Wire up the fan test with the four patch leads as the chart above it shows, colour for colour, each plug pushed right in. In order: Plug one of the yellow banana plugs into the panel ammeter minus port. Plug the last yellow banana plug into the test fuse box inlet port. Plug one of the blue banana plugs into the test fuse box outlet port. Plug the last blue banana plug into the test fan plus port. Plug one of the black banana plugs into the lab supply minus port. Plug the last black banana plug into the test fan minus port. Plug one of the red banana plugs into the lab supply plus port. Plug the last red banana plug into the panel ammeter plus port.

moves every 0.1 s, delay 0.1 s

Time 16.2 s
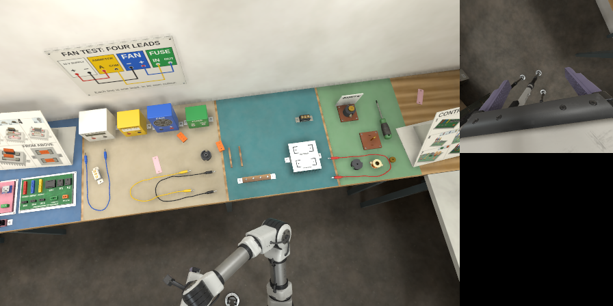C573 R459777213473596496523511597110e536770259

hold
B500501500
B500504500
B499508500
B499512500
B498516500
B498520500
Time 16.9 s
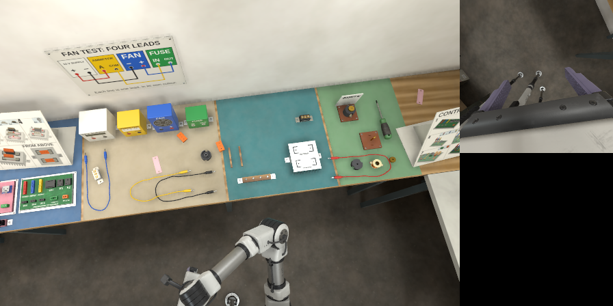C573 R456777213473596496523511597110e533770259

B498524500
B497527500
B497530500
B497533500
B497536500
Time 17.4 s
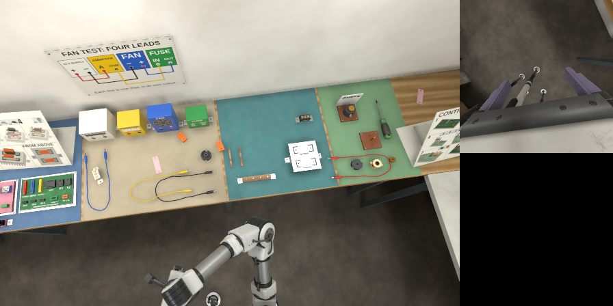C573 R442777214473596496523511597110e520770260

B496538499
B496539499
B496541500
B496543500
B496544500
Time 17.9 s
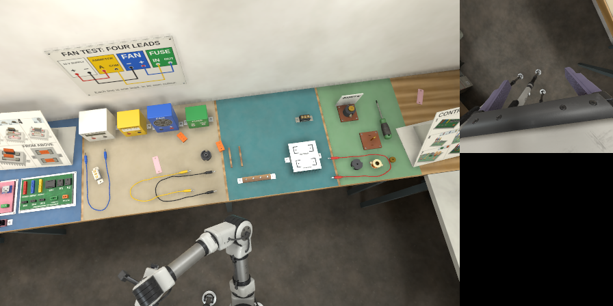C573 R422777216473596496523511597110e500770262

B496544500
B495545500
B495545500
B496544500
B496543500
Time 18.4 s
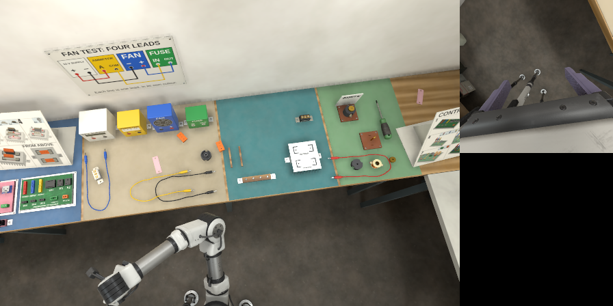C573 R397777218473596496523511597110e475770264

B496542499
B496540499
B496538500
B497536500
B497533500
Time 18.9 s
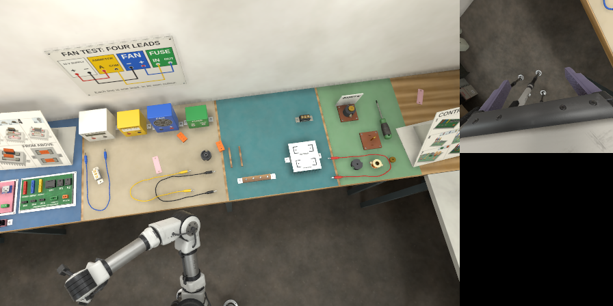C573 R375777221473596496523511597110e453770266

B497530500
B497527500
B498524500
B498521500
B498517500
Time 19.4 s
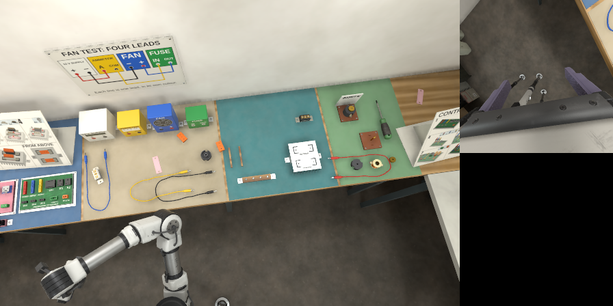C573 R358777222473596496523511597110e435770268

B498513500
B499509500
B500505500
hold
hold
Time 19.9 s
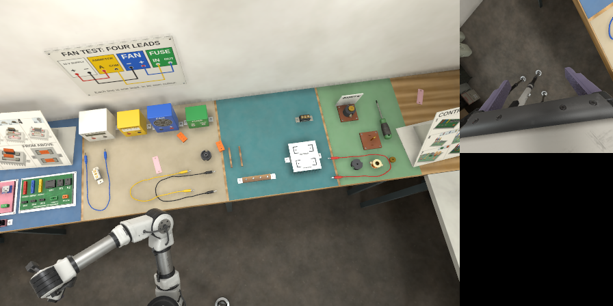C573 R353777223473596496523511597110e431770268

hold
hold
hold
R500498500
R500494500e500494500
R500488500e500488500
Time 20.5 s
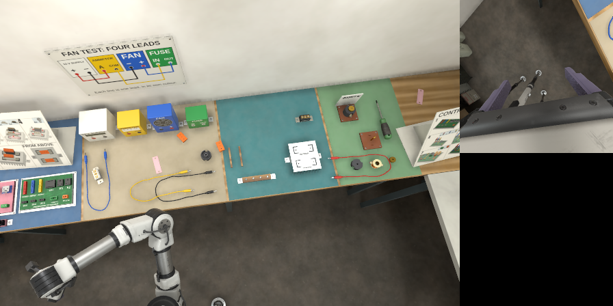C573 R353776223473596496523511597110e431770268

R500484500e500483501
R500480500e500480500
R500476500e500477499
R500474500e499476498
R500477500e500478499
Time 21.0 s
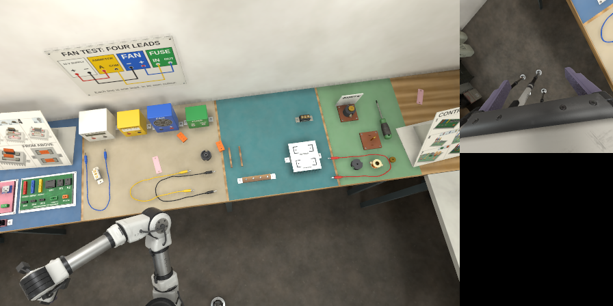C573 R353765223473596496523511597110e431761268

R500480500e500480500
R500480500e500480500
R500481499e500480500
R500480499e500480500
R500480500e500480500
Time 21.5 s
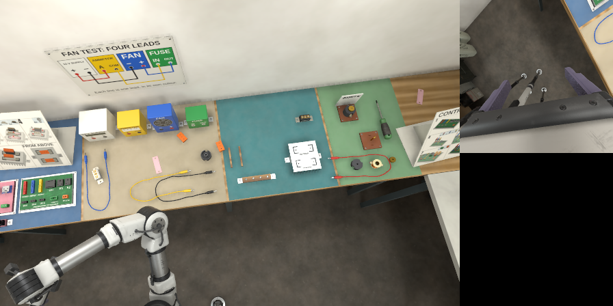C573 R353754223473596496523511597110e431749268

R500479500e500480500
R500480500e500480500
R500481500e500480500
R500480500e500480500
R500480500e500480500
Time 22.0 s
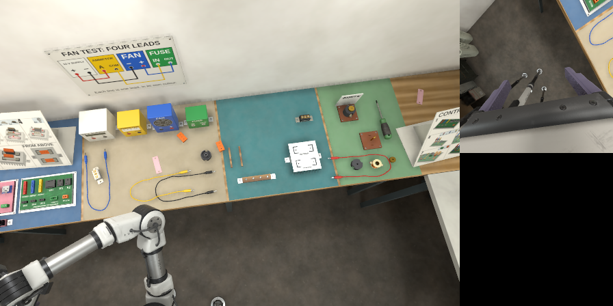C573 R353743223473596496523511597110e431738268

R500481500e500481501
R500480500e500479500
R500479500e500479500
R500480500e500479500
R500480500e500479500
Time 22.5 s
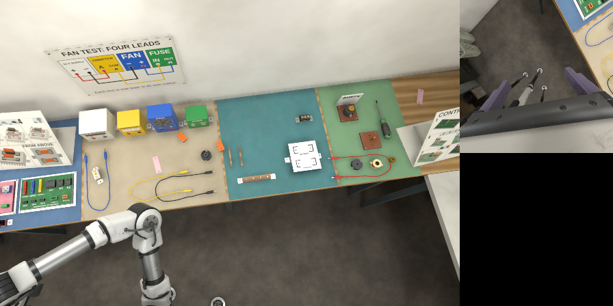C573 R353732223473596496523511597110e431727268

R500479500e500479500
R500479500e500479500
R500479500e500479500
R500481500e500480501
R500485500e501482502
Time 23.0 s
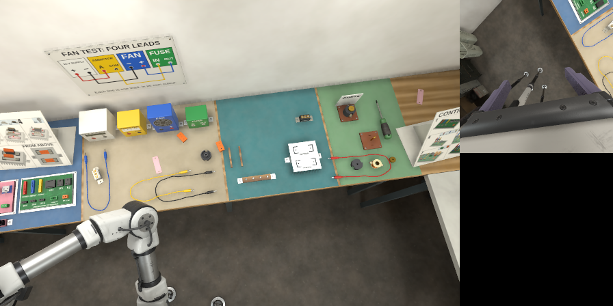C573 R353721223473596496523511597110e431716268

R500490500e501487502
R500494501
R500498501
hold
hold
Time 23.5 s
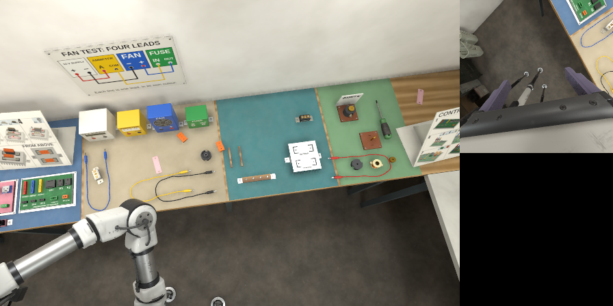C573 R353717223473596496523511597110e431710268

R501500501500501500460
R506506509501506502460
R512514520502513504460
R519521531503520505500
R524526538504525506460e549517505
R527528541505527506460e551518501
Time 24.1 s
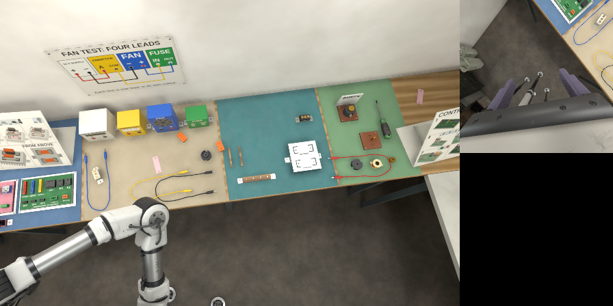C573 R358723231469595504540510591081e442714270

R527528542505528506462e550516497
R527528542506528505500e547513493
R528528541507527504500e543511490
R529529541507527503500e539511489
R529528542507527503500e535509487
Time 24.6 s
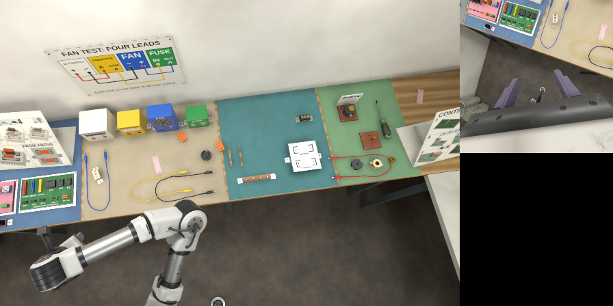C573 R373738253468590530579508561070e468722268

R529528542508527502500e532505486
R530528541508527501500e525503487
R530527540508527500500
R531528540509527500500
R531528540509527499500
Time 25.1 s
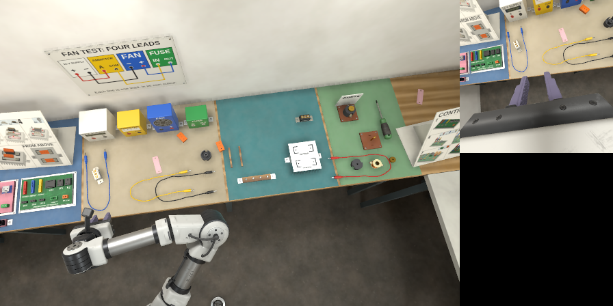C573 R391755277490582556599505511032e485725259

R531527539508527498500
R531527539508527497500e498500502
R532528539508527496500e493501505
R532528538507527496500
R531528537506526495500
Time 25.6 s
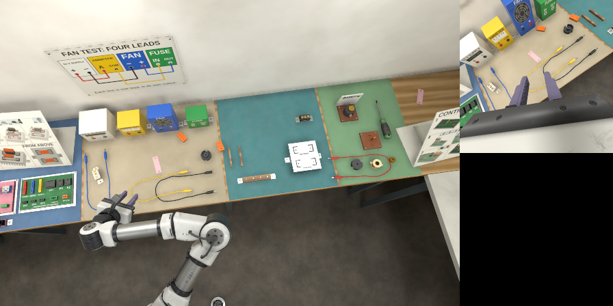C573 R407769296521573565594503466032e486725259

R530531535506525495500e481493509
R529533533505524495500e480495510
R528533531504523494500
R526534528503521494500e480512515
R520528523503516495500e480504511
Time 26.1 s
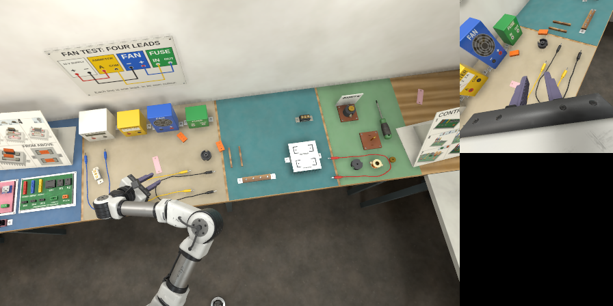C573 R426788316558563552566500425032e475727266

R514519516502511497500e484503508
R507509508501506499500
hold
hold
hold
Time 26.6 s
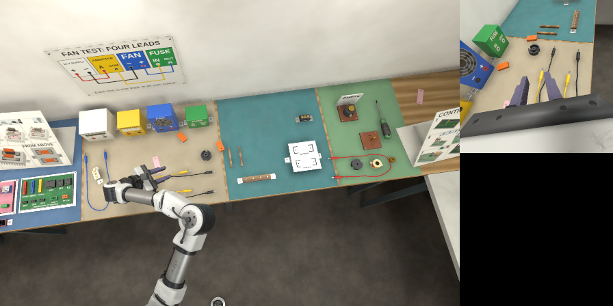C573 R431795322567559544555500416032e472728268

hold
R503508503500505500500
R508517506500512499500e486508508
R512526509500519499500e478506510
R513528511500522500500e474506511
R511524509500518500500e481511509
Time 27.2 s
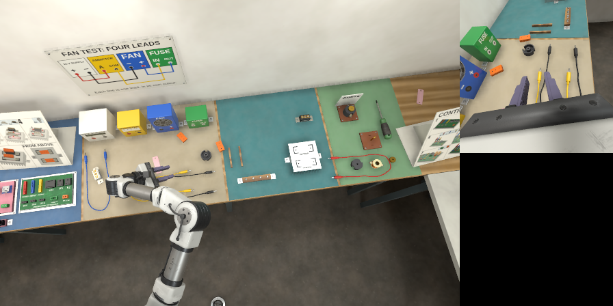C573 R434802324574559533541500409032e466731271

R508517506500513500500e490513506
R504509503
R501502501500502500500
hold
hold
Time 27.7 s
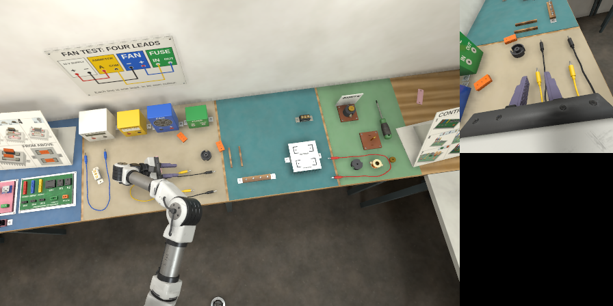C573 R438809327579559517521500402032e460735274

R505506503500499501488
R510513505
R512516504
R511516504
R509515503
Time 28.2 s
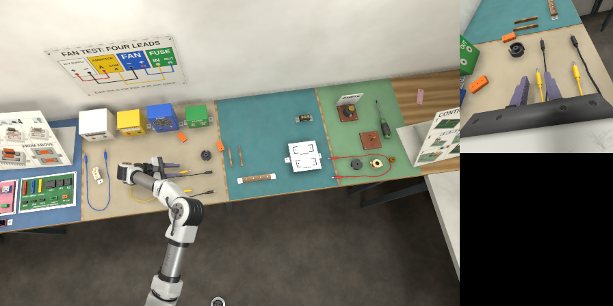C573 R442814328579559517521500402032e462738274

R506513502
R504511501
R503509501
hold
hold
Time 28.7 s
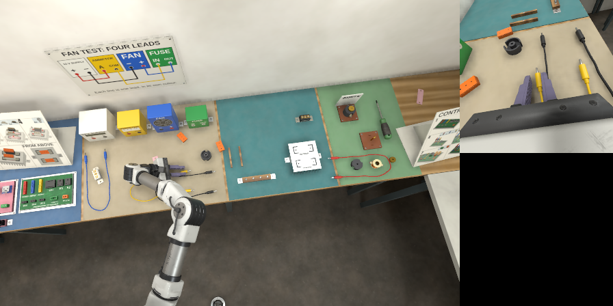C573 R445820329579559517521500402020e463741275

hold
R500501500500500500480
hold
hold
hold
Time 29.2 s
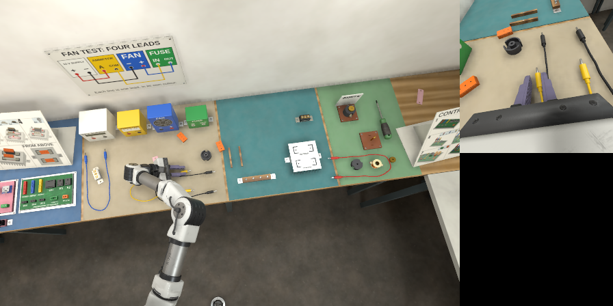C573 R445820329579559517521500402011e463741275

hold
hold
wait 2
R500489500
R499475500500499500500
R497462502500497500500
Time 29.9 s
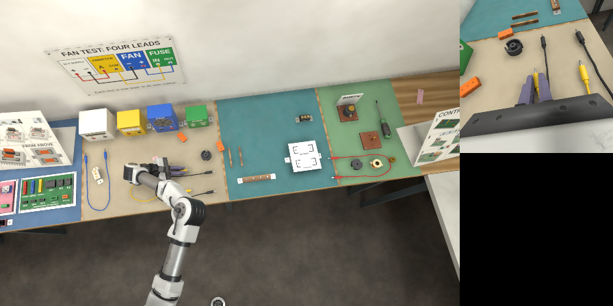C573 R445817330579559518522500402010e463740274

R492457505500493500500
R484461511500485500500
R477470515500478500500
R473483517500474500500
R471493517500473500500
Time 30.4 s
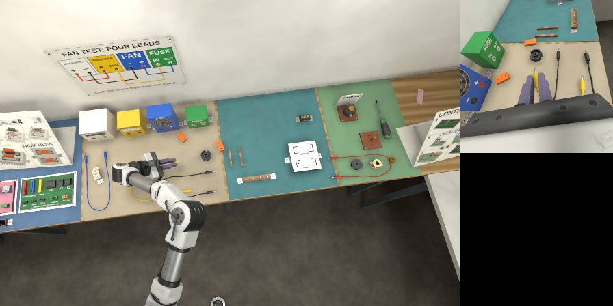C573 R437798335571559537546500411010e465727270

R471500516500472500500e509501497
R471502516500472500500e515509498
R470502516500472501500e518515498
R470502516501472501500e517512497
R470502515501472501500e514506496
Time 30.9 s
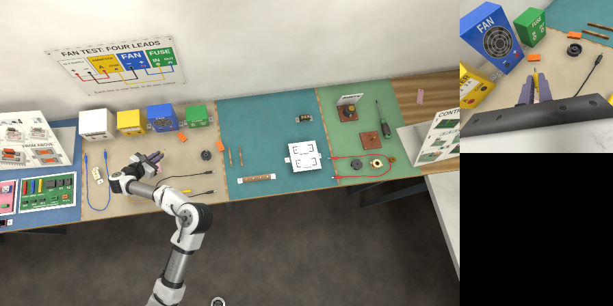C573 R421798344544559567584500446010e470727269

R469502514500472500500
R468505514500472500500
R466508515500473501500
R464515517500475501500
R464522519500479501500e492516508
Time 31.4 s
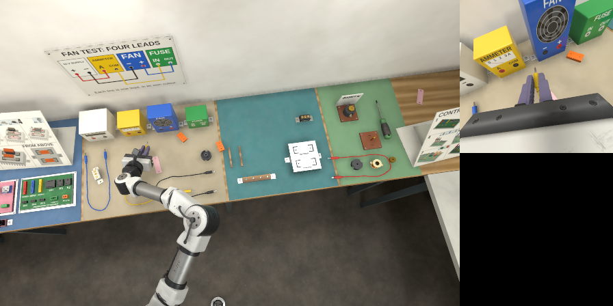C573 R404801352505559581600500494010e475730267

R473524520500486501500
R484521520500493500500
R493518519
R496514516
R498507510
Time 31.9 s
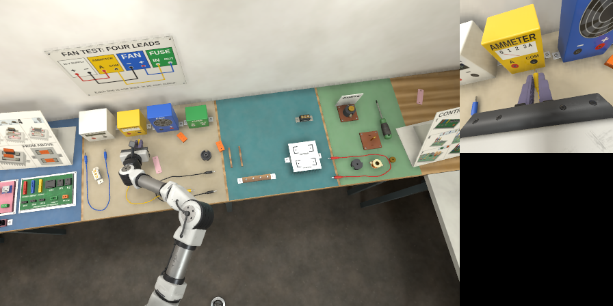C573 R393812363491559580599500512010e469741273

R500502503500500500500
hold
R501500500
hold
hold
R499501503
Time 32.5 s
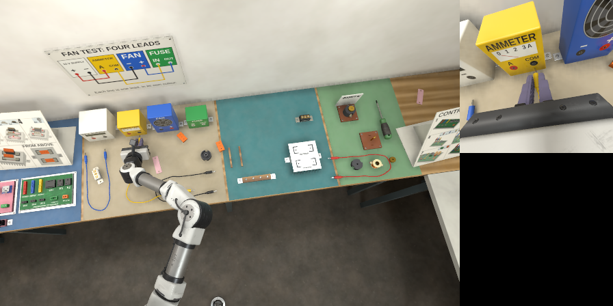C573 R393813364491559580599500512010e468741273

R498502506500499500500
R498501507
R499500505
R499500505
R499500506
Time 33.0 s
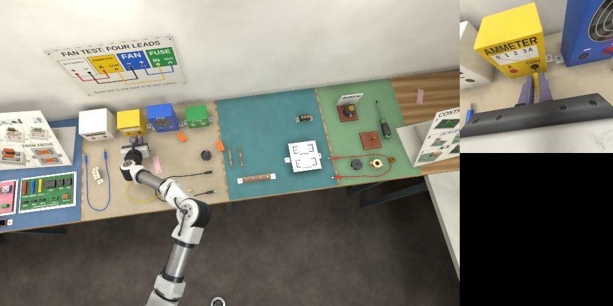C573 R393813367490559580599500512010e467742273

R499500508
R499501509
R499501506
Re498498500
hold
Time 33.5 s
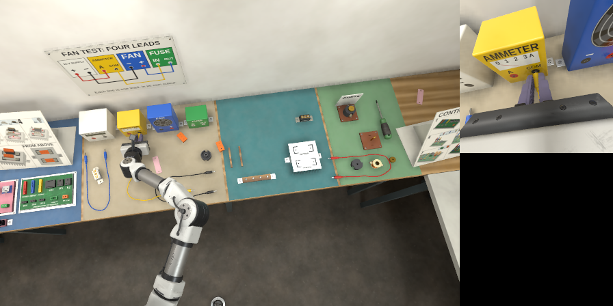C573 R392813370490559580599500512010e466743274

hold
R499501506
R499501510
R498501513
R498501515
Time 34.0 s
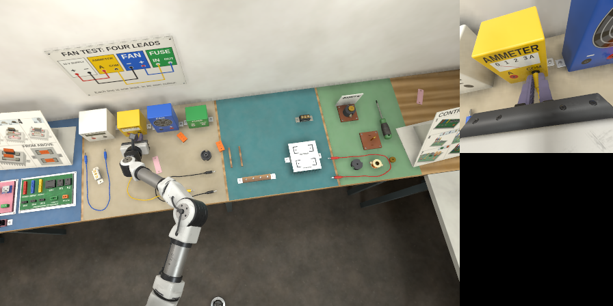C573 R392813370490560579599500512010e464742274

hold
hold
R500501504
R500501499
R500501498
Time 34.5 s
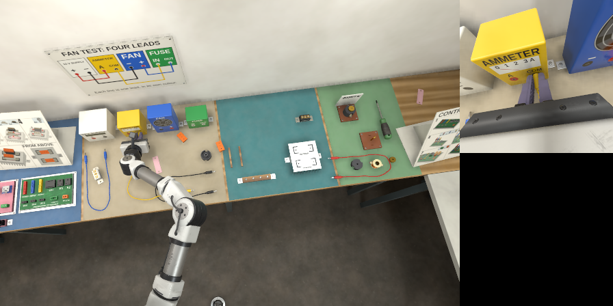C573 R392813372490560580599500512010e464743275

hold
hold
R500501499500500500522
hold
hold
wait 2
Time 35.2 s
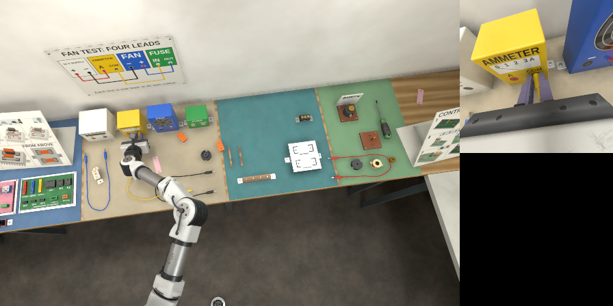C573 R392813371490559580599500512019e464743274

hold
hold
hold
R501490493e503490498
R504481486500502500500e507481495
R514478476500510500500e510479493
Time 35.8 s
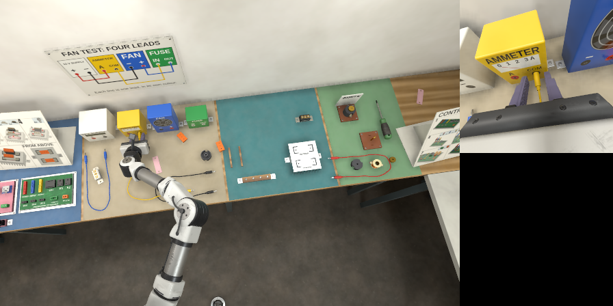C573 R392810369490559580599500512032e465742274

R523483467499518500500e509482493
R528489464499523500500e507486494
R532495464499526500500e502491497
R533498463499527500500e499494499
R533499462499528500500
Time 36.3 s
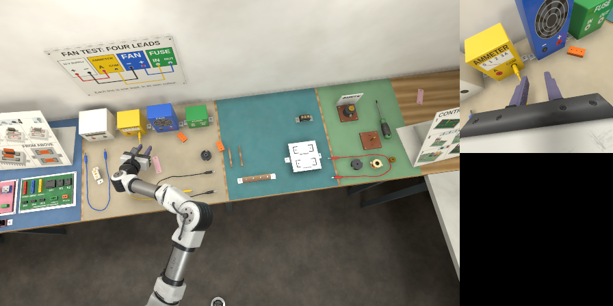C573 R406804351519560578597501475032e469733271

R533499462499528499500
R532499461499528499500
R531499460499528500500
R532499460500528500500
R532501460500527500500e499496499
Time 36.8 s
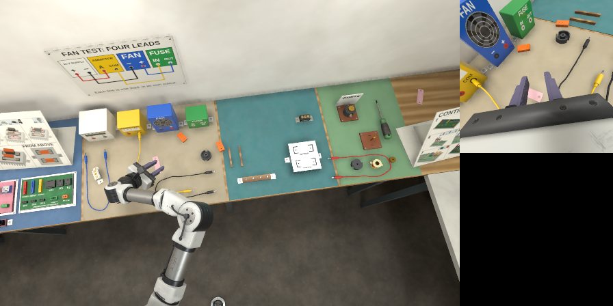C573 R422803330554561558573501432032e470733270

R532504460499527500500e498491498
R531507460499528500500e499491498
R530512462499527500500e502495498
R525513470499521500500e504500498
R518512479499514500500e502501499
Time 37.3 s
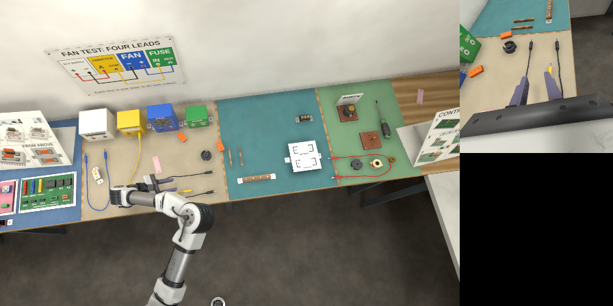C573 R438807309574561526533501406032e471730269

R509507489499508500500e499499500
R502502497500503500500
hold
R500500500
R501501500500500500493
R506506501
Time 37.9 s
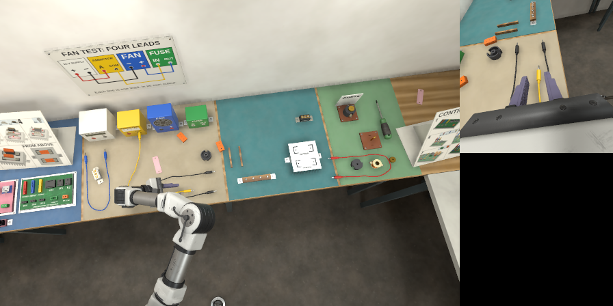C573 R442809305577561519524500403032e471730269

R512512503
R515516503
R514517503
R510515502
R507513502
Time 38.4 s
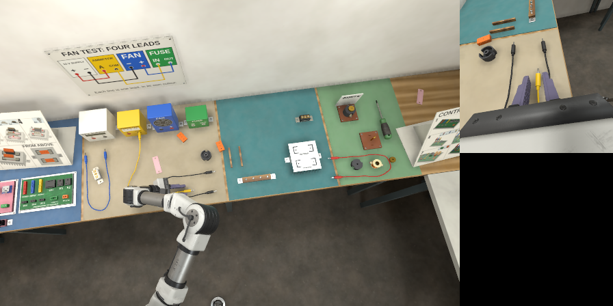C573 R448816307577561519524500403025e474733268

R505511501
R503509501
R501505500
R500502500
hold
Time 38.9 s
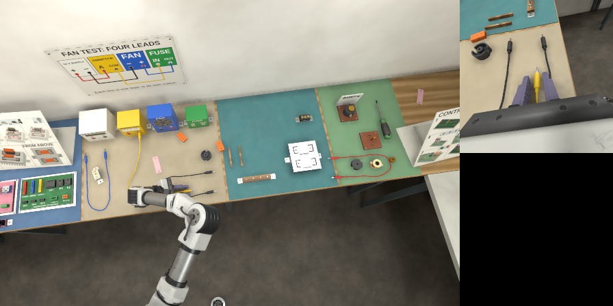C573 R450821307577561519524500403025e475736269

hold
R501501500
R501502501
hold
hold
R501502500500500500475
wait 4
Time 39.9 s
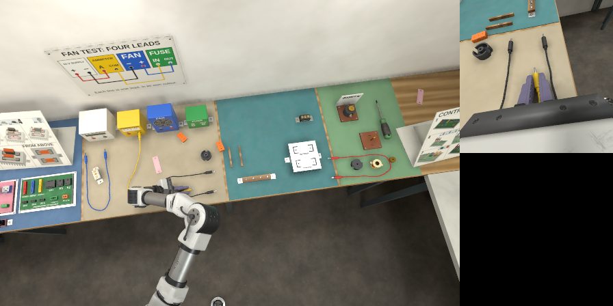C573 R450821307577561520524501403011e475736269

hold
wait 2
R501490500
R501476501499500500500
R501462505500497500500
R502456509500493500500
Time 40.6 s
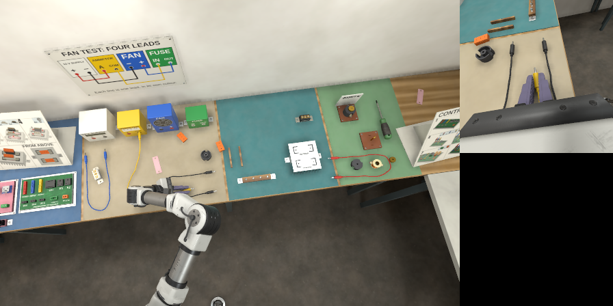C573 R450816307577561519524500403010e476732267

R503460519500486500500
R504469529500479500500e517479481
R504482535500474500500e528498482
R504493536500472500500e533513484
R503500535500472500500e536521483
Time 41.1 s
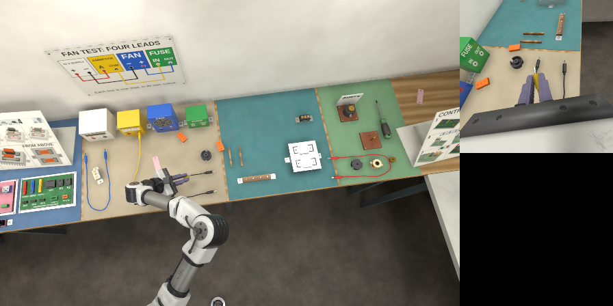C573 R452798319567562541552500414010e484721258

R503502535501472500500e532517481
R502502535501471500500
R501502534501471501500
R501503533500472501500
R502504533500472501500e518503482
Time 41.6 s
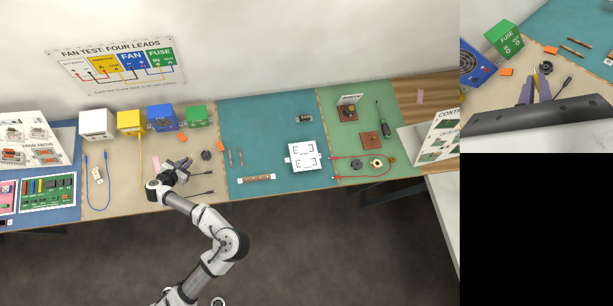C573 R454798338538561569588500452010e499727249

R502507534500471501500e514504486
R502510536501472501500e509506492
R502516538501476501500
R503523539500481501500
R502524533500488500500
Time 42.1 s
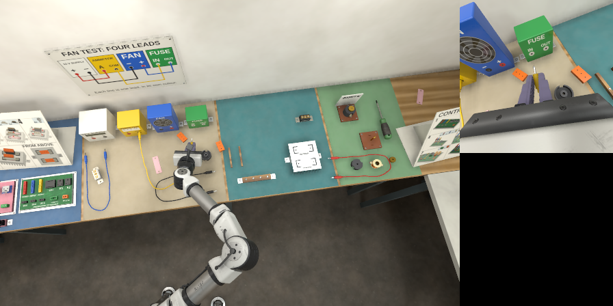C573 R455802357501561579600500500010e504730244

R500521526500494500500e488512517
R498518521
R497514517500499501500
R498509510
R500503503500500500500
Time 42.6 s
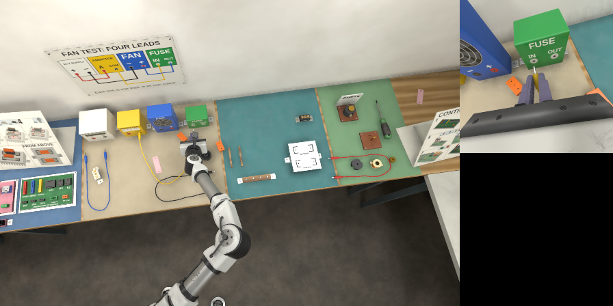C573 R455812371490561579599500512010e499737252

hold
hold
R499500506
R499500511
R498500512
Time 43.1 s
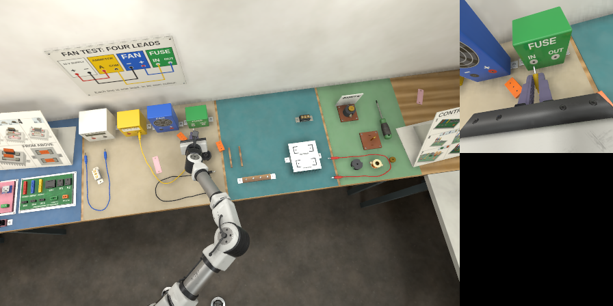C573 R455813372490561579599500512010e498738253

R499500510
R499500508
R499499508
hold
hold
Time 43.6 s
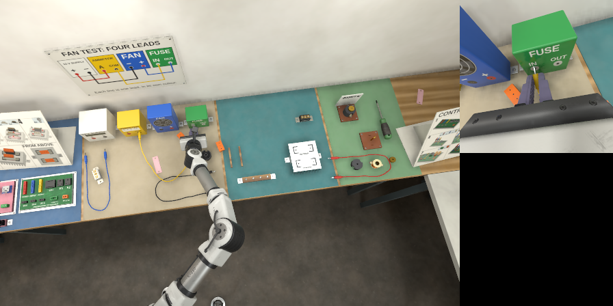C573 R455814376490562578599500512010e494738257

hold
R499497510e493498505
R498498514
R498496516
R498496515
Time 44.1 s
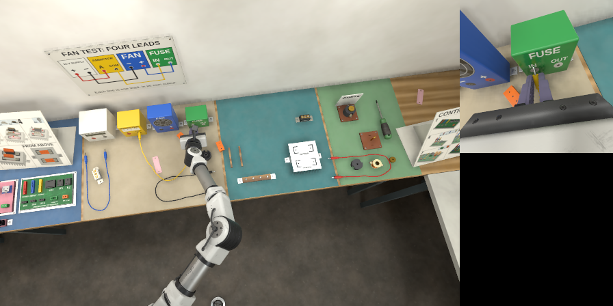C573 R455814378490562578599500512011e491737258

R498498511
R498498508
R499498502
R500498497
R500499496
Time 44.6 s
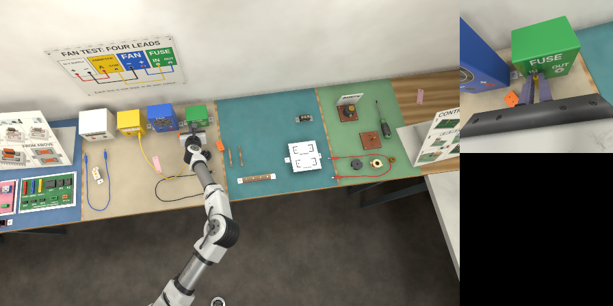C573 R454813380490562578599500512010e490737259

hold
R500501499
hold
hold
R500500504
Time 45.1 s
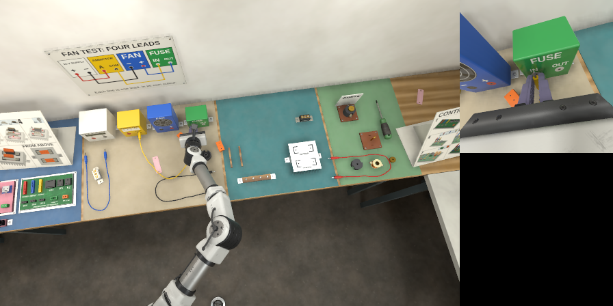C573 R454813379490561579599500512010e492738258

R499500508
R498500511
R498501513
R498501514
R498501512
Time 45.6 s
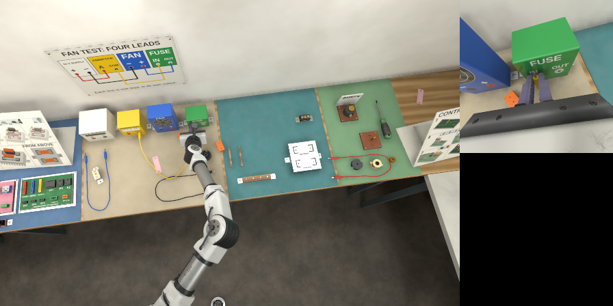C573 R454813380490562578599501512010e490737260

R499501504
R500500497e506500495
R500500496e504500497
R500500497e502501499
hold
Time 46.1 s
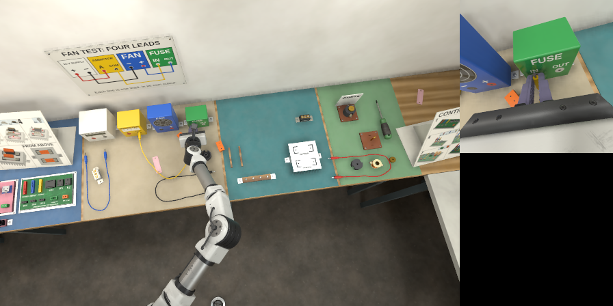C573 R454813379490561579599500512010e491737259

hold
R500501504
R499500508
R498500510
R498500513
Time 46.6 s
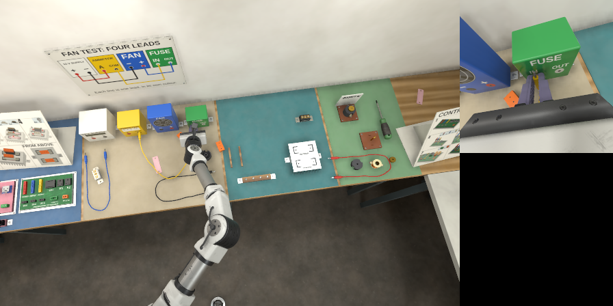C573 R454813380490561578599500512010e490737259

R498500514
R499500512
R500500505
R501500497
R500500496
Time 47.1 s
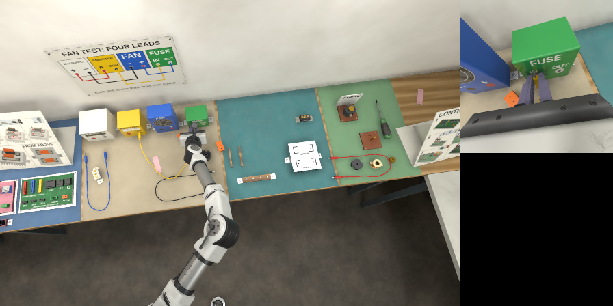C573 R454813380490561578599500512010e490737259

hold
hold
hold
R500500503
R499500507e491496506
R498500511
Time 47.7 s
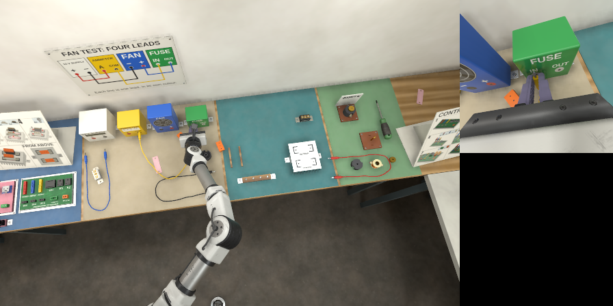C573 R454813380490561579599500512010e492738259

R498500513
R498500514
R499501512
R500501505
R500500498
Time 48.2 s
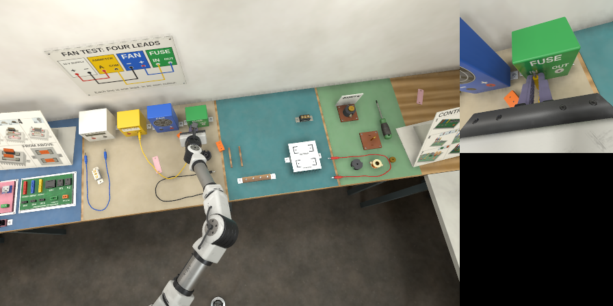C573 R454813380490562578599501512010e489736260

R500500496
hold
hold
hold
hold
hold
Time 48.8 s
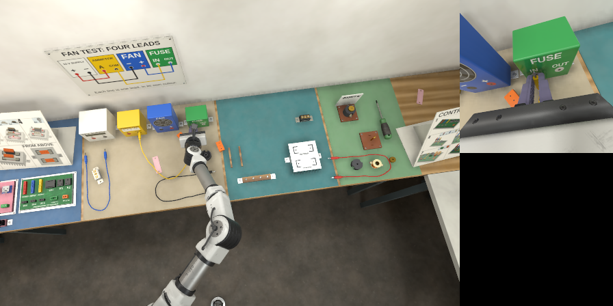C573 R454813379490561579599500512010e492738259

R501500490
R503500479
R503500472e520499482
R502501470e520499481
R501504471e519501481
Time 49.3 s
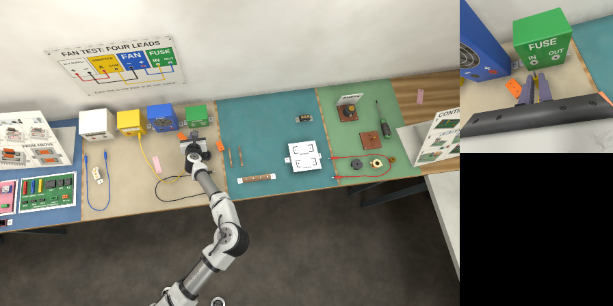C573 R455813370490561579599500512010e498738253

R500506476
R499509488
R499512499
R499515505
R499516507
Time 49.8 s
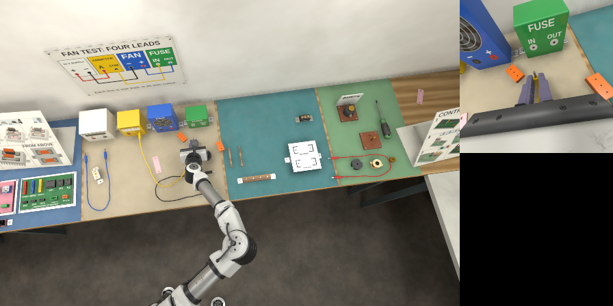C573 R455815363490560579599500512010e504741247

R499518508
R499518506
R499510504
hold
hold
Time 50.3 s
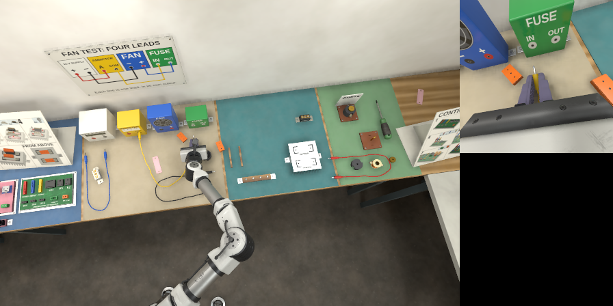C573 R455819365490561579599500512010e502744250

R499507502500500500513
hold
hold
hold
R500500501
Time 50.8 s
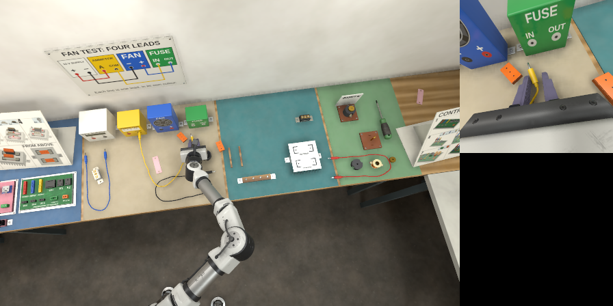C573 R455821365490561579599500512023e502745250

hold
hold
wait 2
R497500503500496500497
R494499505500493500500
R494500506499492500500
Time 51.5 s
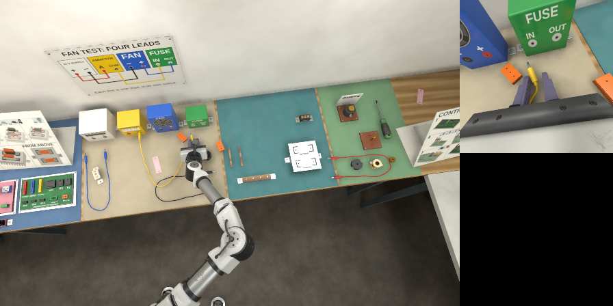C573 R454821366489561579599500514023e502745250

R497501506500492500500
R499501504500495500500
R500501501500498500500
hold
hold
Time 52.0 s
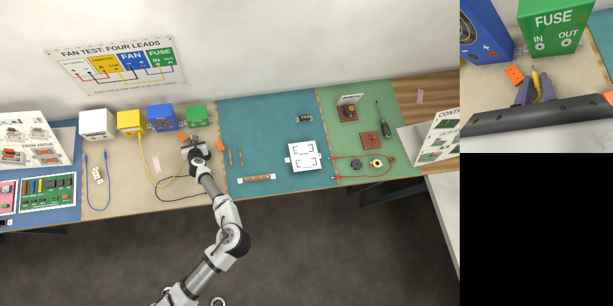C573 R453821368480561577597500525020e499741252

R500501500500500500480
hold
hold
hold
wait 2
R502496501496503499500
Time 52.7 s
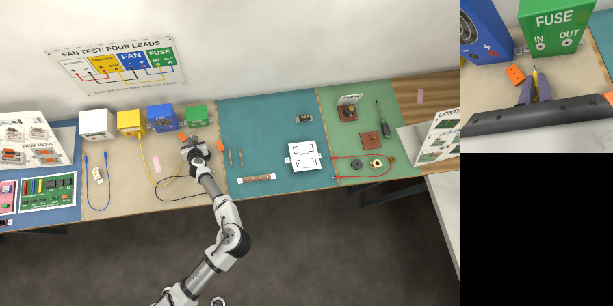C573 R452821368480561577597500525010e499742252

R504491501492505498500
R503489502492504497500e472460512
R503491503492504498500e473468510
R503494504493504498500e476477509
R503493504493504498500e480483507
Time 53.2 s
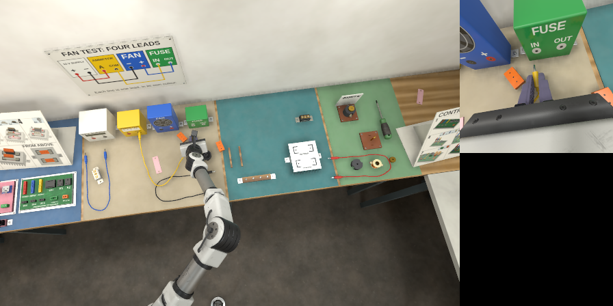C573 R454817369487570571598500519010e489727257

R503494505493504499500e488493505
R503496504493504500500e494500504
Re499503502
R500500501
hold
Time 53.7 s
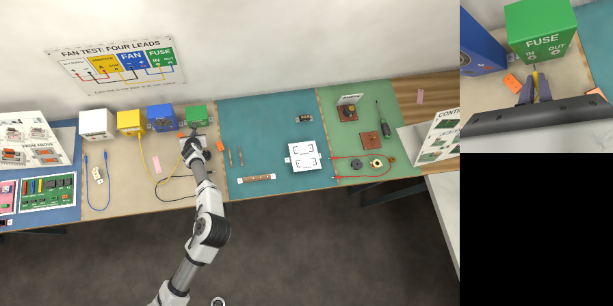C573 R455814371492577563599500512010e483723260

hold
R499499503
R498499506e502508502
R498499507e504511502
R500500505e504510502
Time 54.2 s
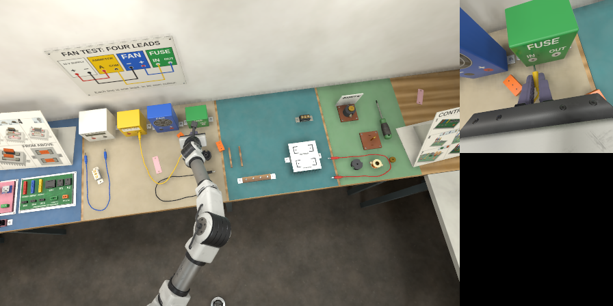C573 R455814373492577563599500512010e484725260

R500500505e503510502
R499500506e502511503
R499500506e503511502
R499500505e502509502
R499501504e500507503
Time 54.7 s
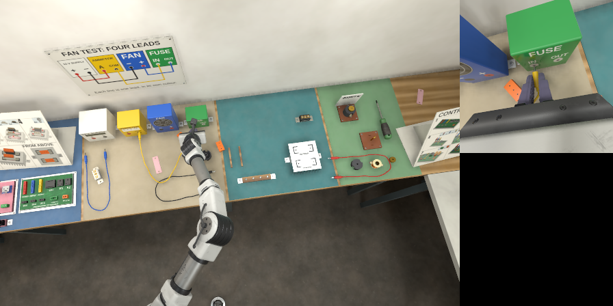C573 R455814375492577563599500512010e486731261

Re500503501
hold
hold
R499501507
R498501512
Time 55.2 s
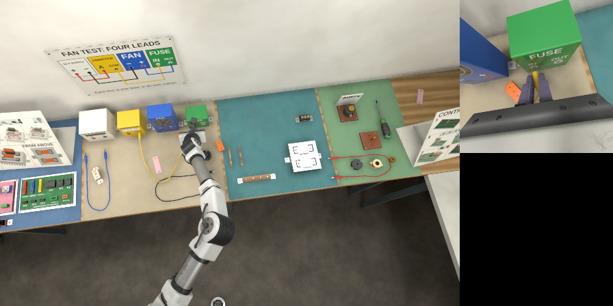C573 R455814376492577563599500512010e486732261

R498501513
R498501513
R498501513
R499501508
R499501503
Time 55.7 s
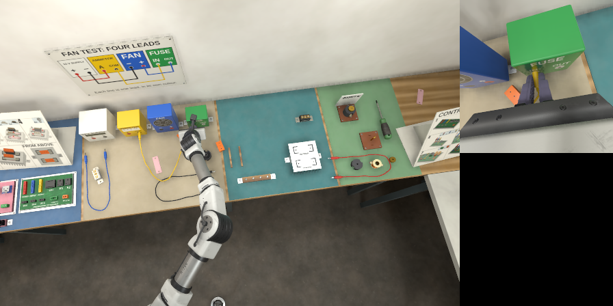C573 R454814379492578562599500512010e485735263

R500501499
R500501498
hold
hold
R499500498499500500522
hold
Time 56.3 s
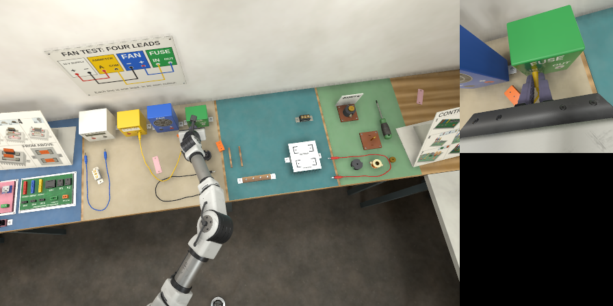C573 R454814379492577564599500512010e485734262

hold
hold
hold
hold
hold
hold
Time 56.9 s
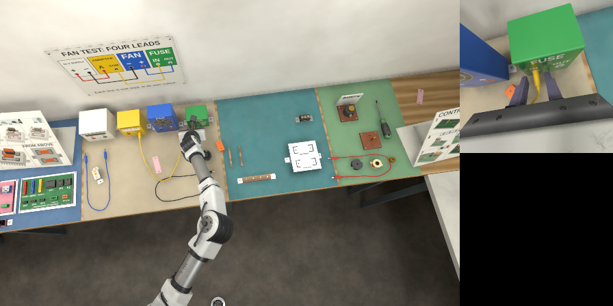C573 R454814378492577563599500512032e485734262

R500491494e507496494
R497481488501500500500e512489488
R484478482502499500500e511487488
R468482480502497500500e506489492
R456490481502496500500e502496497
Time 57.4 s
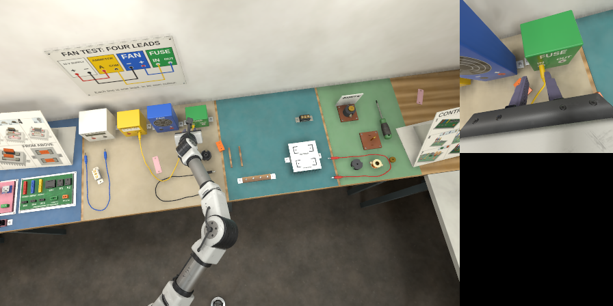C573 R449807372491576564599500513032e489730259

R452495483503496500500e499503502
R449498484503496501500
R449499484503496501500
R450499484503497501500
R450499484503496501500
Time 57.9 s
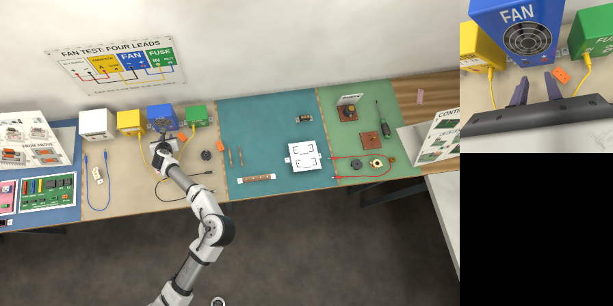C573 R423805364486573567598500520032e487730260

R450499484503496501500e484503511
R450499484503496501500e483503511
R450498484503496501500e481505512
R450499484503496501500e479507513
R450499484503496501500e477507513
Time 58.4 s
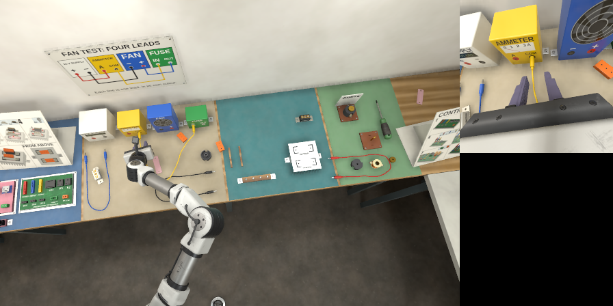C573 R393804355480568570596500528032e476732267

R450500483503496501500e475508513
R450502484503496501500e473509513
R450505485503496501500e471511513
R451509487503496501500e469515513
R454512488503497501500e467511511
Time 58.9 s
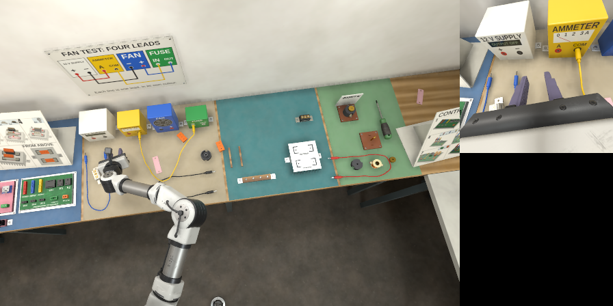C573 R368805347474564572594500534032e464736273

R464511491502498501500e471508508
R476508494502498501500e480507505
R489505497
hold
R500500500
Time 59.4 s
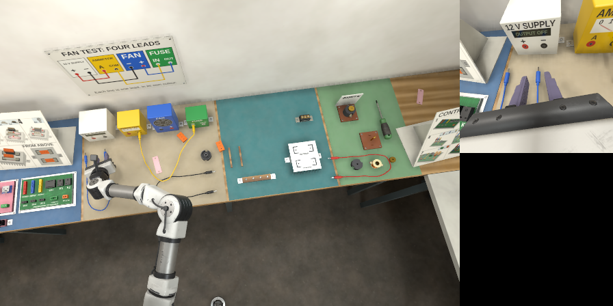C573 R354810344471561573593500537032e452741277

hold
R500501501
R498506505
R496513509
R495516510
R495516509
R497514507
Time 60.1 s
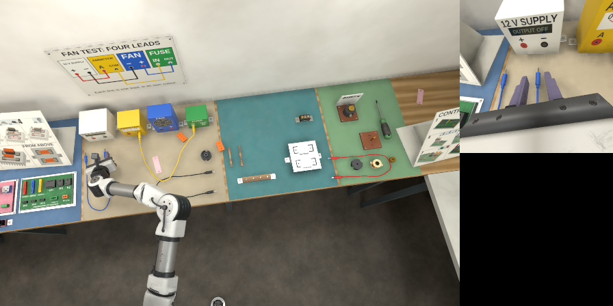C573 R353814347470562573593500537032e450745278

R498513506
R498511504
R498509502e495504501
R500505501
hold
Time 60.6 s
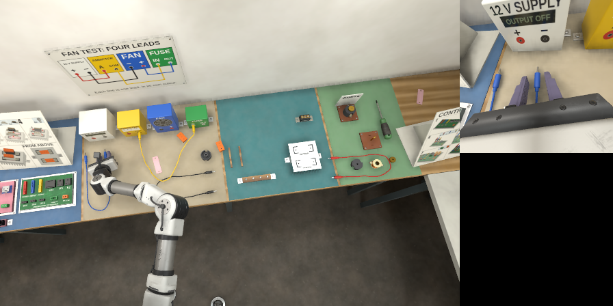C573 R351821350470561573593500538032e447750279

hold
R500502501500500500467
hold
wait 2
R501502501
hold
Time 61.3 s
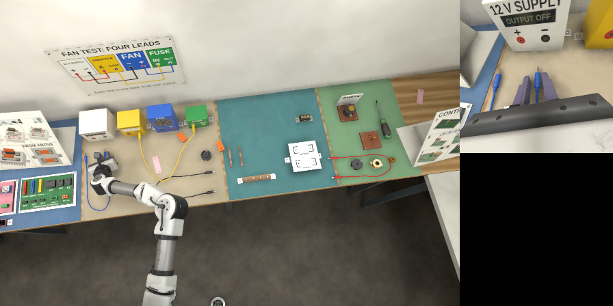C573 R351821350470561573593500538016e447750279

hold
hold
R501489500
R501475499
R498459496e501471497
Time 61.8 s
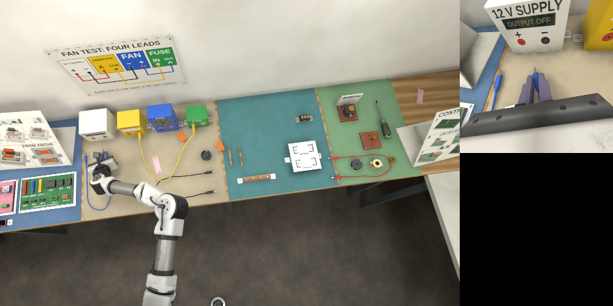C573 R351818350470561573593500538010e447749279

R496451491500501500500e500464495
R495447488
R494446488499501499500
R494447488499501500500
R494447487500501500500e503480494
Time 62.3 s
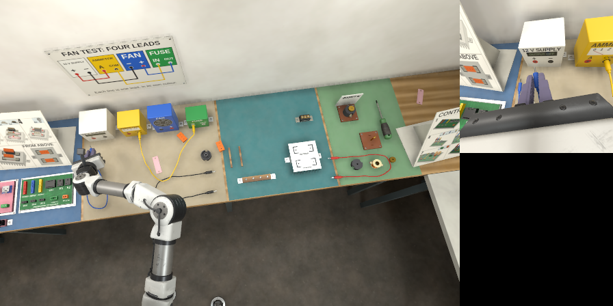C573 R349791345471562573593500536010e448732276

R494447487e504492497
R494447488500502500500e502494498
R494447488e499494498
R494446488e496495499
R494446488501501500500e494499500
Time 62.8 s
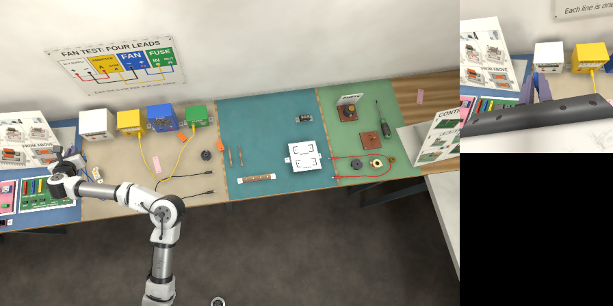C573 R345759337473562574594500534010e449725274

R494447488501502500500e490494499
R495447487e488493499
R497446488500501500500e488491498
R504448491500502500500e490495499
R513449495500502500500e496491497
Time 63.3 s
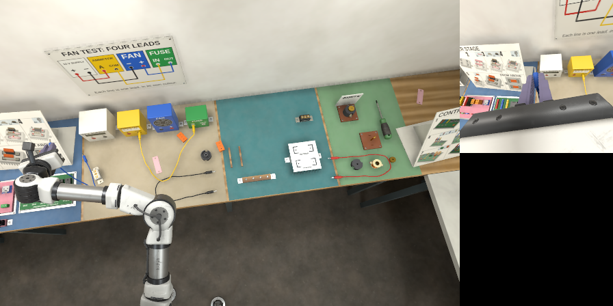C573 R343733331475562575595500532010e445722273

R526457502500503500500e507495497
R538466508500503500500e517502499
R547481513500503500500e529507499
R551492517500503500500
R552501518501503500500
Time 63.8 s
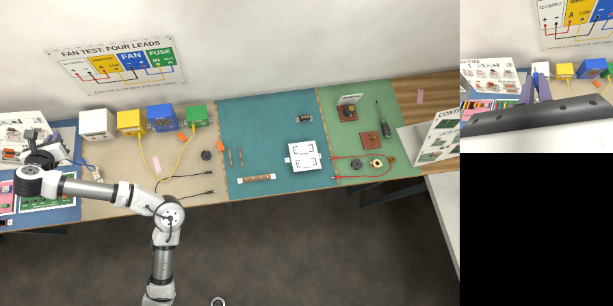C573 R362715334478562576596500527010e451721272

R552507519500502500500
R551513518500502500500
R550517518500502500500
R548521517500502500500e537517489
R546525516500502500500e536517487
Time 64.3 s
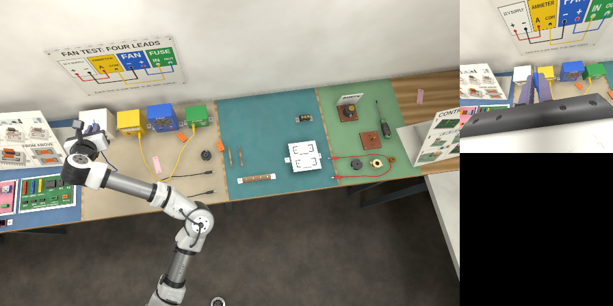C573 R390721343481561577597500524010e472728268

R545529515500502500500
R543532515
R542534514500501500500
R541534514500502500500
R541534514
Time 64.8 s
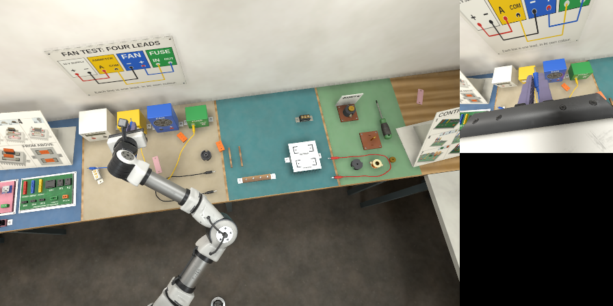C573 R416739351484561578598500520010e492743259

R541534514499502500500
R541534514
R540535513500501500500
R540537513500501500500
R539538512500502500500
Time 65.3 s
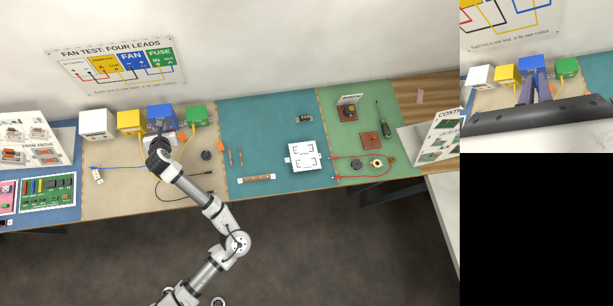C573 R436756358485561578598500518010e501754252

R536539511
R534541511500502500500
R532544510
R529546508501502500500
R527547507
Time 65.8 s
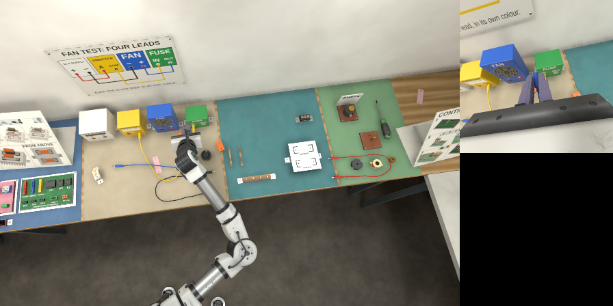C573 R456781364488561578599500515010e507772243

R524548507500502500500
R520547507
R517544508500501500500
R512537510500501500500
R506529512
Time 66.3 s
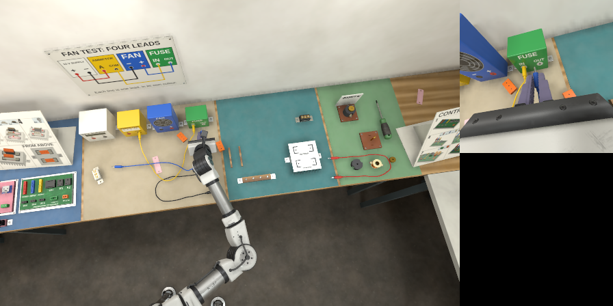C573 R466804367490561579599500513010e506782239

R501522513
R500517512
R499510507
hold
R500500500
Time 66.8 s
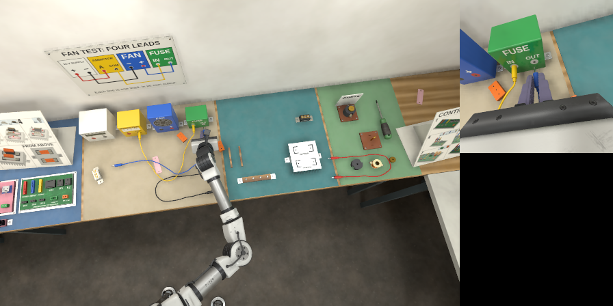C573 R467813373490561579599500512010e502786241

hold
hold
hold
R500500505
R500501509
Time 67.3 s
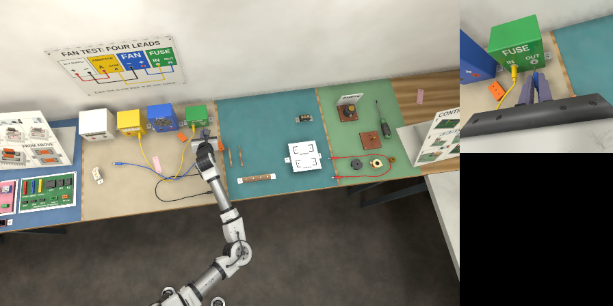C573 R467813373490561579599500512010e502786241

R499501511
R499500510
R498500509
R499500507
R499500505
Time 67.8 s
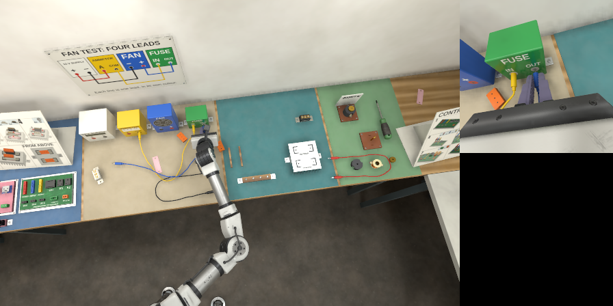C573 R467813378490561578599500512010e500785245

hold
R500500501
hold
R500500502
R499500505
R499500509
R499500511
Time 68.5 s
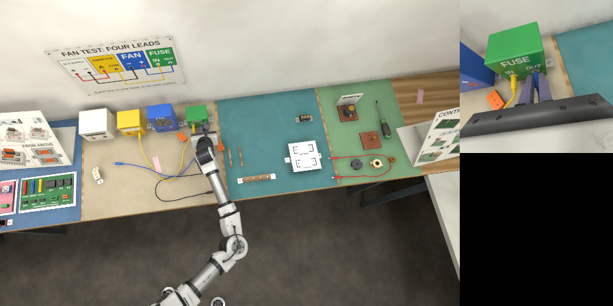C573 R467813379490561578599500512010e499784247

R499500511
R499500510
R499500509
R500500504
R501500499
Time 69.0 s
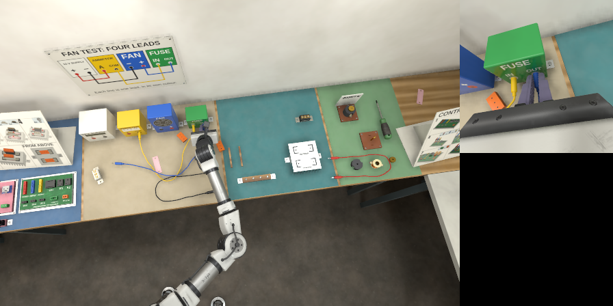C573 R466813380490563577599501512010e497783249

R501500498
hold
hold
R500499499500500500522
hold
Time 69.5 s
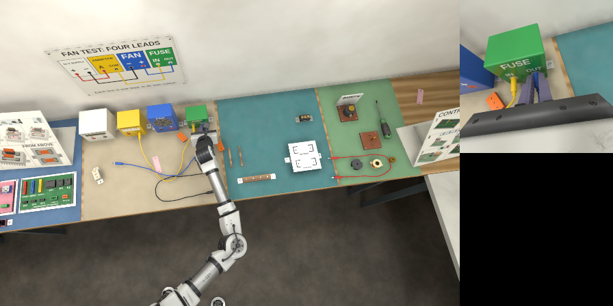C573 R466813380490561579599500512010e498784248

hold
hold
hold
hold
hold
hold
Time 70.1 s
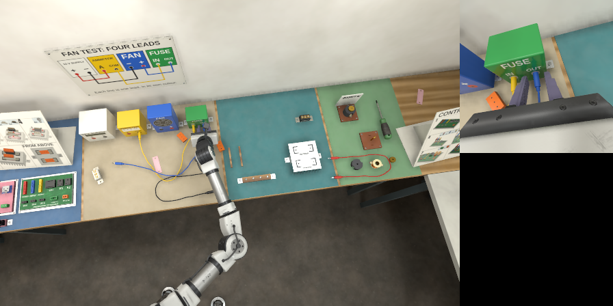C573 R467813380490561579599500512032e498784247

R500490494
R497481487500499500500
R483478480501494500500
R465483476501489500500
R454491475500486500500
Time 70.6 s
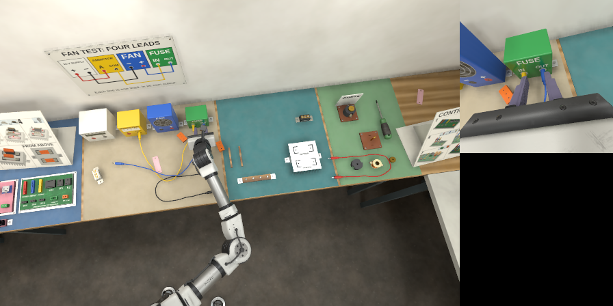C573 R462806373486560578598500518032e501783244

R449497477500484500500
R447499478501483501500e500500500
R447499477501483501500e499500501
R448498477501483501500
R448498477500483501500
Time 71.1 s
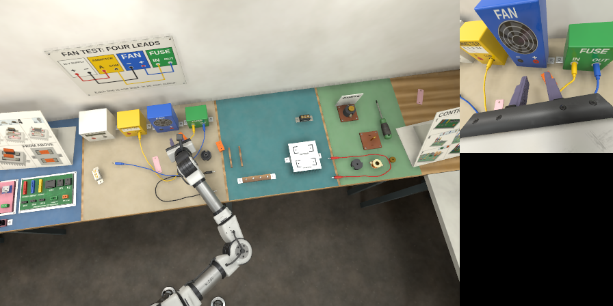C573 R434804361463559572589500546032e502784243

R447499477500484501500
R447499477501484501500
R448499476501483501500
R449499476501483501500
R449501477501484501500
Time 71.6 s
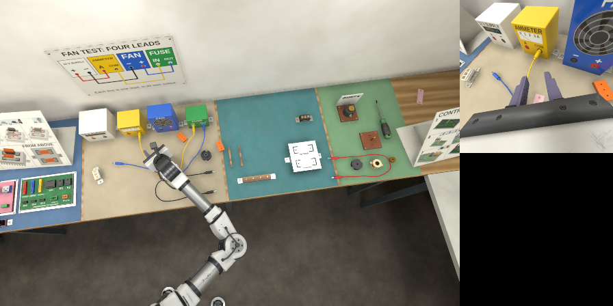C573 R405803349442558558571500571032e498785247

R449505477500484501500
R450509478500485501500
R453512480500486501500
R463512485500489501500
R475510490500492500500
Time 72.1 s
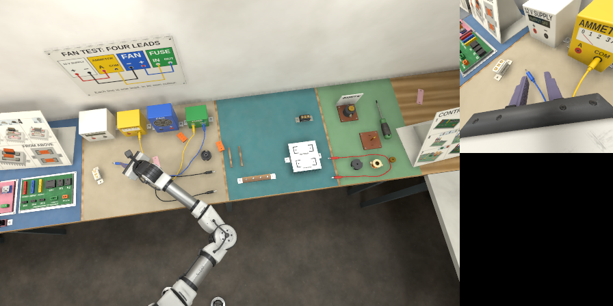C573 R377808338427556539547500588032e487787256

R488505495
hold
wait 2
R500500500
R497504501
R493510504
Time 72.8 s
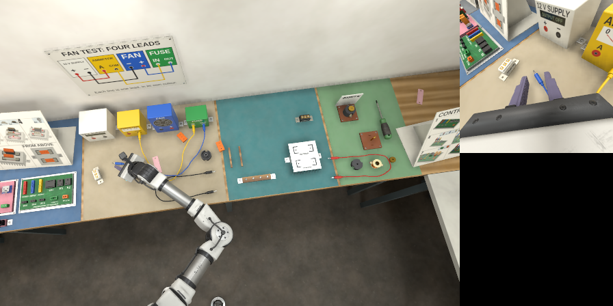C573 R374810337426557537545500590032e486788257

R490515506
R489517505
R491517504
R493515503
R496512503
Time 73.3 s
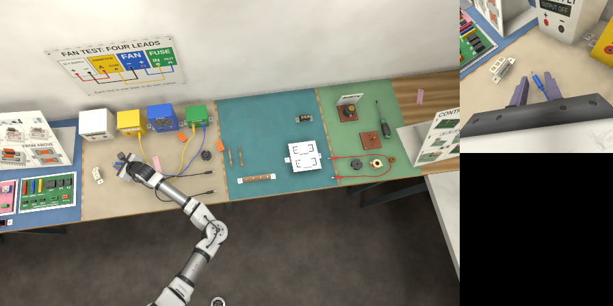C573 R369818339426557536544500590032e481791259

R497510502
R498507501
R499504500
hold
hold
R499502500500500500468
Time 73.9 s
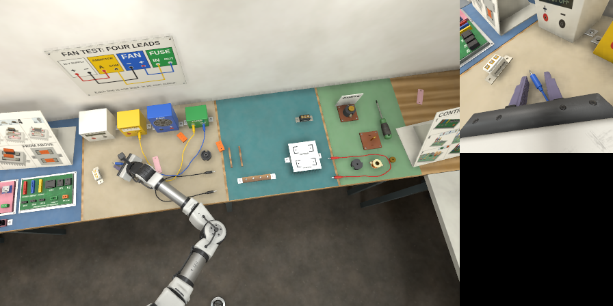C573 R368821340426556537545500590032e479793259

hold
hold
hold
hold
hold
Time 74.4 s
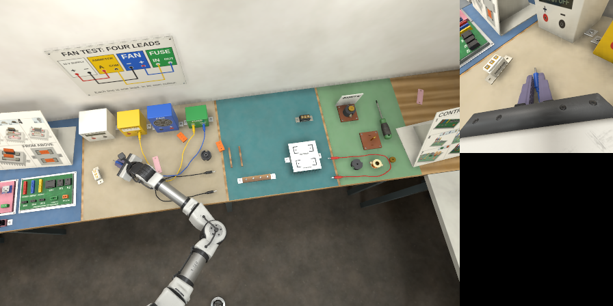C573 R368821340426556537545500589010e479793259

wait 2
R500490500
R503477502500502500500
R512465509500509500500
R522460515500516500500
R531461520500521500500
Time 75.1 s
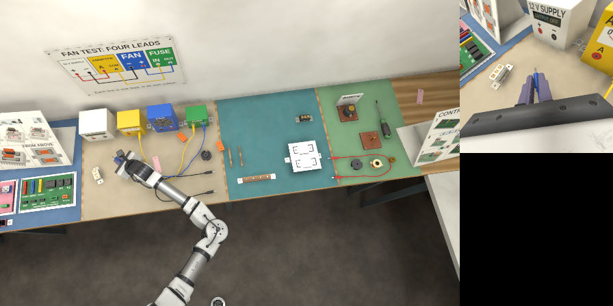C573 R371810342430556543552500585010e481789260

R538467524500525500500
R544480526500527500500
R548490527500526500500
R550498526500524500500
R553503524500522500500
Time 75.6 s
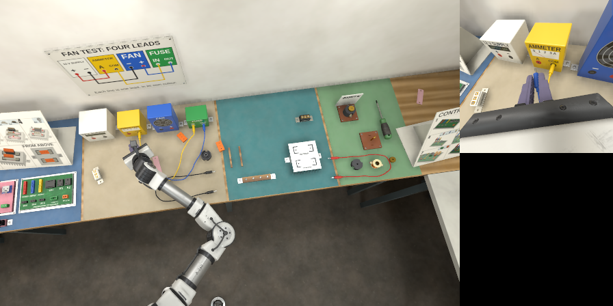C573 R394798355456556570584500554010e487784257

R553507519500520500500
R554509516500519500500
R552513510500518499500
R548517506500515499500
R535520507500511500500
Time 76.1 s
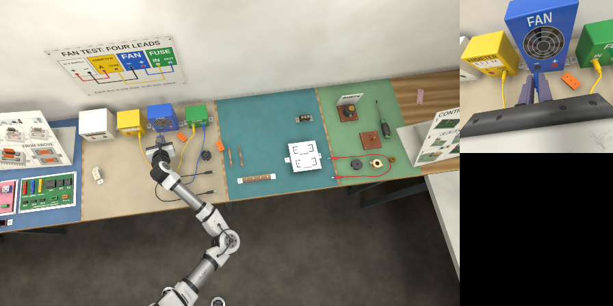C573 R425804363485556581598500519010e493791249

R521521511500507500500
R508520513
R501517512500501500500
R499510507
hold
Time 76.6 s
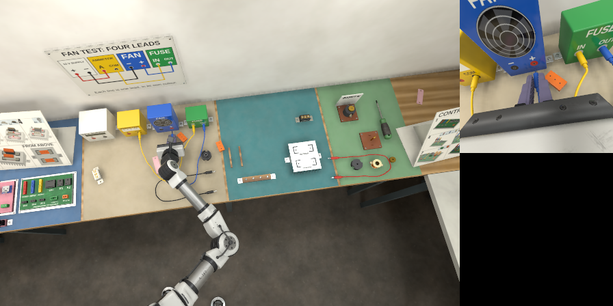C573 R431813368490556582599500512010e491795249

hold
hold
R500500504
R499501509
R498501510
R498500509
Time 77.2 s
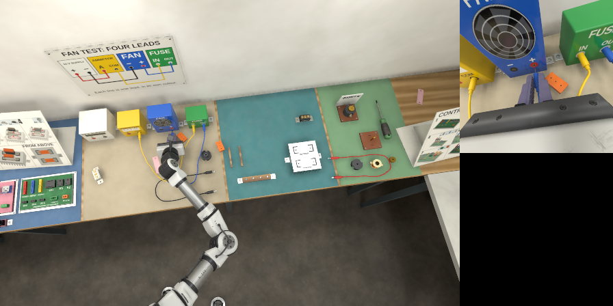C573 R430813370490556582599500512010e489795250

R498499508
R499500508
Re499495504
R500500503
hold
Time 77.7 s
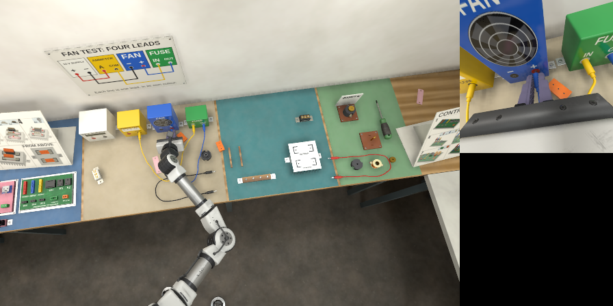C573 R430813374490556582599500512010e487793253

hold
R500500506
R499500510
R499500511
R499501512
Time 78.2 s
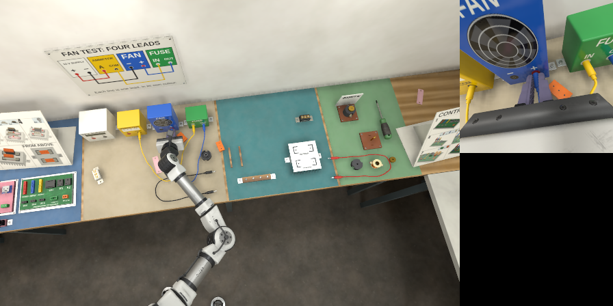C573 R430813375490557582599500512010e487792254

hold
hold
R500500504
R501500499
hold
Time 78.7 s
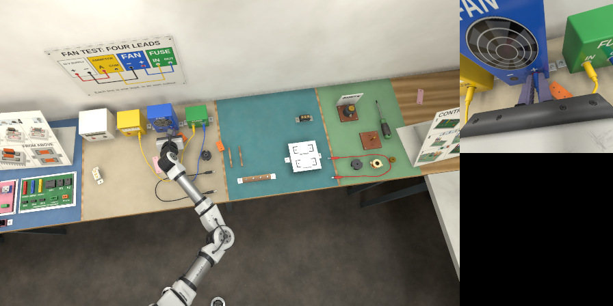C573 R430813376490557581599500512010e486791254

R500500499
hold
hold
R500500499500500500522
hold
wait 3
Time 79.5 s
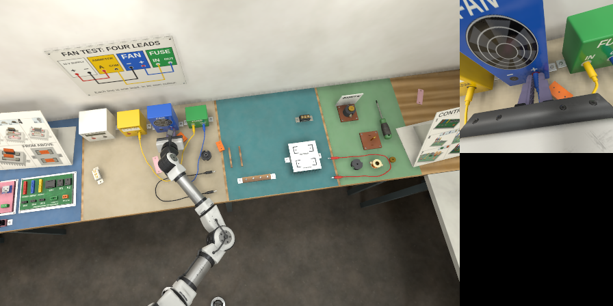C573 R430813376490556582599500512015e487792254

hold
hold
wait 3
R502491494
R504481487500502500500
R512478477500509500500
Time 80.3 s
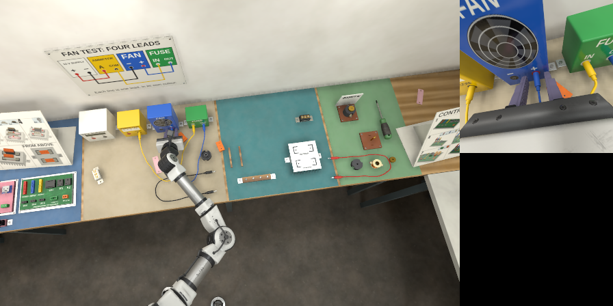C573 R430812375490556582599500512032e487792253

R519482470499517500500
R524489467499523500500
R526495467499525500500e506499495
R527499467499526500500e509489499
R528499466499527500500e509483502
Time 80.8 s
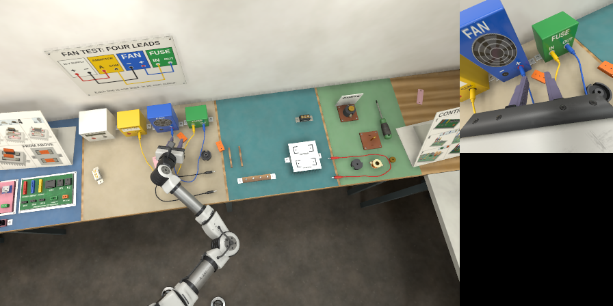C573 R440804359515557581598500481032e492793249

R528499466499527500500e507482504
R527499465499527500500e505480506
R526501464499527500500e505477507
R527503465499527500500e505477506
R527507466498526500500e503481505
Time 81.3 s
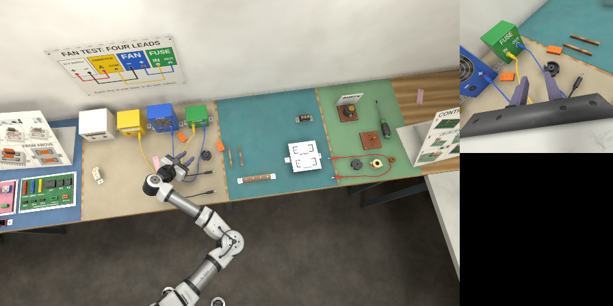C573 R454803340551558564578501437032e496783250

R526512468498525500500e504479504
R521514474499520500500e505475504
R516512482499514500500e505472504
R509507491499508500500e502483503
Re500493502
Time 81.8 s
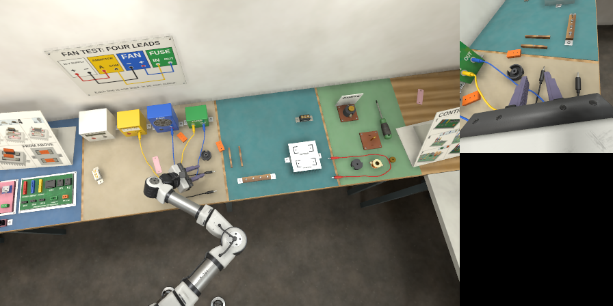C573 R466809325571559540549500413032e499771252

hold
hold
R505507503e502495499
R510514506e505489498
R513517506e504486499
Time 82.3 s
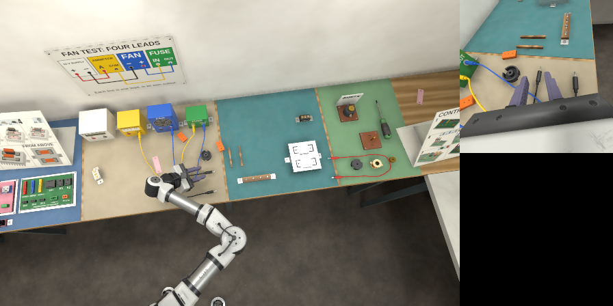C573 R467810325572559537546500411032e499769252

R512517506e502488500
R509515505e502490500
R506513503e500494501
R503511502e499493502
R502509501e500494501
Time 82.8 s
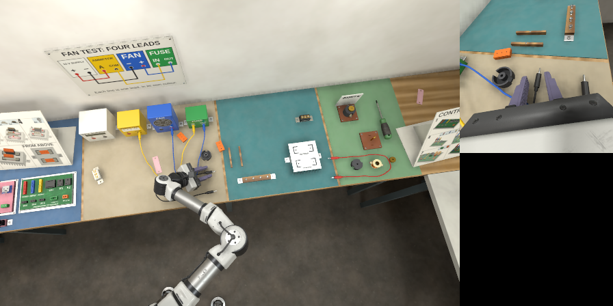C573 R473819328572559537546500411032e500762253

R501505501e499498501
Re500500500
hold
hold
R501502500500500500468
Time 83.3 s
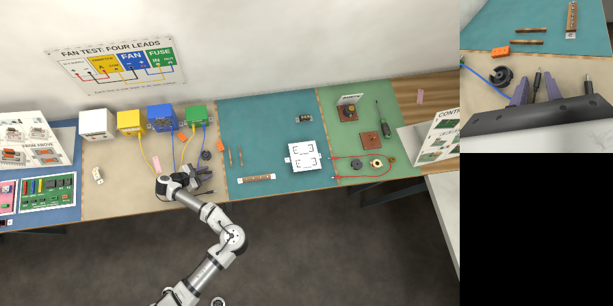C573 R473821328572559538546500411032e500762253

hold
hold
hold
hold
hold
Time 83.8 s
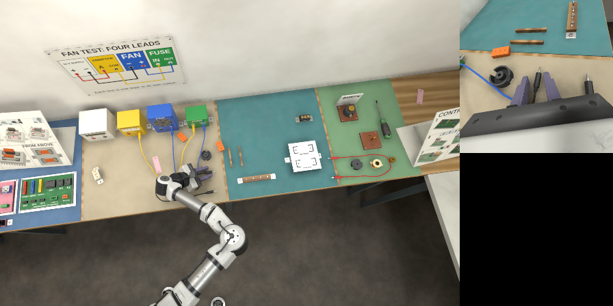C573 R473821328572558538547501411022e500762253

hold
hold
hold
hold
R499489498499498500500e502479500
R496477494499495500500
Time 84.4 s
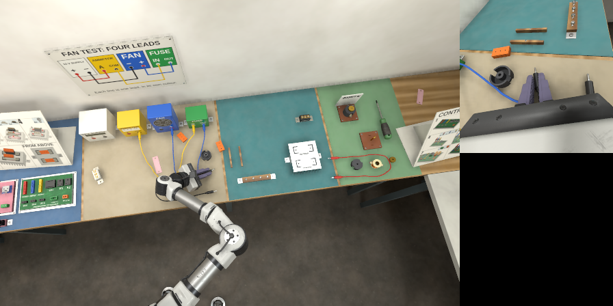C573 R473821328572558538547501411010e500762253

R484472486500487500500e503443495
R472476478500478500500e502437491
R459480482500476500500e497456495
R449484493499478500500
R444484504499481500500
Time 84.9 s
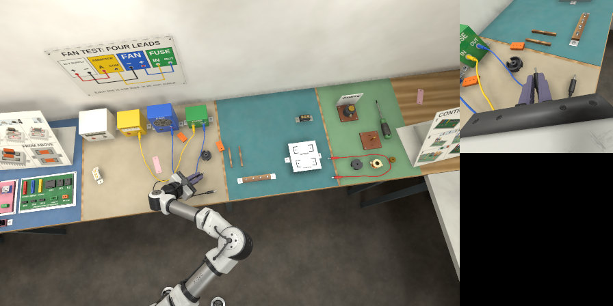C573 R459808321556558559572500431010e499736251

R444484509500484500500
R444486513500486501500
R444488515500487501500e473496520
R444491516500487500500e469497521
R444494516500487500500e469500520
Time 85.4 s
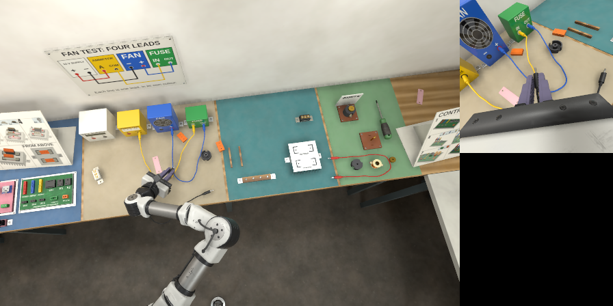C573 R431801327539559571587500452010e489734260

R444497516501488500500e468504520
R444499516501488500500e469505518
R444501517500488500500e467507517
R444503517500488501500e467507515
R445504517500488501500
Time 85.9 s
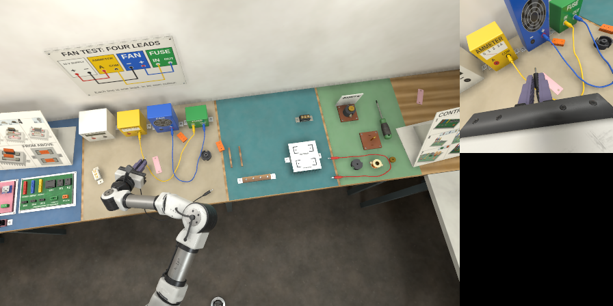C573 R401800336523559578596499473010e471736271

R445505518500488500500
R445506518500488500500
R445508518501487500500
R448511520501486500500e468513507
R452513521500486501500e472512505
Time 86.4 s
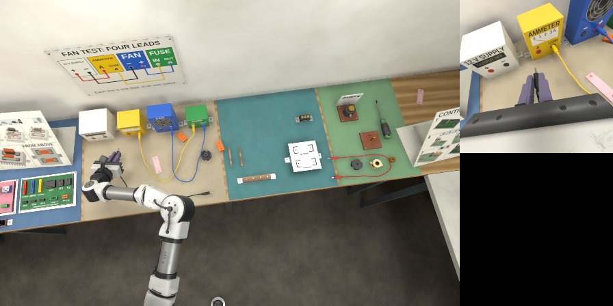C573 R371802346505559581600500495010e452742277

R465516520500489501500e479512503
R478517519500493500500e484513502
R489518517500496500500
R495516515
R499511509
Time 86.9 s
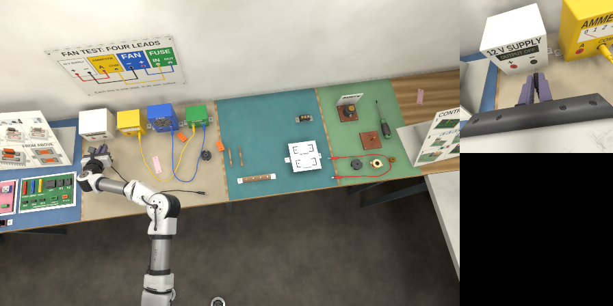C573 R354811357491559580599500512010e440749279

hold
hold
hold
R500499504
R499499509
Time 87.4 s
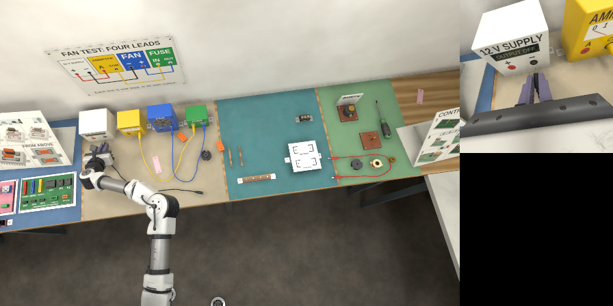C573 R354813359490558581599500512010e439751280

R498500510
R498500509
R499500509
R500500509
R500500506
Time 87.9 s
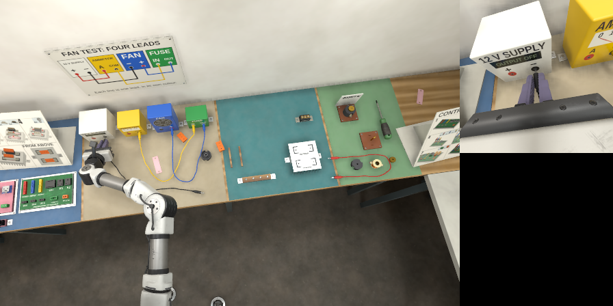C573 R353813364490559580599500512010e437752280

hold
hold
R500500506
R499500510
R499500512
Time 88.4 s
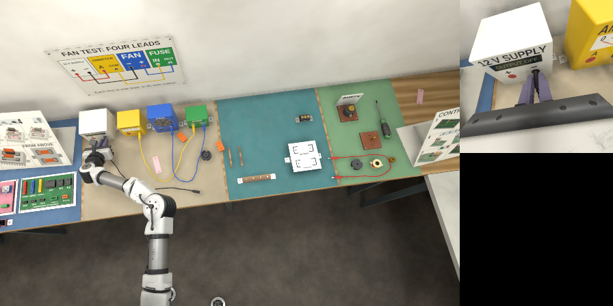C573 R353813365490559580599500512010e436753280

R499501514
hold
R500500510
R500500505
R501500500
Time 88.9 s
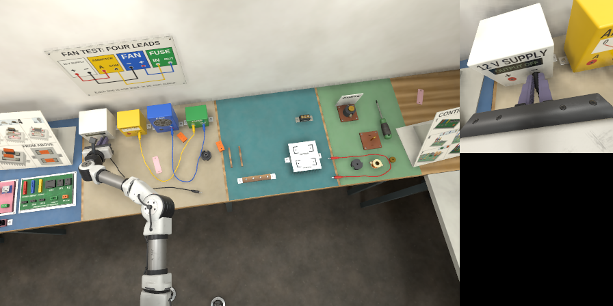C573 R353813366491560580599500512010e435753280

R501500499
hold
hold
R501500499500500500522
hold
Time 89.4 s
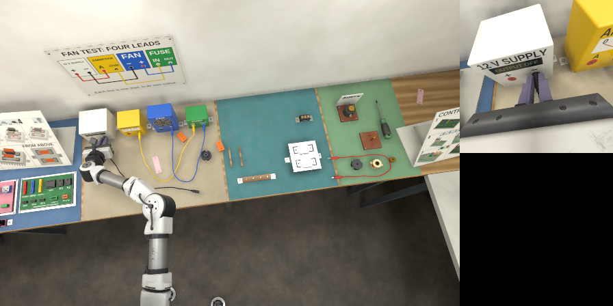C573 R353813366490559580599500512010e436753280

hold
hold
hold
hold
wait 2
R501490494
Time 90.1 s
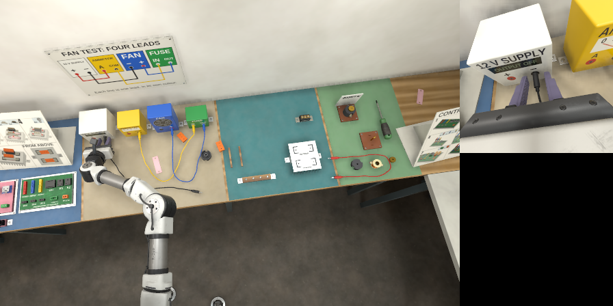C573 R353813366490559580599500512032e436753280

R506481487500502500500e507483500
R520478480500508500500
R535483475500515500500
R545490474499520500500
R550496474499523500500
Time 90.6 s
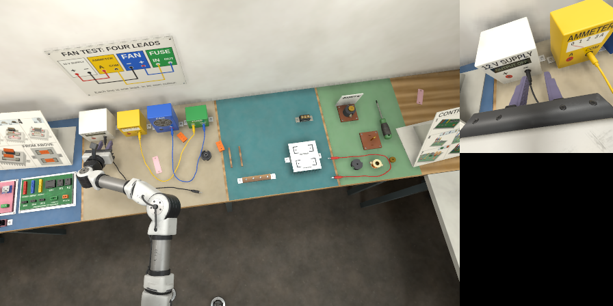C573 R361805358499558581600500501032e443746279

R552499474499524499500e515495498
R552500473499524499500e517494497
R552500473500524500500e517496497
R552499473500524500500
R552499472499524500500
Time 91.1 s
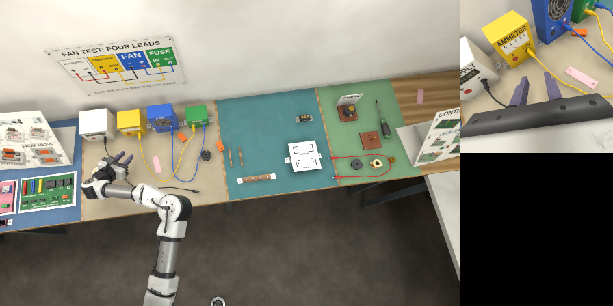C573 R388804343532559574592501460032e452743277

R551500472499524500500e513486495
R551500472499524500500e509472493
R551499471499524500500e509468491
R551500470499524500500e513477491
R551501470499524500500e521490491
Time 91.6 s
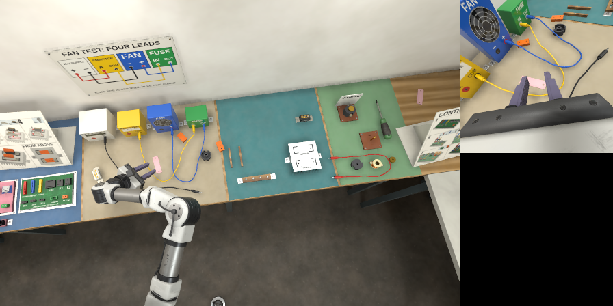C573 R415803327559560553567501425032e460733274

R550503471499524500500e524497491
R549506472499523500500e520491490
R548510472499522500500e520492490
R545512474500521501500e523500490
R535512480500517501500
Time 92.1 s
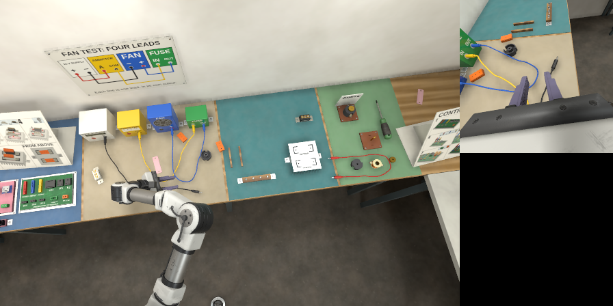C573 R441806312575561524530500405032e471728268

R524510487499511500500
R512505493499506500500
hold
R500500500500500500500
hold
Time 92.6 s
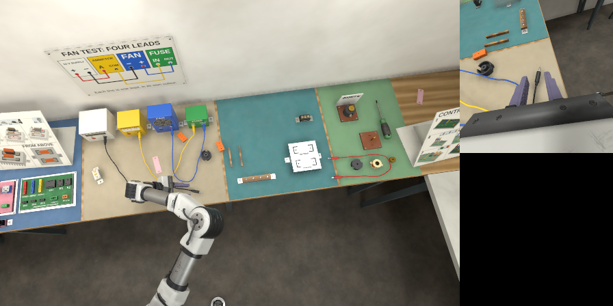C573 R452810305578562510512500401032e478730266

R500501500
R505506501
R510513502
R512516503
R511516503
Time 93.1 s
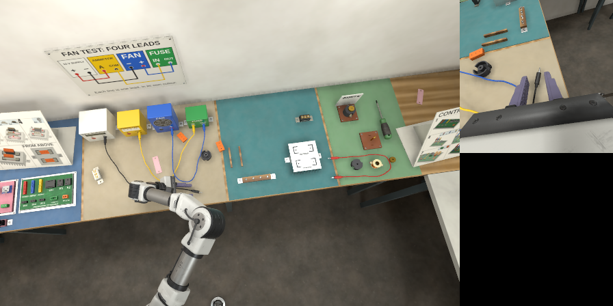C573 R455813305578562510513500401032e479732265

R509514501
R506512501
R504511501
R503509501
R501505500
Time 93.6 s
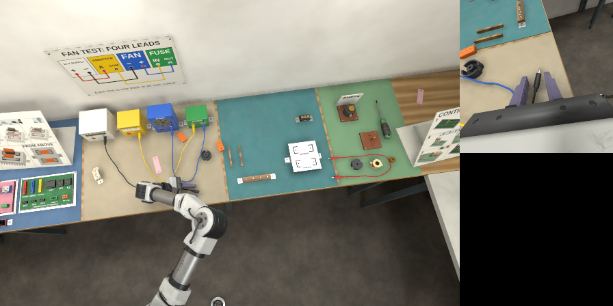C573 R459820306578562510513500401032e481736266

hold
hold
R500502500
R501503500
hold
hold
R501503500499500500468
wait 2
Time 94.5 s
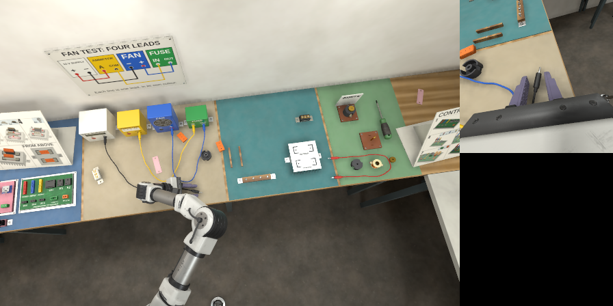C573 R459821306578561510513500401032e481736266

hold
hold
hold
hold
hold
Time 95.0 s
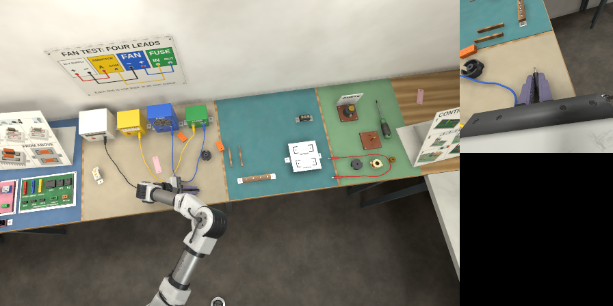C573 R459821307578561511513501401010e480736266

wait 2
R500490499499499500500
R498478502499496500500
R490471511500487500500
R482472518500477500500
R478477523500472500500
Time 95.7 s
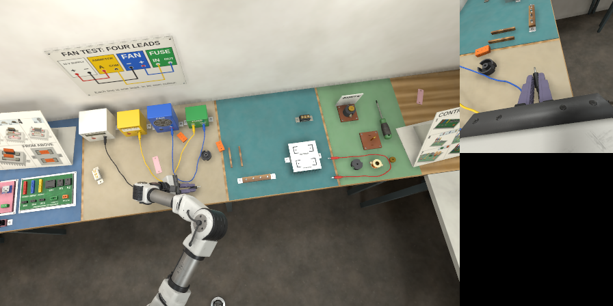C573 R456812310576561521526500404010e481730264

R476483526500472501500e505489493
R473488530500472501500e508500495
R471492533501472500500e510508497
R470494536501471500500e510512498
R471497538500471500500
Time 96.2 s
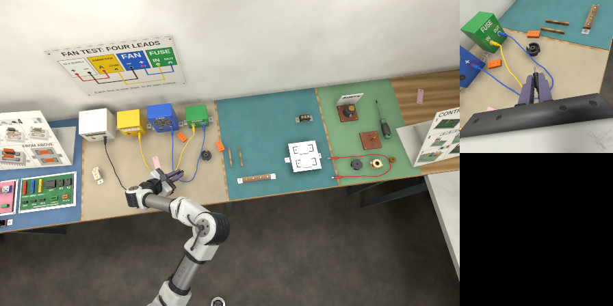C573 R442804325556561556571500430010e483726261

R472499539500471501500
R473500539501472501500
R474502539501472501500
R476504539500471500500e505504498
R477505539500471500500e504505499
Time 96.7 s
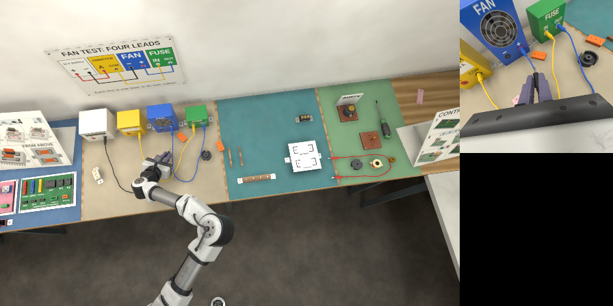C573 R428804347520561577597500475010e486729260

R478508537500474501500e501508502
R483513532500481501500e497513506
R489517527500488501500e493515509
R494518521500494501500
R498517515
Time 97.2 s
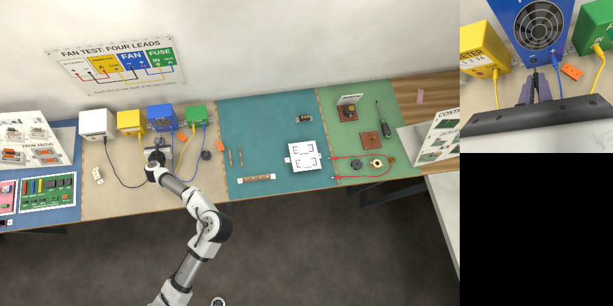C573 R419810364491561578599500511010e485734263

R499510508
hold
hold
R500500500
R500500501
R499500505
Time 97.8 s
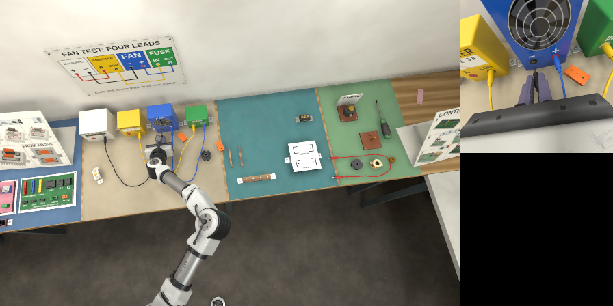C573 R419813367490561578599500512010e483738265

R499500509
R498500510
R498500509
R499500509
R499500508
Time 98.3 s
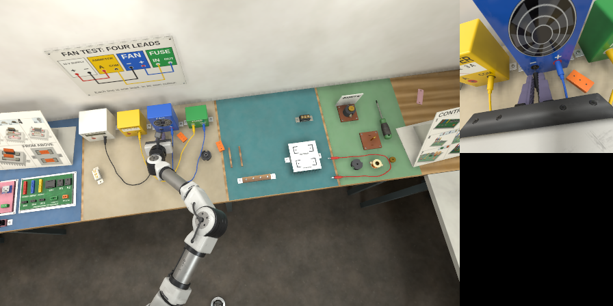C573 R418813371490561578599500512010e480739267

hold
R500501503
hold
hold
R500501506e495497502
R499501510
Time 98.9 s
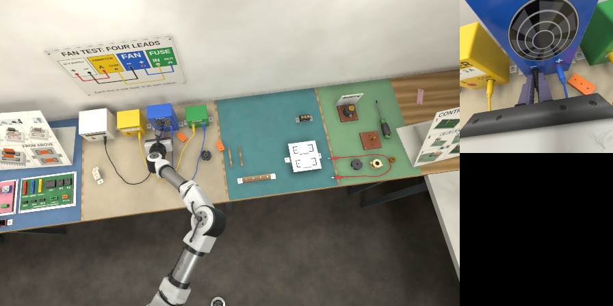C573 R418813373490561578599500512010e479739267

R499501512
R499501513
hold
hold
R500501505
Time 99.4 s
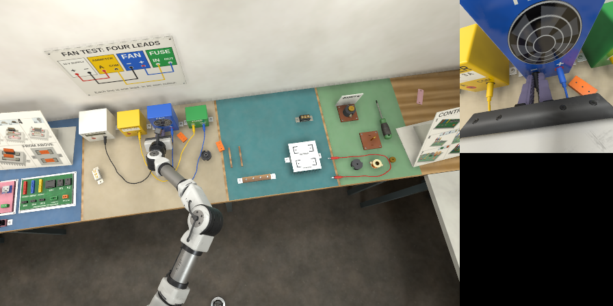C573 R418813374490562578599500512010e477738268

R501500500
R501500499
R500500499501500500500
R500500500
hold
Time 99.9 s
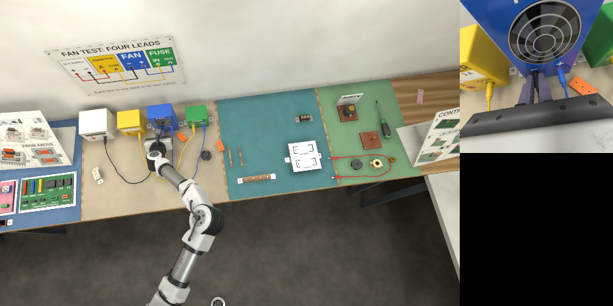C573 R418813374490561578599500512010e478739268

hold
hold
R500500499500500500522
hold
hold
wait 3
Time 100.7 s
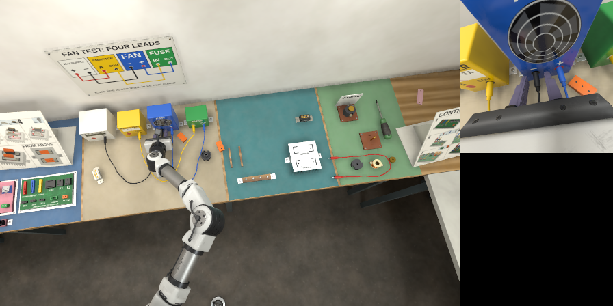C573 R418813374490561578599500512032e478739268

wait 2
R502491494
R505481487
R516476479498499500500
R527477472496498499500e529477475
R535482469495498499500e537485469
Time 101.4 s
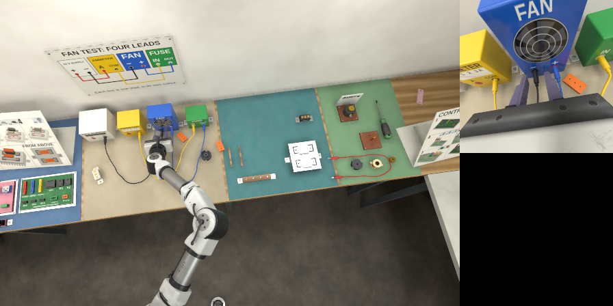C573 R422805367490563577599500513032e487731260

R540488469495497499500e538491466
R542491469494497499500e538495463
R542491469494496499500e536497461
R541492470495495500500e534501460
R542493470496494500500e533505457
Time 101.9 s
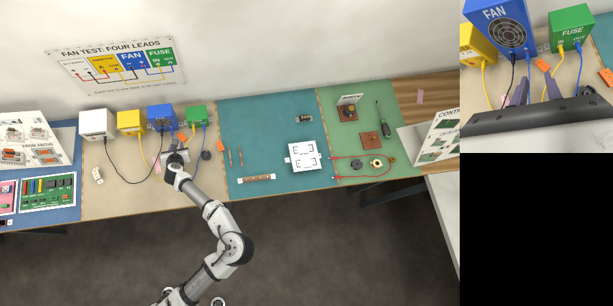C573 R443799350487570570598500519032e506728240

R542494470498493500500e529499454
R542495471499491500500e522493455
R542495472500489500500e520496454
R542497472501488500500e521509453
R542499473502486501500e523529453
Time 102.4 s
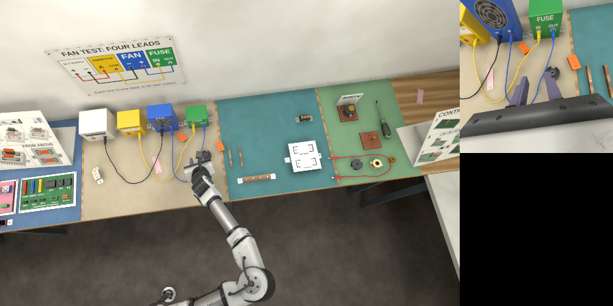C573 R463796335478572566595500532032e516727220

R542500474503485502500e523548452
R541500474504483502500e518561456
R541501473505482503500e512561462
R541501474505482503500e504554470
R539501475504483503500e500542478
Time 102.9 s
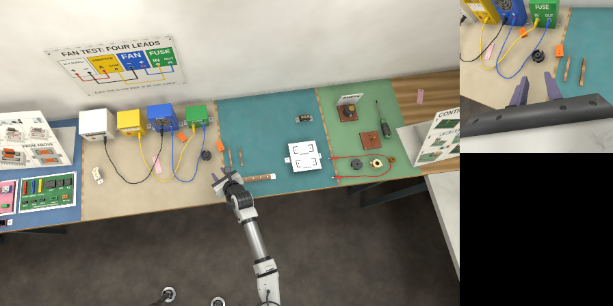C573 R486796320458567561582500557032e526751195

R530501480503486503500
R521501486502490502500
R510501493
hold
hold
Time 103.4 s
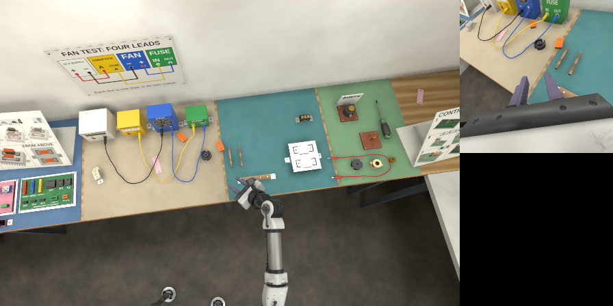C573 R500796310442562554569500573032e526765189

R500501501500500500500
hold
R500500500
B500498500
B501495500
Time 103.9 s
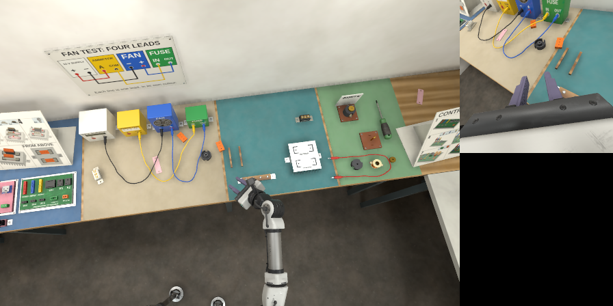C573 R500796310442562554568500573032e526766189

B503491500
B504488500
B505484500
B506481501
B507477501
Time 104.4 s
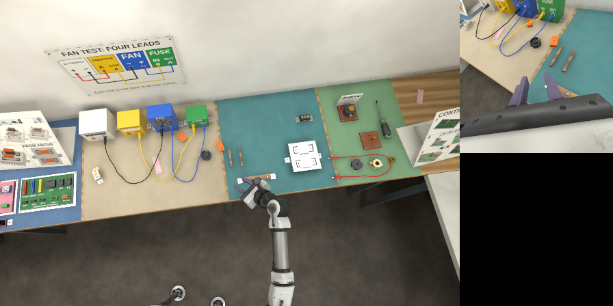C573 R507796311443562554568500573032e531765189

B508474500
B509471500
B509469501
B510466501
B511464500
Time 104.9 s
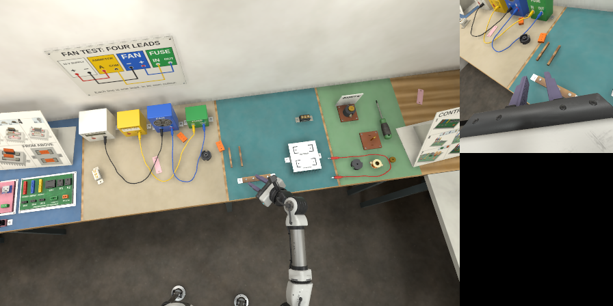C573 R522796313442562554568500573032e546765191

B512462500
B512460501
B513458501
B513457501
B513456501
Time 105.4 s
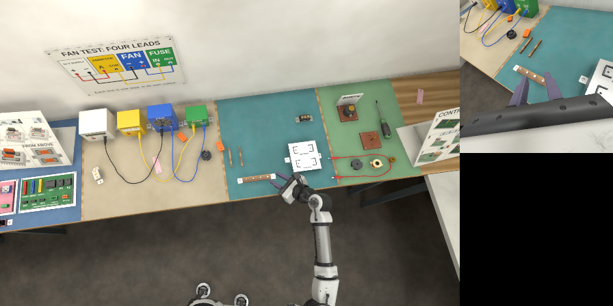C573 R544796315442562554568500573032e567765194

B513456501
B514455501
B514455500
B514455500
B513456501
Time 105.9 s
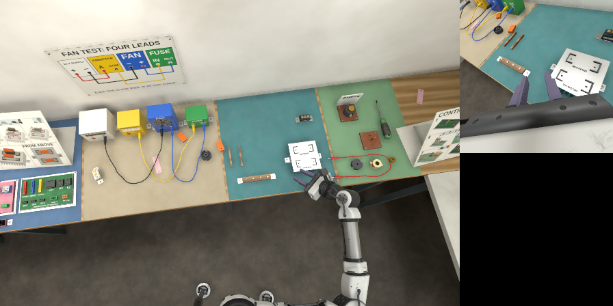C573 R569796319442562553568500573032e592765197

B513456501
B513457501
B513459501
B512461501
B511462500
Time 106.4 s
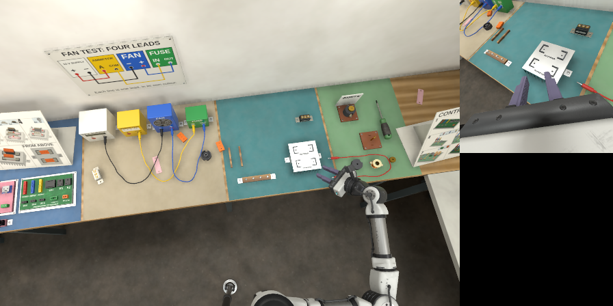C573 R592796322442562553568500574032e616765200

B511464500
B510467501
B509470501
B508472500
B508475500
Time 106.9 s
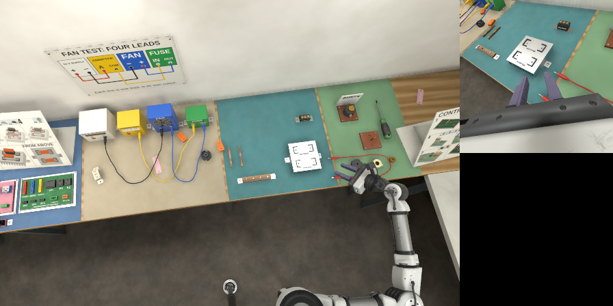C573 R611796324442562553568500574032e636765202

B507479500
B506482501
B504485501
B503489500
B502492500
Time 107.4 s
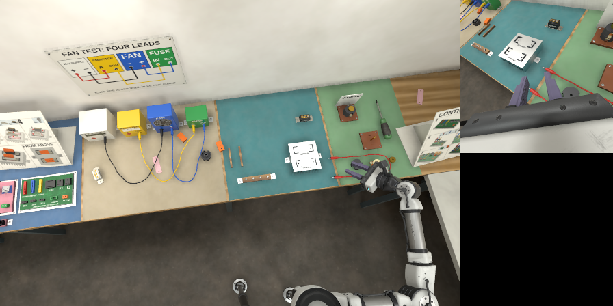C573 R621796325442562553567500574032e647765204

hold
hold
hold
hold
hold
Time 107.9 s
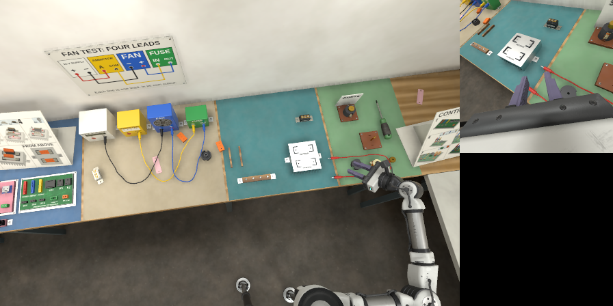C573 R622796325442562553567500574032e649765204

R500504505500495500500
R499508512500490499500
R498513519499484499500
R499517523499480499500
R499521525499479499500
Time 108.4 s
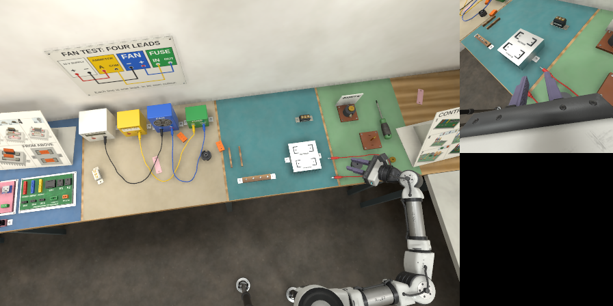C573 R622800331434563541553500585032e648767214

R499522523500480499500
R499518518500485498500
R499513512500490499500
R500507506500495499500
hold
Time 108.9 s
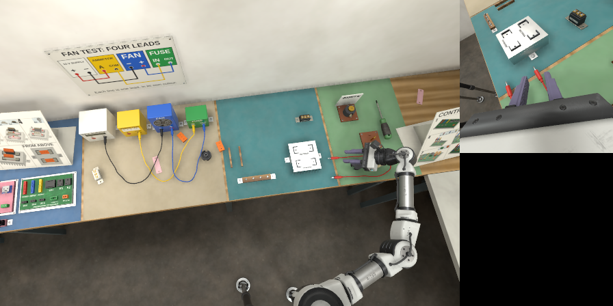C573 R622809341426564521527500596032e640769241

hold
hold
R494507501
R489513503
R486517504
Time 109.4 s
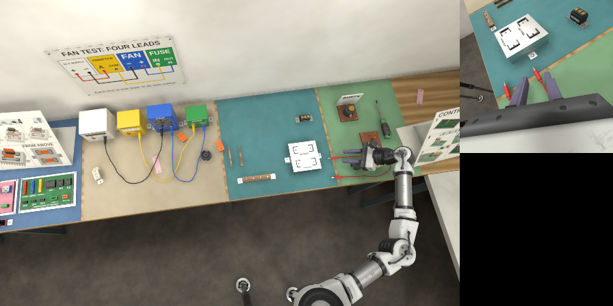C573 R619812342426564520527500596032e640771242

R487517504
R490515503
R493513502
R496511501
R498509500
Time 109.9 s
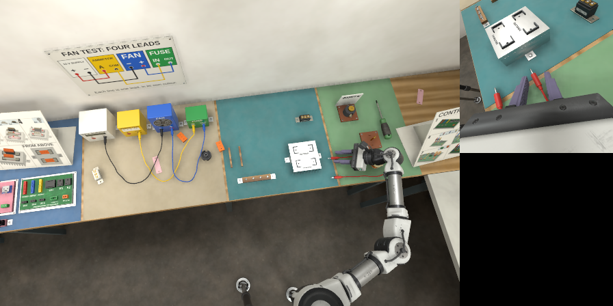C573 R615820343426564520527500596032e638775243

R499506500
hold
hold
R500502500499500500468
hold
hold
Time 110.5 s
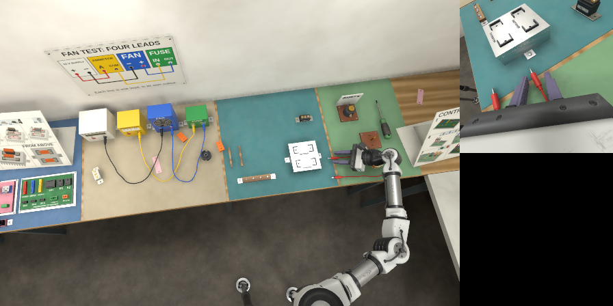C573 R615821343426564521527500596032e638776243

hold
hold
hold
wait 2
R499492499500497500500
R500480499500494500500
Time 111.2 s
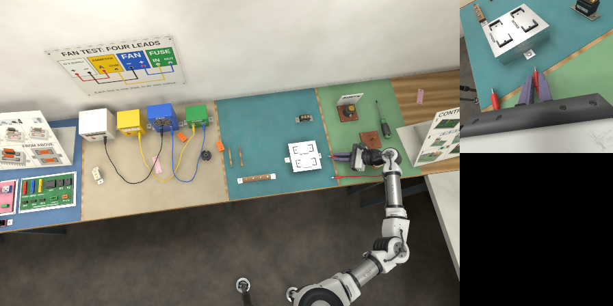C573 R615821343426564521527500596010e638776243

R504467500500493500500
R509460501500494500500
R516455502500502500500
R522453503499511500500
R527452502500516500500
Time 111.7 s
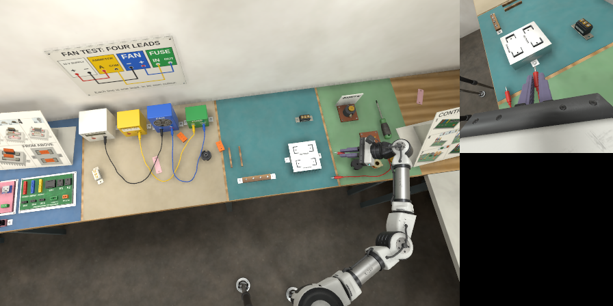C573 R618804344425564516520500598010e638766247

R529452501500517500500e513473480
R530452500500515501500
R529452498501512501500
R529453495501509501500
R530454493501507502500
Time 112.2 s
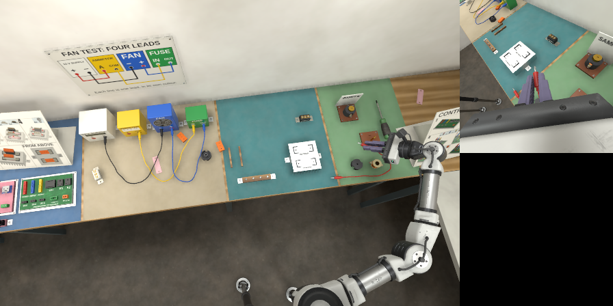C573 R635775343432564537548500588010e643751237

R528453492501506502500
R526452492501505502500
R520450492501507502500
R514448493501511502500
R506446494502515502500
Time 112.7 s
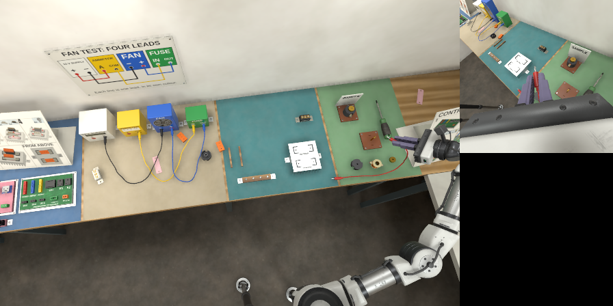C573 R647751339434560545557500582010e642741237

R499445495502517502500e506474469
R492446497502519502500e504472464
R488446498502520502500
R487447498502519502500
R487447498503518501500
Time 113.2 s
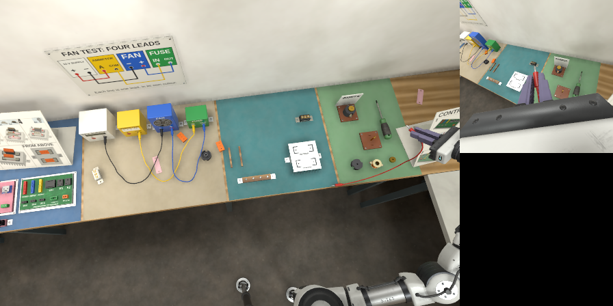C573 R645719336453556568582500557010e643723219

R486447498503516501500e493476485
R486447497502514501500e493483496
R486447498502512501500e493488506
R486447498502510501500e492489512
R486447498502510501500e490488516
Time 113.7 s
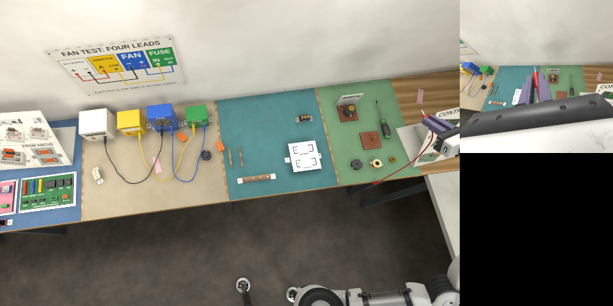C573 R638693335470553580594500535010e640714216

R487450498502509500500e488486518
R489460498501508500500e489488516
R493472499501505500500e492491513
R497486499501503500500e496496507
hold
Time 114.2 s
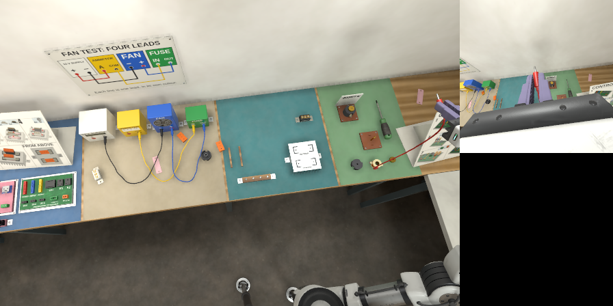C573 R632669334482550585598500520010e634708225

hold
hold
hold
hold
hold
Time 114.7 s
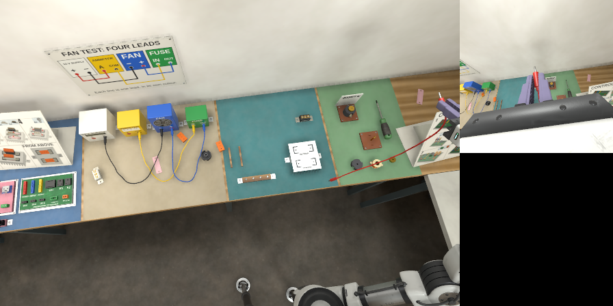C573 R632669334483550585598500520010e634708225

hold
hold
hold
hold
hold
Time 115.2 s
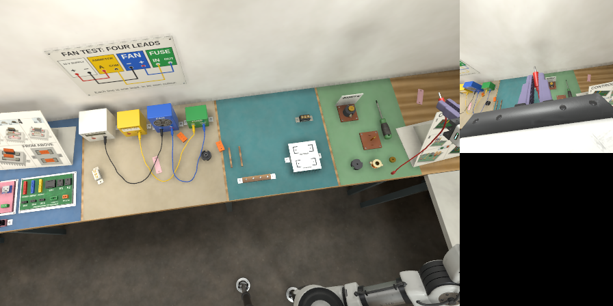C573 R632669334483550585598500520010e634708225

hold
hold
hold
hold
hold
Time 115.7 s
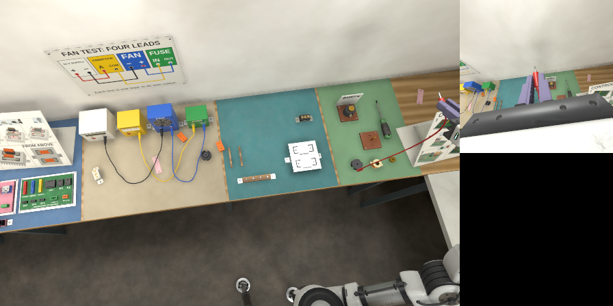C573 R632669334483550585598500520010e634708225

hold
hold
hold
hold
hold
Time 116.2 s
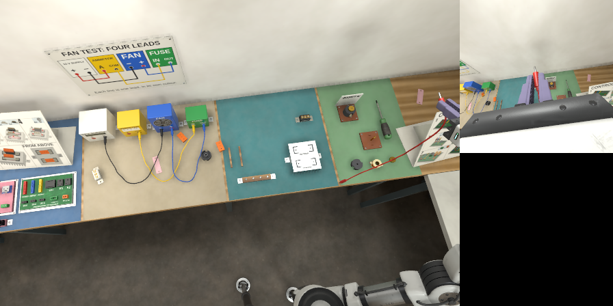C573 R632669334483550585598500520010e634708225

hold
hold
hold
hold
hold
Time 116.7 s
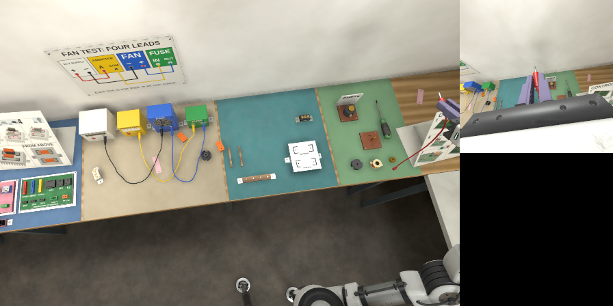C573 R632669334483550585598500520010e634708225

hold
hold
hold
hold
hold
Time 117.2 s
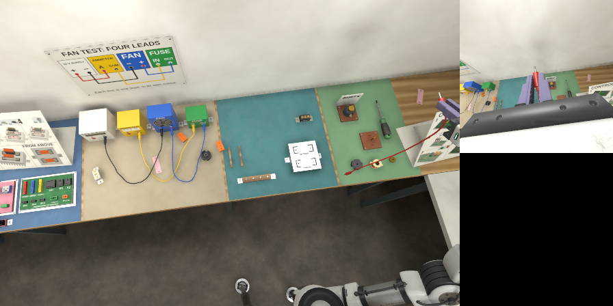C573 R632669334483550585598500520010e634708225

B499502500
B498505500
R499499500 B497509500
B496513500
B495517500
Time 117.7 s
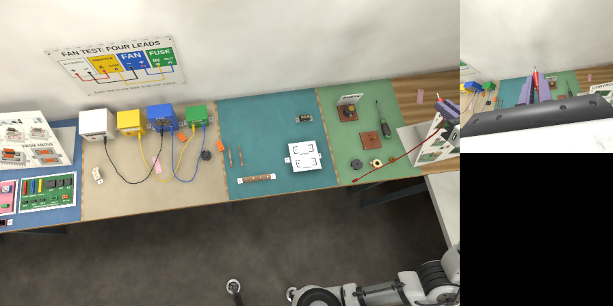C573 R629669334483550585598500520010e630708224

R499500500 B494521501
B493524501
B492527500
B491530500
B490533501
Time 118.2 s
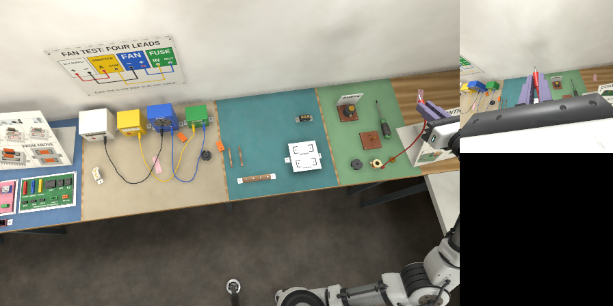C573 R617669333483550585598500520010e620708223

B489536501
B488538500
B488540500
B488541501
B487542501
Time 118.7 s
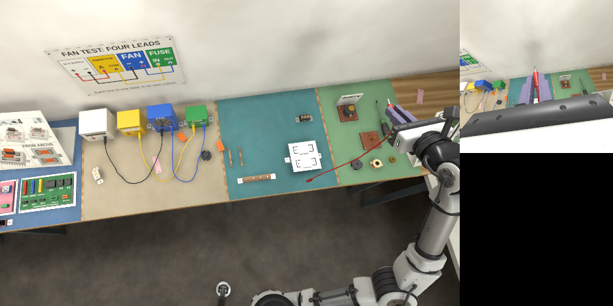C573 R597669330483550585598500520010e599708221

B486544501
B486545501
B487545501
B487544500
B486544500
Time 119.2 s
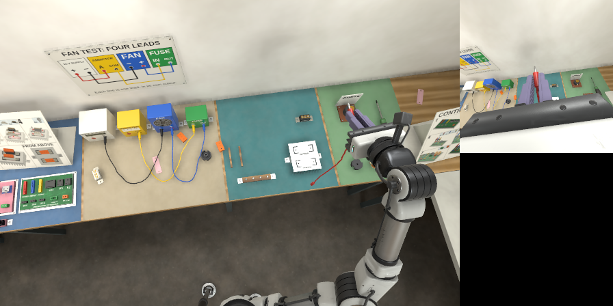C573 R571669327482550585598500520010e575708218

B486543501
B487542501
B488541501
B488540500
B489537500
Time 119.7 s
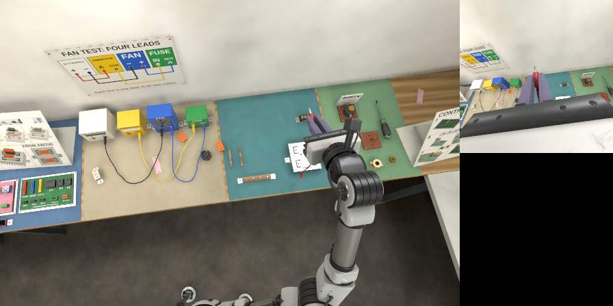C573 R547669324482550585598500521010e550708215

B489535501
B490532501
B491529500
B492526500
B493523500
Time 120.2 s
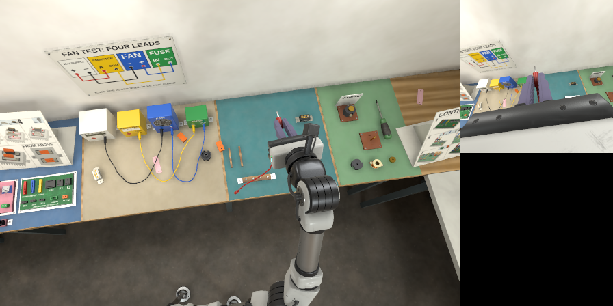C573 R527669322482550585598500521010e531708213

B494519501
B496515501
B497512500
B498508500
B498504500
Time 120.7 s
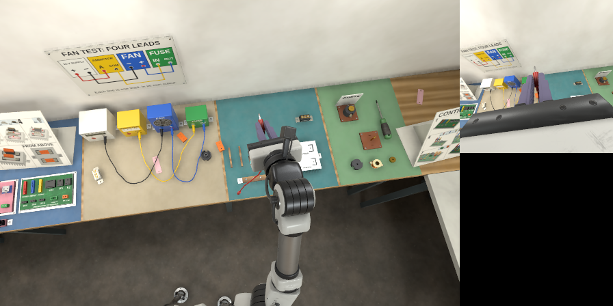C573 R517669321482550585598500521010e521708212

hold
hold
hold
hold
hold
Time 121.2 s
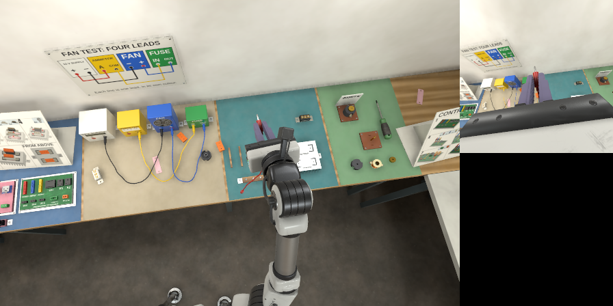C573 R516669321482550585598500521010e520708211

hold
hold
hold
R488504499500501500500e504507502
R474508498500502500500e506510500
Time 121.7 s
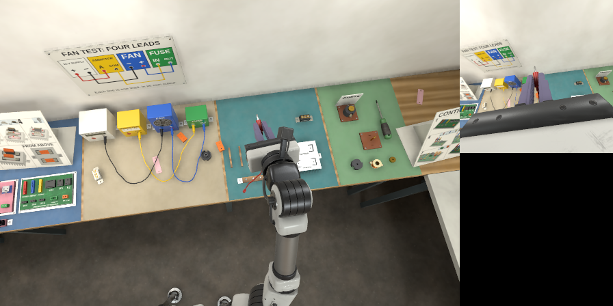C573 R516669320482550585598500521010e520708211

R461512498499503500500e506511501
R453514497499503500500e505509502
R449516497499504500500e502503501
R448517497499504500500e500502505
R448516497499504500500e497502511
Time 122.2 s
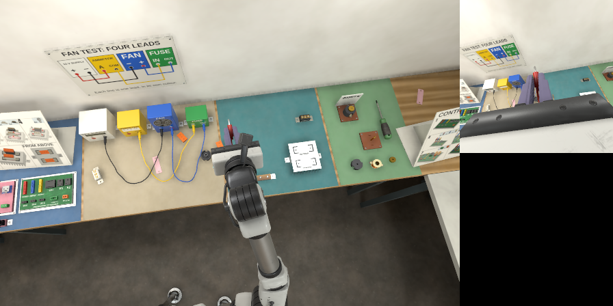C573 R495675320487550585599500515010e522713211

R448516498499504500500e495503517
R448516497499504500500e493501520
R448517497499503500500e491501523
R449519496499503500500e489502527
R450522496498503500500e487506533
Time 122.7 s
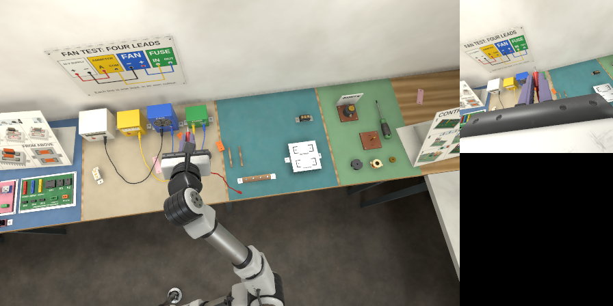C573 R467684319493552585600500508010e520713220

R451524496e486502528
R452526496499502500500e484503528
R455529494499502500500e483506529
R456533494498501500500e484504525
R459536494e486501518
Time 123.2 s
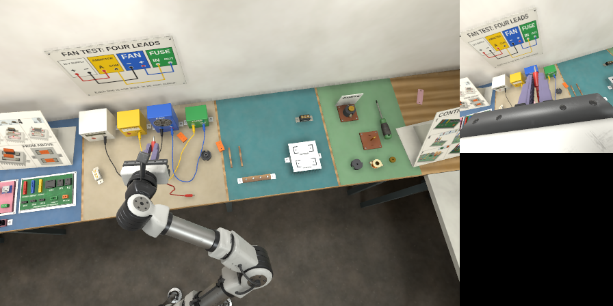C573 R440698317497553585600500503010e512716236

R461538493498499500500
R462540494498498500500
R463542495498498500500
R463542497498498500500
R464542498498498500500
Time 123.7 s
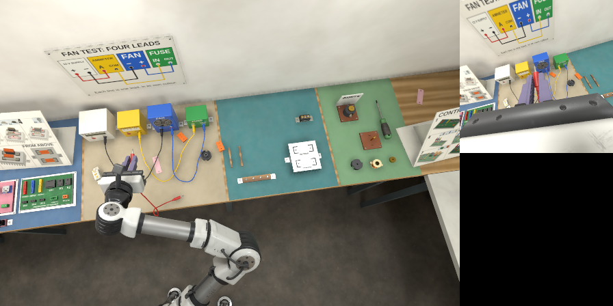C573 R419719314496556583600500505010e505717246

R464542499498498500500
R464542501498498500500
R464542503499498500500
R464542504499498500500
R464542506499497500500
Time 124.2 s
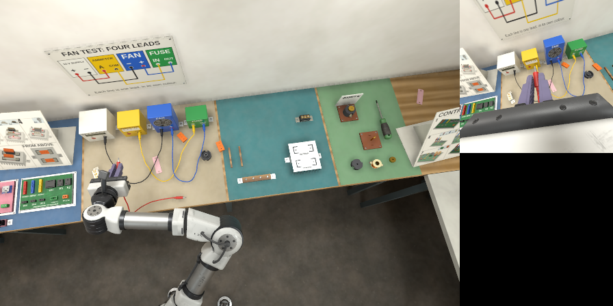C573 R398744315493559581600500508010e490720260

R464541509499497500500
R465541512498498500500
R465540514
R465539517499499500500
R466539519499499500500
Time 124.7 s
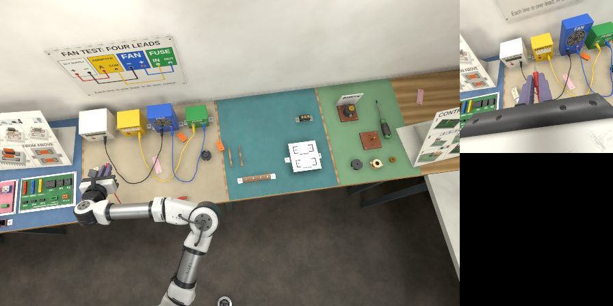C573 R381764321491561579599500511010e476727269

R467538522498499500500
R467537524e465517511
R467537524499500500500e464516509
R467537524499500500500
R468537525
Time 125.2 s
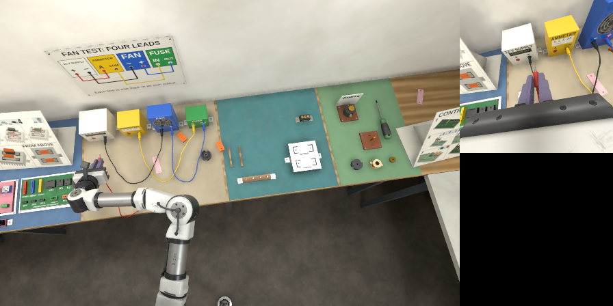C573 R362785333491563577599500512010e457738277

R468537526499500500500
R469535526
R472534525499500500500
R479528523
R485522521
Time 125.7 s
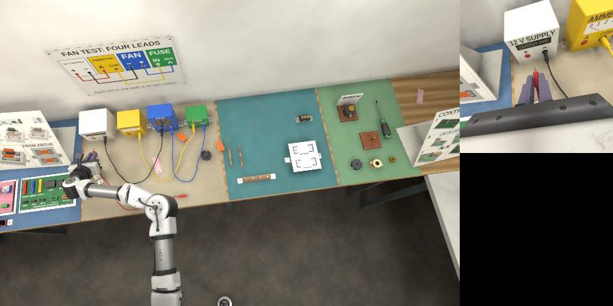C573 R346805347491564576599500512010e437751279

R491515519
R496511517
R499507511
hold
hold
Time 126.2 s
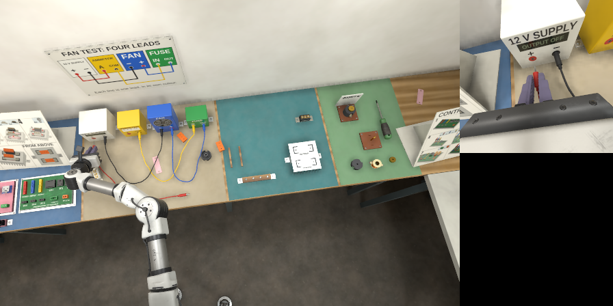C573 R341813356491564576599500512010e428758278

hold
hold
R499499505
R498499509
R498499509
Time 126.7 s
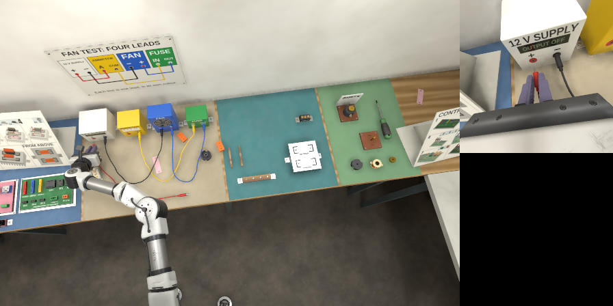C573 R341813357491564576599500512010e428758278

R499500507
R499500507
R498500507
R499500508
R499500508
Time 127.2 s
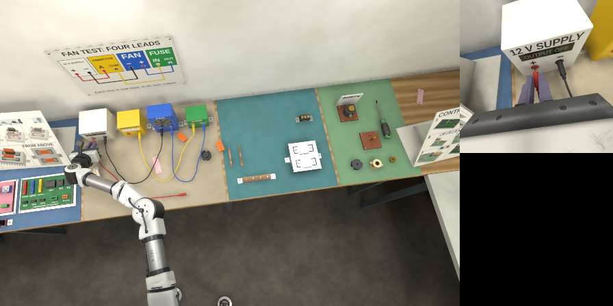C573 R340813361491564576599500512010e425759277

hold
R500500503
hold
hold
hold
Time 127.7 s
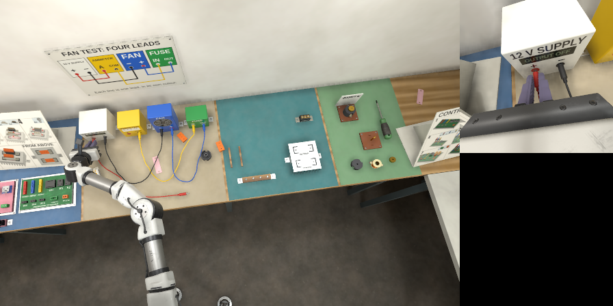C573 R340813363491564576599500512010e424759277

R500500506
R499500510
R499501512
R499501512
hold
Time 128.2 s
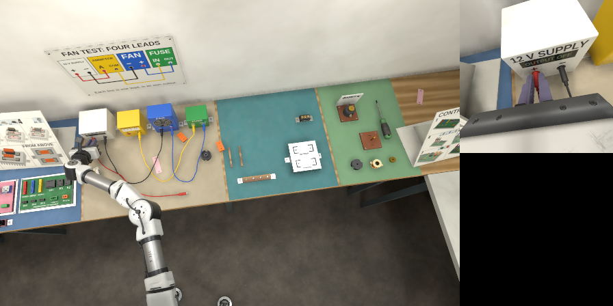C573 R340813364491565575599500512010e422760276

hold
R500500505
R501500500
R501500499
hold
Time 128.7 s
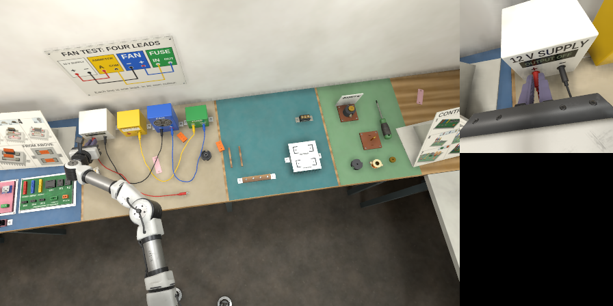C573 R340813364491564576599500512010e423759277

R500500500500500500500
hold
R500500500500500500522
hold
hold
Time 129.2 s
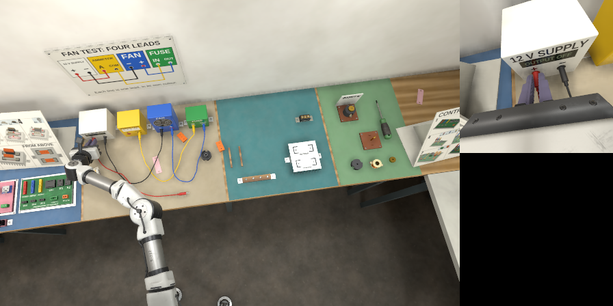C573 R340813364491564576599500512010e423760276

hold
hold
hold
hold
hold
R502490493
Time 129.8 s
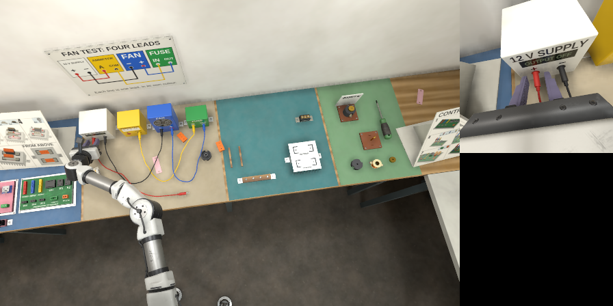C573 R340813364491564576599500512032e423760276

R507480486500501500500
R520478479500506500500
R534483474500512500500
R544490472500516500500e530483504
R549496472500518500500
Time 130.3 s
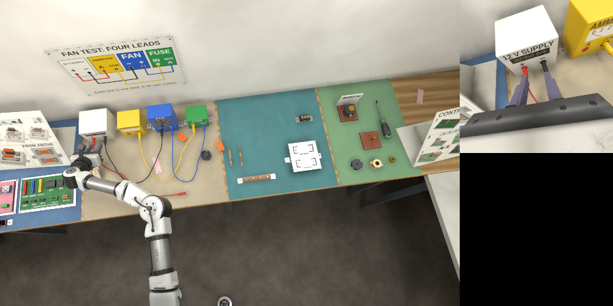C573 R353804352502564577600501497032e436752279

R551499472500518499500
R550499472500519499500
R551499472500519499500
R551500472500519500500
R551500472501519500500
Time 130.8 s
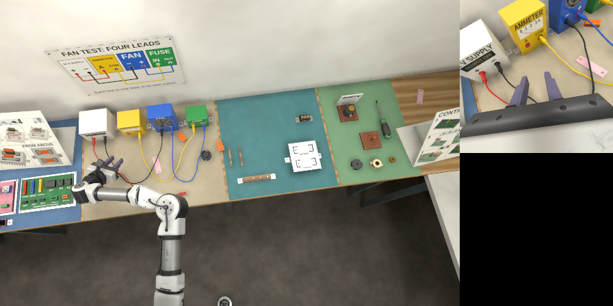C573 R377804338525563573595500468032e448749279

R550500471500519499500e519484498
R550500471500518499500e516466495
R550499471500518499500e511460493
R551501470500519499500e511463491
R551500470500519499500e516475492
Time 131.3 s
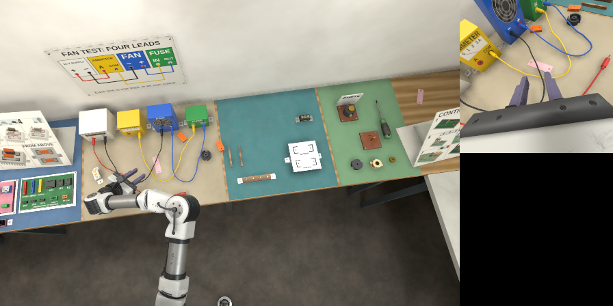C573 R403804322547562562579501439032e459738277

R550502470500519499500e523492494
R550506471499519500500e525498494
R549510473499518500500e520490492
R546512475500517499500e519490492
R536511480500513499500
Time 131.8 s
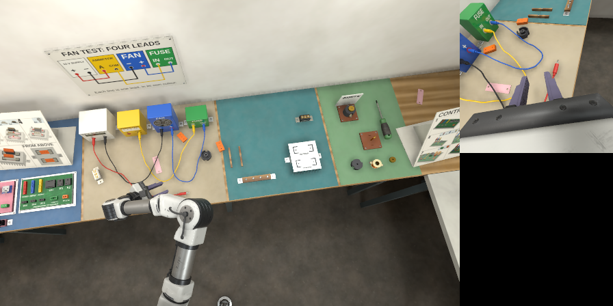C573 R429806307565562544555500417032e470729272

R524509486500509500500
R513506493500505500500
hold
R500500500
hold
R500501500
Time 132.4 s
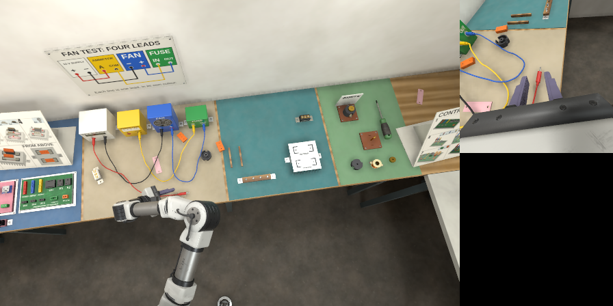C573 R438810301570562536546500411032e475730271

R505506502
R509513505
R511516506
R510517505
R508515504
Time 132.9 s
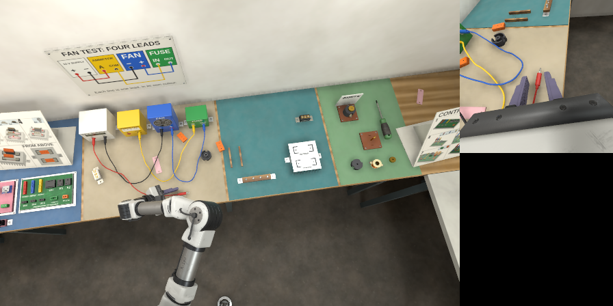C573 R442815303570562536546500411032e477732271

R505513503
R503511502
R503509501
hold
R500501500
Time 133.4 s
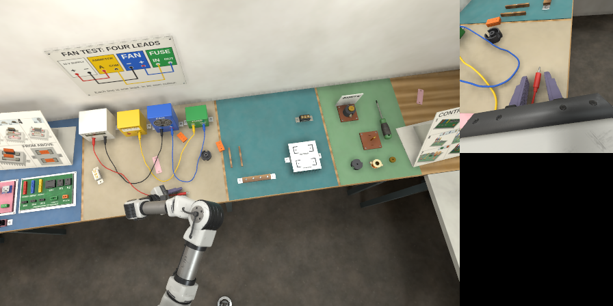C573 R444821304570561536546501411032e478736271

hold
hold
R500501500499500500468
hold
hold
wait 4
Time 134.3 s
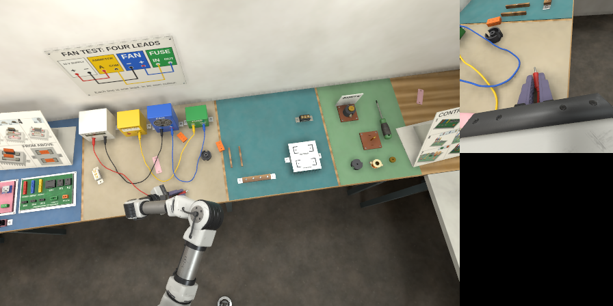C573 R444821305570562536546500411010e478736271

hold
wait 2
R500489501500499500500
R497477504500496500500
R489472514500487500500
R480474524500479500500
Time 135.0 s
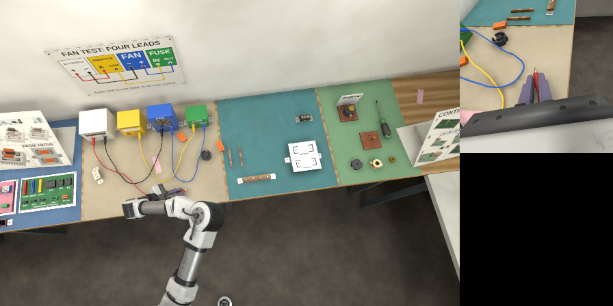C573 R443815306568562540550500413010e479732270

R472476532500475500500
R467478536500474500500e505493496
R463480538500475500500e505503499
R462483539500477501500e505512502
R459487539501478501500e499510504
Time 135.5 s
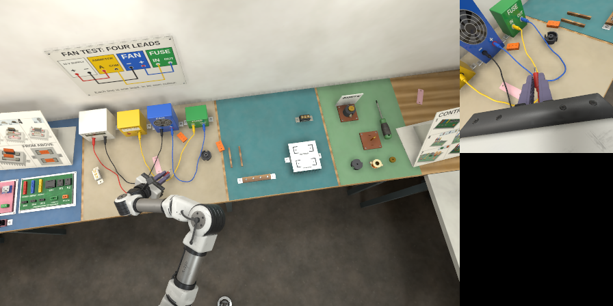C573 R427803324544562565583499444010e479726268

R458491539501480501500e491507506
R456495538500481500500
R455499537500481500500
R454504535500481501500
R453507532500481501500
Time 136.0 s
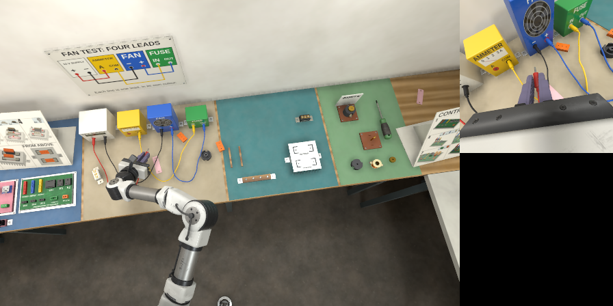C573 R404799345518562577597499477010e474730271

R453513526501480501500e482513508
R455518521501479501500
R467522517500484500500
R480523515500490500500
R490521514
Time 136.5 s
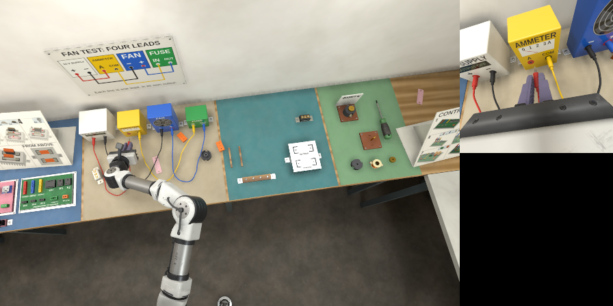C573 R382808359492561579599499511010e463740276

R496518513
R499510508
R500504502
hold
hold
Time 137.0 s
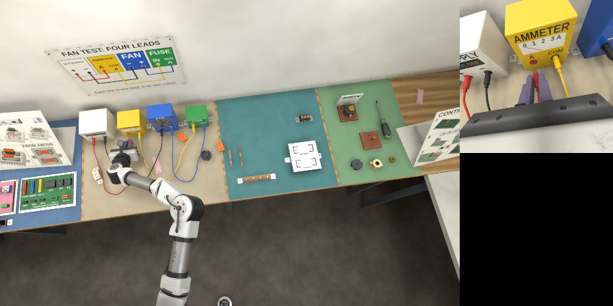C573 R381813362491561579599500512010e461745277

R499500505499500500500
R498500509
R498500510
R498500509
R499500509
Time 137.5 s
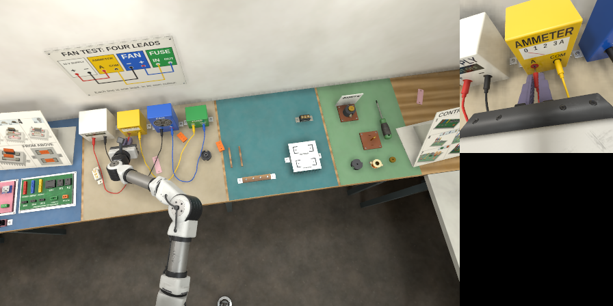C573 R381813366491562578599500512010e460745278

R499500509
hold
R500500503
hold
hold
R499500506
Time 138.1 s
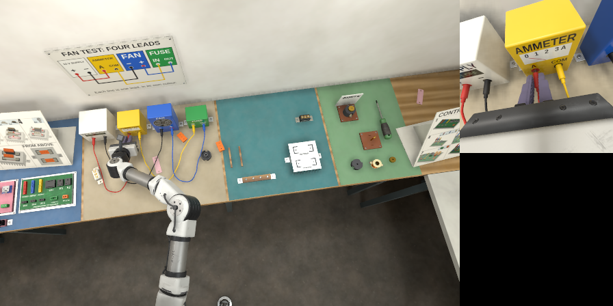C573 R380813368491562578599500512010e458746278

R499500510500500500500
R498501512e492501501
R498501514e494501500
R499501511e497502500
Re498502500
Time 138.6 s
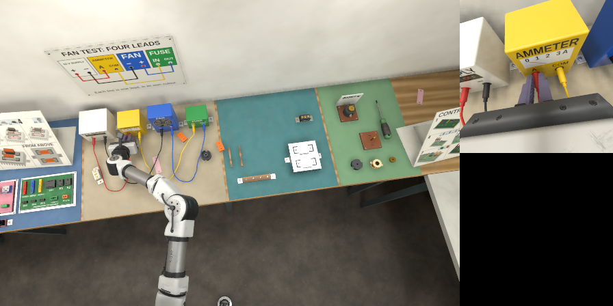C573 R380813370491563577599500512010e456746278

R500501504
R500500500
R500500499
R500500499
hold
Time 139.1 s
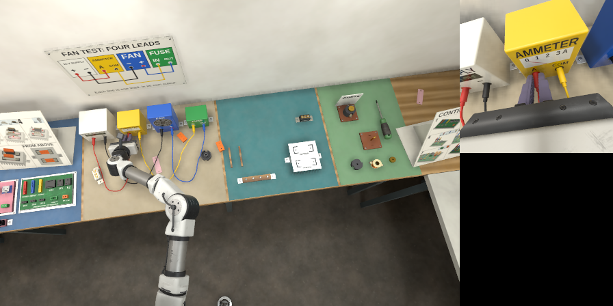C573 R380813370491562578599500512010e457746278

hold
R500500499500500500522
hold
hold
hold
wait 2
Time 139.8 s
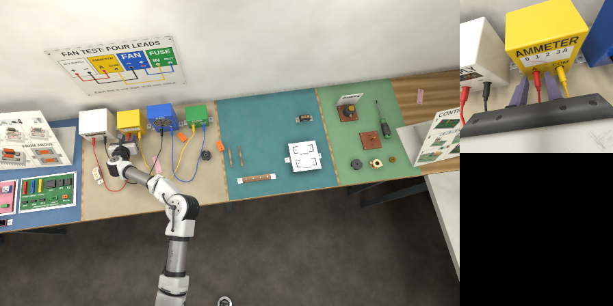C573 R380813369491562578599500512032e457746278

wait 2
R501492495500500500528
R502482488
R503472479
R503468472
R505468468e517470491
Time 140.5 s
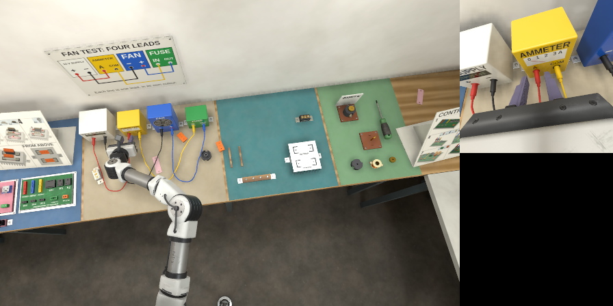C573 R381806364491562578599500512033e461741277

R506470465e516471490
R506472464e516473489
R504475465e517484491
R503480473e516498495
R503487482
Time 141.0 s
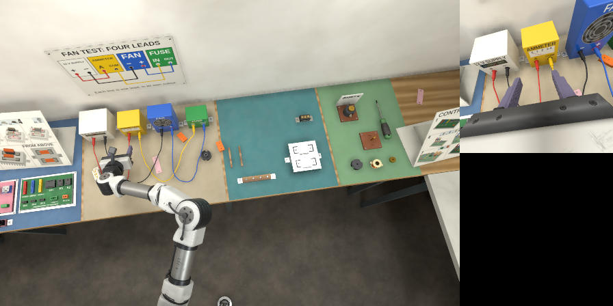C573 R383789344491562578599500512060e472728271

R502494491
hold
hold
hold
hold
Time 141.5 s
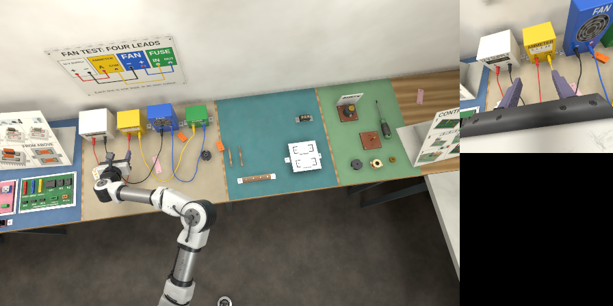C573 R384787341491562578599500512060e473727271

hold
hold
hold
hold
hold
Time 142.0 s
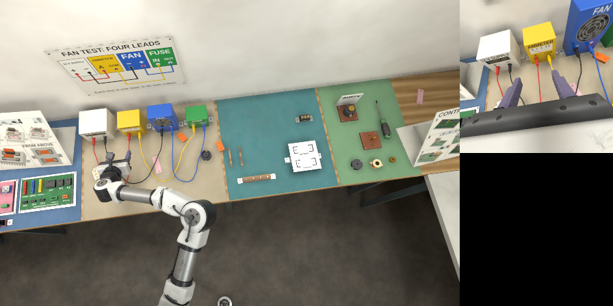C573 R384787341491562578599500512060e473727271

done
